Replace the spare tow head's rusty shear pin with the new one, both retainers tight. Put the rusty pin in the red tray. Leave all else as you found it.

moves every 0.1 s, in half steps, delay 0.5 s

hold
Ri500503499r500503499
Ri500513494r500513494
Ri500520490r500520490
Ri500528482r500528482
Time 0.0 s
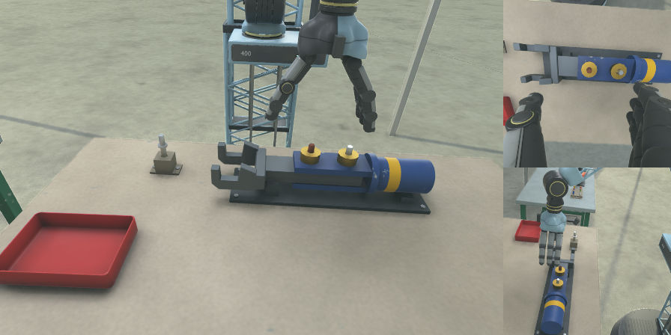C535 R533562387500600500600500494152t500408676i530590678m500590678r470590678e511432483

Ri500522485r500522485
Ri500515489r500515489
Ri500507494r500507494
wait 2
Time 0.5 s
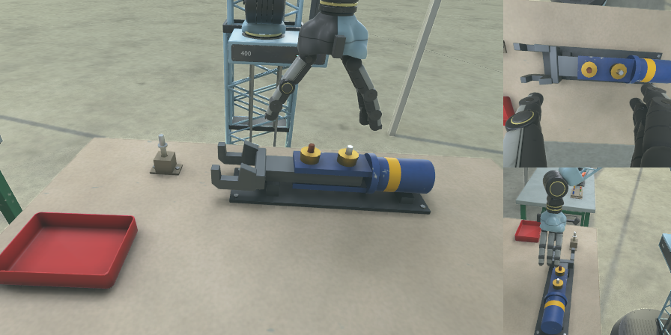C535 R533562387500600500600500494152t500408676i530605671m500590678r470605671e511432483

R500500500500510500500t500504500m500497500
R500502503500524500500t500507500m500493500
R501504504499546498500t500510500m500490500
R500506507499568498500t500511500m500490500
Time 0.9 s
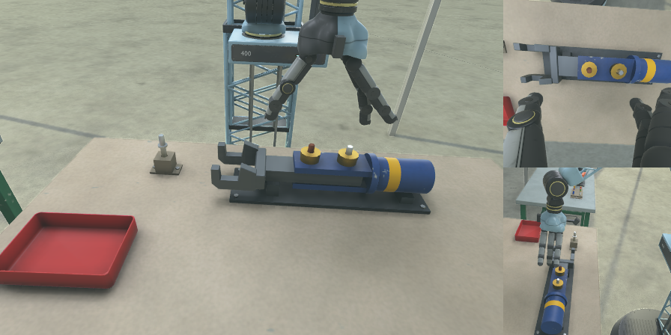C535 R533562387500600500600500495152t500407676i530622660m500590678r470622660e511432483

R501508509500582500500t500510499m500490499
R501510509500590500500t500508499m500489499
R502512510500594500500t500506499m500489499
R502512513500594500500t500506500m500490500
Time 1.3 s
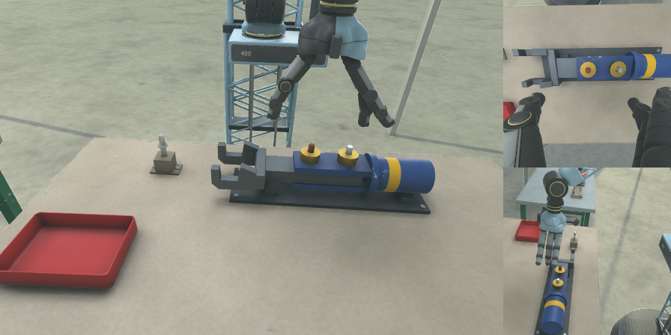C535 R533562387500600500599500483149t500413676i530620661m500585679r470620661e512432483

R502514513500594500500t500507500m500490500
R502516513500596500500t500508500m500489500
R502520516500598500500t500508500m500488500
R502520516500598500500t500509500m500488500
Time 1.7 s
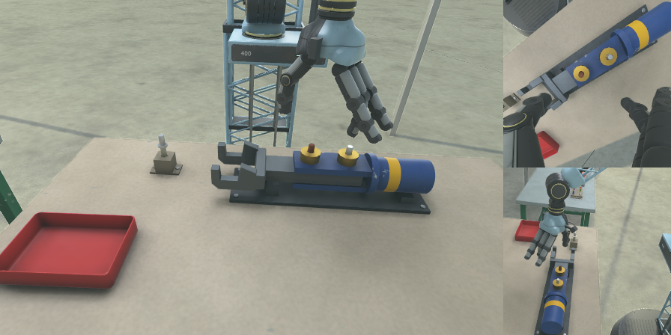C535 R533564389500600500572500431123t500424676i530620661m500571678r470620661e517432484

R503520515500598500500t500509500m500488500
R503522515500598500500t500509500m500495500
R503524515500598500500t500509500m500495500
R502524513500598500500t500509500
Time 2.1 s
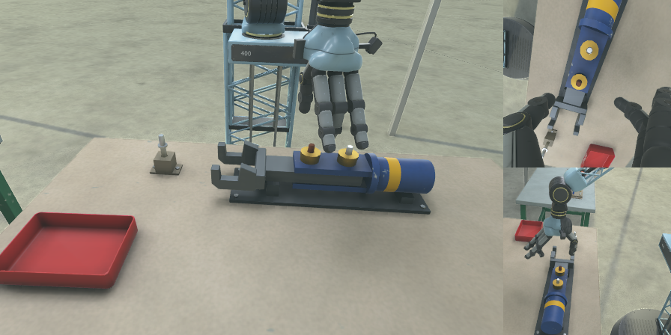C535 R533567392500600500512500401104t500431676i530620661m500559678r470620661e524431486

R502524513500598500500t500509500
R501522512500600500500t500509500
R501522509499602498500t500504499i500504497m500490499r500504497
R502522506500602500500t500501500i500505496m500499500r500505496e550516499
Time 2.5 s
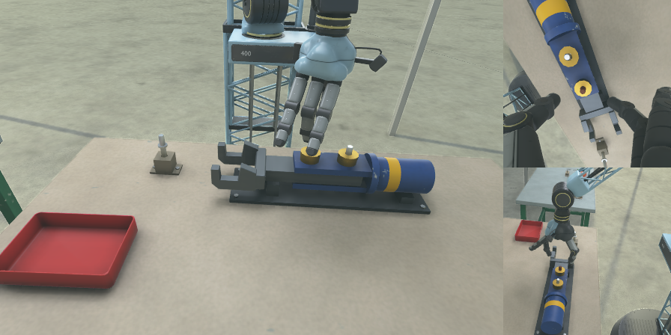C535 R534572395500600500445500416083t500440676i530620661m500547678r470620661e531432486

R501522504500602500500t500502500e555520495
R501520502500602500500
R498520501500604500500
R498518501500604500500t500502500
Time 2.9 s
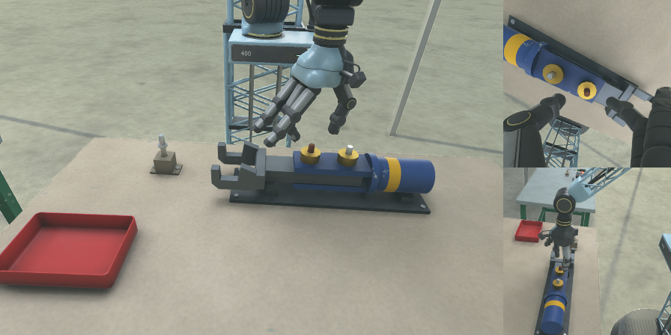C535 R534577397500600500402500482069t500451676i530620661m500544678r470620661e541434486

R500516500500604500500
R500514500500602500500
R500512500500594500500
R500510500500584500500
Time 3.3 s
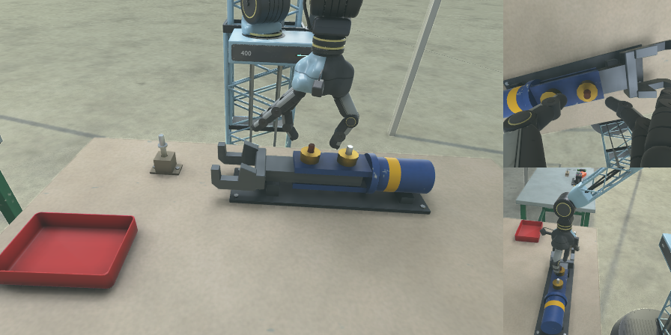C535 R534581398500600500415500552068t500452676i530623658m500544678r470623658e552438485

R500506500500566500500r500502498
R500504500500546500500
R500502500500524500500
hold
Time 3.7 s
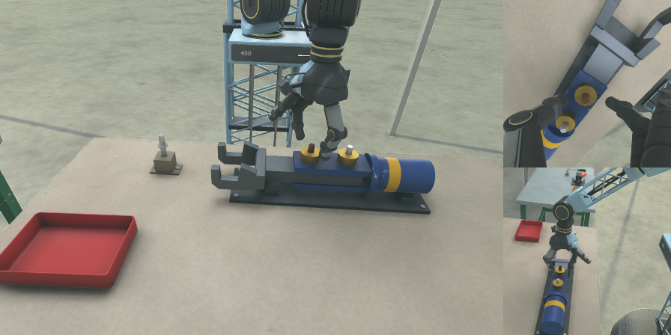C535 R534585398500600500471500596067t500453676i530623658m500544678r470623658e562444485

hold
hold
R500500500500500500500
hold
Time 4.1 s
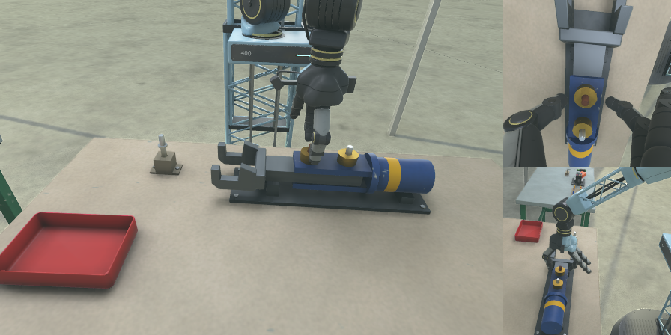C535 R535586398500600500506500600067t500453676i530623658m500544678r470623659e567447485

hold
R496510498t500503500m500498500r500502498
R493518497t500506500m500494500
R495522496t500509500m500491500
R498516497t500511500m500489500
R500510500t500512500m500488500
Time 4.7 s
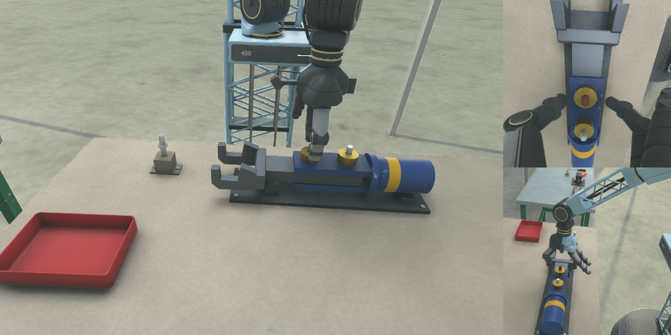C535 R534586398500600500507500600067t500453676i530623658m500544678r470623659e567447485

Rt500512500m500490500
Rt500508498i500500499m500489497r500501499
Rt500517494i500497502m500473490r500498501
R500500500501500502500t500528488i500494505m500458480r500495504
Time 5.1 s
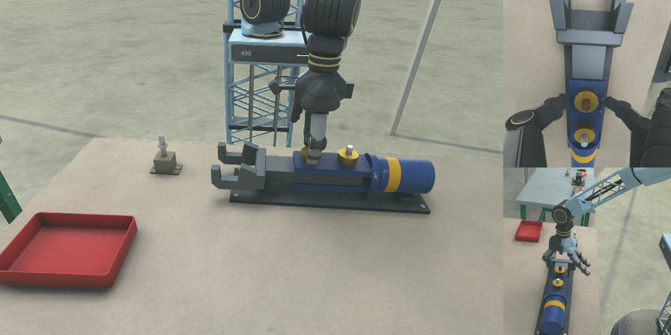C535 R534588397500600500507500600058t500457676i530623658m500539678r470622659e567448483

Rt500530488i500493505m500457479r500493506
Rt500531488i500494504m500455479r500494504
Ri500507495r500506495
Ri500507495r500509493
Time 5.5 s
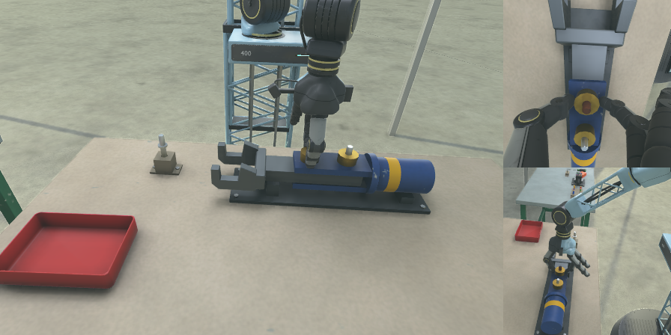C535 R534590397500600500507500600041t500466676i530623659m500531678r470622660e567449482

Ri500507495r500512490
Ri500506495r500509492
Ri500506494
Ri500508493
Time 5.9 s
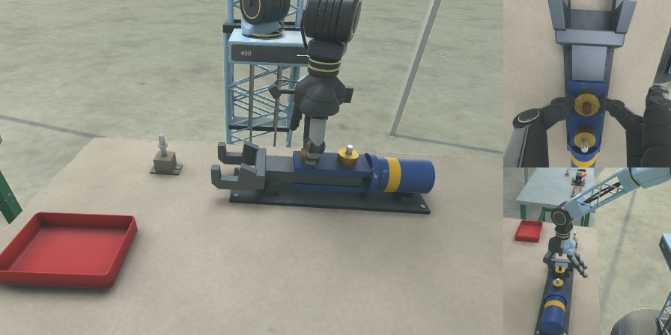C535 R533590397499600500507500600037t500468675i530610669m500529677r470613667e568449482

Ri500508493
hold
hold
hold
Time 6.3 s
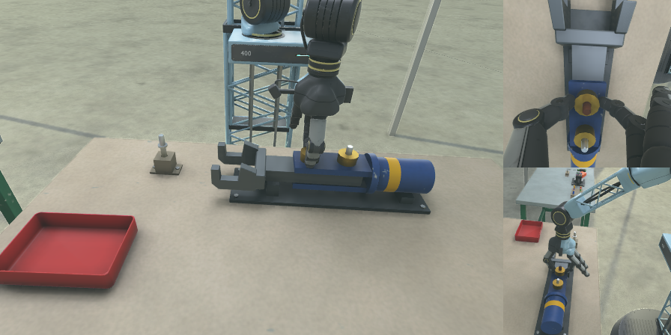C535 R533590397499600500507500600037t500468675i530616665m500529677r470623658e568449482

R501498502499476498500
R501498502499450498500
R501498502500424500500
R501498502500410500500
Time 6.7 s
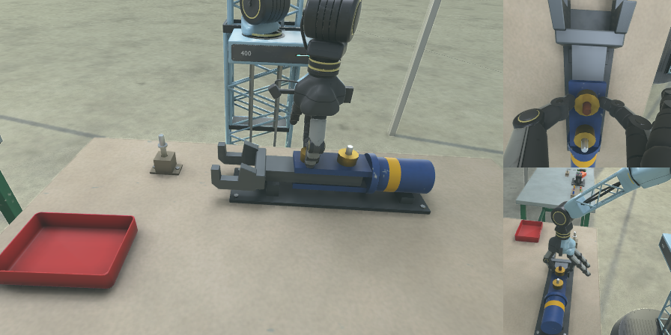C535 R533590397499600500507500600037t500468675i530625656m500529677r470626655e568449482

R501498502500398500500
R501498504500394500500
R501498504500394500500
R501498504500394500500
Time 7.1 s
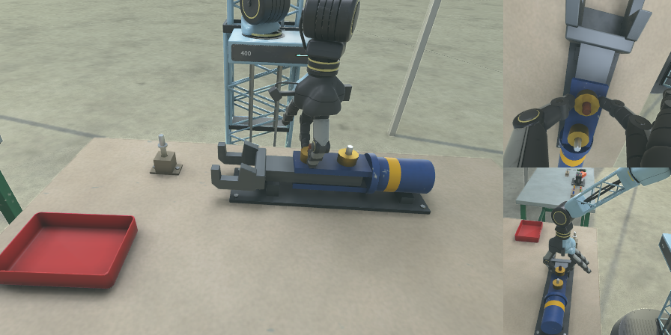C535 R533590397500600500477500597037t500468675i530626656m500529677r470626655e563447482

R499498506502394499500
R497498507502392499500
R497498507500392500500
R496496508500394500500
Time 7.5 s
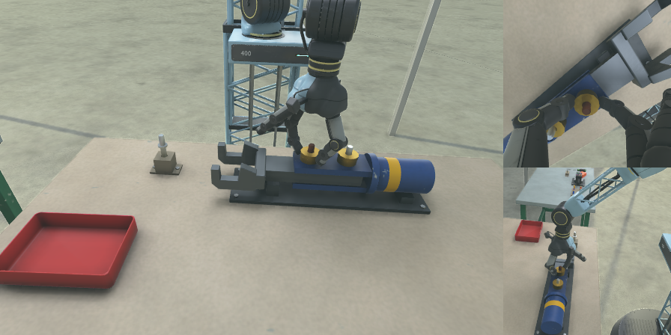C535 R534590397500600500418500558037t500468675i530626656m500529677r470626655e553443480

R496498508500394500500
R495498506502394499500
R493498507503394500500
R493498507501394502500
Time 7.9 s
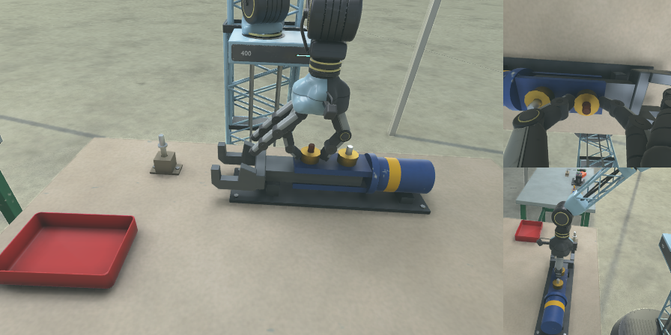C535 R534590396500600500400500496037t500468675i530626656m500529677r470626655e545440479

R492498506500394500500
R489498505502394499500
R490498502502394499500
R490498502500394500500
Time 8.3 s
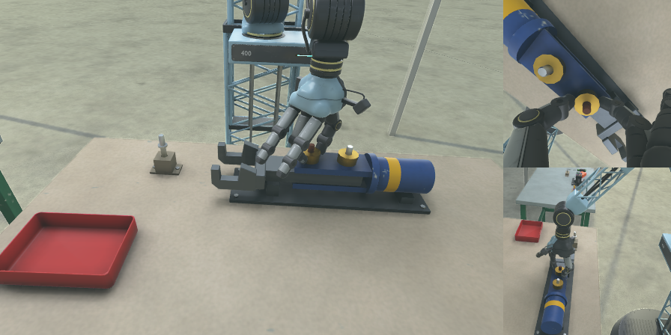C535 R535590397500600500436500423038t500468675i530626656m500529677r470626655e533438478

R490498502500394500500
R488498501501394502500
R490498500501394502500
R489498498500394500500
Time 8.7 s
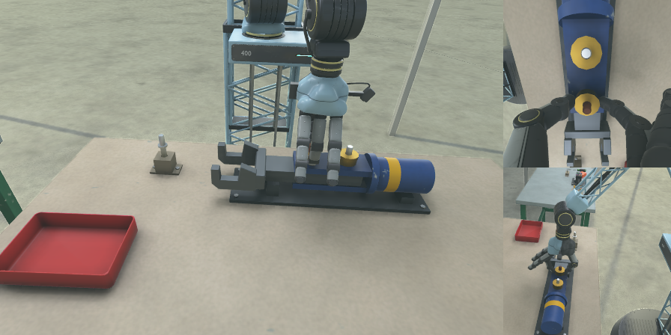C535 R535590397500600500506500400038t500468675i530626656m500529677r470626655e524437477

R490498497500394500500
R490498497500394500500e458508496
R492498496500394500500e459508494
R494498495500394500500e454510493
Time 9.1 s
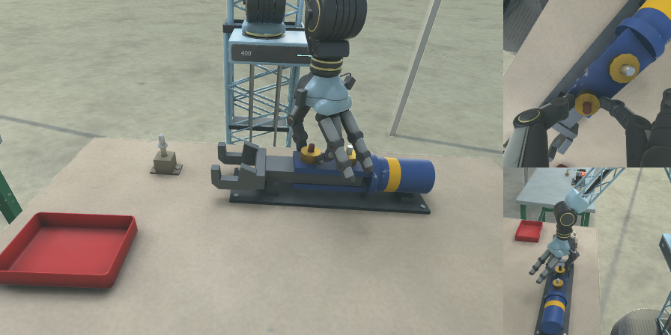C535 R535590398500600500566500425037t500468675i530626656m500529677r470626655e517437476

R494498495498394501500e450512491
R497498495498394501500
R497498495498394501500
R498498497500394500500
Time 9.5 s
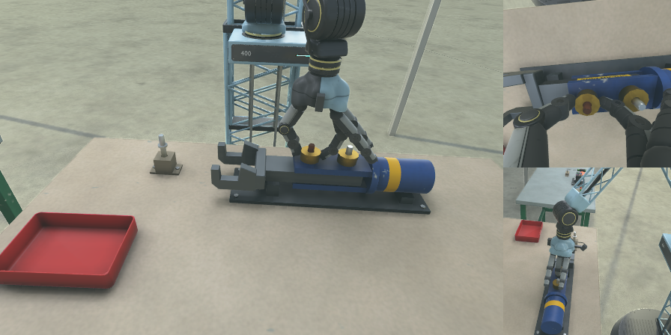C535 R534590398500600500599500489037t500469675i530626656m500530678r470626655e507439475

R499498498500394500500
R500498497498394501500
R502498499498396501500
R500498500500404500500
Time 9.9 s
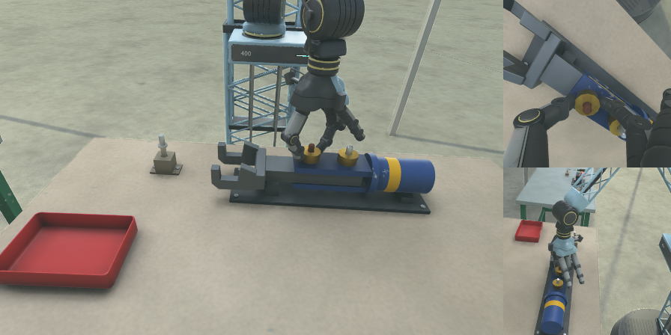C535 R534590398500600500580500560037t500469675i530626656m500530678r470626655e498441473

R501498502500420500500
R501498502499442498500
R502498503499468498500
hold
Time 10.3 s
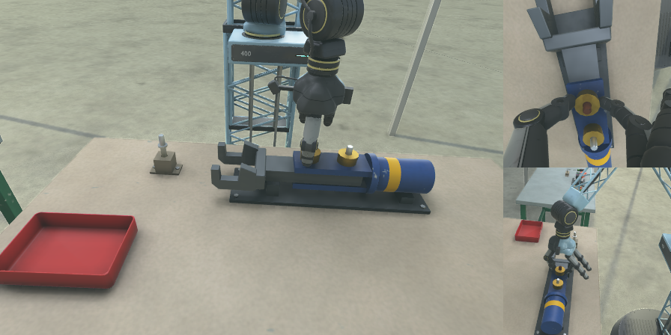C535 R533589397500600500518500598037t500469675i530626656m500529678r470626655e487445471

hold
R503496505t500527490m500459482
Rt500513496m500480494
R503496505500504500500t500499500m500499500
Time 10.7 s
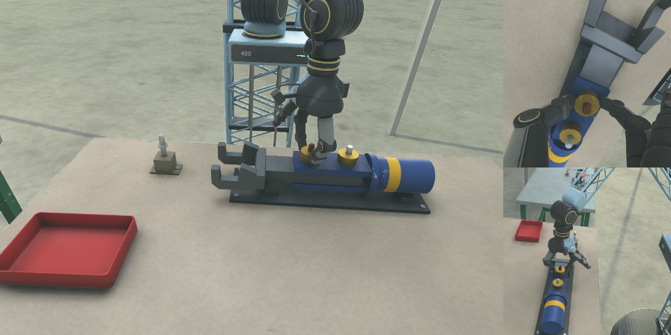C535 R533589397500600500467500594037t500469675i530626656m500529677r470626655e479449470

R503494505500506500500m500501500
R502494503500518500500
R501494502500534500500t500501500
R501494502500560500500t500500499m500501500
R501496502500580500500t500496500m500506500
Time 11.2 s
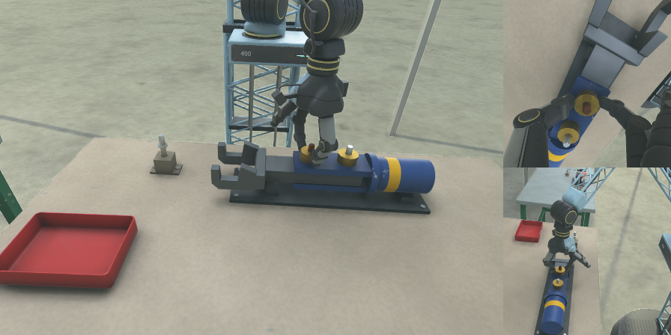C535 R533589397500600500465500594038t500467675i530626656m500529678r470626655e478449470

R498496501500594500500t500494500m500507500r500499501
R498496501500600500500t500493500i500499501
R499496498500602500500t500497500m500502500
R500498500500602500500r500499501
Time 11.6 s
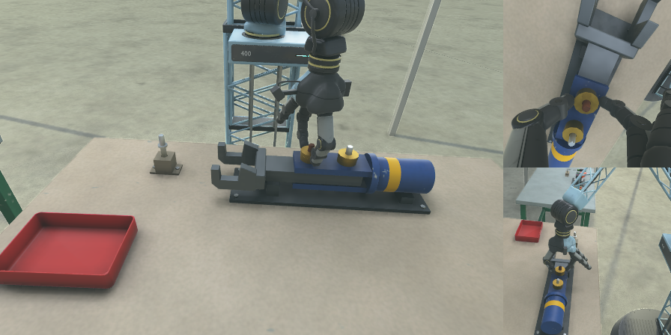C535 R534588397500600500482500598043t500465676i530626656m500531678r470626655e480448470

R500500500500602500500t500501500
R500500500500602500500
R500500500501602502500
R500500500500604500500
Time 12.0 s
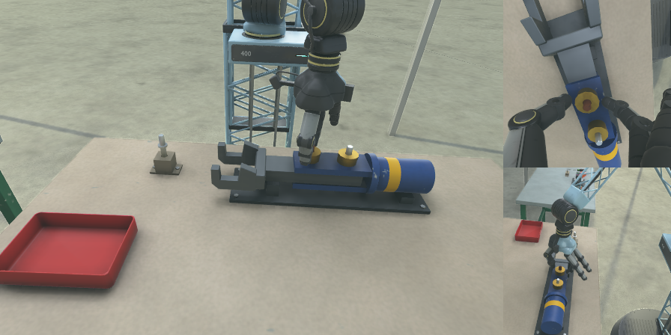C535 R534588397500600500547500588054t500460676i530625656m500538678r470626656e489443473

R501500502500604500500
R498498501500606500500
R500498500500606500500
R500500500500606500500
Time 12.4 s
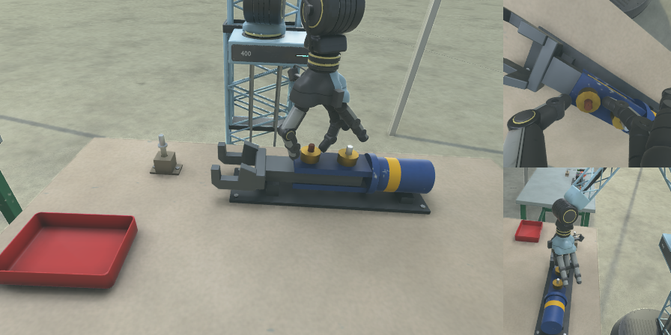C535 R533588397500600500597500526054t500460676i530625657m500538678r470625657e501439475

R500500500500606500500
R500500500500606500500
R500500500500606500500
R501500502500606500500
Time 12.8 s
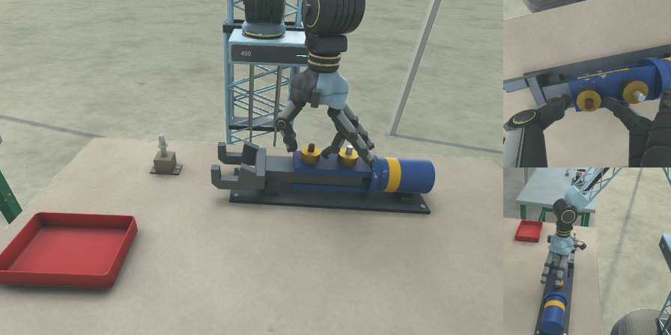C535 R533587397500600500588500452054t500460676i530625657m500538678r470625657e511437477

R500500500500606500500
R500500500500606500500
R500500500500606500500
R500500500500606500500
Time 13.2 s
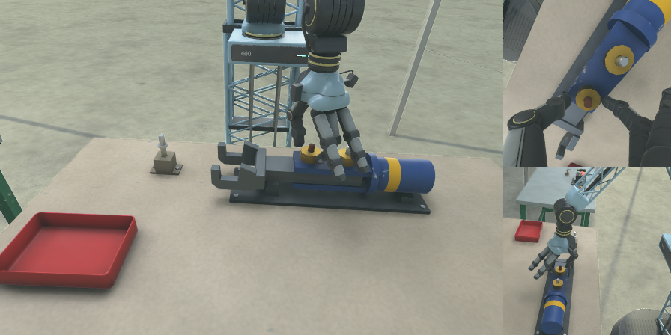C535 R534588397500600500540500408054t500460676i530625657m500538678r470625657e518437478

R501500502500606500500
R500500500500606500500
R500500500500606500500
R500500500500606500500
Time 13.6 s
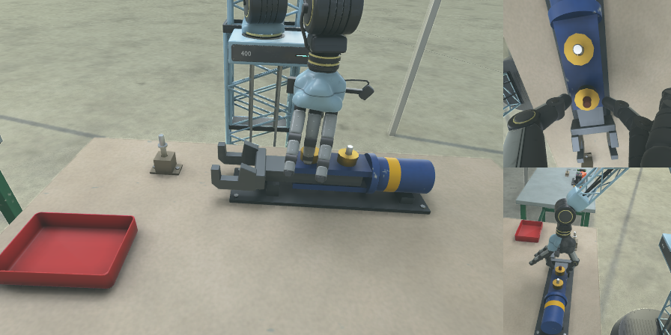C535 R533588397500600500465500406054t500460676i530625657m500538678r470625657e527437479

R500500500500606500500
R500500500500604500500
R500500500500602500500
R500500500500602500500
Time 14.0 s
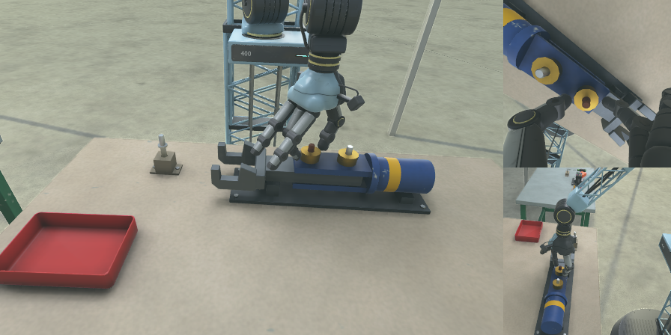C535 R533588397500600500410500456054t500460676i530625657m500538678r470625657e536437480

R500498500500602500500
R500500500501602502500
R500500500501602502500
R500500500500600500500
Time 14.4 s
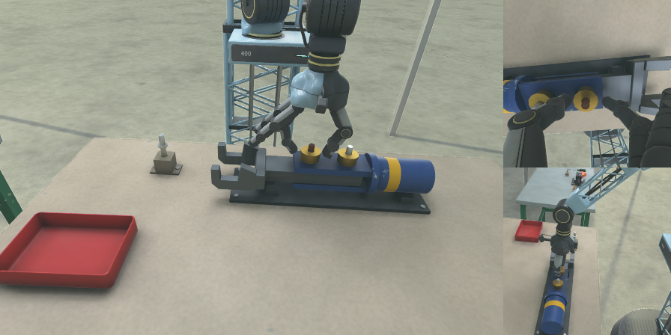C535 R534588397500600500404500529054t500460676i530625657m500538678r470625657e546439481

R498500501500586500500
R498500501500570500500
R500502500500542500500
hold
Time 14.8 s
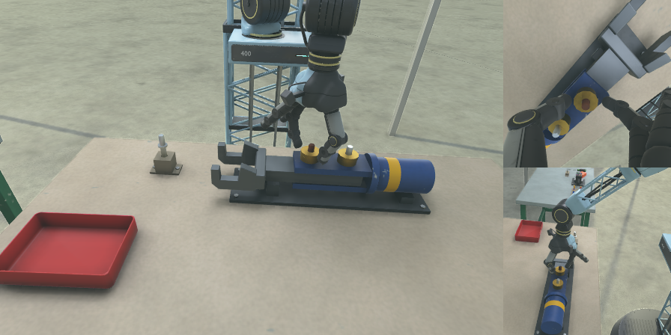C535 R534587397500600500449500586054t500460676i530625657m500538678r470625657e556443482

hold
hold
R500504500t500501500m500499500
R500508500500500500500t500504500m500495500
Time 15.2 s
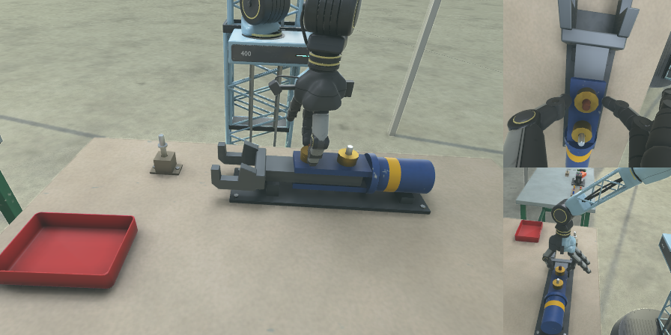C535 R534588397500600500506500600054t500460676i530625657m500538678r470625657e566447483

R500508500t500508500m500492500
R500506500t500511500m500489500
Rt500503500m500495499r500499501
Rt500512497i500496503m500480494r500496504
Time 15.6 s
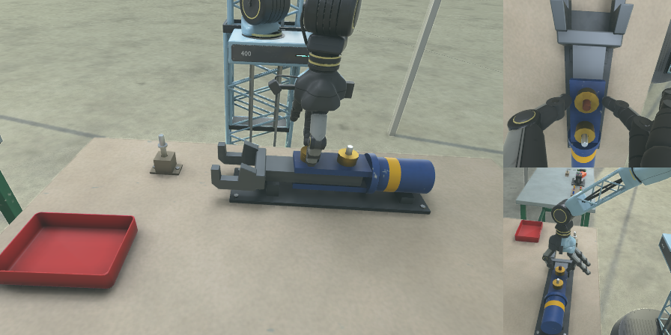C535 R534588397500600500507500600054t500460676i530625657m500538678r470625657e566447483

Rt500523492i500493506m500464485r500493506
Rt500531488i500493506m500455478r500492507
Rt500530488i500505496r500505495
Rm500457479r500506495
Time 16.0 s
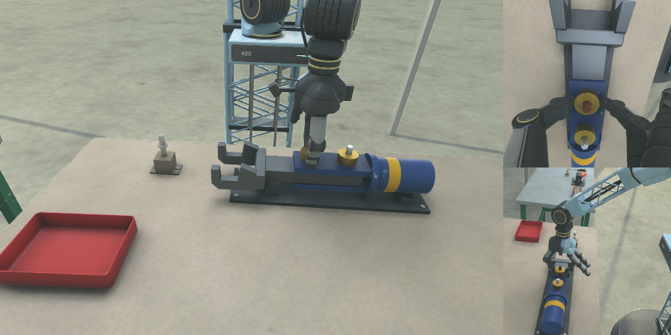C535 R534589397500600500507500600041t500466676i530625657m500531678r470625657e566448482

hold
Rr500506494
hold
Rr500504496
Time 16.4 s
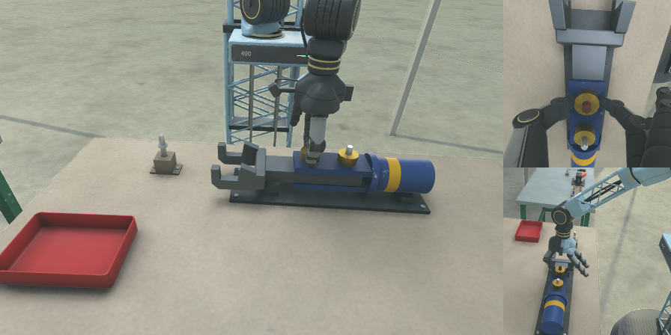C535 R534589397500600500507500600038t500468675i530620661m500529677r470617663e566448482

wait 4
R500498500500478500500
R500498500500450500500
R498498501500424500500
R498498501500406500500
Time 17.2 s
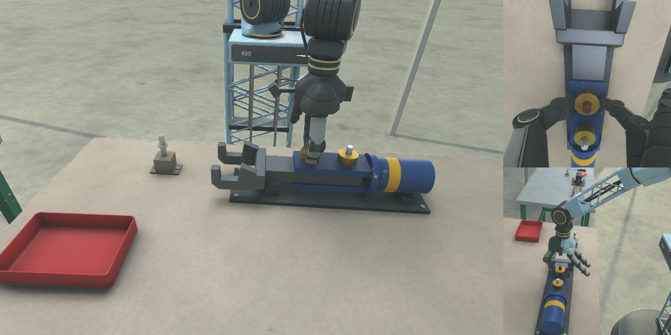C535 R534589397500600500507500600038t500468675i530625657m500529677r470623658e566448482

R500498503500396500500
R500498503500394500500
R500498503500394500500
R498498504500394500500
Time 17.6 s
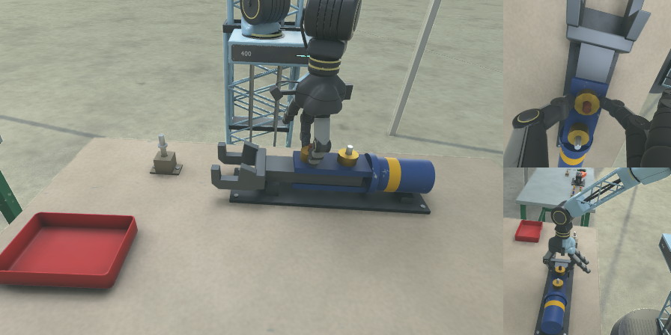C535 R533589397500600500484500599038t500468675i530625657m500529677r470624658e564447482

R498498504500394500500
R496498505502396499500
R496498505502396499500
R495498503502394499500
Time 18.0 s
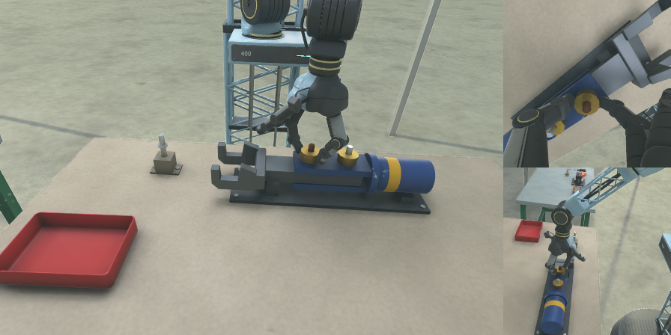C535 R534589397499600500423499563037t500468675i530625657m500529677r470624658e554443481

R495498503500394500500
R495498503500396500500
R493498505500396500500
R493498505500394500500
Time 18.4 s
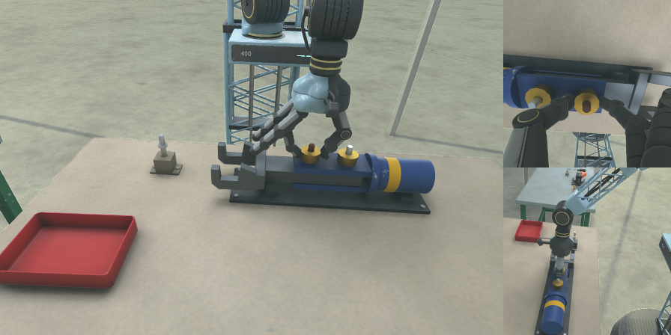C535 R534589397500600500401500485037t500467675i530625657m500528677r470624658e541439480

R494498502500394500500
R494498502502394499500
R494498502502396499500
R491498501500396500500
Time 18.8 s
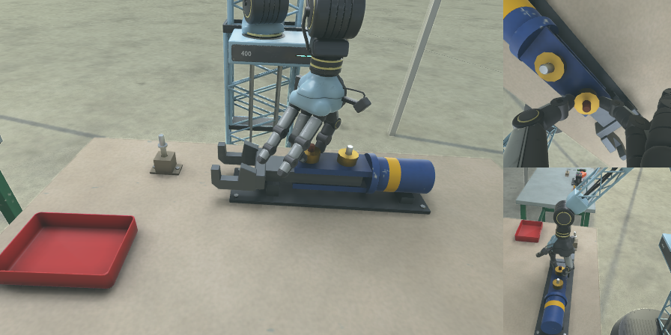C535 R534589397500600500438500421037t500468675i530625657m500528677r470624658e532438479

R491498501500396500500
R493498500501394502500
R493498500501394502500
R493498500500396500500
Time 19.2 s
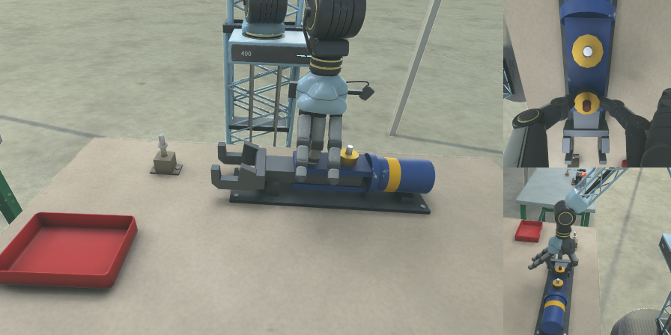C535 R534589397500600500499500400037t500468675i530625657m500529677r470624658e525437478

R493498500500396500500
R493498500500394500500
R494498499501394502500
R493498497501396502500
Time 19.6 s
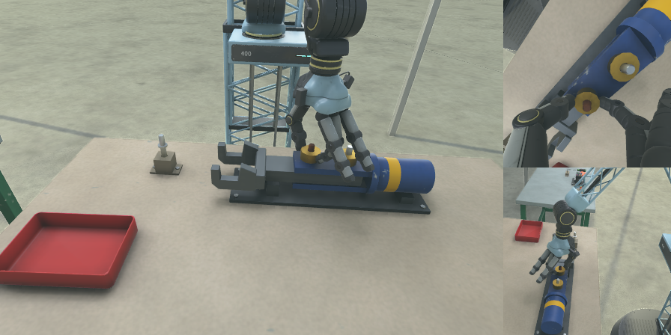C535 R534589397500600500574500433037t500468675i530625657m500529677r470624658e513438476

R493498497500396500500
R494498499500396500500
R494498499500394500500
R494498499500394500500
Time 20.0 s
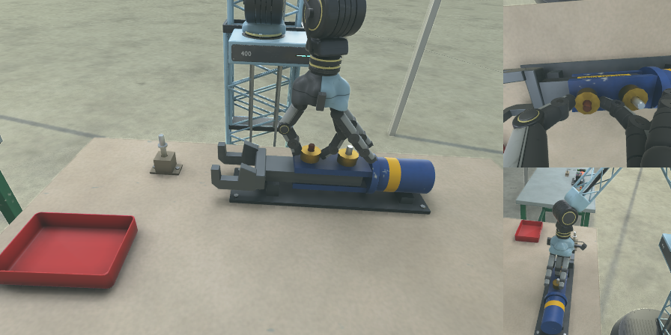C535 R534589397500600500600500492037t500469675i530625657m500529677r470624658e506439475

R494498499498394501500e457516494
R494498499498396501500
R494498499498398501500
R494498499500406500500
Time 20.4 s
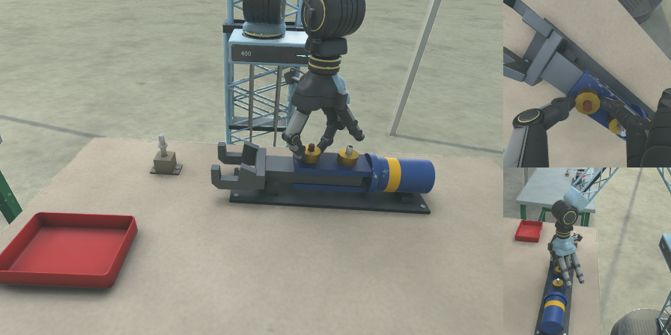C535 R534589397500600500579500561037t500469675i530625657m500530677r470624658e496441473

R494498499500422500500
R496498501498444501500
R496498501498470501500
hold
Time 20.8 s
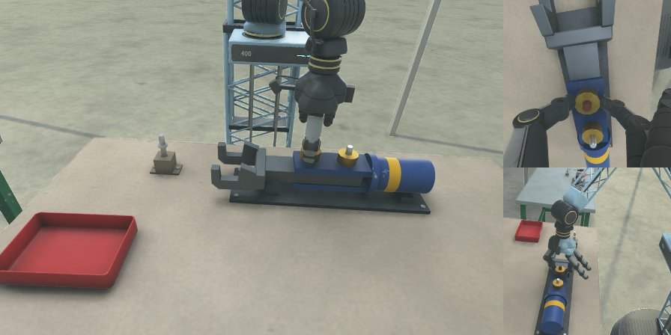C535 R534589397500600500507500600037t500469675i530625657m500529677r470624658e484446471

hold
R496496501t500524491m500462483
R494496499500502500500t500510497m500483495r500501499
R494496499500504500500t500499500i500501500m500500501r500501500
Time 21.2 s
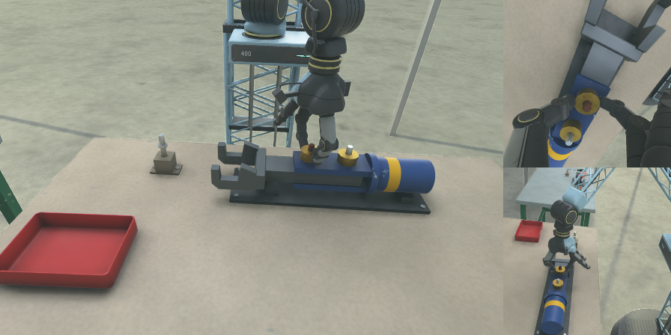C535 R534589397500600500467500594037t500469675i530625657m500529677r470624658e478449470

R494494499500508500500m500501500
R496496501500518500500r500501499
R498498501500534500500t500500499m500500499r500499501
R501498502500558500500t500499500m500501500r500501500
R501498502500580500500t500495500m500506500
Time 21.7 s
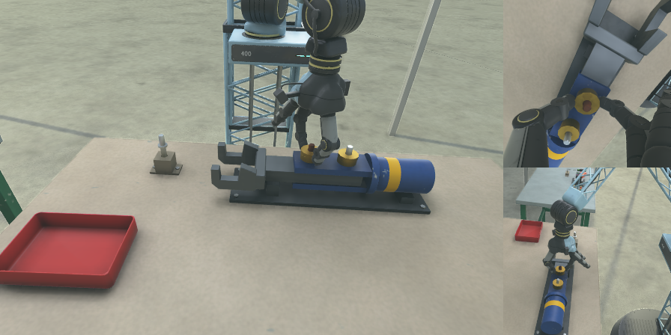C535 R534589397500600501466499594039t500467675i530625656m500530678r470623658e478450470

R500498500500594500500t500494501i500499501m500507500
R500498500500600500500t500495501
R500498500500602500500m500502500
R500498500500602500500
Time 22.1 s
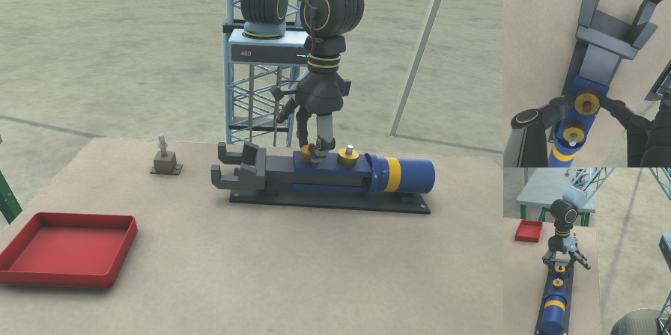C535 R533588397500600500489500599043t500466675i530626656m500532678r470624658e481447471

R500500500500602500500m500499500
R500500500500602500500
R500498503501602502500
R500498500501604502500
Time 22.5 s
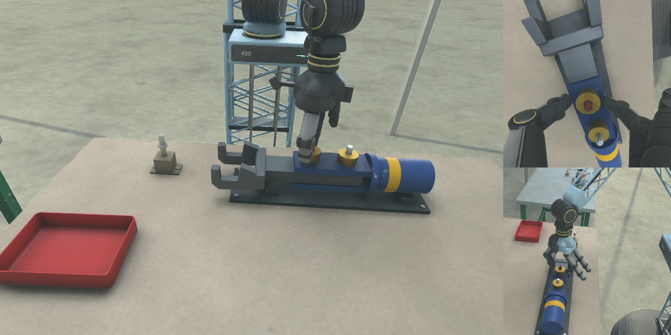C535 R533588397500600500547500588054t500461676i530625657m500538678r470623658e488444472

R500498500500604500500
R500500500500606500500
R498500501500606500500
R500500500500606500500
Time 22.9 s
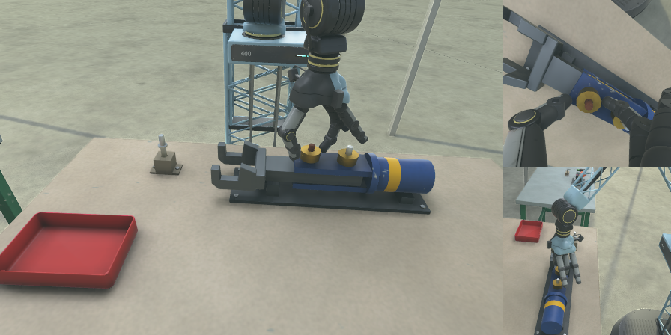C535 R533588397500600500597500526054t500460676i530625657m500538678r470623658e500439475

R500500500500606500500
R501500502500606500500
R501500502500606500500
R501500502500606500500
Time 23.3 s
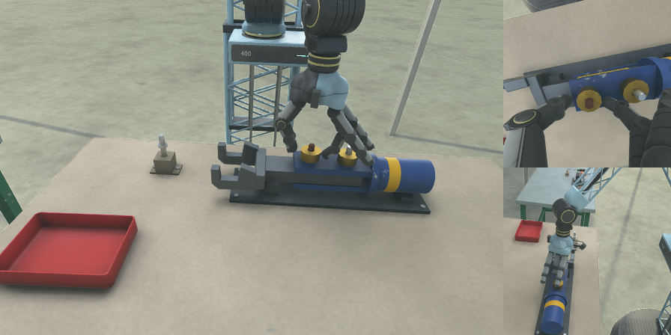C535 R533588397500600500592500461054t500460676i530625657m500538678r470623658e508438476

R500500500500606500500
R500500500500606500500
R500500500500606500500
R500498500500606500500
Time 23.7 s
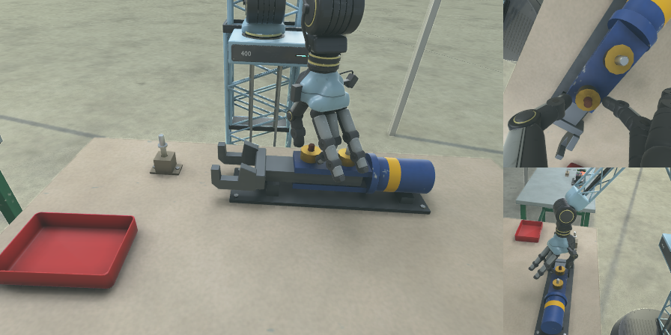C535 R533588397500600500540500408054t500460676i530625657m500538678r470623658e517437477

R500500500500606500500
R500500500500606500500
R501500502500606500500
R501500502501606502500
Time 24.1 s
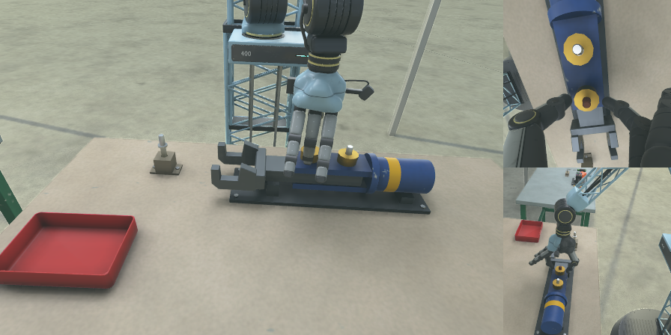C535 R533588397500600500465500406054t500460676i530625657m500538678r470623658e526437479

R500500500501606502500
R500500500500604500500
R500500500500604500500
R498500501500602500500
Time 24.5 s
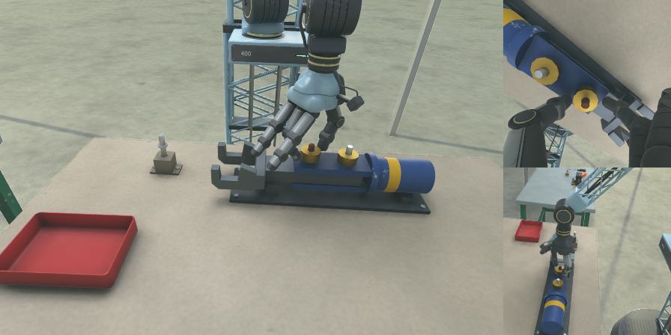C535 R533588397500600500410500456054t500460676i530625657m500538678r470623658e536437480

R500500500500602500500
R500500500500600500500
R500500500500600500500
R500500500501600502500
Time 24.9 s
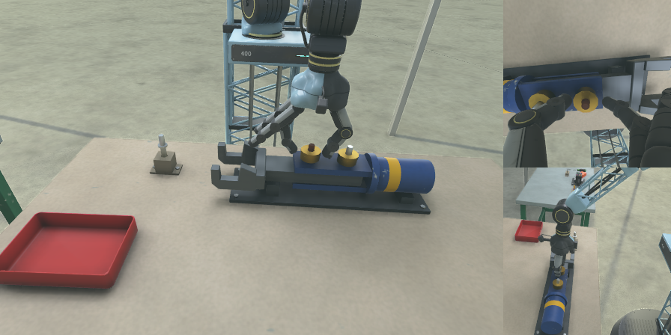C535 R534588397500600500404500529054t500460676i530625657m500538678r470623658e545440481

R500500500501588502500
R500500500500570500500
R498500501500542500500
hold
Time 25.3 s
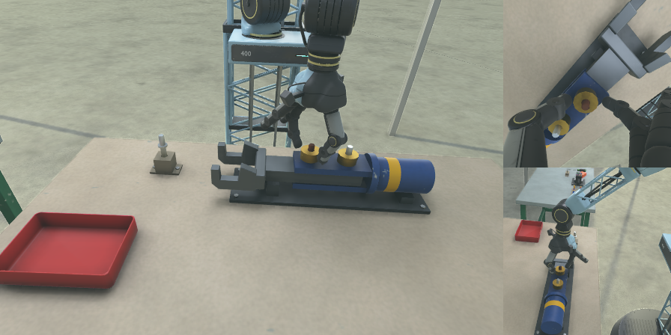C535 R534587397501600500456500590054t500460676i530625657m500538678r470623658e557443482

hold
R500500500
Rt500501500m500499500
R500504500t500505500m500495500
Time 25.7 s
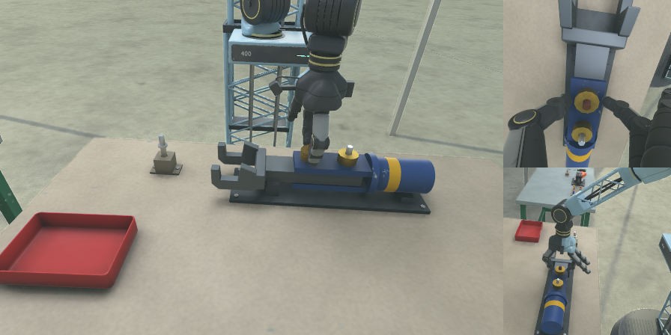C535 R534588397500600500504500600054t500460676i530625657m500538678r470623658e564447483

R500506500t500508500m500492500
R500506500t500511500m500490500
R500504500t500503499m500495499
Rt500511497i500497502m500482495r500499501
Rt500522492i500494505m500466486r500495504
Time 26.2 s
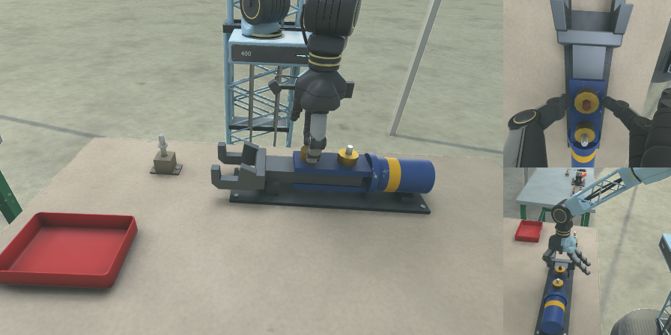C535 R534588397500600500506500600053t500461676i530625657m500537678r470623658e565447483

Rt500530488i500493506m500456479r500492507
Ri500492506r500491507
Rt500531488i500507494m500456479r500507493
hold
hold
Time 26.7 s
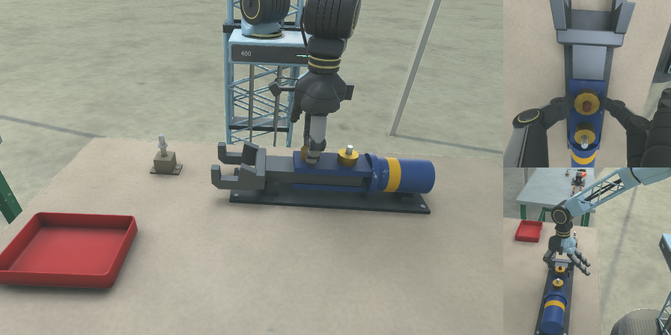C535 R534589397500600500506500600040t500467676i530624658m500530678r470623658e565448482

Ri500503497
hold
hold
hold
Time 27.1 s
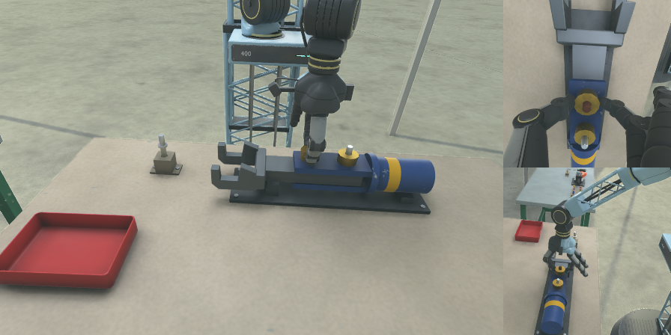C535 R534589397500600500506500600037t500468675i530620661m500529677r470619662e565448482

hold
hold
hold
R498500501500478500500
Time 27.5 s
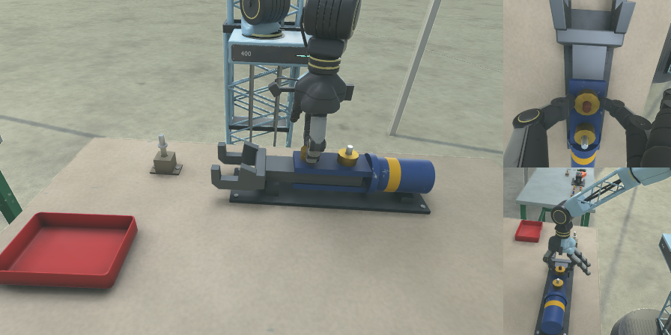C535 R534589397500600500506499600037t500468675i530626656m500529677r470626655e565448482

R498500501500450500500
R498500501500422500500
R500500503500406500500
R500500503500396500500
R500500503500394500500
R500500503500394500500
R498500504500394500500
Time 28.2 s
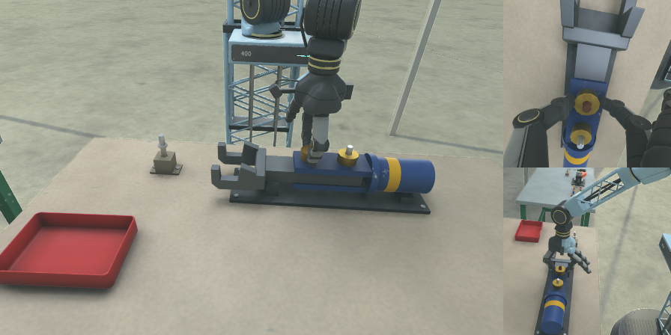C535 R534589397500600501491499600037t500468675i530626655m500529677r470626655e563447482

R498500504500394500500
R496500505500394500500
R496500505500394500500
R496500505502394499500
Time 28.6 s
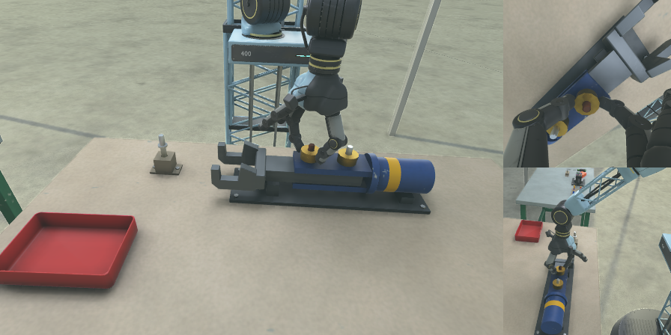C535 R534589397500600500429500571037t500468675i530626655m500529677r470626655e553443481

R496500505502394499500
R493500505500394500500
R493500505500394500500
R493500505500394500500
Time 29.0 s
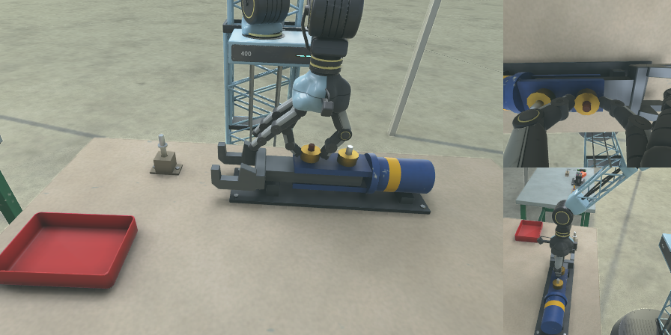C535 R534589397499600500400499504037t500468675i530626655m500529677r470626655e544439480

R492500503501394502500
R492500503501394502500
R492500503502394499500
R491498501502394499500
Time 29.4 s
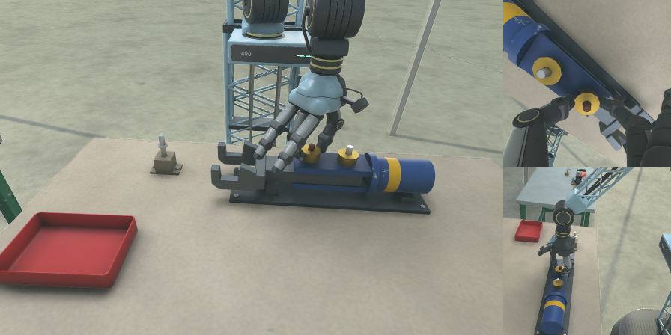C535 R534589397500600500424500435037t500468675i530626655m500529677r470626655e534438479

R491498501500394500500
R492498499500394500500
R492498499500394500500
R492498499500394500500
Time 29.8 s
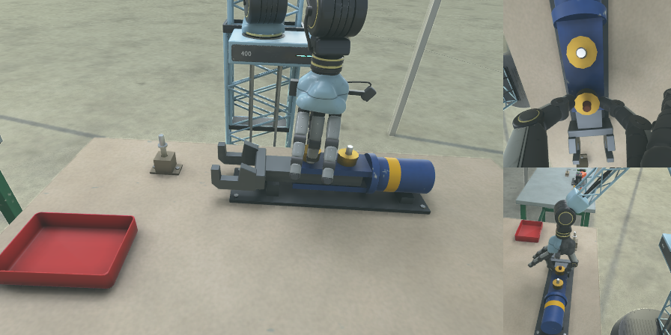C535 R535589397499600500489500401037t500468675i530626655m500529677r470626655e525437478

R493498497500394500500
R493498497500394500500
R495496496498394501500
R495496496498394501500
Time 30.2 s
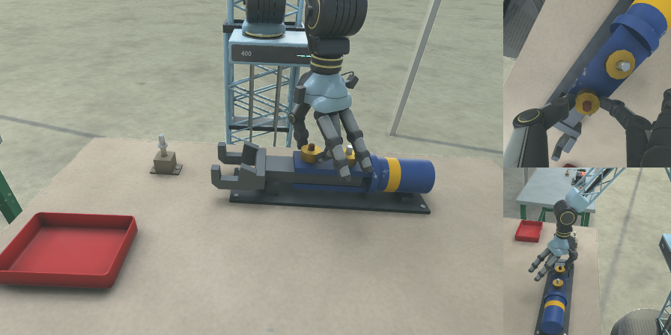C535 R535588397500600500567500426037t500469675i530626655m500529677r470626655e512438476

R495496496500394500500
R497496495500394500500
R497496495498394501500
R498494497498394501500
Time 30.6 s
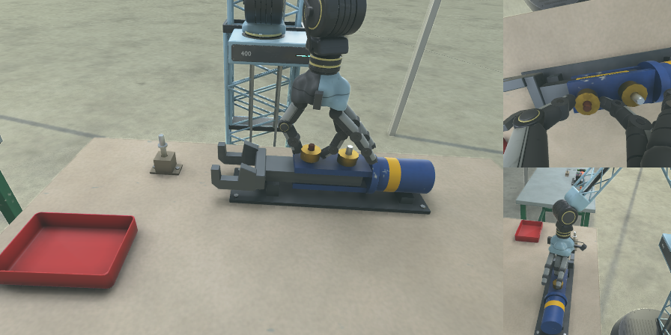C535 R534588398500600500598500482037t500469675i530626655m500530677r470626655e505439475

R499494498500394500500
R499496498500396500500
R499498498500398500500
R500496500498406501500
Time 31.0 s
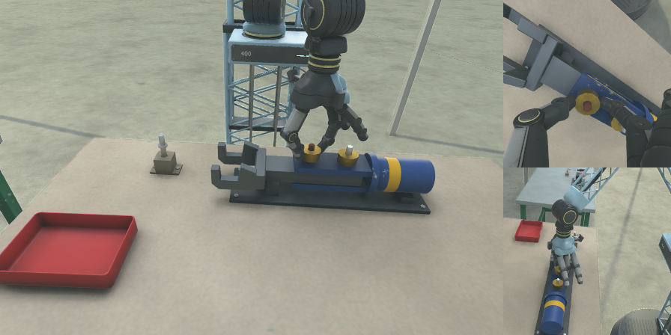C535 R534588398500600500579499561037t500469675i530626655m500530677r470626655e493442473

R500496500500422500500
R500496500500444500500
R500500500500472500500
hold
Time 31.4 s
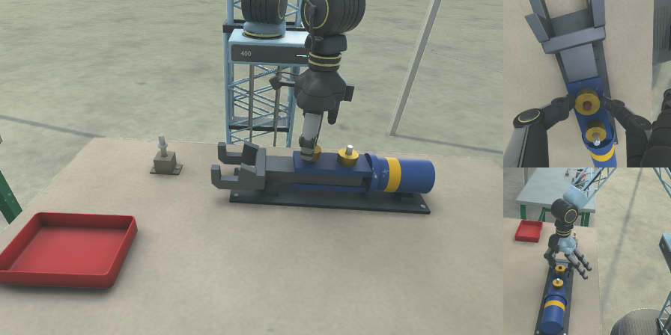C535 R534588397500600500525500597037t500469675i530626655m500530677r470626655e485445472

hold
R500498500
R500490500
R500474500
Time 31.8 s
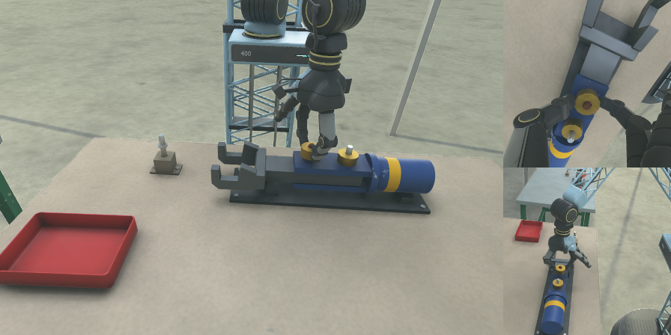C535 R534587397500600500469500595037t500469675i530626655m500530677r470626655e477449470

R500450500
R500420497
R500406486
R497410465
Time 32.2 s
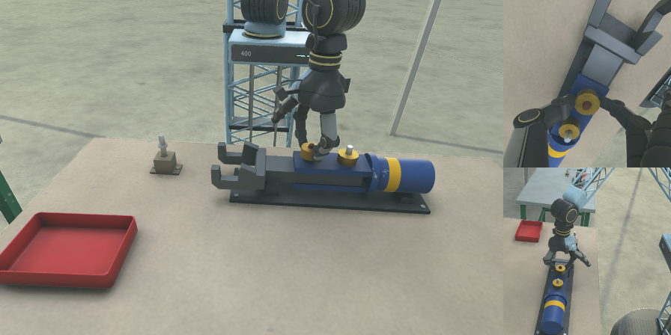C535 R534587397500600500466500594037t500469675i530626655m500530677r470626655e477449471

R496438439
R496480415
R496520400
R494552397
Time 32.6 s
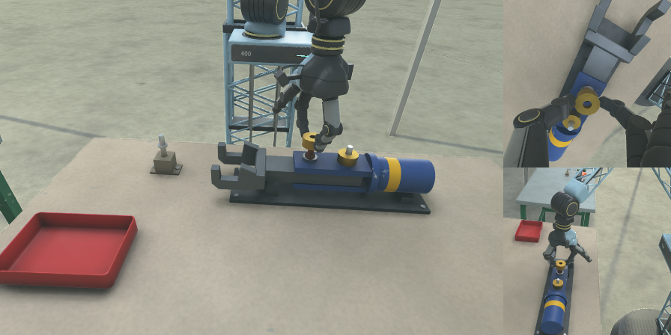C535 R534578397500600500466500594037t500469675i530626655m500530677r470626655e477445475

R495568403
R496578410
R496586415
R495592420
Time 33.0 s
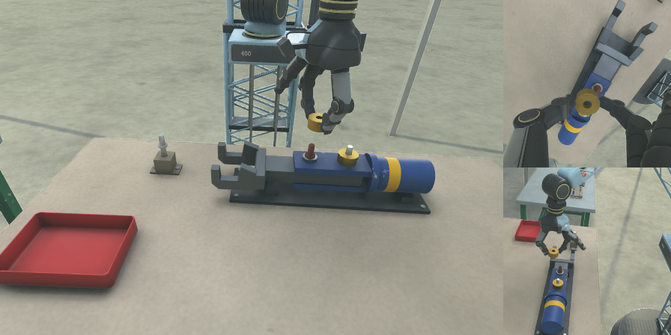C535 R533565386500600500466500594037t500469675i530626655m500530677r470626655e477446474

R497596426
R498600435
R496600446
R497590465
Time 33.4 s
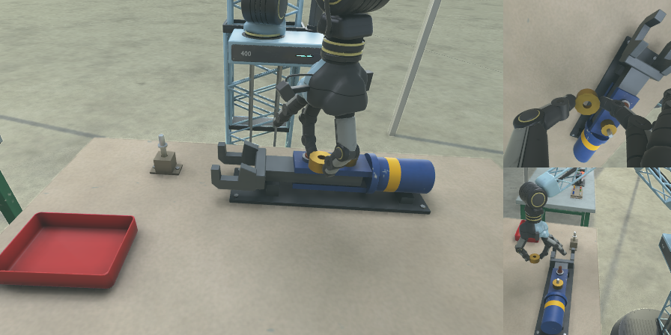C535 R532577366500600501466499594037t500469675i530626655m500530677r470626655e480463457

R499572481
R500546493
R499526498
hold
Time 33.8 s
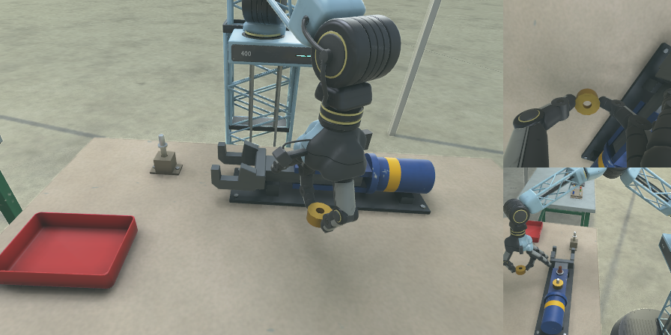C535 R531596351500600501466499594037t500469675i530626655m500530677r470626655e484482445

hold
hold
hold
R500504500t500519494m500471490
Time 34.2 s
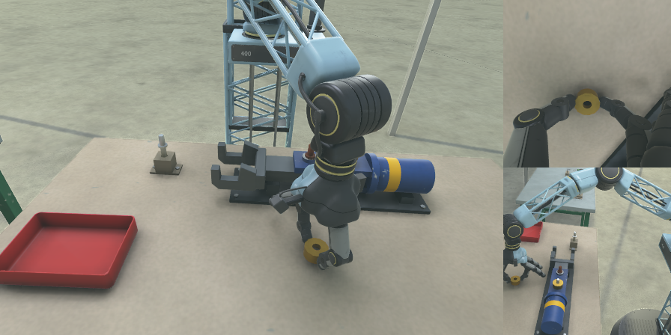C535 R531612345500600501466499594037t500469675i530626655m500530677r470626655e486493439

Rt500503499m500495499
Rt500499500m500500501
R501502502m500501500
R501492502t500499500
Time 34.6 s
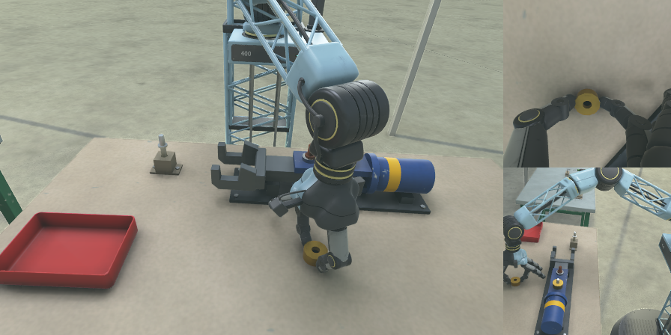C535 R531612345500600500466500594037t500469675i530626655m500530677r470626655e486493439

R500474500
R501446502499504506500t500496500m500502500
R503424508500510514500t500493500i500499501m500505500r500500501
R506412523501516522500t500494500r500499501
R508412536502522528500t500496501
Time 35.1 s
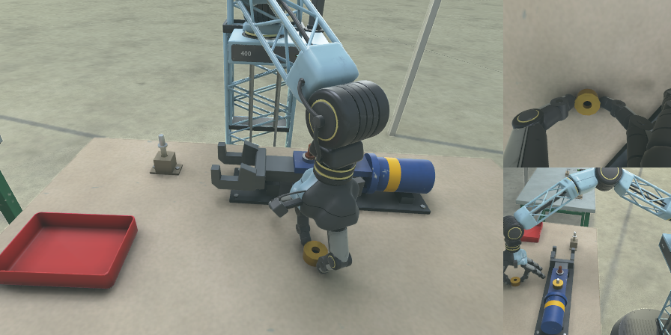C535 R531613345500600500466500594041t500467675i530626655m500532678r470626655e486493439

R506418554502524530500
R509428569503522532500r500501499e555430532
R510438581503522532500r500503497e550434533
R508450587503524532500r500503497
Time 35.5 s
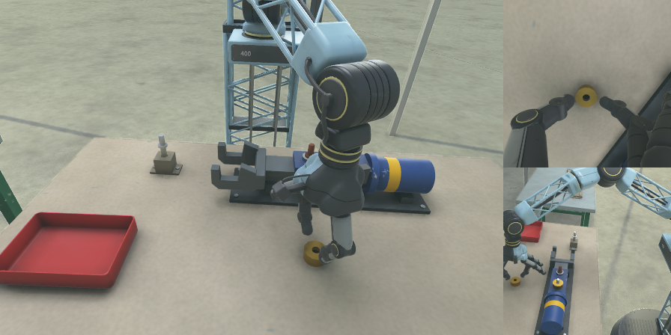C535 R531603346496600500469499595046t500464675i530626656m500534678r470626655e489487441

R511460592503524532500
R512470597503524532500r500503497
R510478598503524532500r500503497
R509486599503524532500r500503497
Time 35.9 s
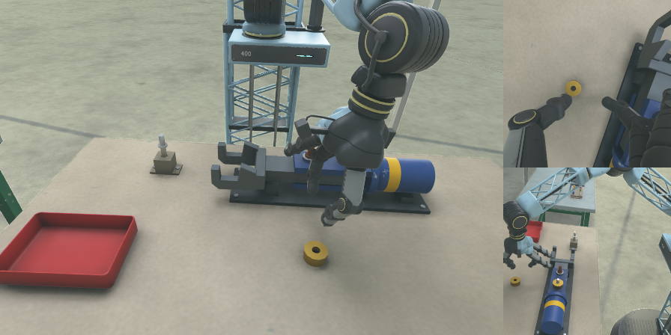C535 R532585358474596503486493599054t500460676i530625656m500537678r470620661e502468449

R508496592504522529500r500503497
R508504580504518527500r500503497
R505514553503512518500
R502518528502508510500r500505496
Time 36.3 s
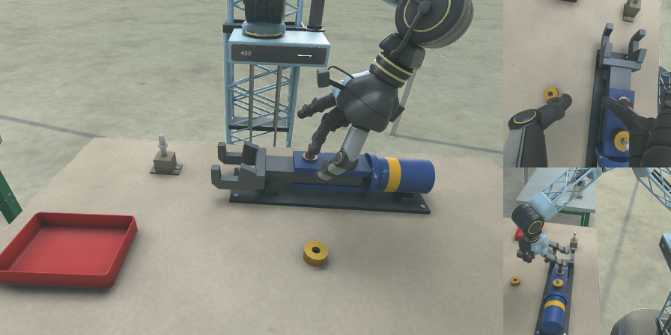C535 R534577377455589510505492600054t500460676i530625656m500537678r470619662e512458456

R500514510
hold
Rr500505496
Rr500505496
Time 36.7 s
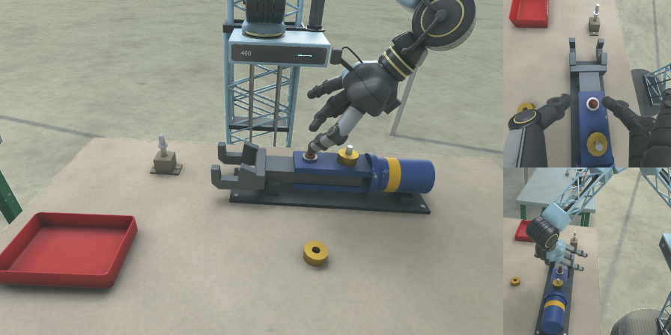C535 R535576393442580517519493598054t500460676i530625656m500537678r470616664e519455458

hold
hold
R500504500t500502500m500498500
R500510500t500505500m500495500
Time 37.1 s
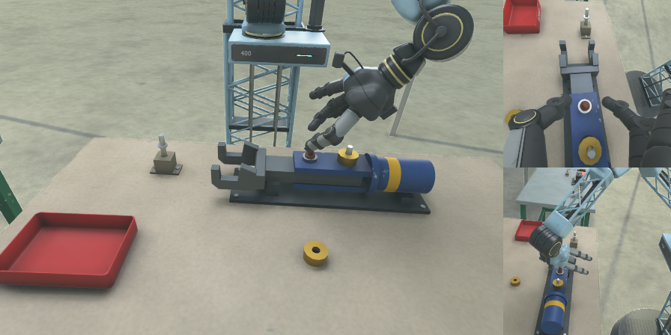C535 R535578397439577519522493597054t500460676i530625656m500537678r470621661e521456458

R500512500t500505500
R500512500t500505500m500495500
R500512500t500505500m500495500
R500512500t500505500m500495500
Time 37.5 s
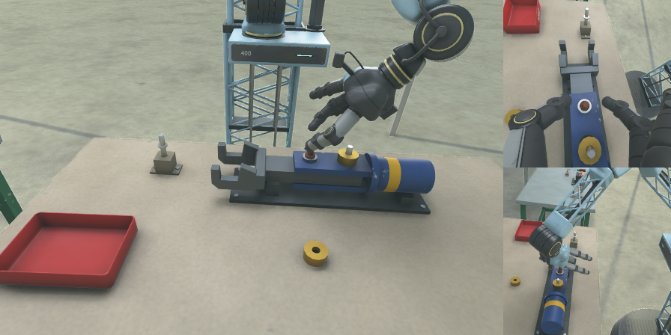C535 R535578397439577520522493597054t500460676i530625656m500537678r470624657e521456457

R500512503t500505500m500495500
R500512503t500505500m500495500
R500514500t500505500m500495500
R499514498t500505500m500495500
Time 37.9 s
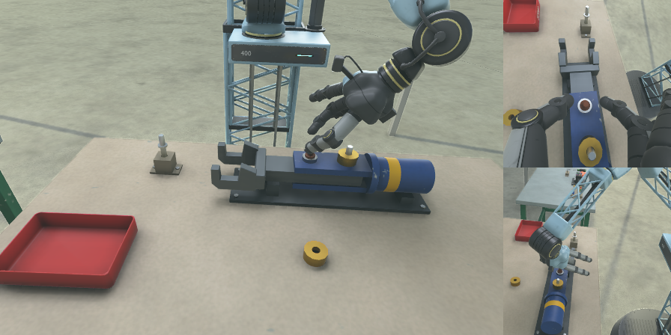C535 R535581397439577520522493597043t500465676i530625656m500532678r470625657e522458456

R500514500t500505500m500495500
R498512501t500505500m500495500e495508493
R500508500t500505500m500495500e495506496
Rt500505500m500495500e497502500
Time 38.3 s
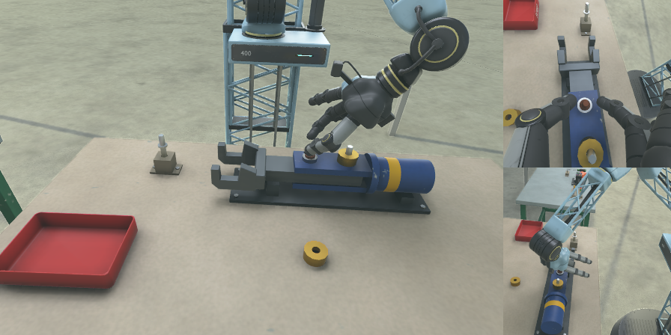C535 R535583397439577520522493597032t500471676i530625656m500526678r470625657e522459455

Rt500505500m500495500
Rt500505500m500495500
Rt500505500m500495500
Rt500501500m500499500
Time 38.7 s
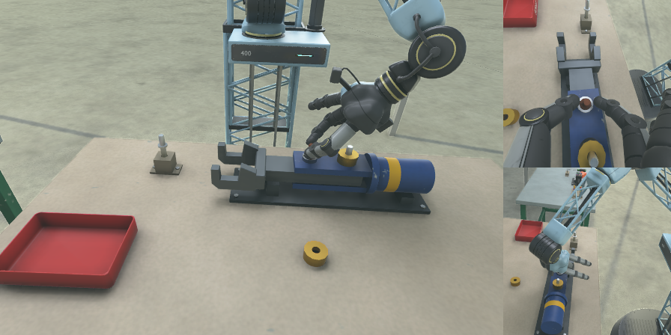C535 R535586397439577520522493597021t500476676i530625656m500520678r470625657e522461454

Rt500511495i500496504m500483492r500497503
Rt500522489i500493506m500467481r500493506
Rt500530484i500493506m500457472r500493506
Rt500528485i500492506m500458474r500492506
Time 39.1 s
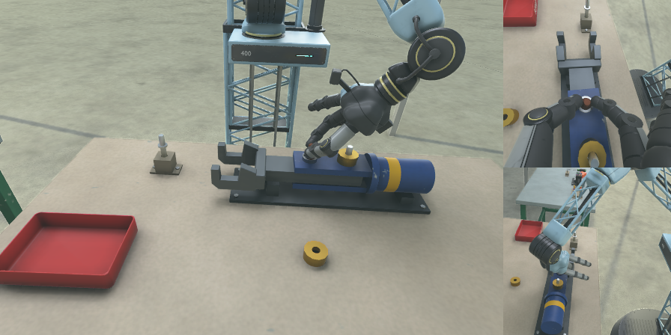C535 R535586397439577520522493597012t500481676i530625656m500516678r470625657e522461454

Rt500528485i500492506m500458474r500492506
Ri500492506r500492506
Ri500492505r500492505
R501496502i500492505r500492505
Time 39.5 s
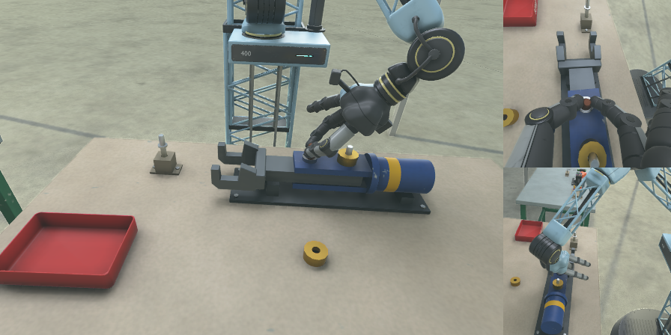C535 R535586397439577520522493597007t500483675i530621660m500514677r470621661e522461454

Ri500492505r500492505
Ri500492505r500492505
Ri500492504
hold
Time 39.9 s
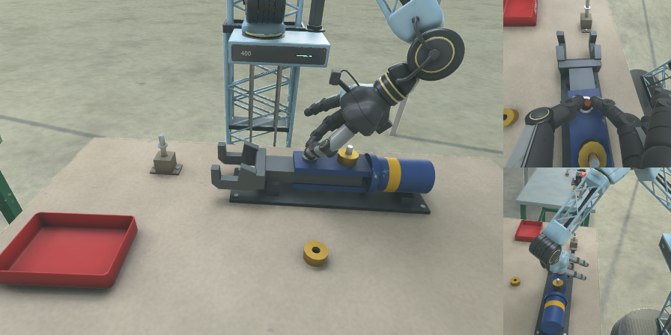C535 R535586397439577520522493597006t500484675i530612667m500513677r470612667e522461454

R500492500
R500484500i500496501
R500468500
R501448502
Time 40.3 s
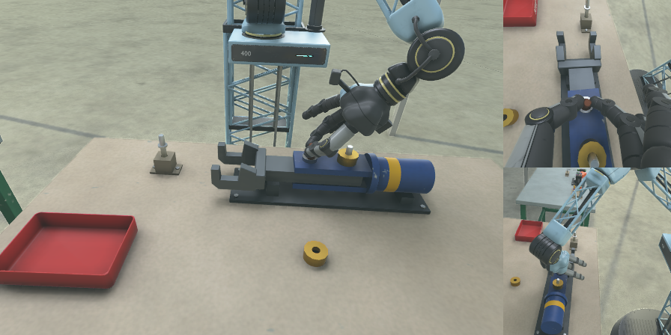C535 R535586397439577520522493597006t500484675i530602673m500513677r470602673e522461454

R503422500
R503402500
R499386498497504495500
R490378497491512484500
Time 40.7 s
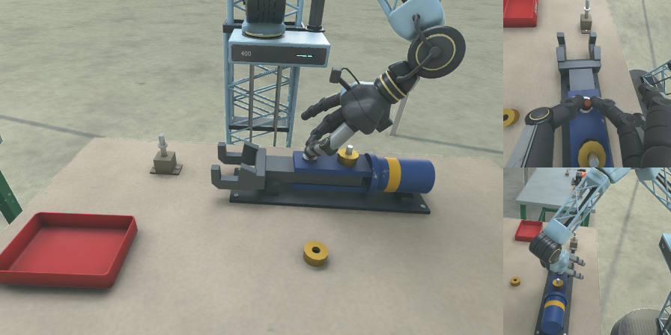C535 R535584397439577520522493597006t500484675i530595676m500513677r470600675e522459455

R471380491489518474500
R447398481488520469500
R424420472488520469500
R406440463485522469500e418470543
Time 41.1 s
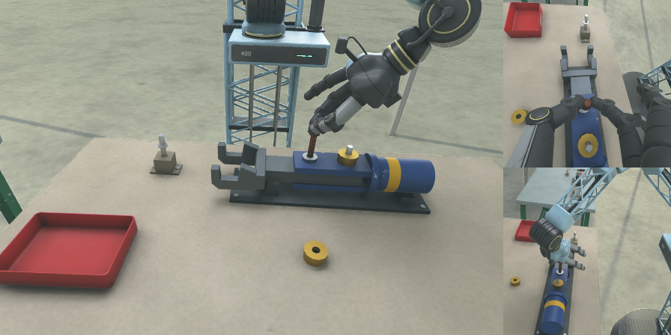C535 R535566397440578519523494597006t500484675i530594676m500513677r470600675e520450463

R392462458485522469500
R386486456487520468500
R387504455487520468500
R387516455485520469500
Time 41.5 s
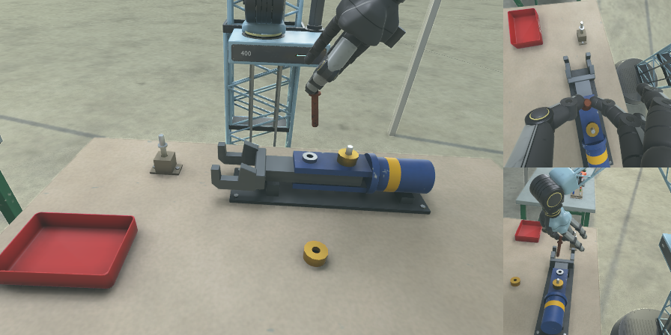C535 R529547394456588519533496594006t500484675i530594676m500513677r470600675e511440473

R386526456485520469500
R387532457485520469500
R390538458485520469500
R391544459485520469500
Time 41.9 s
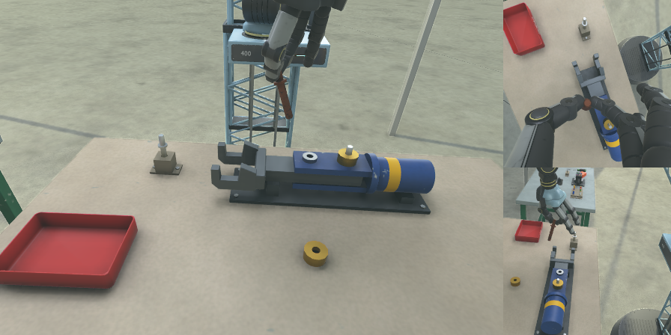C535 R505541385483598514547496588006t500484675i530594676m500513677r470600675e491436481

R394548460485520469500
R396552460485522469500
R398556462485522469500
R398558462484520470500
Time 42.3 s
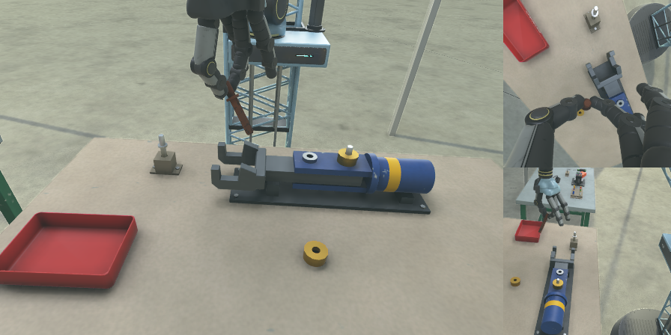C535 R483547376506600505558493581006t500484675i530594676m500513677r470600675e473441481

R400562463484520470500
R403564463484520467500
R405568462484520467500
R404572465485522469500
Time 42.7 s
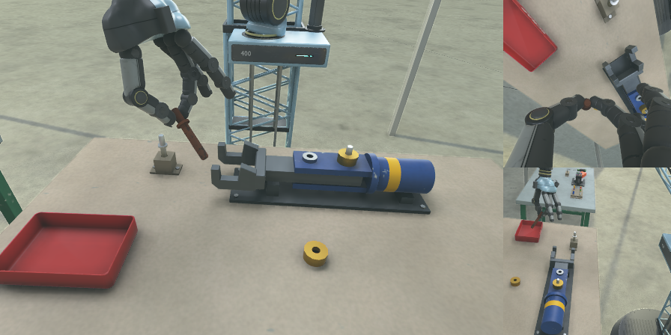C535 R462557367527596493568486572006t500484675i530594676m500513677r470600675e454452480

R411574467485522469500
R417576468484520470500
R433572474487516475500
R459560483490512482500
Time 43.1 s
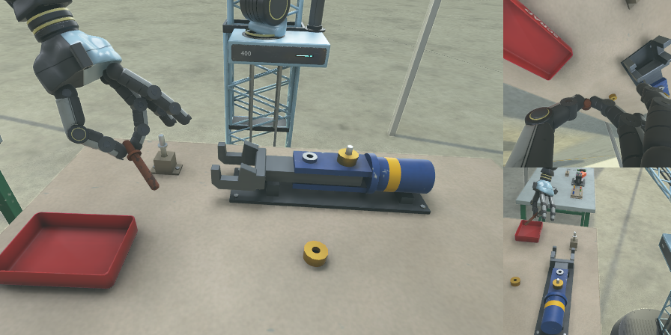C535 R445567360543588481573479565006t500484675i530594676m500513677r470600675e439465480

R484540492495508489500
R498520497497504495500
hold
hold
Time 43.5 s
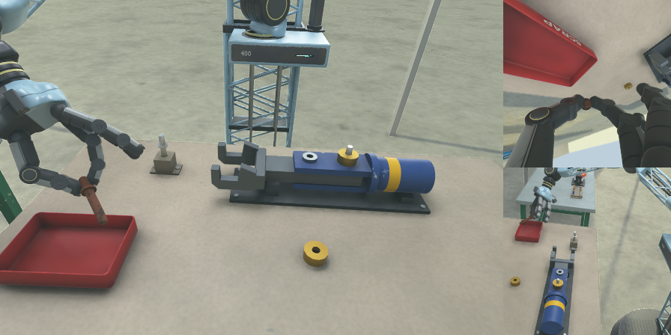C535 R427582353556575465576469557006t500484675i530594676m500513677r470600675e422488481

R501498502
hold
hold
hold
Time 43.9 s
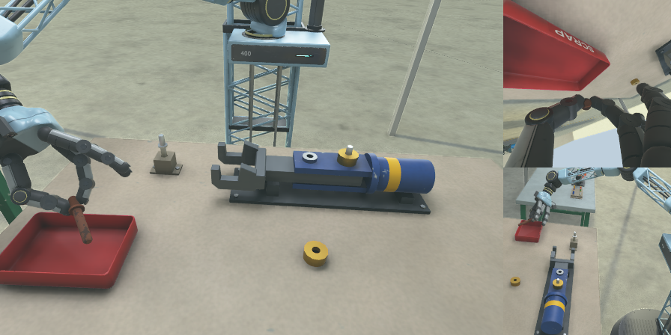C535 R423589351560570461576466555006t500484675i530594676m500513677r470600675e417500481

R501520502
R502542503
R502568503499500498500
R500576503
R500576503
R501562502
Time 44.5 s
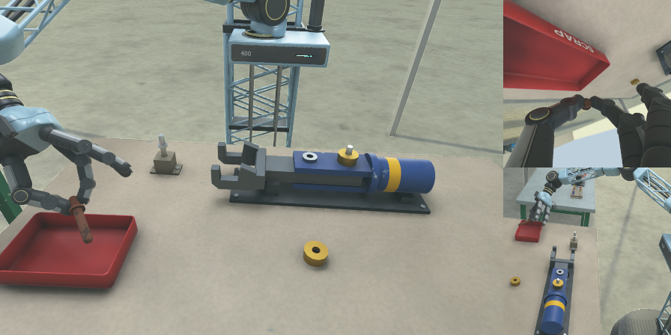C535 R423589351559570460577466555006t500484675i530594676m500513677r470600675e417500481

R503542500
R500526500
R500510500
hold
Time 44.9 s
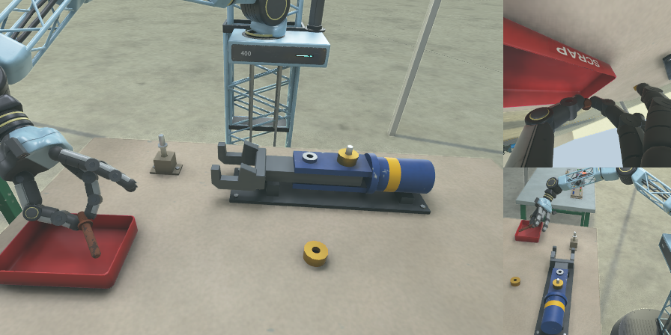C535 R423600352560569460576466555006t500484675i530594676m500513677r470600675e415507480

R500498500
hold
R500500500t500521490m500467482
R500502500t500507497m500488495
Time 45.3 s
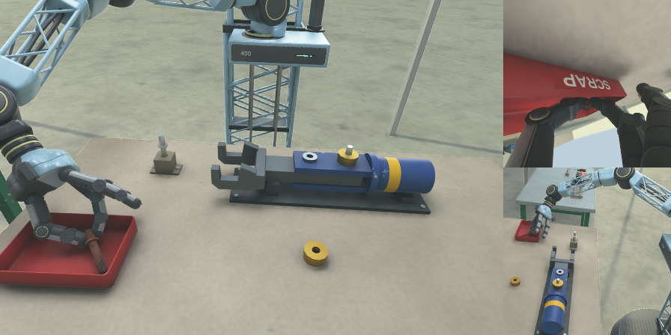C535 R423611352560569460576466555006t500484675i530594676m500513677r470600675e414514479

Rt500499500m500500501
Rm500501500
R500498500t500499500
R500488500t500499500m500499499
R500472500t500497500i500502499m500502499r500502499
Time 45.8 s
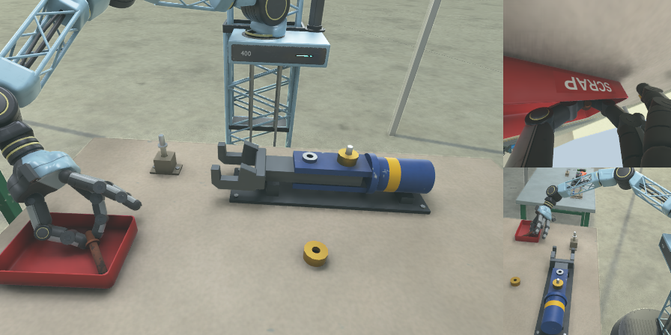C535 R423611352560569460576466555006t500484675i530594676m500514677r470600675e414514479

R501446502501498502500t500492500i500511495m500507499r500509494
R502426506502496506500t500487500i500520489m500513500r500514491
R509416523506488515500t500487501i500517490m500513501r500514490
R518418546509480523500t500492501i500515490r500515489
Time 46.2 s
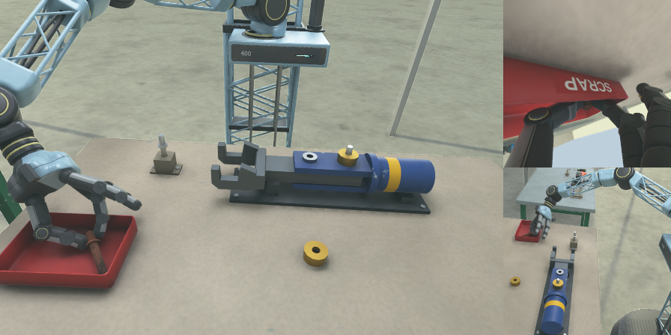C535 R423611352560569460576466555011t500482675i530594676m500516678r470600675e414514479

R526430565512476528500i500511492r500512491
R529446580512474528500i500509493m500501500r500509493
R533460589512474528500t500499500i500507495e544388528
R534468593512474528500
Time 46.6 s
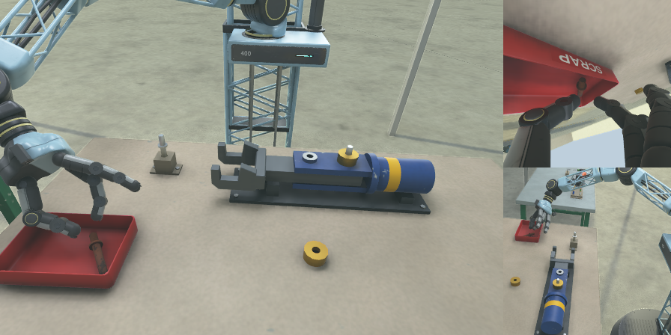C535 R423600353559571462576467556028t500473675i530608669m500525677r470609669e415507480

R535474595513474530500r500502498
R535480595513474530500
R536486597513474530500
R536490597513474530500
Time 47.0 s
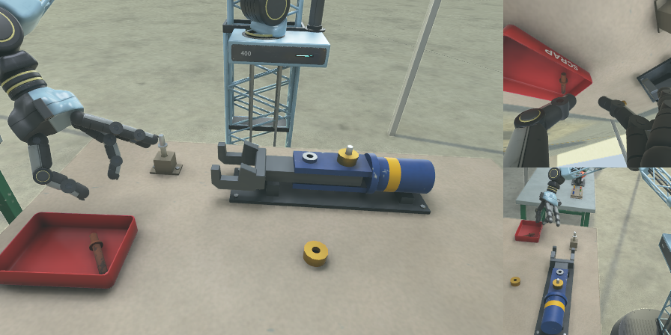C535 R429586369547585478571478567039t500468676i530622659m500530678r470623658e423479486

R537496598513474530500r500503497
R536500597515476528500
R534506591514478527500
R530510577512480524500
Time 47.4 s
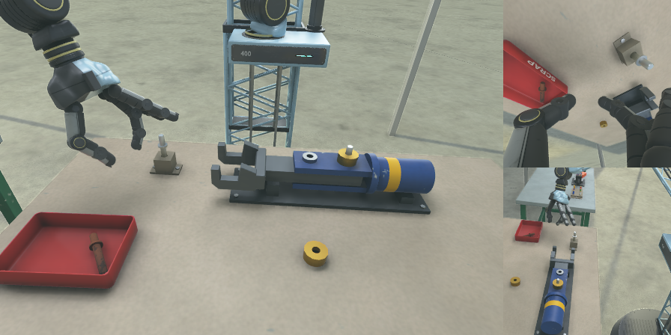C535 R435582386534594490563486576039t500467676i530625657m500530678r470622659e431463491

R520516552509484516500r500504496
R510518528507490510500
R503514508
R503506500
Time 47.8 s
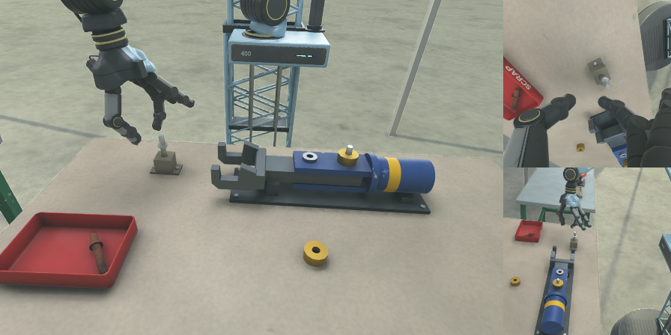C535 R442582408513599503551491586039t500467676i530625657m500530678r470622659e447444498

hold
hold
hold
hold
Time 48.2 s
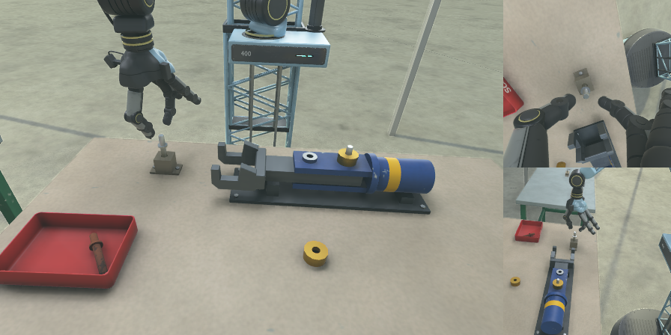C535 R445585415504600507544492589039t500467676i530625657m500530678r470622659e453441498

hold
R500502500
hold
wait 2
R498506501t500504500m500497500r500503498
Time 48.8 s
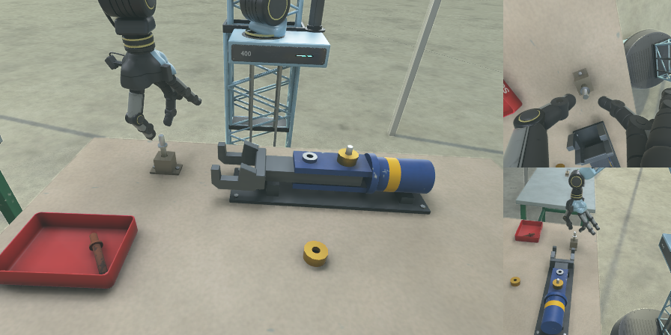C535 R445585416504600508544491589039t500467676i530625657m500530678r470622659e452441497

R498510501t500505500m500495500
R498514501t500505500
R498512501t500505500m500495500
R500512503t500505500m500495500
R500512500t500505500m500495500
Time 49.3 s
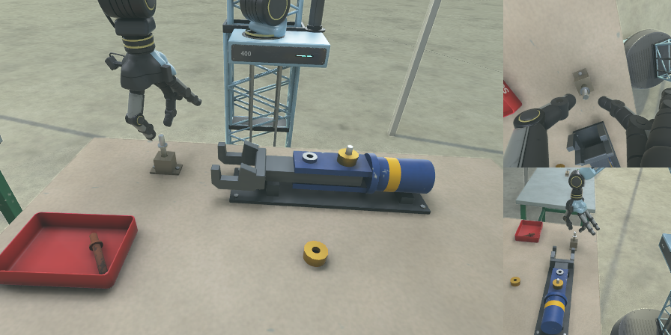C535 R445585415504600508544491589039t500467676i530625657m500530678r470622659e452441497

R500514500t500505500m500495500
R500514500t500505500m500495500
R500514500t500505500m500495500
R500514500t500505500m500495500
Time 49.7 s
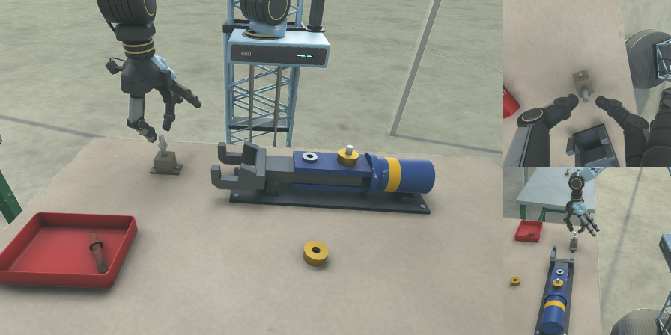C535 R445588416504600508544491589028t500473676i530625657m500525678r470624657e452442496

Rt500505500m500495500
Rt500505500m500495500
Rt500501500m500499500
Rt500509496i500497502m500485493r500497503
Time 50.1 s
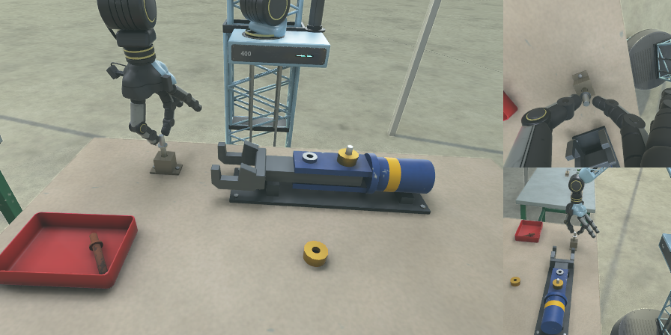C535 R445591416504600508544491589017t500479676i530625657m500519678r470625657e451444495

Rt500519491i500494505m500470484r500493506
Rt500526486i500493506m500461476r500493506
R503500500t500526486i500492506m500466479r500492506
Rt500523487i500492506m500471481r500492506
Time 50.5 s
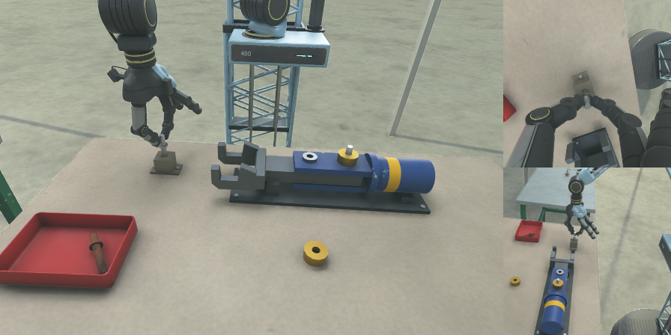C535 R445592416504600508544491589010t500483676i530624657m500516679r470625657e450444494

Rt500525486i500492506m500469480r500492506
Rt500495502i500510492m500507505r500510492
Rm500505505
Rm500503505r500511491
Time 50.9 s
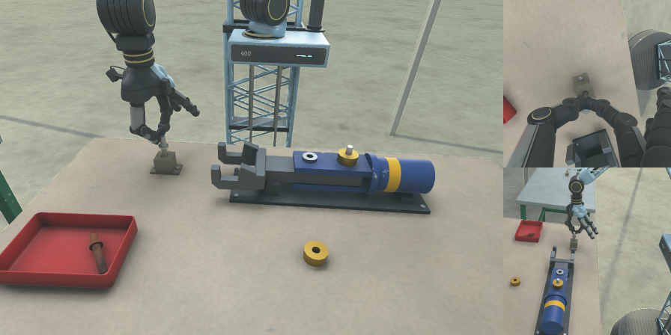C535 R443592416504600508545491589000t500488674i530617663m500503673r470618663e450444495

Rt500505498i500503497m500494497r500502498
Rt500518492i500495504m500476485r500497502
Rt500528486i500493506m500462473r500493506
R502500499t500529485i500492506m500463474r500492506
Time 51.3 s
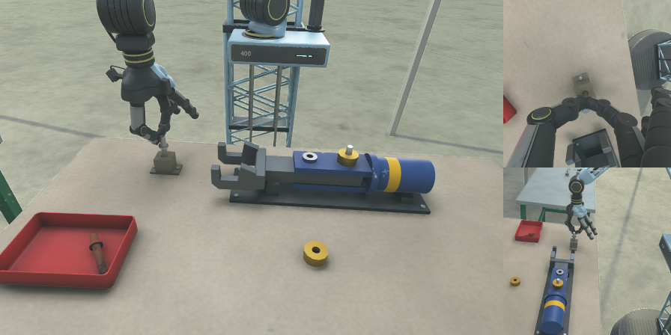C535 R444592416504600508545491589000t500485675i530620661m500507676r470621661e450444495

Ri500492506m500467478r500492506
Ri500492506r500492506
Ri500492505r500492505
Ri500493505r500493505
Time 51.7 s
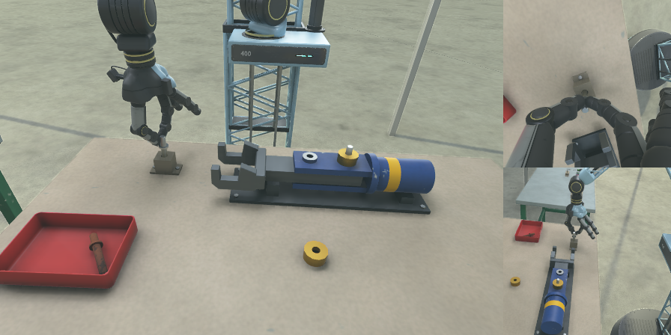C535 R444592416504600508545491589000t500487674i530620661m500502674r470621660e450444494

Rt500519490i500499501m500475484r500498501
Rt500502497i500509494m500498497r500509494
Rt500486501i500514490m500520503r500515489
Rt500483501i500512490m500525504r500515488
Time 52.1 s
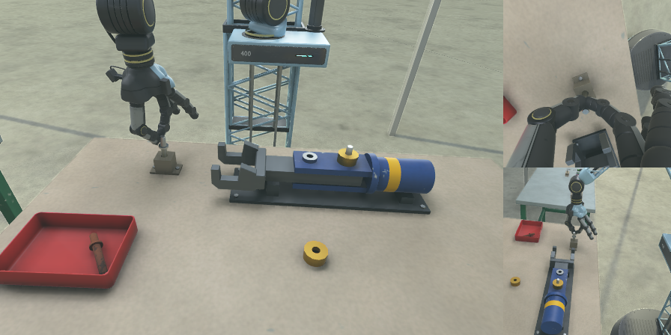C535 R443592416504600508545491589000t500488674i530612667m500503674r470612667e450444495

R504498499t500483502i500510492m500525505
Rt500490501m500512502r500504496
Rt500496500m500503500
Rt500499500m500499500
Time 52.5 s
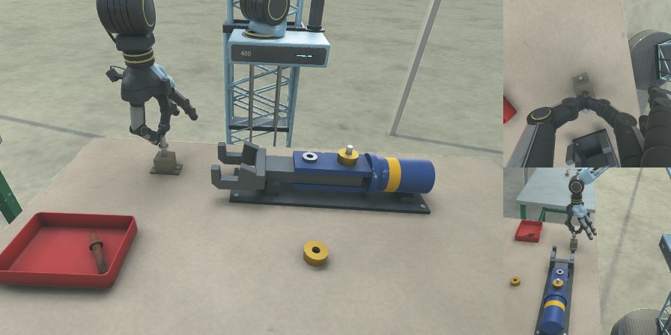C535 R444592416504600508545491589000t500486674i530612667m500505674r470613667e450444495

Rt500501500
Ri500502498m500499500
Rt500502500m500499500
Rm500499500
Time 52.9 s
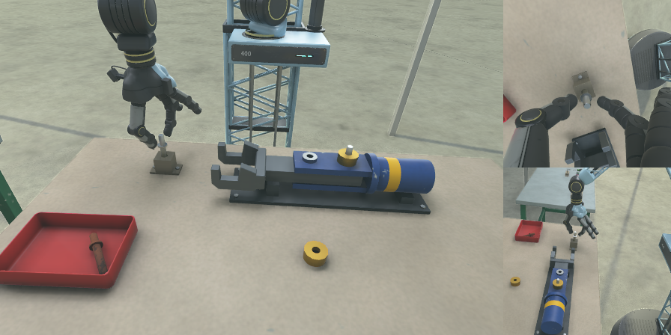C535 R444592416504600508544491589035t500470676i530622659m500529678r470624657e450444494

hold
Ri500503497
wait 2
R504502499t500502500i500502498m500497500
R506504498t500504500m500495500
R506502498m500495500
Rt500504501
Rt500506498i500502498m500489496r500498502
Rt500500501i500503497m500499500r500501500
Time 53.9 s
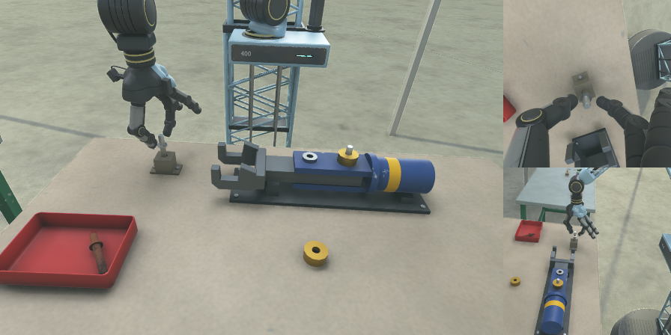C535 R444592416504600508544491589032t500471675i530623659m500527678r470624657e450444495

Rt500501500m500500501
Rt500503501m500500502
R500500500498500501500m500496500
Rt500505500m500495500
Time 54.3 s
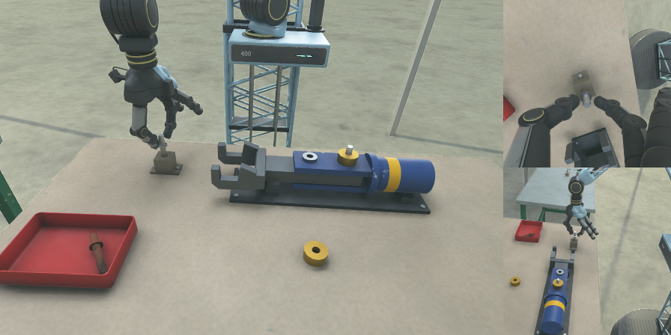C535 R445593416504600508544491589024t500475676i530622660m500522678r470624657e450444494

Rt500505500m500495500
Rt500505500m500495500
Rt500505498i500503497m500491497r500499501
Rt500516493i500500499m500474487r500496504
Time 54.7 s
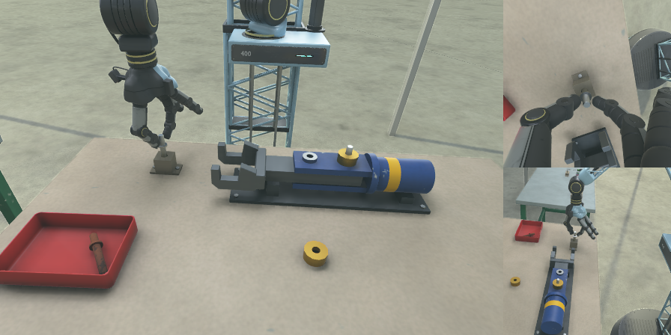C535 R445593416504600508544491589017t500478676i530621660m500519678r470625656e451444494

Rt500526486i500496503m500460475r500492507
Rt500529484i500494505m500457472r500492507
Rt500529484i500494504m500457472r500492506
Ri500496503r500492506
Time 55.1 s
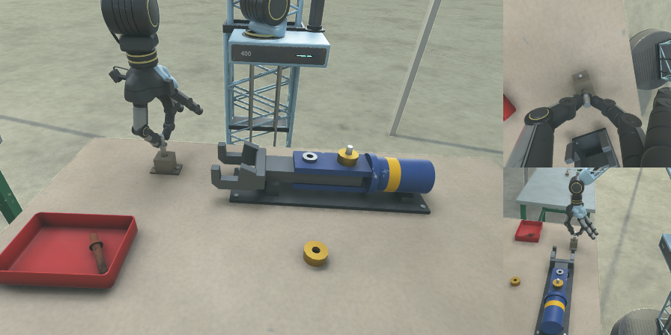C535 R445593416504600507544492589010t500481676i530621660m500515679r470625656e451444494

Rt500528485i500496502r500492506
Ri500495503r500492505
hold
Ri500494504r500497502
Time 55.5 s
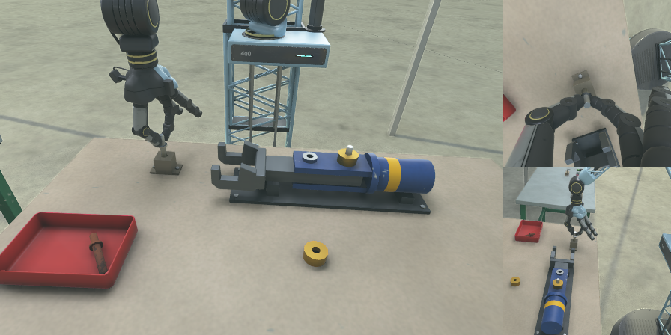C535 R445593416504600507544492589006t500484675i530613667m500514677r470618663e451444494

Ri500494503r500495503
R500496500
R500484500r500497502
R501468502i500496502r500498501
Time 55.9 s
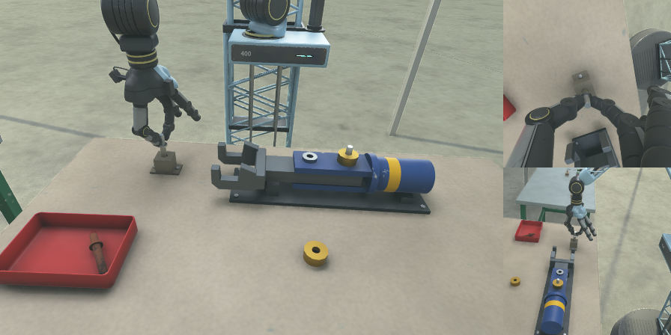C535 R445593416504600507544492589006t500484675i530607670m500514678r470608670e451444494

R500444503
R501422502i500495502r500499500
R510406498500492500500r500499500
R527400493500482500500m500456472r500498501
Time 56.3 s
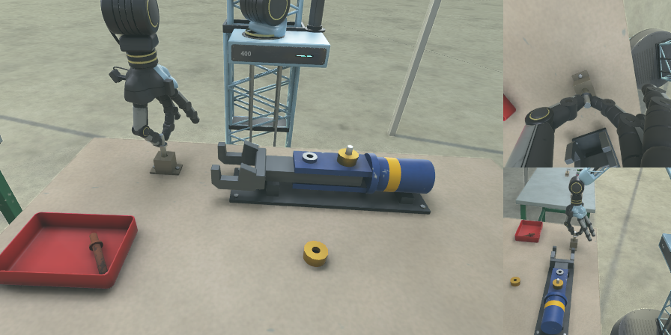C535 R445593416504600507544492589006t500484675i530601674m500514678r470603673e451444494

R552408488502474499500i500499500r500497501
R575422484502474499500
R593442479500474500500r500497501
R600456476500474500500r500496501
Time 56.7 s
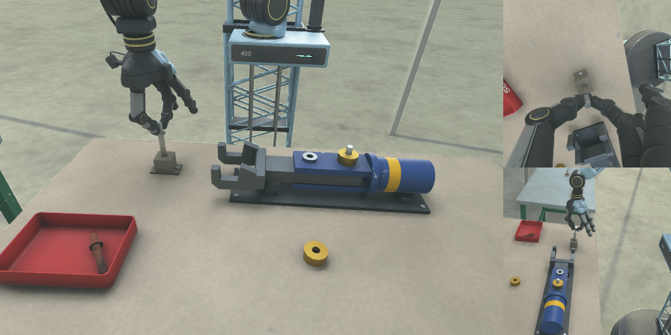C535 R445580416503600507544492589006t500484675i530596676m500514678r470601674e455437501

R605468475502474499500
R608478473502474499500
R609486475500474500500
R612492475500474500500
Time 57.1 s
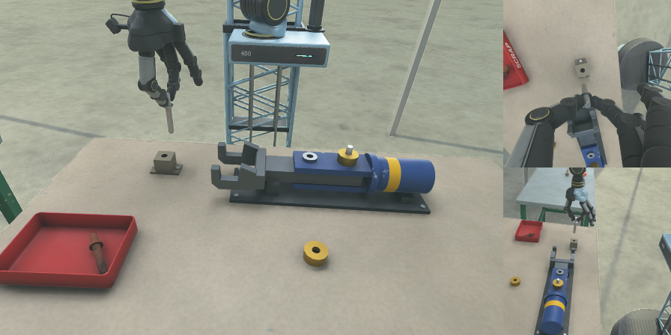C535 R454564414503600508530492595006t500484675i530595676m500514678r470598675e461432505

R611496473500474500500
R611502473499474498500
R609506475499474498500
R610510476500474500500
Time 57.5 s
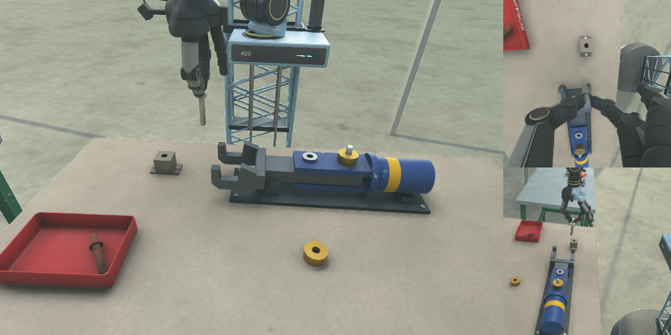C535 R478556408501600508510492599006t500484675i530595676m500514678r470594676e470430501

R609514475500474500500
R608522476499474498500
R593524479499478498500
R573526483499482498500
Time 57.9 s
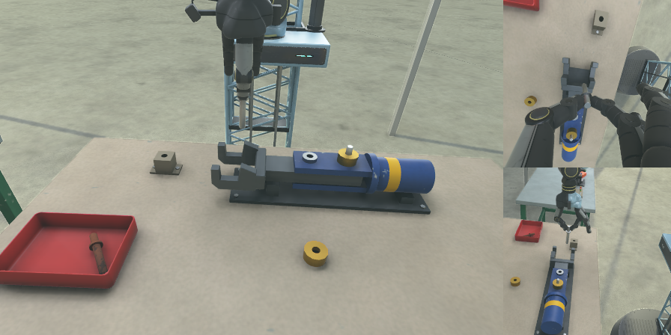C535 R498556403499600508494492599006t500484675i530595676m500514678r470594676e474431496

R546524489500488500500
R521520495e495518479
R504510499499498498500
hold
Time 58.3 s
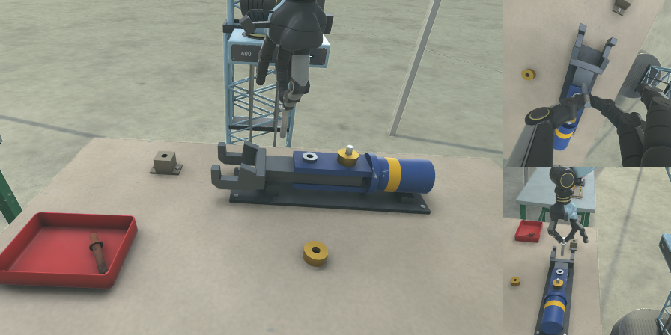C535 R520559398498600508475492597006t500484675i530595676m500514678r470594676e480436485

hold
hold
hold
hold
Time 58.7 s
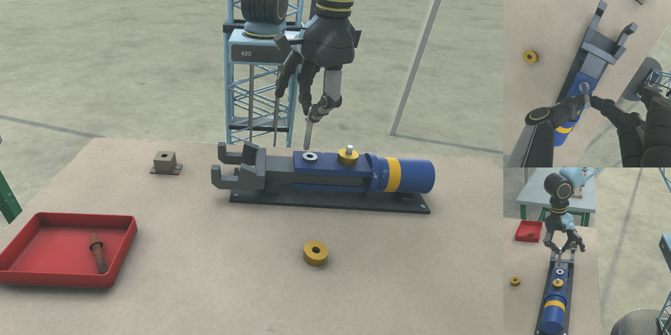C535 R531564395496600508467491594006t500484675i530595676m500514678r470594676e483440478

R501500502
R505502504
R509502506
R510504508
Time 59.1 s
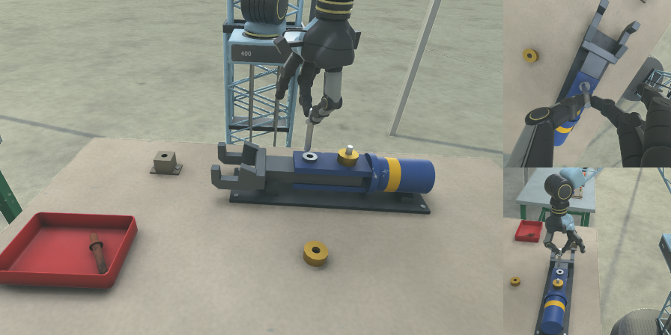C535 R531565395497600508466492594006t500484675i530595676m500514678r470594676e481441478

R509504506
R506506505
R506508505
R505510504
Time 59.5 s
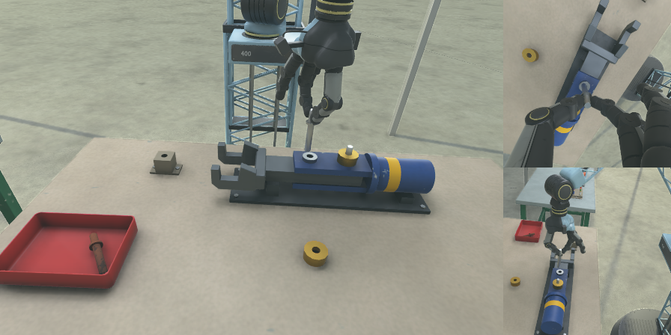C535 R532565396497600507466492594006t500484675i530595676m500514678r470594676e482441478

R504510502
R500512500
R498512501
R500512500
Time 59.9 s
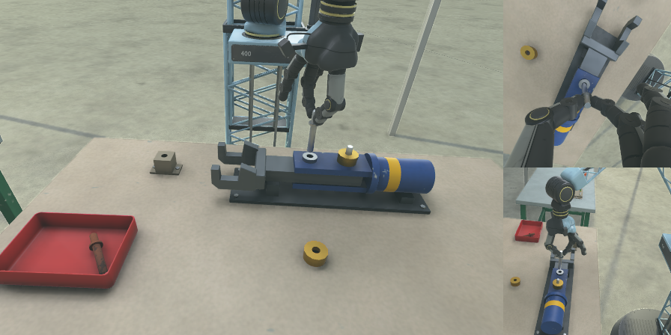C535 R533566397497600507466492594006t500484675i530595676m500514678r470594676e482441478

R500508500
hold
hold
hold
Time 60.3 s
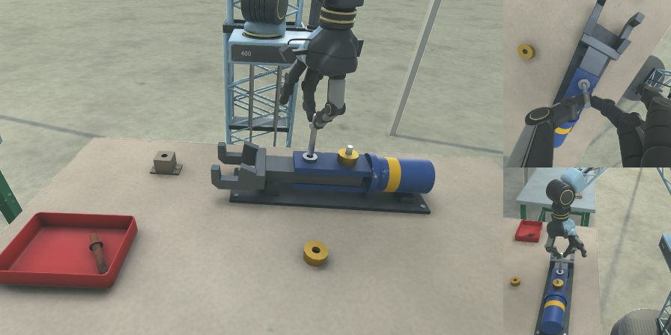C535 R534569397497600508466492594006t500484675i530595676m500514678r470594676e482442477

hold
R500518500
R500540500
R499558498
R499560498
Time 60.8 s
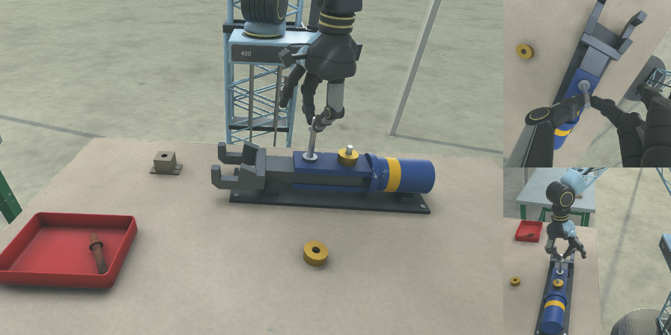C535 R534570397497600507466492594006t500484675i530595676m500514678r470594676e482442476

R498550501
R500536500
R501522502
R498516501
R498508501t500527486m500456471
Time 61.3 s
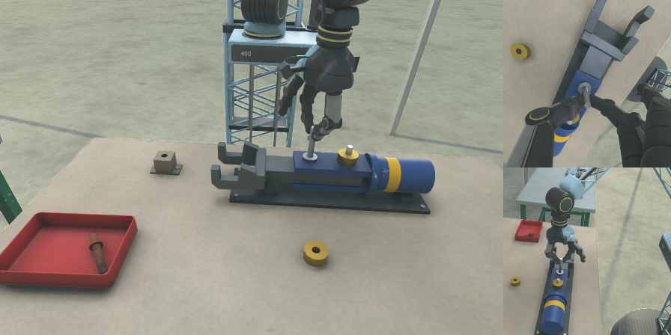C535 R534579397497600508466492594006t500484675i530595676m500514678r470594676e482447471

hold
hold
hold
R497502500
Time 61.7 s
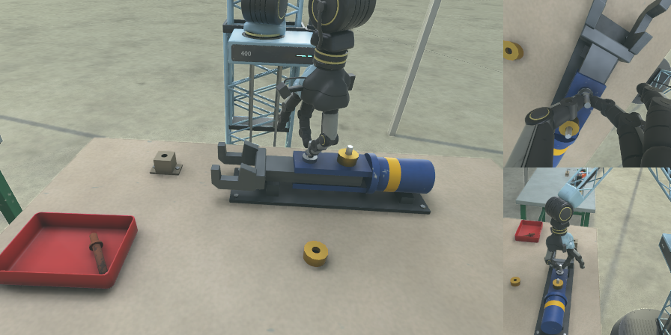C535 R534585397497600508466492594006t500484675i530595676m500514678r470594676e482449469

R498508501
R498512501
R500498500
hold
hold
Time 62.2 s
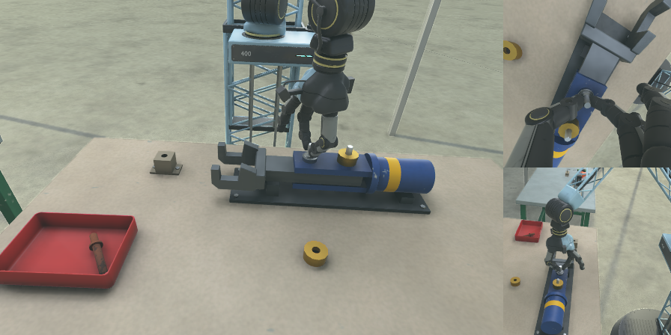C535 R534586397498600507466492594006t500484675i530595676m500513677r470594676e482449468

hold
hold
hold
R498498501t500518492m500469484
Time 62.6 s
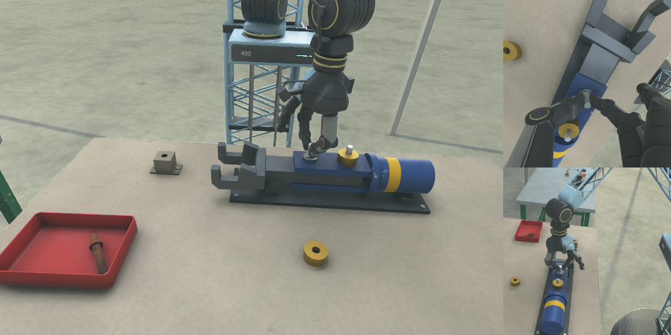C535 R534586397497600508466492594006t500484675i530595676m500513677r470594676e482449468

Rt500504498m500492497
R498496501t500499500m500500501
R500496500m500501500
R500486500
R500470500t500500499m500500499
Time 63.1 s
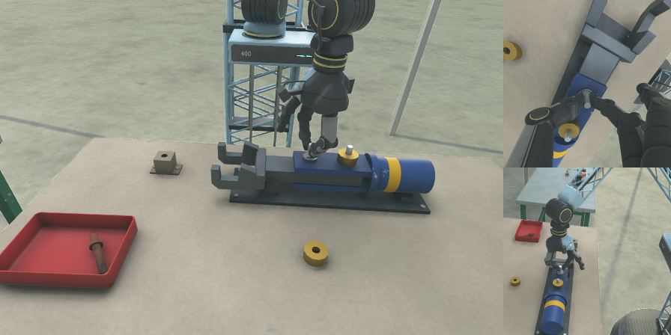C535 R534586397497600507466492594006t500484675i530595676m500513677r470594676e482449468

R499446496t500497500i500502499m500503499r500502499
R500432486t500492500i500513493m500509499r500513494
R500440461498500501500t500488500i500520489m500512500r500520489
R496464435497500500500t500487501m500513501
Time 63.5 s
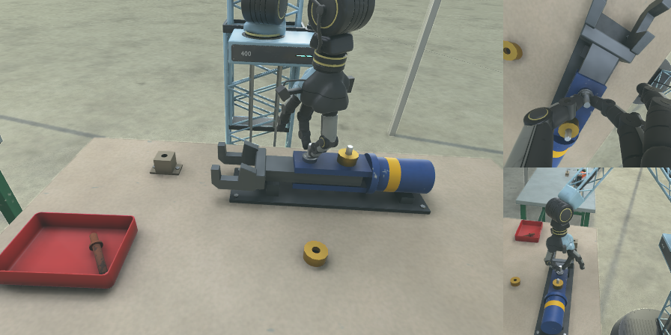C535 R534586397497600507466492594011t500481675i530595676m500515679r470594676e482449469

R496496410t500487501i500514491m500512501r500516489
R494520397496500498500t500487500i500512491m500512500r500512491
R495540396t500487500m500512500r500509493
R496550400494498499500t500488500i500506495m500511500r500505496
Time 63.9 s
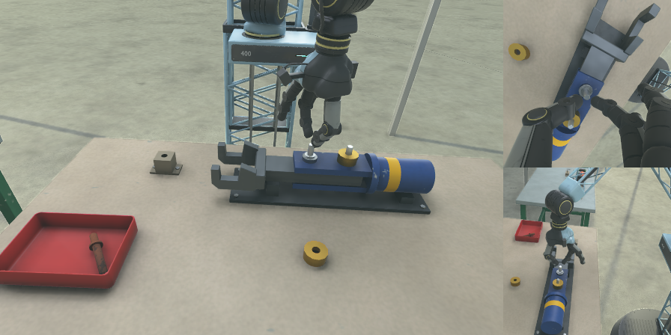C535 R534576396497600507466492594016t500479675i530598674m500518677r470597675e482445472

R497560405t500493500
R496568407494500499500t500496500
R495576413494500499500r500501499
R495582423494500499500
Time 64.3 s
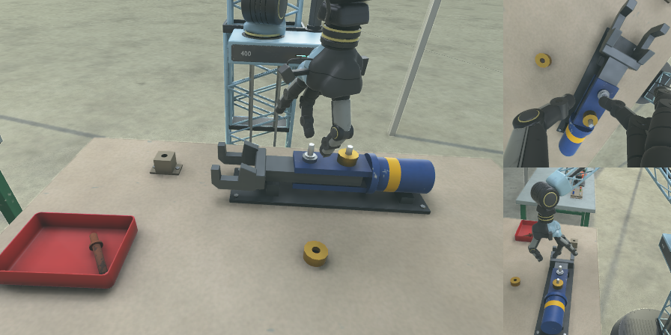C535 R533573380498600506466494594045t500464676i530619662m500533678r470619662e483453465

R496582439493500500500
R499576457
R500558476494500499500
R500538490
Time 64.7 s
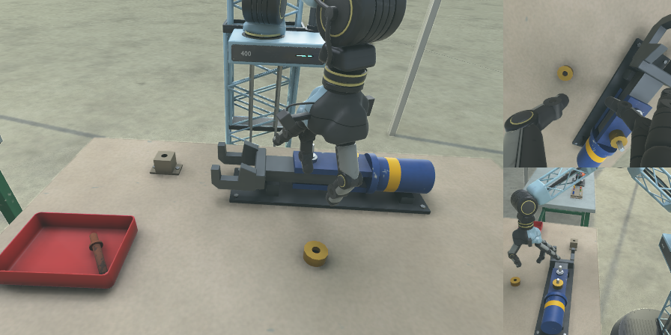C535 R532585360499600504465496594066t500454676i530624657m500543678r470624657e485469451

R499518498
hold
hold
hold
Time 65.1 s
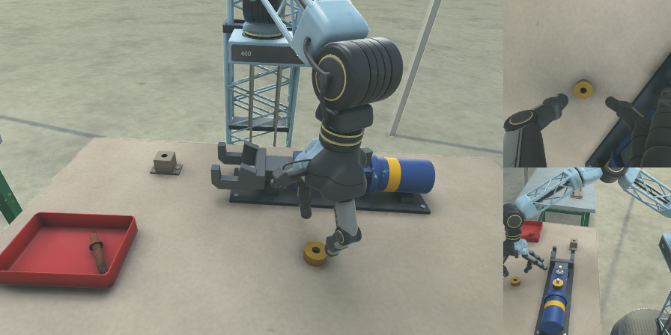C535 R531602346499600502465498594067t500454676i530624657m500544678r470625657e489487441

hold
R498514501t500504500m500496500
R497530502t500507500m500493500
R498534501t500510500m500490500
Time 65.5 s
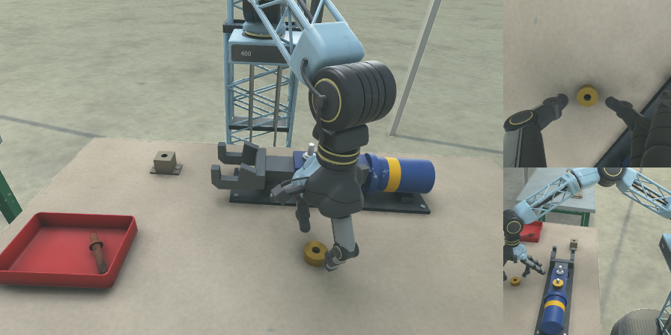C535 R531606345500600500465500594067t500454676i530624657m500544678r470625657e489488441

R500526500t500512500m500489500
R500512500t500512500m500488500
Rt500503499m500495499r500499501
Rt500512496i500497502m500481494r500495504
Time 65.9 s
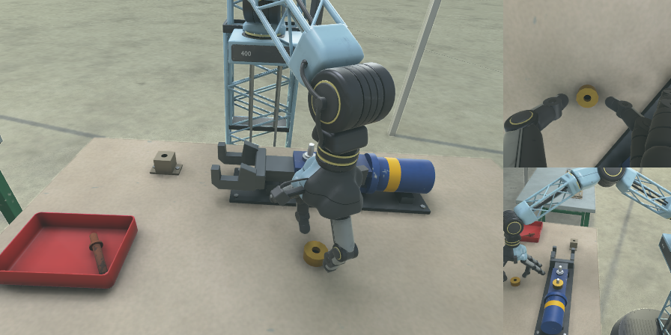C535 R531608345500600500465500594064t500455676i530624657m500542678r470625657e489488441

Rt500523492i500494505m500465486r500493506
Rt500531488i500492506m500455478r500493506
Ri500492506m500457479r500492506
Rt500531488i500492506m500456478r500492506
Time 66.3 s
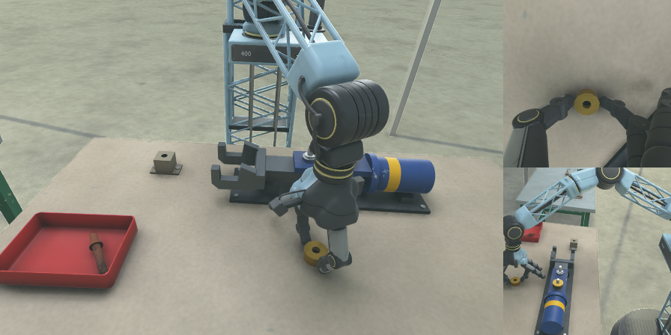C535 R531612345500600500465500594041t500466676i530624657m500531678r470625657e489491439

Ri500492505r500492506
Ri500508494r500509493
Ri500514489r500514488
Ri500513490r500512490
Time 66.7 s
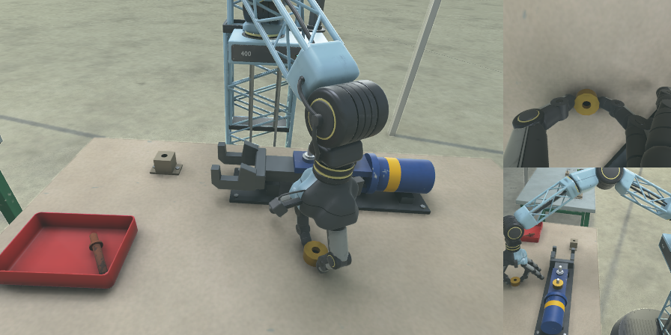C535 R531612346500600500465500594037t500468675i530618663m500529677r470618662e489491439

Ri500507494r500507494
hold
hold
hold
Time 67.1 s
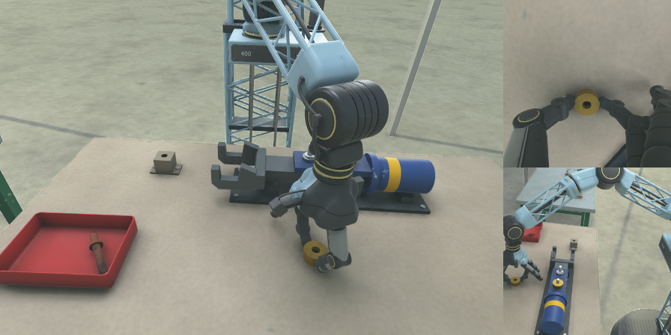C535 R531612345500600500465500594037t500468675i530616664m500529677r470616664e489491439

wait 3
R501480502
R501458504
R500430517
R500416532
R502410552
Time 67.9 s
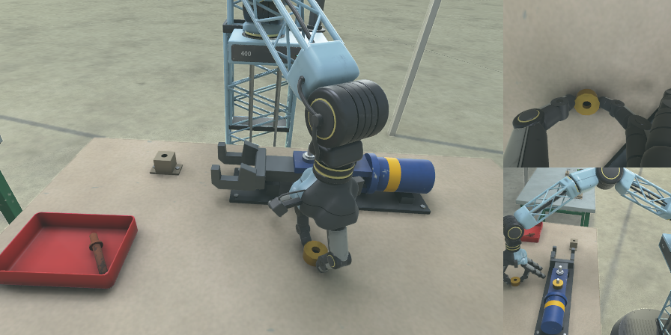C535 R531612345500600500465500594037t500468675i530626655m500529677r470627655e489491439

R506416567
R505424580
R505432587
R504438593502500499500
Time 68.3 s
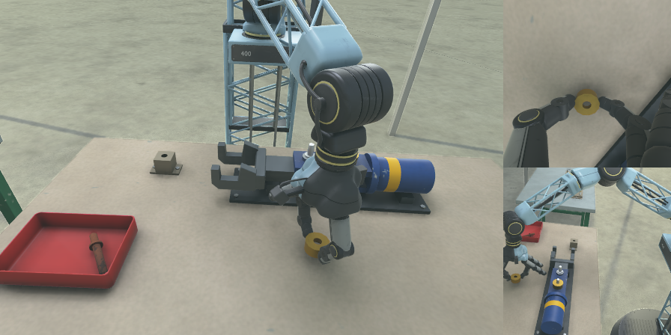C535 R531603348500600500465500594037t500468675i530626655m500529677r470626655e487482444

R505442594
R505450597e484430568
R506456599
R503470595
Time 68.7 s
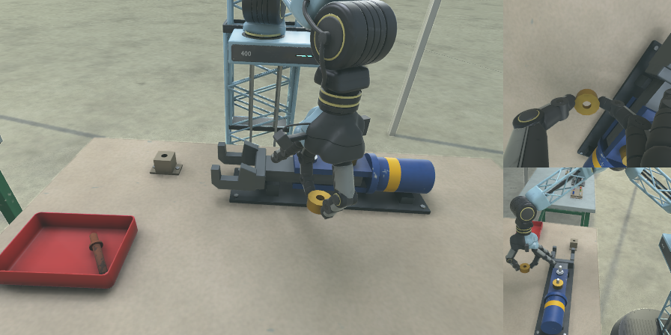C535 R532588359500600499465501594037t500468675i530626655m500529677r470626655e485468452

R505486587
R504514561
R504536537
R500544514
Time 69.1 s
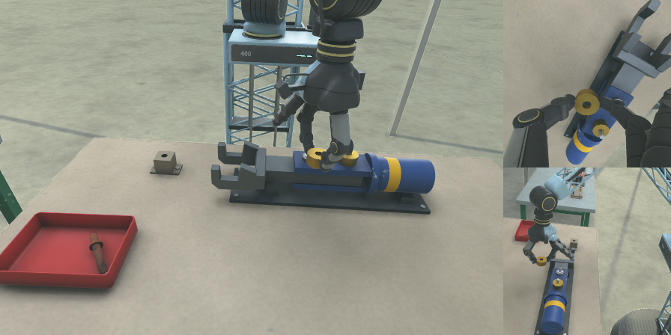C535 R532577378500600499466501594037t500468675i530626655m500529677r470626655e482451466

R501536504
R500518500
R500506500
hold
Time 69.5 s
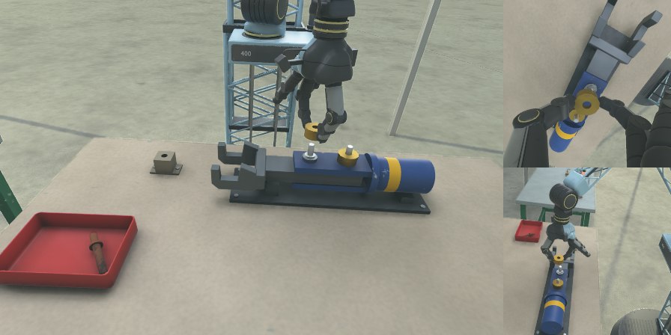C535 R533575396500600499466501594037t500468675i530626655m500529677r470626655e481442477

hold
hold
hold
R499502498
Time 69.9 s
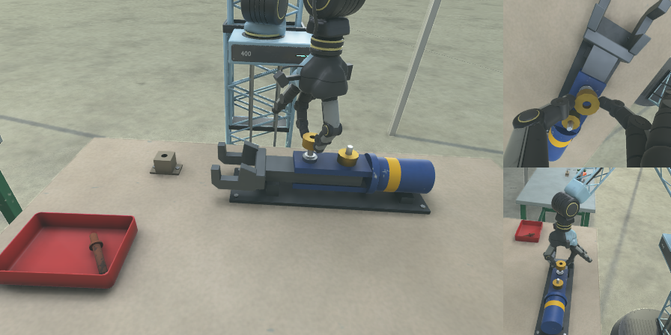C535 R534581397500600500466500594037t500468675i530626655m500529677r470626655e481444475

R499506498
R499508498
R500510500
R500510500
R500512500
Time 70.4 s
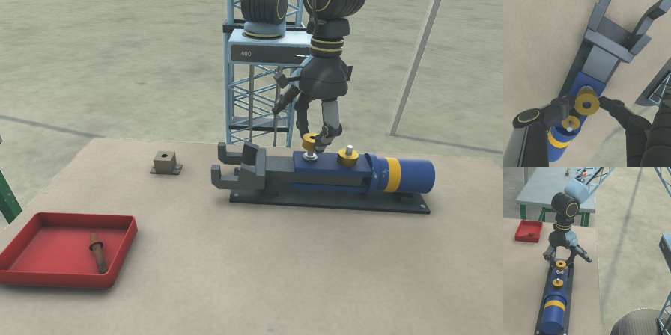C535 R534581397500600500465500594037t500468675i530626655m500529677r470626655e481444474

R500510500
R500510500
R500510500
R500512500
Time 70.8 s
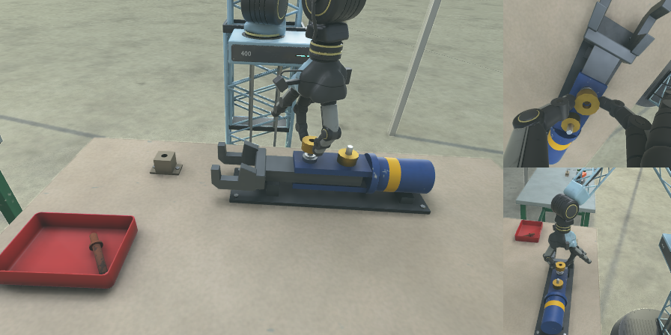C535 R533583397500600500465500594037t500468675i530626655m500529677r470626655e481445474

R500512500
R500512500
R500510500
R500510500
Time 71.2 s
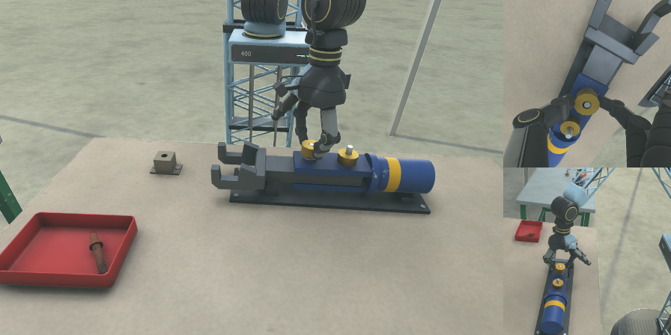C535 R533586397500600500465500594037t500468675i530626655m500529677r470626655e481446472

hold
R500498500
hold
hold
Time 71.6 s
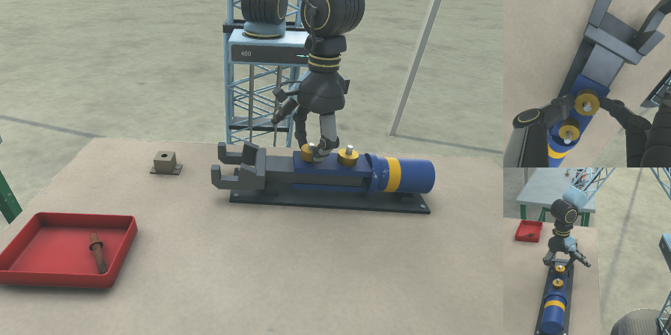C535 R533588397500600500465500594037t500468675i530626655m500529677r470626655e481447471

hold
hold
hold
R500500500499524498500
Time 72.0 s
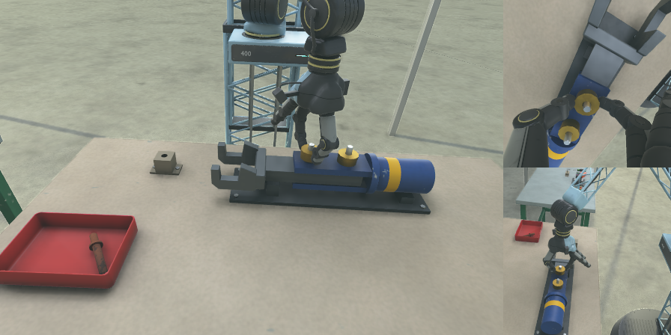C535 R533588397500600500465500594037t500468675i530626655m500529677r470626655e481447471

R500500500499550498500
R500500500500576500500
R500502500500594500500
R500502500500604500500
R500500500500606500500
R500502497500606500500
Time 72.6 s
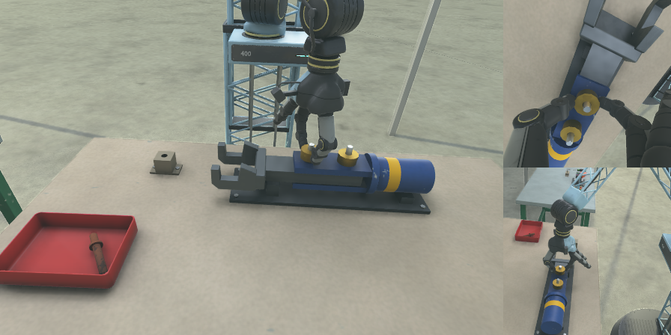C535 R533588397501600500476500597037t500468675i530626655m500529677r470626655e482447471

R500502497500606500500
R500502497500606500500
R499502496500606500500
R499502496500604500500
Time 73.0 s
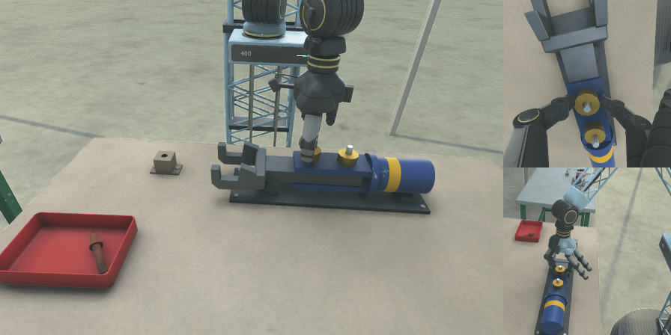C535 R534589397501600500540500592037t500469675i530626655m500529677r470626655e490443473

R498502497500604500500
R498502497500606500500
R497502495500606500500
R497502495500606500500
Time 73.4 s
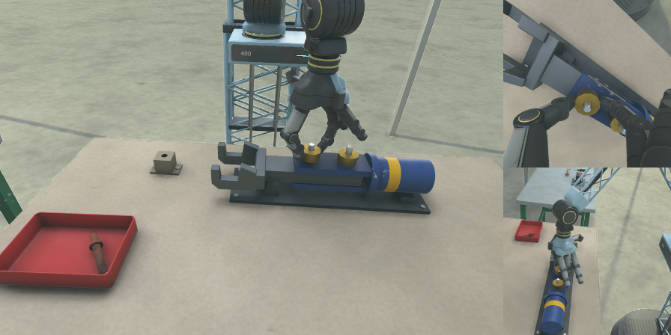C535 R534589398501600500592499540037t500469675i530626655m500530677r470626655e500440474

R495502496501606502500
R495502496501606502500
R495502496500606500500
R493502497500606500500
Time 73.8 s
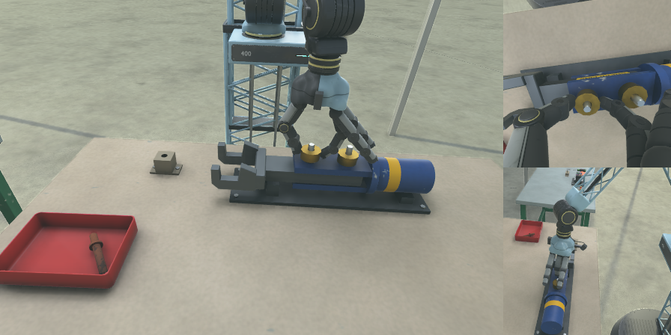C535 R534589398501600500591499458037t500469675i530626655m500530677r470626655e512437476

R493502497500606500500
R493502497501606502500
R492502499501606502500
R492502499500604500500
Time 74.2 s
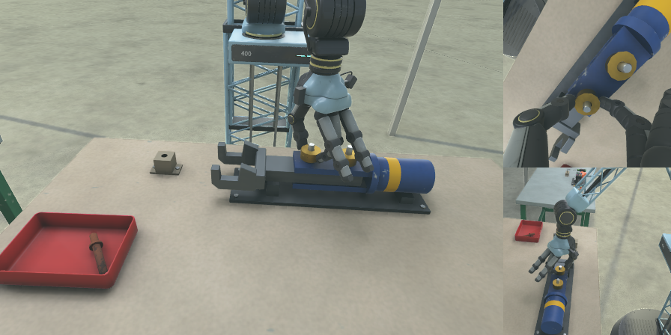C535 R535589397501600500547500411037t500469675i530626655m500529677r470626655e519437477

R491502501500604500500
R491502501502606499500
R491502501502606499500
R492502503501606502500
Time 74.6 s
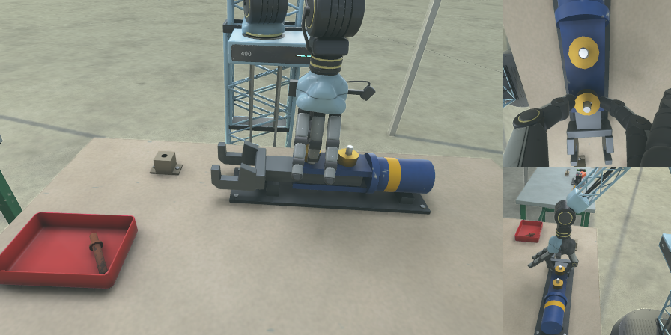C535 R535589397501600500474500404037t500469675i530626655m500529677r470626655e529437478

R492502503501606502500
R495502503502606499500e557516504
R495502503502606499500
R495502503502604499500
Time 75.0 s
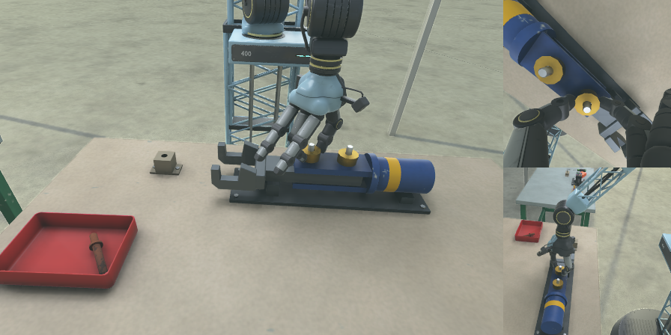C535 R534589397501600499411501455037t500468675i530626655m500529677r470626655e540439480

R496502505500604500500
R496502505500606500500
R498502504502604499500
R498502504502602499500
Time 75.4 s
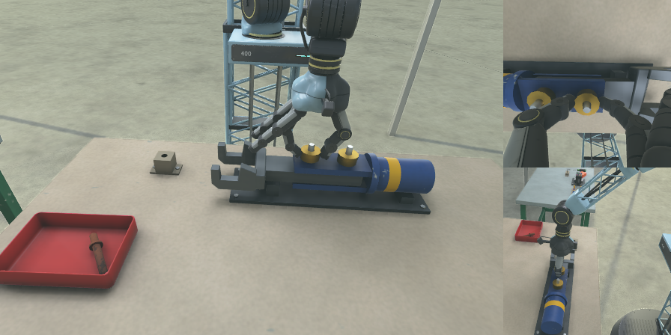C535 R534589397501600499402501519037t500468675i530626655m500529677r470626655e548441481

R498502501502594499500
R500502503500580500500
R498502501500556500500
R498500501500528500500
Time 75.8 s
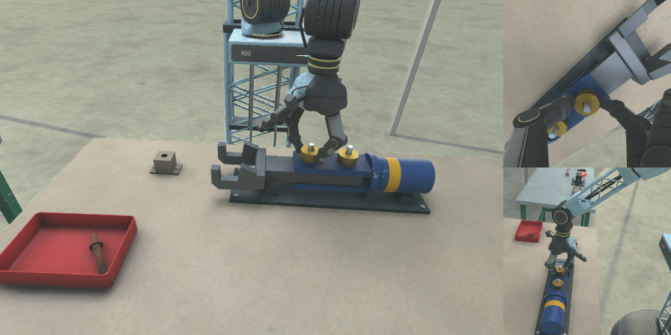C535 R534589397500600499441501581037t500468675i530626655m500529677r470626655e559444482

hold
hold
R500500500t500526491m500461483
Rt500511497m500483495
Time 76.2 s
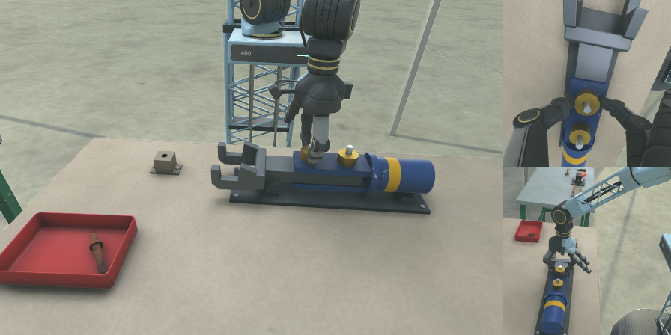C535 R533589397500600500499500600037t500468675i530626655m500529677r470626655e568449482

R500498500500498500500t500499500m500499500
R500498500500494500500m500501500
R500498500500484500500
R500496500498468501500t500500499
R500496500498442501500t500498500m500501500
R498494501500420500500t500494500m500505500
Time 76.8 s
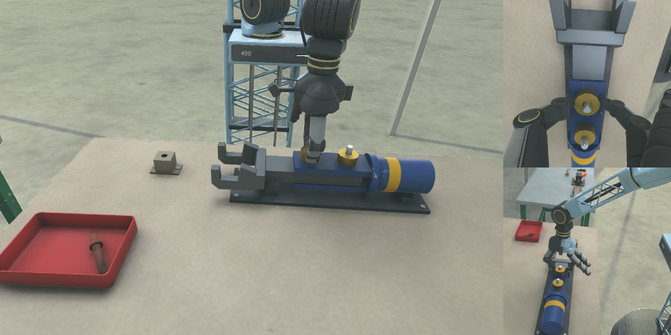C535 R533589397500600500506500600038t500468675i530626655m500529677r470626655e570450483

R497496500500406500500t500494500i500499501m500506500r500499501
R500496500500400500500t500494500m500505500
R501498502500398500500t500498500
R500498500500398500500i500499501r500499501
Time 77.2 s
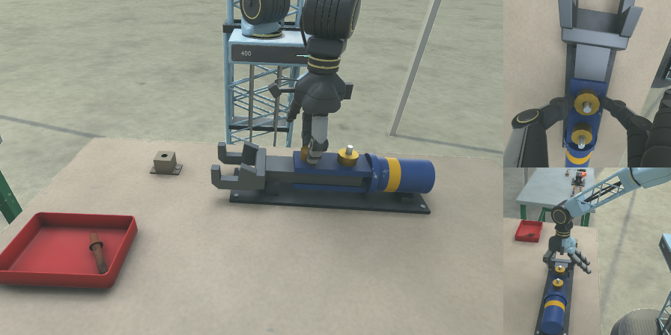C535 R533589397500600500495500600042t500466675i530626655m500532678r470626655e568449483

R500500500500398500500t500501501
R502498499500398500500
R500500500500398500500
R500500500500396500500
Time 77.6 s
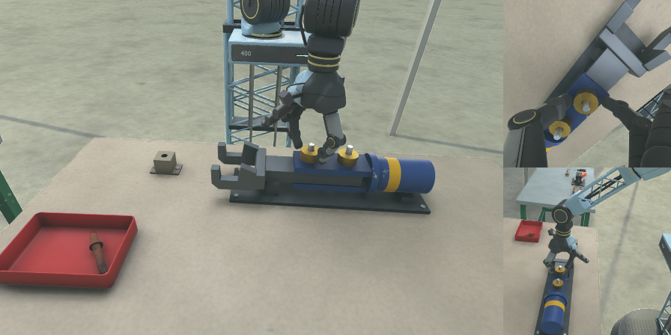C535 R533588397500600500430500572054t500460675i530626656m500537678r470626656e556443482

R500500500500394500500
R500498500500394500500
R498500501500394500500e458492496
R500498500500394500500
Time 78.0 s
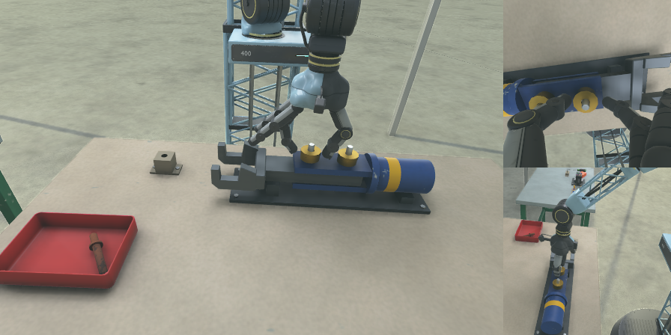C535 R534588397500600500401500516054t500460676i530625657m500538678r470625657e549440481

R500500500500394500500
R500500500500394500500
R498500501500394500500
R500500500500394500500
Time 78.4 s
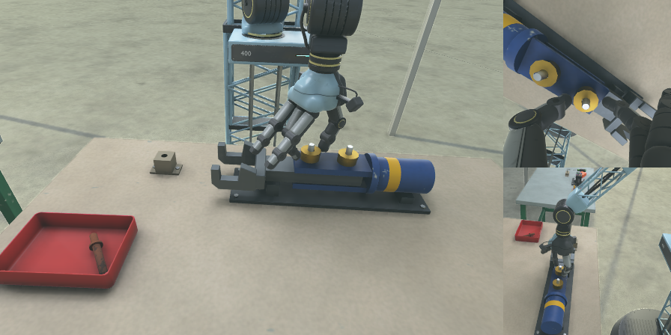C535 R534588397500600500417500444054t500460676i530625657m500538678r470625657e539438480

R500500500500394500500
R500500500500394500500
R500498500500394500500
R500500500500394500500
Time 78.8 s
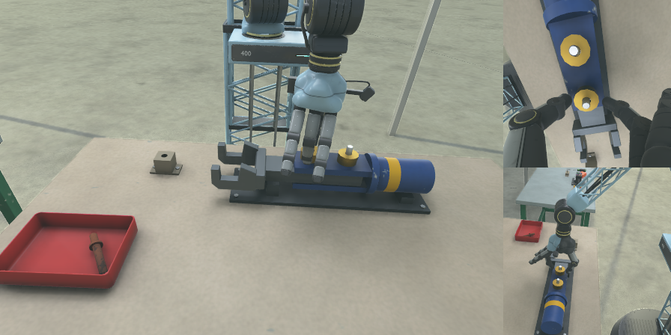C535 R534588397500600500488500401054t500460676i530625657m500538678r470625657e528437479

R500500500500394500500
R500500500500394500500
R498500501500394500500
R499500498500394500500
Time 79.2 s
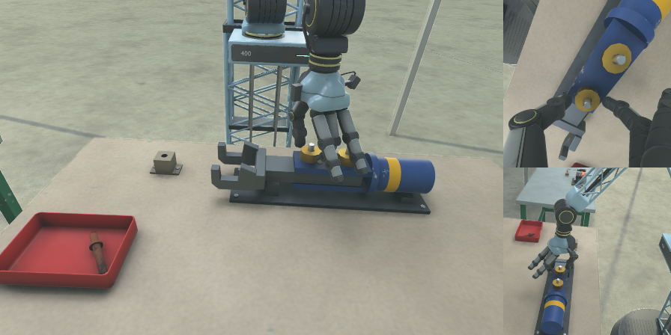C535 R534588397500600499560500420054t500460676i530625657m500538678r470625657e518436478

R499500498500394500500
R500500500500394500500
R501500502500394500500
R500500500500396500500e458512493
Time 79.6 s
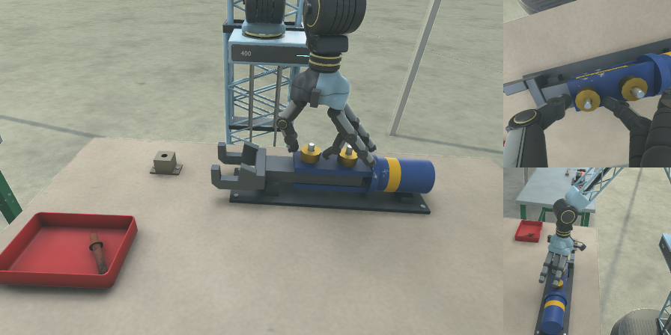C535 R534588397500600499597500474054t500460676i530625657m500538678r470625657e511437476

R500500500500398500500
R500500500500398500500
R500500500500398500500
R499500498498402501500
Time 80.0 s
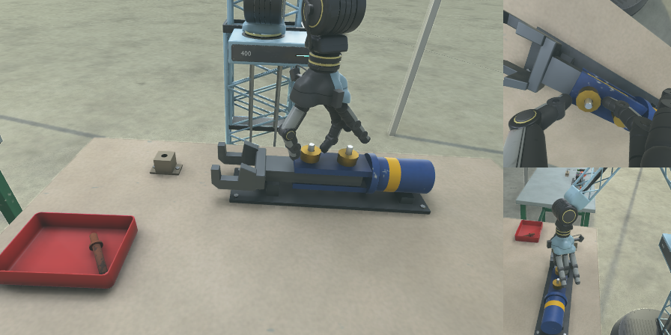C535 R534588397500600500583500556054t500460676i530625657m500538678r470625657e498440474

R501500502500414500500
R503500500500432500500
R500500500500460500500
hold
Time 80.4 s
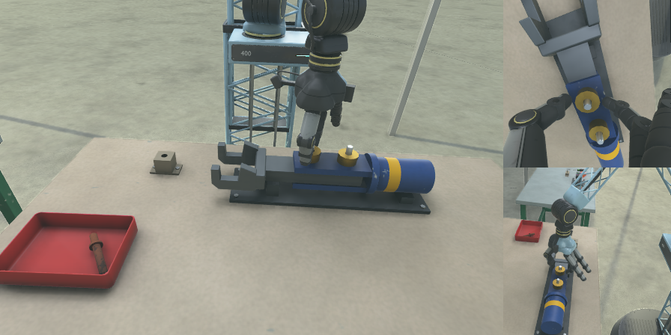C535 R534588397500600500532500595054t500460676i530625657m500538678r470625657e492442473

hold
hold
R500504500t500502500m500499501
R500506500t500506500m500495501
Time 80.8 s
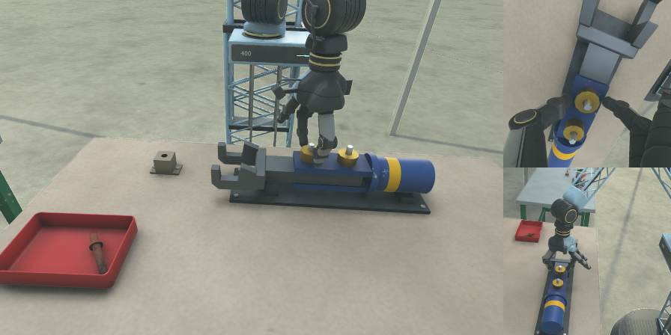C535 R534588397500600500468500595054t500460676i530625657m500538678r470625657e482446471

R500506500t500509500m500492500
Rt500505500m500489500
R500502500t500506500m500494500
Rt500506498m500492498
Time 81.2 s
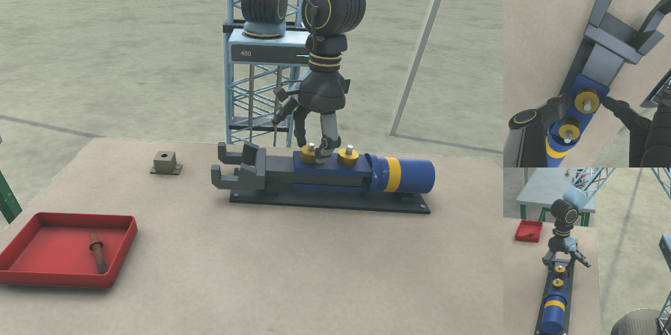C535 R534588397500600500465500594054t500461676i530625657m500538678r470625657e482447471

Rt500518495i500496503m500475491r500496503
Rt500528489i500493506m500459481r500493506
Rt500532487i500502498m500454477r500502498
Rt500531487
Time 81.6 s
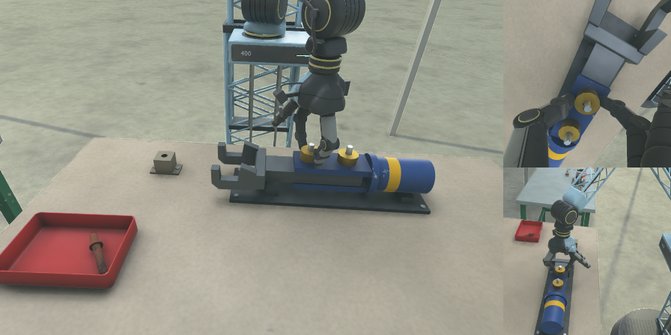C535 R534589397500600500466500594041t500466676i530625657m500531679r470625657e482447471

hold
hold
hold
Ri500501499
hold
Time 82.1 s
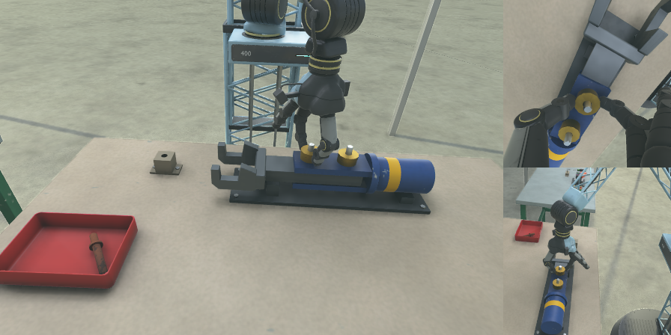C535 R534589397500600500466500594037t500469675i530622659m500530678r470622659e482447470

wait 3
R500498500499524498500
R500498500499550498500
R500498500500576500500
R500498500500594500500
R500498500500604500500
R500498500500604500500
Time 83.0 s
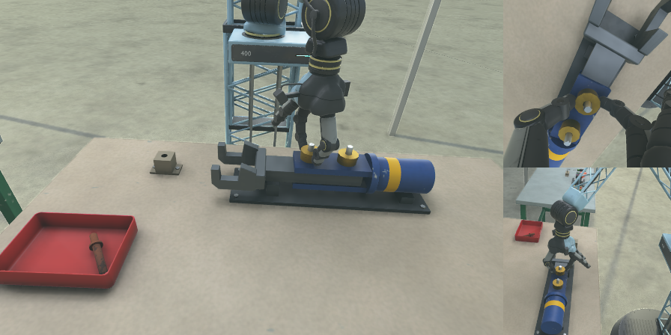C535 R534589397500600500466500594037t500469675i530626655m500530678r470626656e483447471

R500498500500604500500
R502498499500606500500
R500498497500606500500
R500498497500604500500
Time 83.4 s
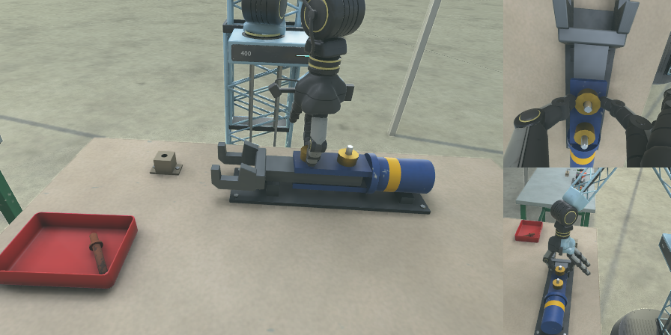C535 R534589397500600500514500599037t500469675i530626655m500530678r470626656e489444472

R500498497498604501500
R500498497498604501500
R499498496500604500500
R499498496500606500500
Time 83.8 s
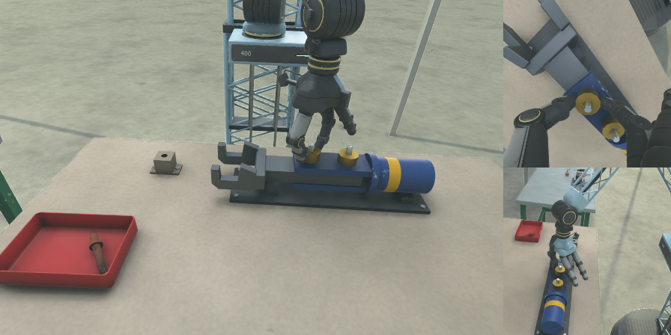C535 R534589397500600500577500563037t500469675i530626655m500530678r470626656e499441473

R498498497500606500500
R498498497500604500500
R497498495500604500500
R497498495500604500500
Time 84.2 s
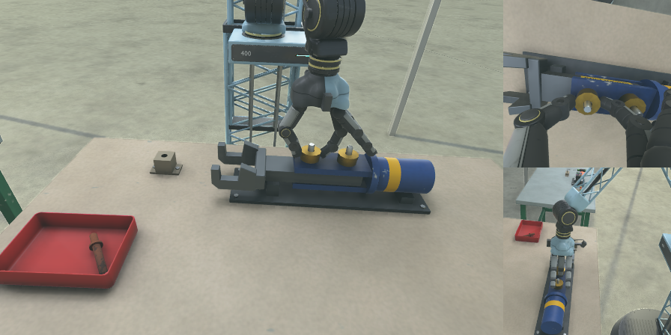C535 R534589398500600500600500494037t500469675i530626655m500530678r470626656e509438475

R495498496500606500500
R495498496500606500500
R495498496501604502500
R493498497501604502500
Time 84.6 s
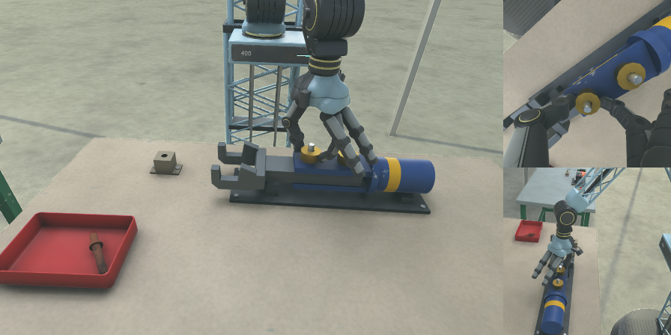C535 R534589398501600500569500428037t500469675i530626655m500530678r470626656e517437477

R494498499500604500500e555506508
R494498499500606500500
R494498499501606502500
R493498500501606502500
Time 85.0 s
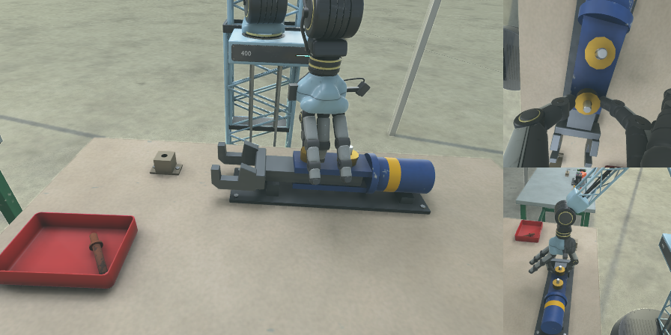C535 R535589397501600500501500400037t500469675i530626655m500530678r470626656e527437478

R494498502500604500500
R494500502500604500500
R494498502502604499500
R495498503502604499500
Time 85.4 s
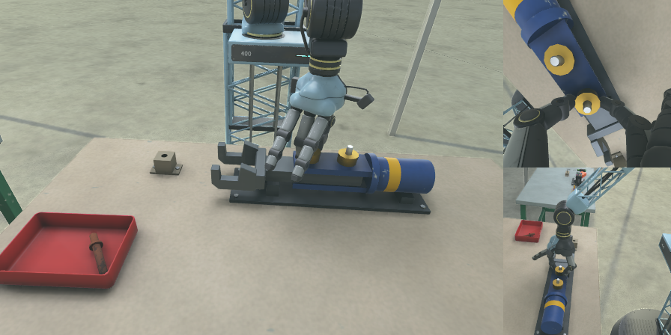C535 R535589397501600499433500426037t500469675i530626655m500530678r470626656e537438479

R495500503502606499500
R495498503500606500500
R497498502501604502500
R497498502502604499500
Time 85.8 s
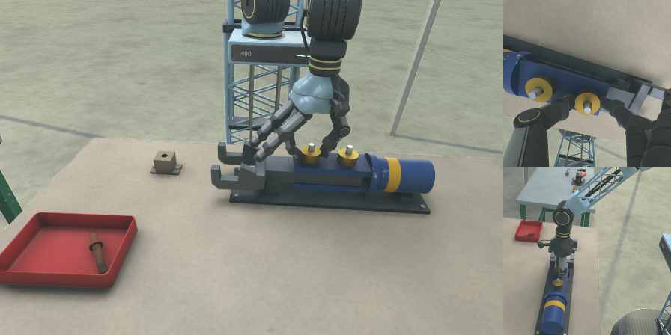C535 R534589397500600499400500491037t500469675i530626655m500530677r470626656e547440480

R498498504502602499500
R498498504500594500500
R500498503500578500500
R498498501500556500500
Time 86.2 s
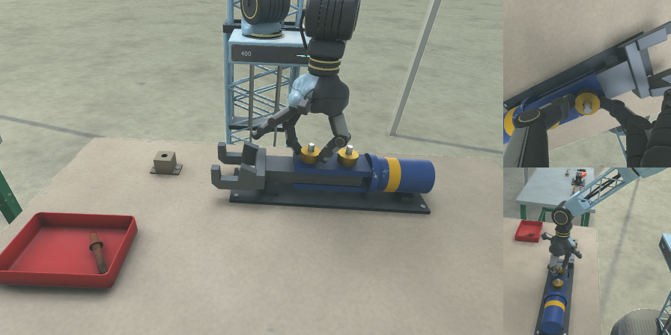C535 R534589397501600499421501562037t500469675i530626655m500530677r470626656e557444481

R498498501500528500500
hold
hold
Rt500526490m500460482
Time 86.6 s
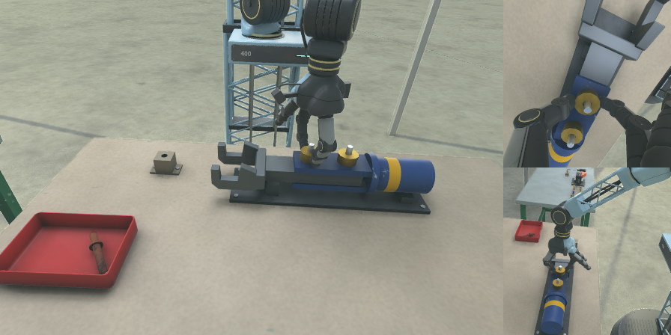C535 R534589397500600500488500599037t500469675i530626655m500530677r470626656e569450482

R500496500t500511497m500482495
Rt500499500m500500501
R500494500500494500500m500501500
R500494500500482500500
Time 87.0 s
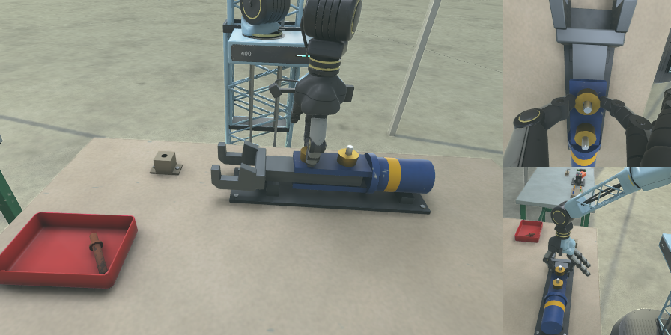C535 R534589397500600500507500600037t500469675i530626655m500530677r470626656e571451483

R498494501500468500500t500500499m500500499
R498496501500442500500t500498500m500501500
R501496502500420500500t500494500m500505500
R500496500500406500500t500493500i500499501m500506499r500499501
R500496500499400498500t500493500m500505500e456476499
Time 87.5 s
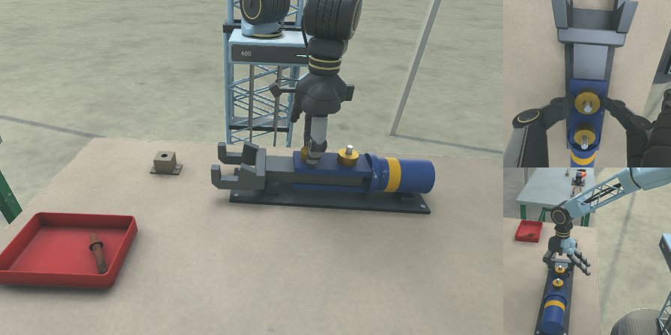C535 R534589397500600500504500600042t500467675i530626655m500532679r470626656e570451483

R500496500499398498500t500497500m500502500
R500498500500398500500i500499501
R500498500498398501500t500501500
R500500500500398500500
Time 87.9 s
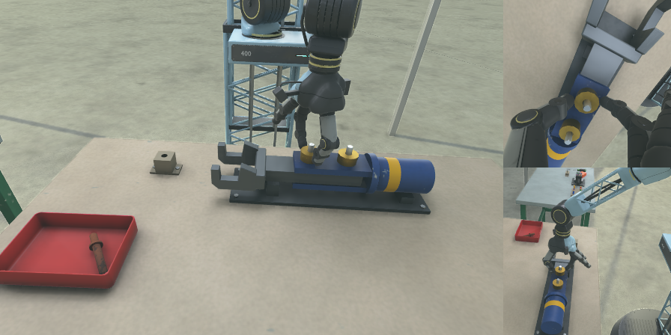C535 R534588397500600500460500592048t500464675i530626655m500535678r470626656e565447483

R500500500500398500500
R500500500500398500500
R500500500500396500500
R498498501500394500500
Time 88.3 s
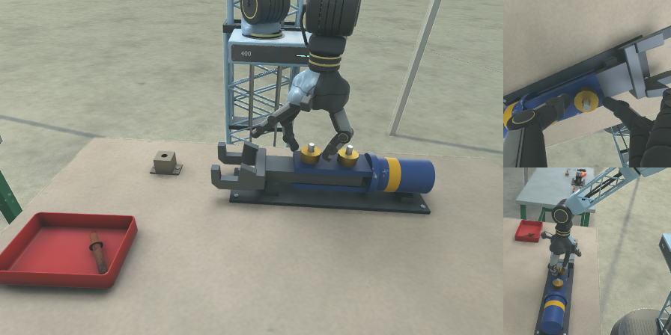C535 R534588397500600500409500542055t500459675i530625656m500538678r470625657e555443482

R498500501500394500500
R500500500500394500500
R500498500500394500500
R500498500500394500500
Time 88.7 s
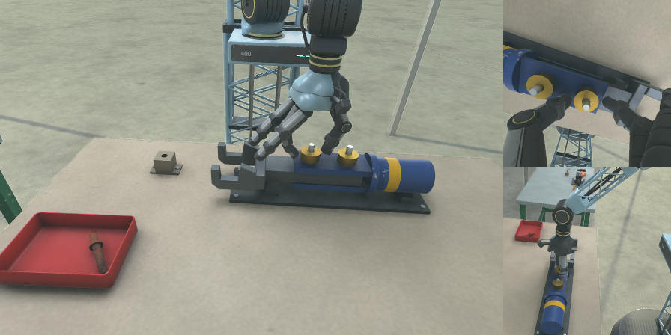C535 R534588397500600500405500470055t500460675i530625657m500538678r470625657e546440481

R498500501500394500500
R498500501500394500500
R500500500500394500500
R500500500500394500500
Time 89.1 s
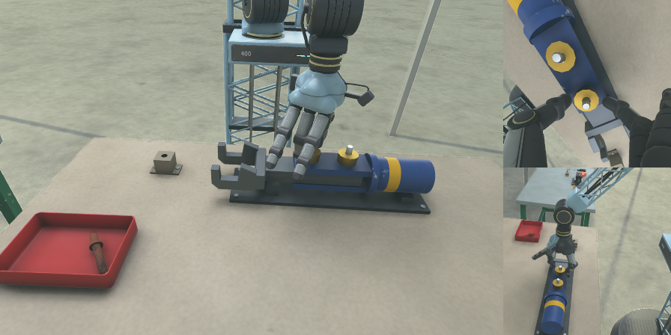C535 R534588397500600500460500408054t500460675i530625657m500538678r470625657e533437480

R500500500500394500500
R500500500500394500500
R500500500500394500500
R498500501500394500500
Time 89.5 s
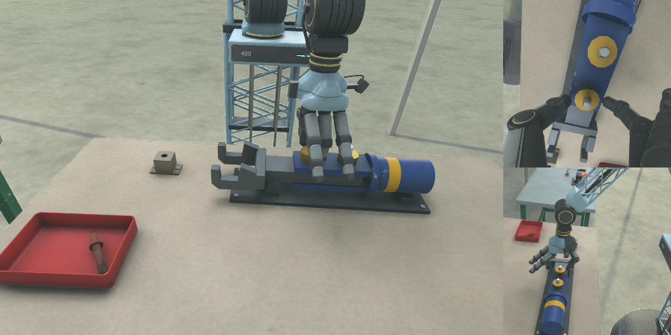C535 R534588397500600500525500403054t500460675i530625657m500538678r470625657e526437479

R500500500500394500500
R500500500500394500500
R499500498500394500500e458508493
R499500498500394500500
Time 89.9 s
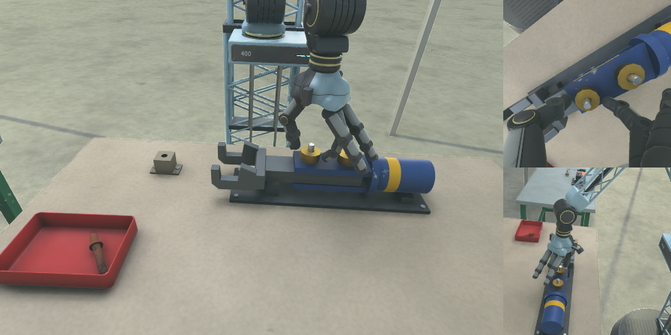C535 R534588397500600499585500448054t500460675i530625657m500538678r470625657e516437477

R500500500500394500500
R500500500500394500500
R500500500500396500500
R500500500500398500500
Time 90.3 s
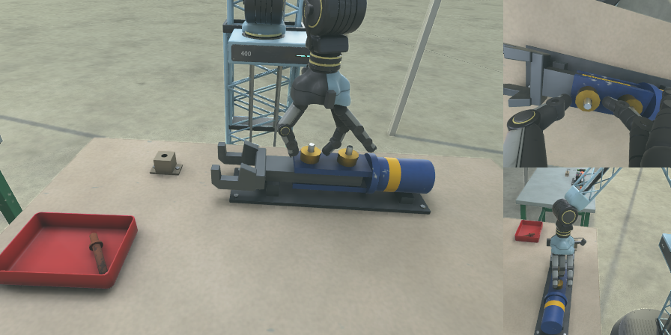C535 R534588397500600500598500521054t500460675i530625657m500538678r470625657e507438476

R500500500500400500500
R500500500500402500500
R500500500500414500500
R500500500500432500500
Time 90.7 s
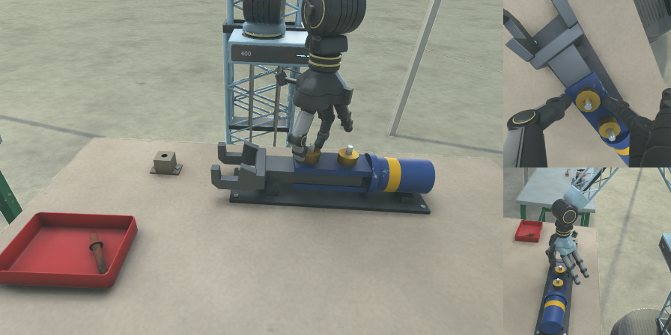C535 R534588397500600500557500582054t500460675i530625657m500538678r470625657e497440474

R500500500499460498500
hold
hold
hold
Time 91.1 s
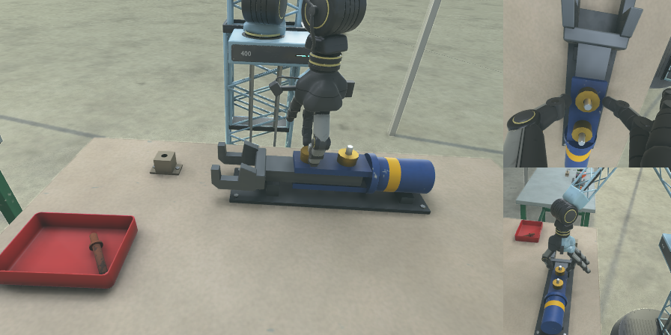C535 R534588397500600500489500599054t500460675i530625657m500538678r470625657e487444472

R500504500t500503500m500497500
R500508500t500506500m500493500
R500508500t500509500m500490500
R500504500t500503500m500498500
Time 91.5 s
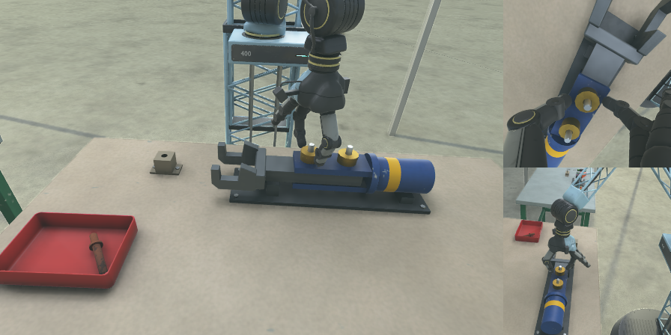C535 R534588397501600500465500594054t500460675i530625657m500538678r470625657e482446471

R498502501t500506499i500497503m500489497r500497502
Rt500516495i500494505m500472490r500494505
Rt500528490i500493506m500457481r500493506
Rt500529489i500492506m500457480r500492506
Ri500506494r500506494
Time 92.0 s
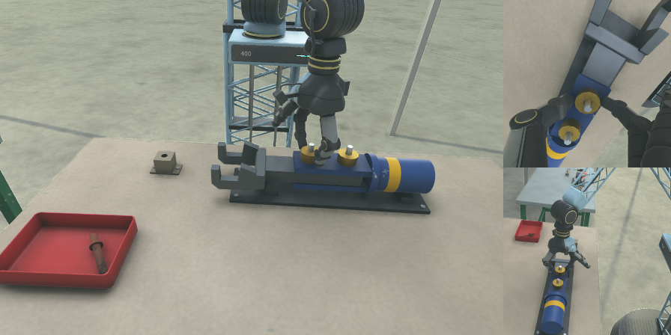C535 R534589397501600500466500594045t500465675i530625657m500533678r470625657e482447471

hold
Rr500509492
Rr500503497
Rr500501500
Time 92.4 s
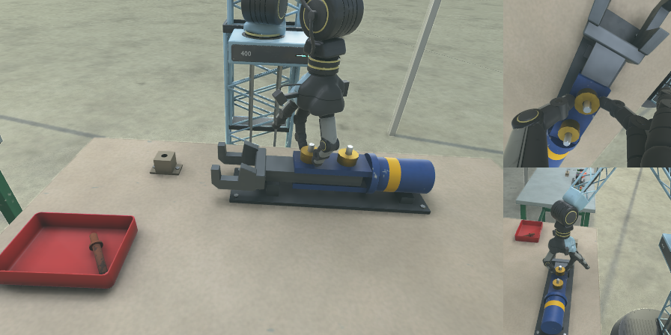C535 R534589397501600500466500594039t500467675i530620661m500529677r470620661e482447471

hold
Rr500501500
hold
hold
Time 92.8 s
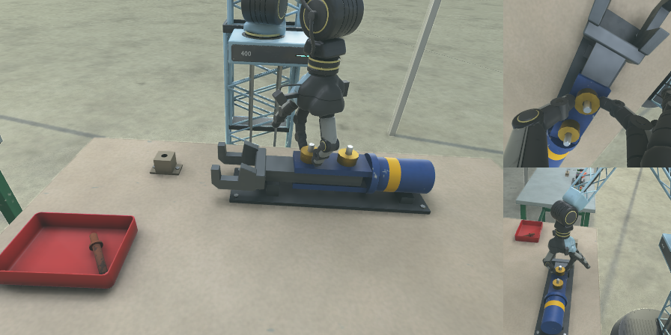C535 R534589397501600500466500594038t500468675i530625656m500529677r470625656e482447471

hold
R500498500498524501500
R500500500500550500500
R500500500500576500500
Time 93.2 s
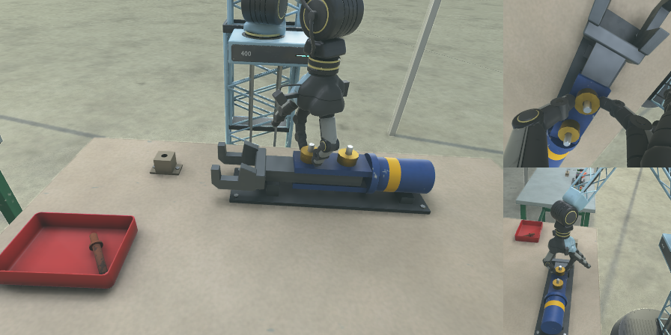C535 R534589397501600500466500594038t500468675i530626655m500529677r470627655e482447471

R499500498500594500500
R500498500500602500500
R500498497500604500500
R500500497500604500500
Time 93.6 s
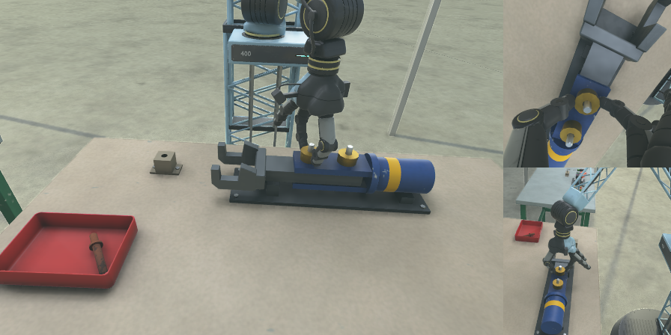C535 R534589397500600500476500597038t500468675i530626655m500529677r470626656e483447471

R500500497500606500500
R499498498500604500500
R499498498500604500500
R498500497500604500500
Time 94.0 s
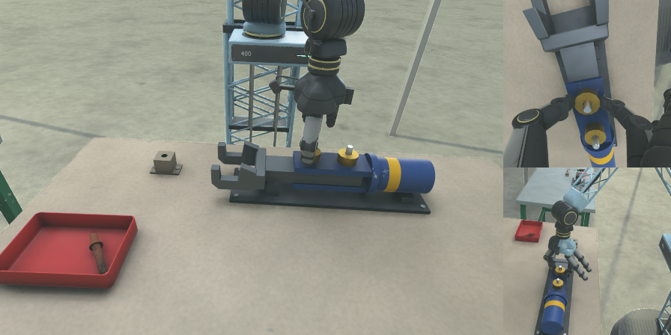C535 R534589397501600500548500588038t500468675i530626655m500530677r470626656e494442473

R498500497500604500500
R498500497500604500500
R498500497500606500500
R498498497500606500500
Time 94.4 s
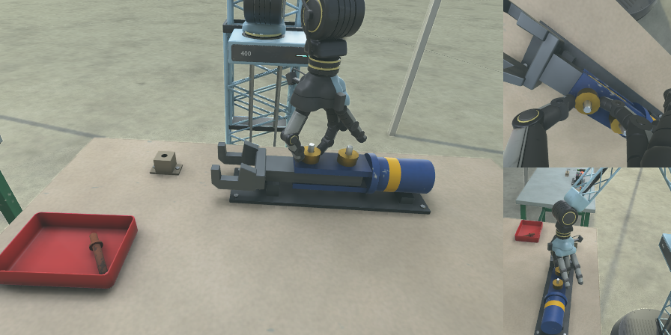C535 R534589397501600500591499541038t500469674i530626655m500530677r470626656e502440474

R498498497500604500500
R496500498500604500500
R496500498500604500500
R496500498500604500500e555500508
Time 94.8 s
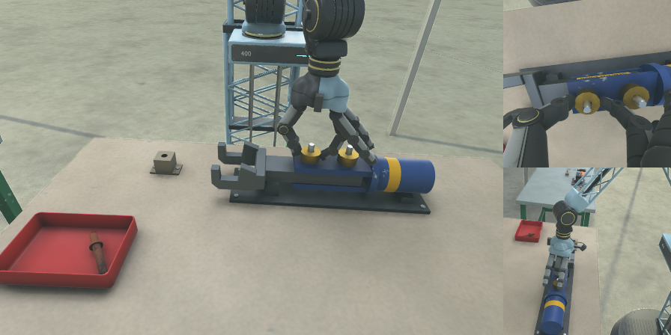C535 R534590397501600500591499459038t500469674i530626655m500530677r470626656e513438476

R496500498501604502500
R496500498501604502500
R494500499500604500500
R494498499500604500500
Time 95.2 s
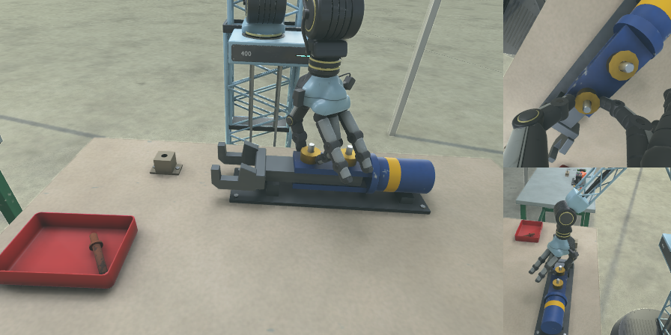C535 R534590397501600500548499412038t500468674i530626655m500530677r470626656e520437477

R496500501500606500500
R496500501500606500500
R496500501500604500500
R496500501503604500500
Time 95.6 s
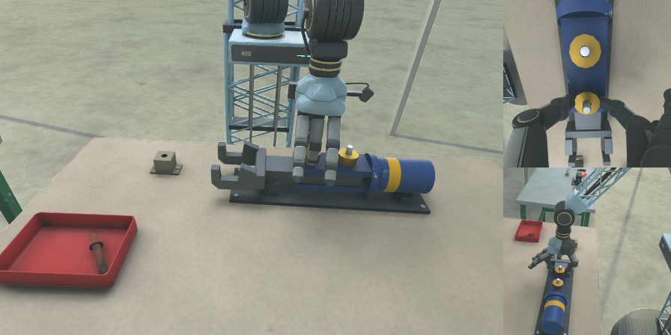C535 R534590397500600500476500403038t500468675i530626655m500529677r470626656e531438478

R496500501503604500500
R496500501500598500500
R497500502500588500500
R497500502500572500500
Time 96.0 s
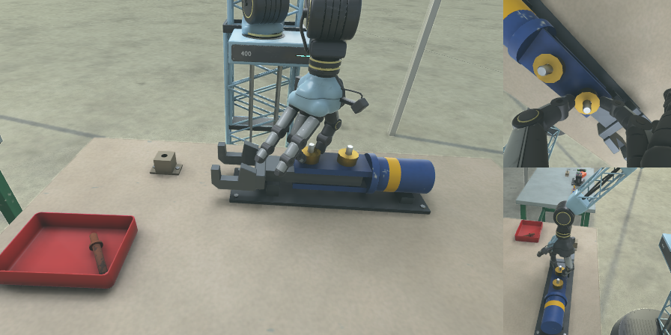C535 R534590397501600499417500445038t500468675i530626655m500529677r470626656e540439480

R496500501500556500500
R497498502500544500500
R498500501500534500500
R498500501500530500500
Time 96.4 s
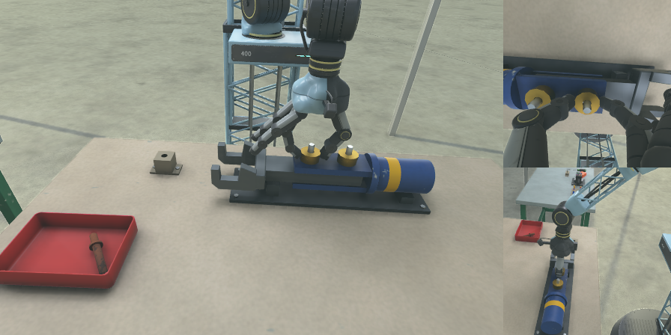C535 R534590397500600499401500513038t500468675i530626655m500529677r470626656e550441480

R498498501502530499500
R498500501502530499500
R498500501500528500500
R498498501500528500500
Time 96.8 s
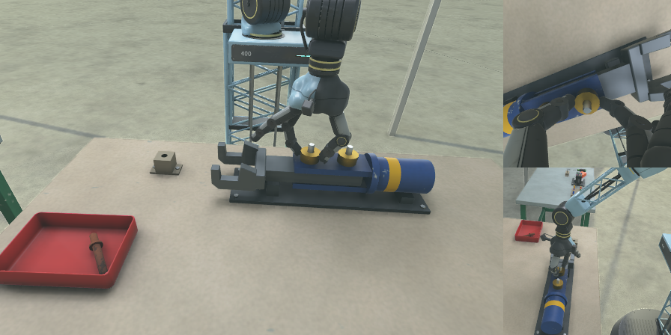C535 R534590397500600499414500552038t500468675i530626655m500529677r470626656e556444481

R498500501500528500500
R498500501500530500500
R498498501500530500500
R498500501500528500500
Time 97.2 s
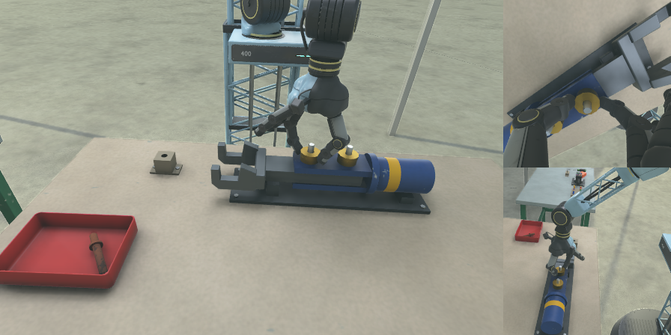C535 R534590397500600500427500569038t500468675i530626655m500529677r470626656e559445481

R498500501499528498500
R498498501499530498500
R498500501500530500500
R498500501500530500500e524512503
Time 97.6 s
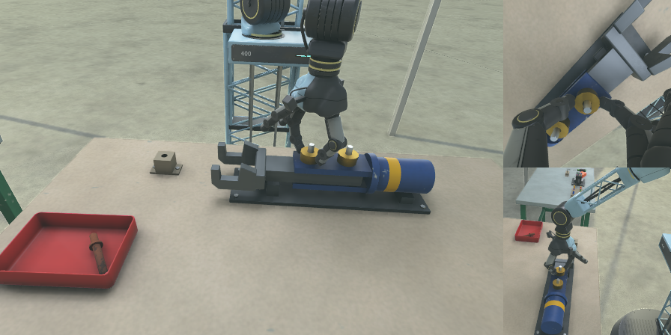C535 R534590397500600500441500581038t500468675i530626655m500529677r470626656e561446482

R498498501500530500500
R498500501500526500500
R503500500500490500500
hold
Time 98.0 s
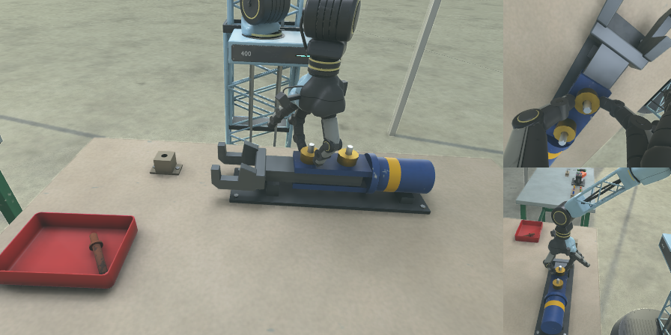C535 R534590397500600500461500592038t500468675i530626655m500529677r470626656e565448482

hold
hold
hold
R507498503t500516495m500476491
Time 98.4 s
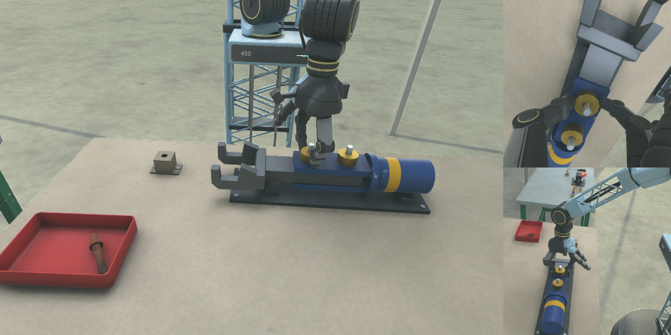C535 R533590397500600500475500597037t500468674i530626655m500529677r470626656e568450482

R507496503t500501500m500497500r500501500
Rt500499500m500501500
R507494503
R506484501t500500499
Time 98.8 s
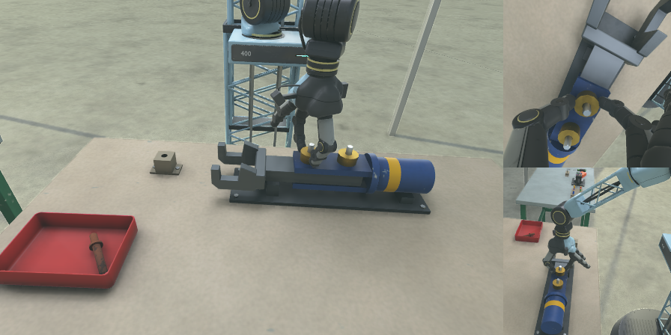C535 R533590397500600500467500595036t500468674i530626655m500528677r470626656e567449482

R504472502500492500500m500500499
R503464500500460500500t500497500m500503500
R502464499500428500500t500491501i500500501m500509501r500499501
R502464499500412500500t500490501i500499501m500511501
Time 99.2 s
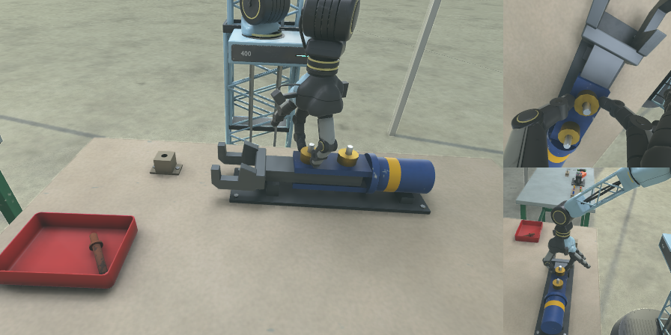C535 R533589397500600500467500595041t500466675i530626655m500530677r470626656e567449482

R503466500500410500500t500492501
R508466501500412500500
R510468500500414500500m500502500
R517472500500414500500
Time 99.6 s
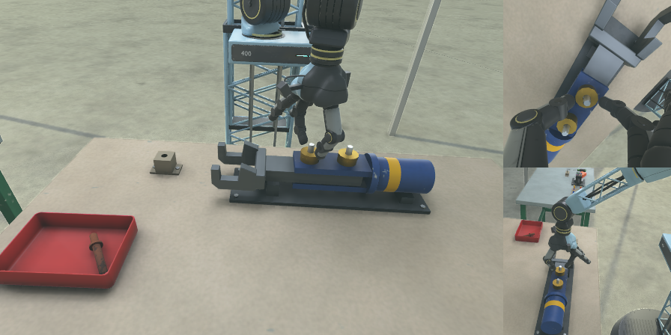C535 R534584397500600500451500587044t500465675i530626655m500532677r470626656e565446485

R522480499500414500500
R529490499500414500500
R532498497500414500500
R532504497500414500500
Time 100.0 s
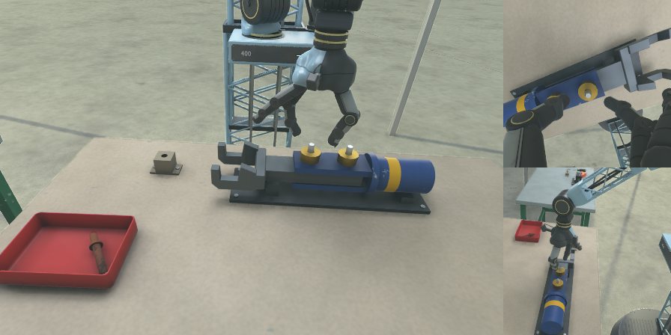C535 R535577397500600500409500541061t500456676i530625656m500541678r470625657e555439487

R530510498500414500500
R530514501500414500500
R530516501500414500500
R529518499500414500500
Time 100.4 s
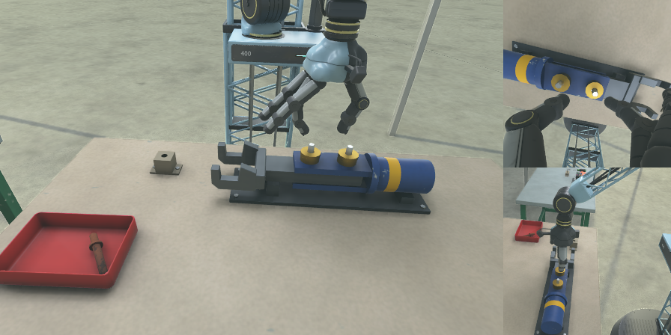C535 R540574397500600500402500480062t500456676i530625656m500542678r470625657e548435489

R526518499500414500500
R526520499499416498500e484508484
R526520499500416497500
R524522500500414500500
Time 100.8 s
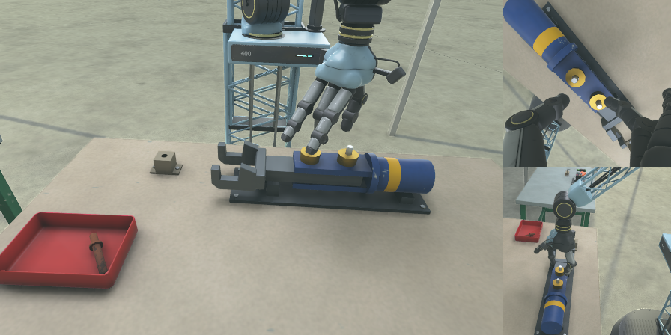C535 R547576397500600500437500422062t500456676i530625656m500542678r470625657e543434487

R520522498500416500500
R516524501500432500500
R509522499500452500500
R503514500500476500500
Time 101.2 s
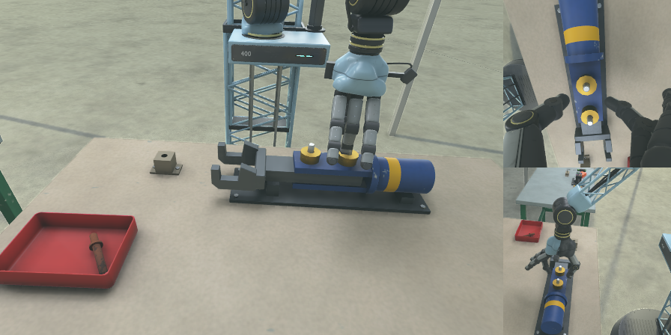C535 R552580396500600500486500401062t500456676i530625656m500542678r470625657e540435484

hold
R500500500499500498500
R500500500
hold
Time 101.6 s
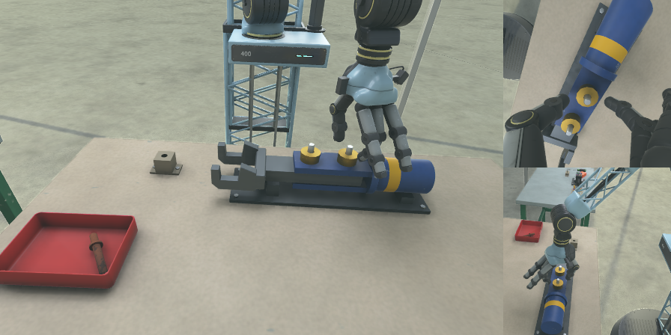C535 R556584396500600500539500408062t500456676i530625656m500542678r470625657e537438480

hold
hold
hold
R500510500t500503500m500497500
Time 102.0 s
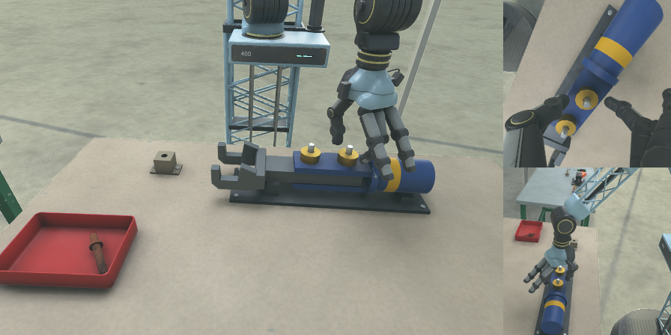C535 R556586396501600500545500411062t500456676i530625656m500542678r470625657e536438479

R497518500501500502500t500507500m500493500
R497522500t500510500m500490500
R500516500t500512500m500489500
R501508502t500508500i500500501m500493500
Rt500508498i500498502m500489497r500498502
Rt500518494i500495505m500472490r500495504
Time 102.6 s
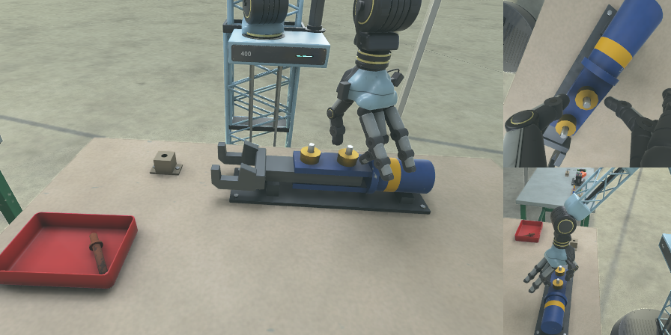C535 R556586396501600500545499411062t500456676i530625656m500542678r470625657e536438479

Rt500529489i500493506m500457480r500492507
Rt500530488i500492506m500456479r500492507
Rt500531488i500492506m500455479r500492506
R497500500500502500500i500492506r500492506
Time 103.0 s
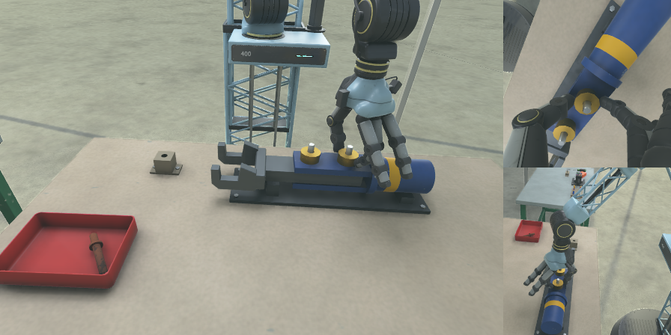C535 R556590396500600500545500411042t500466676i530625656m500532678r470625657e536440477

R499500498500514500500i500492505r500492505
R499500498500528500500i500492505r500492505
R499500498500542500500i500492505r500493504
R497498500500548500500i500492505r500493504
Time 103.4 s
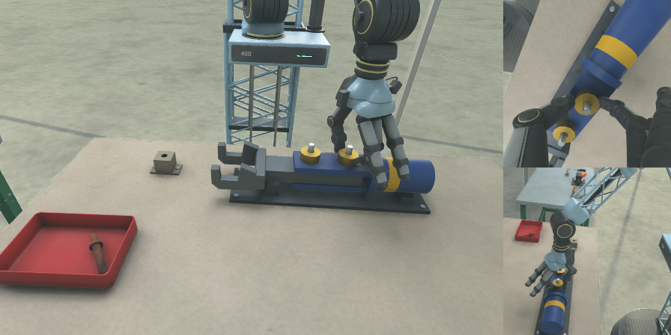C535 R556590396500600500545500411038t500468675i530617663m500529677r470617664e536440477

R497498500500548500500i500492505r500493504
R497500500500544500500i500493504r500494503
R497500500500538500500
R497498502500532500500r500497501
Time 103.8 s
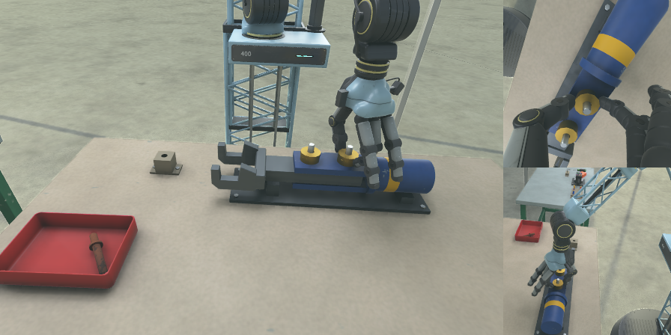C535 R556590396500600500537500407037t500468675i530608669m500529677r470608670e537440477

R497498502500530500500r500497501
R497500502501530502500
R497500502501530502500i500499500r500497501
R497500502500530500500
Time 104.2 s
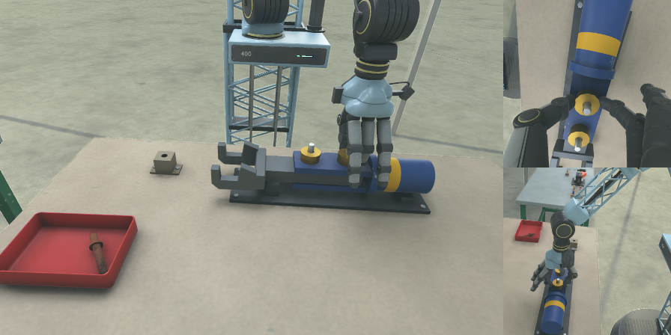C535 R556590396500600500505500400037t500469675i530600674m500529677r470600674e541441478

R497500502500530500500
R497498502500530500500i500498501
R497498502501532502500
R495498503500530500500
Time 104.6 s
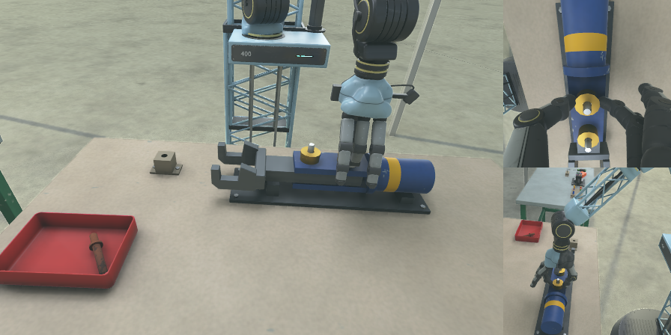C535 R556590396500600500483500401037t500469675i530598675m500530677r470596676e544441479

R493500505500524500500
R498498501500496500500
hold
hold
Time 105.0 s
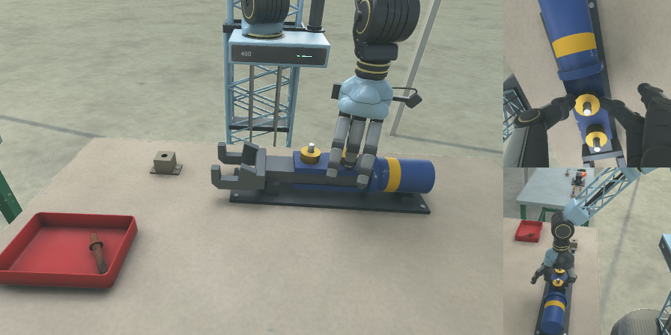C535 R557590395500600499462500408037t500469675i530596676m500530677r470594676e547441480

hold
hold
Rt500522492m500465485
R497496502t500508498m500487497
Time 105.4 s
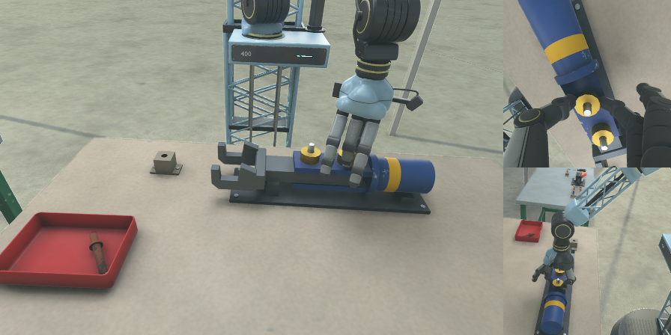C535 R557590395500600499457499410037t500469675i530595677m500529677r470594676e548441480

Rt500499500m500500501
R497494502m500501500
R498490501
R498482501t500500499m500500499
R500466500t500498499m500501499
R500450500t500493500i500510495m500506500r500510495
R500432500t500489501i500517491m500510500r500517491
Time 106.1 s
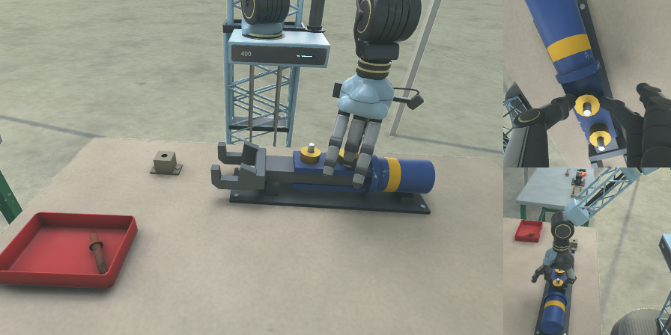C535 R557589395500600499457499410040t500467675i530595677m500531678r470594676e548441480

R500420500t500487501i500522486m500512500r500517491
R500418500i500519487r500516490
R500426500m500505500r500514489
R500444500i500508493r500511491
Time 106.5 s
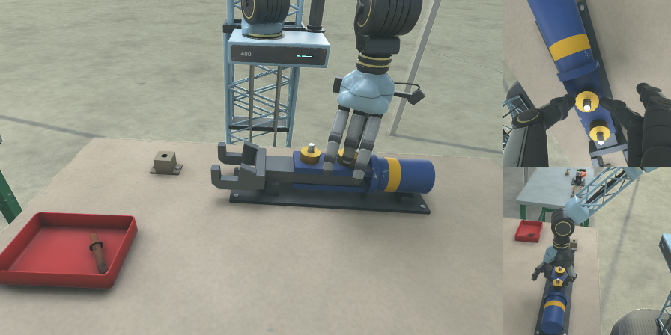C535 R556584395500600499456499410043t500466675i530595677m500532677r470594676e547438483

R500462500r500508494
R500482500i500503497
hold
hold
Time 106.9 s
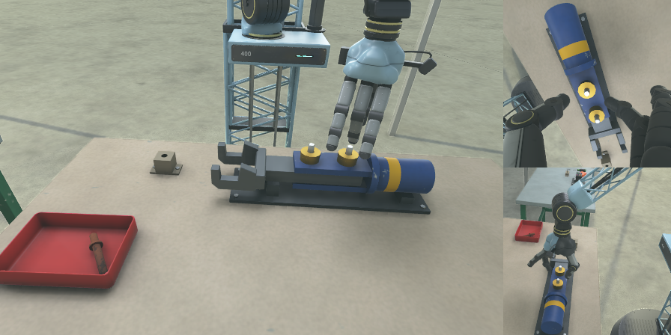C535 R556569395500600499456499410066t500454676i530619662m500544678r470615665e544433491

hold
Ri500505496
hold
Ri500503497
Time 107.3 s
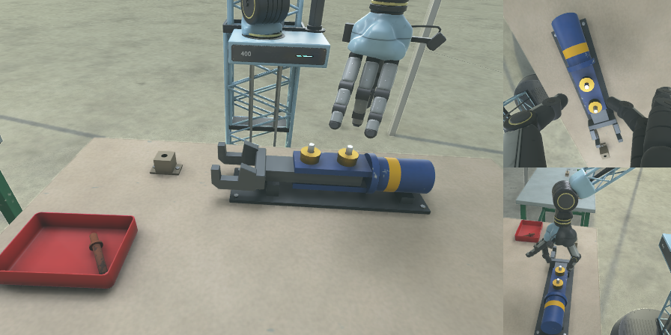C535 R556562395500600499456499410069t500453676i530620661m500545678r470624657e543431493

hold
hold
hold
hold
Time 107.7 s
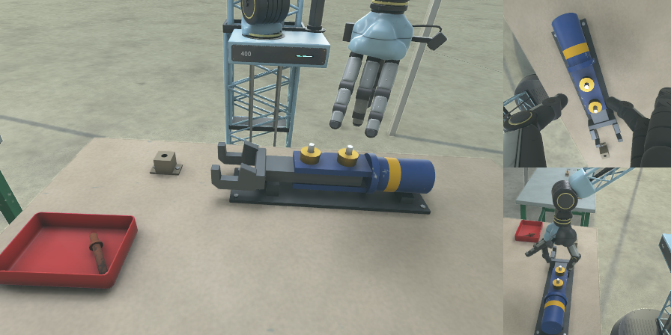C535 R557562395500600499456499410069t500453676i530623658m500545678r470624657e543431493

hold
hold
hold
hold
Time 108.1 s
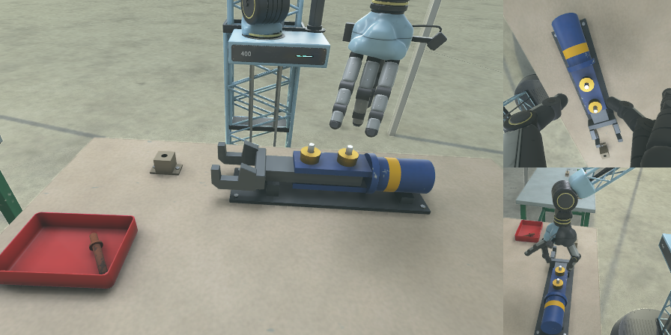C535 R557562395500600499456499410069t500453676i530625657m500545678r470624657e543431493

hold
hold
hold
hold
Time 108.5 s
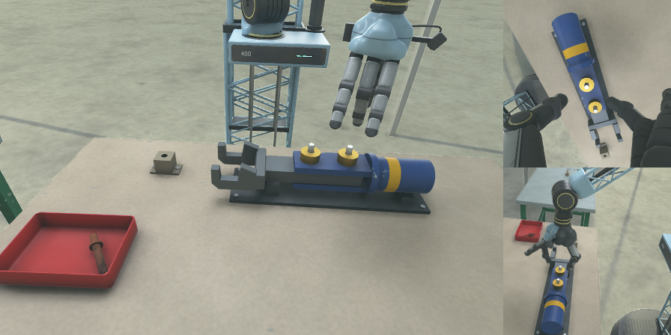C535 R557562395500600499456499410069t500453676i530625657m500545678r470624657e543431493

done
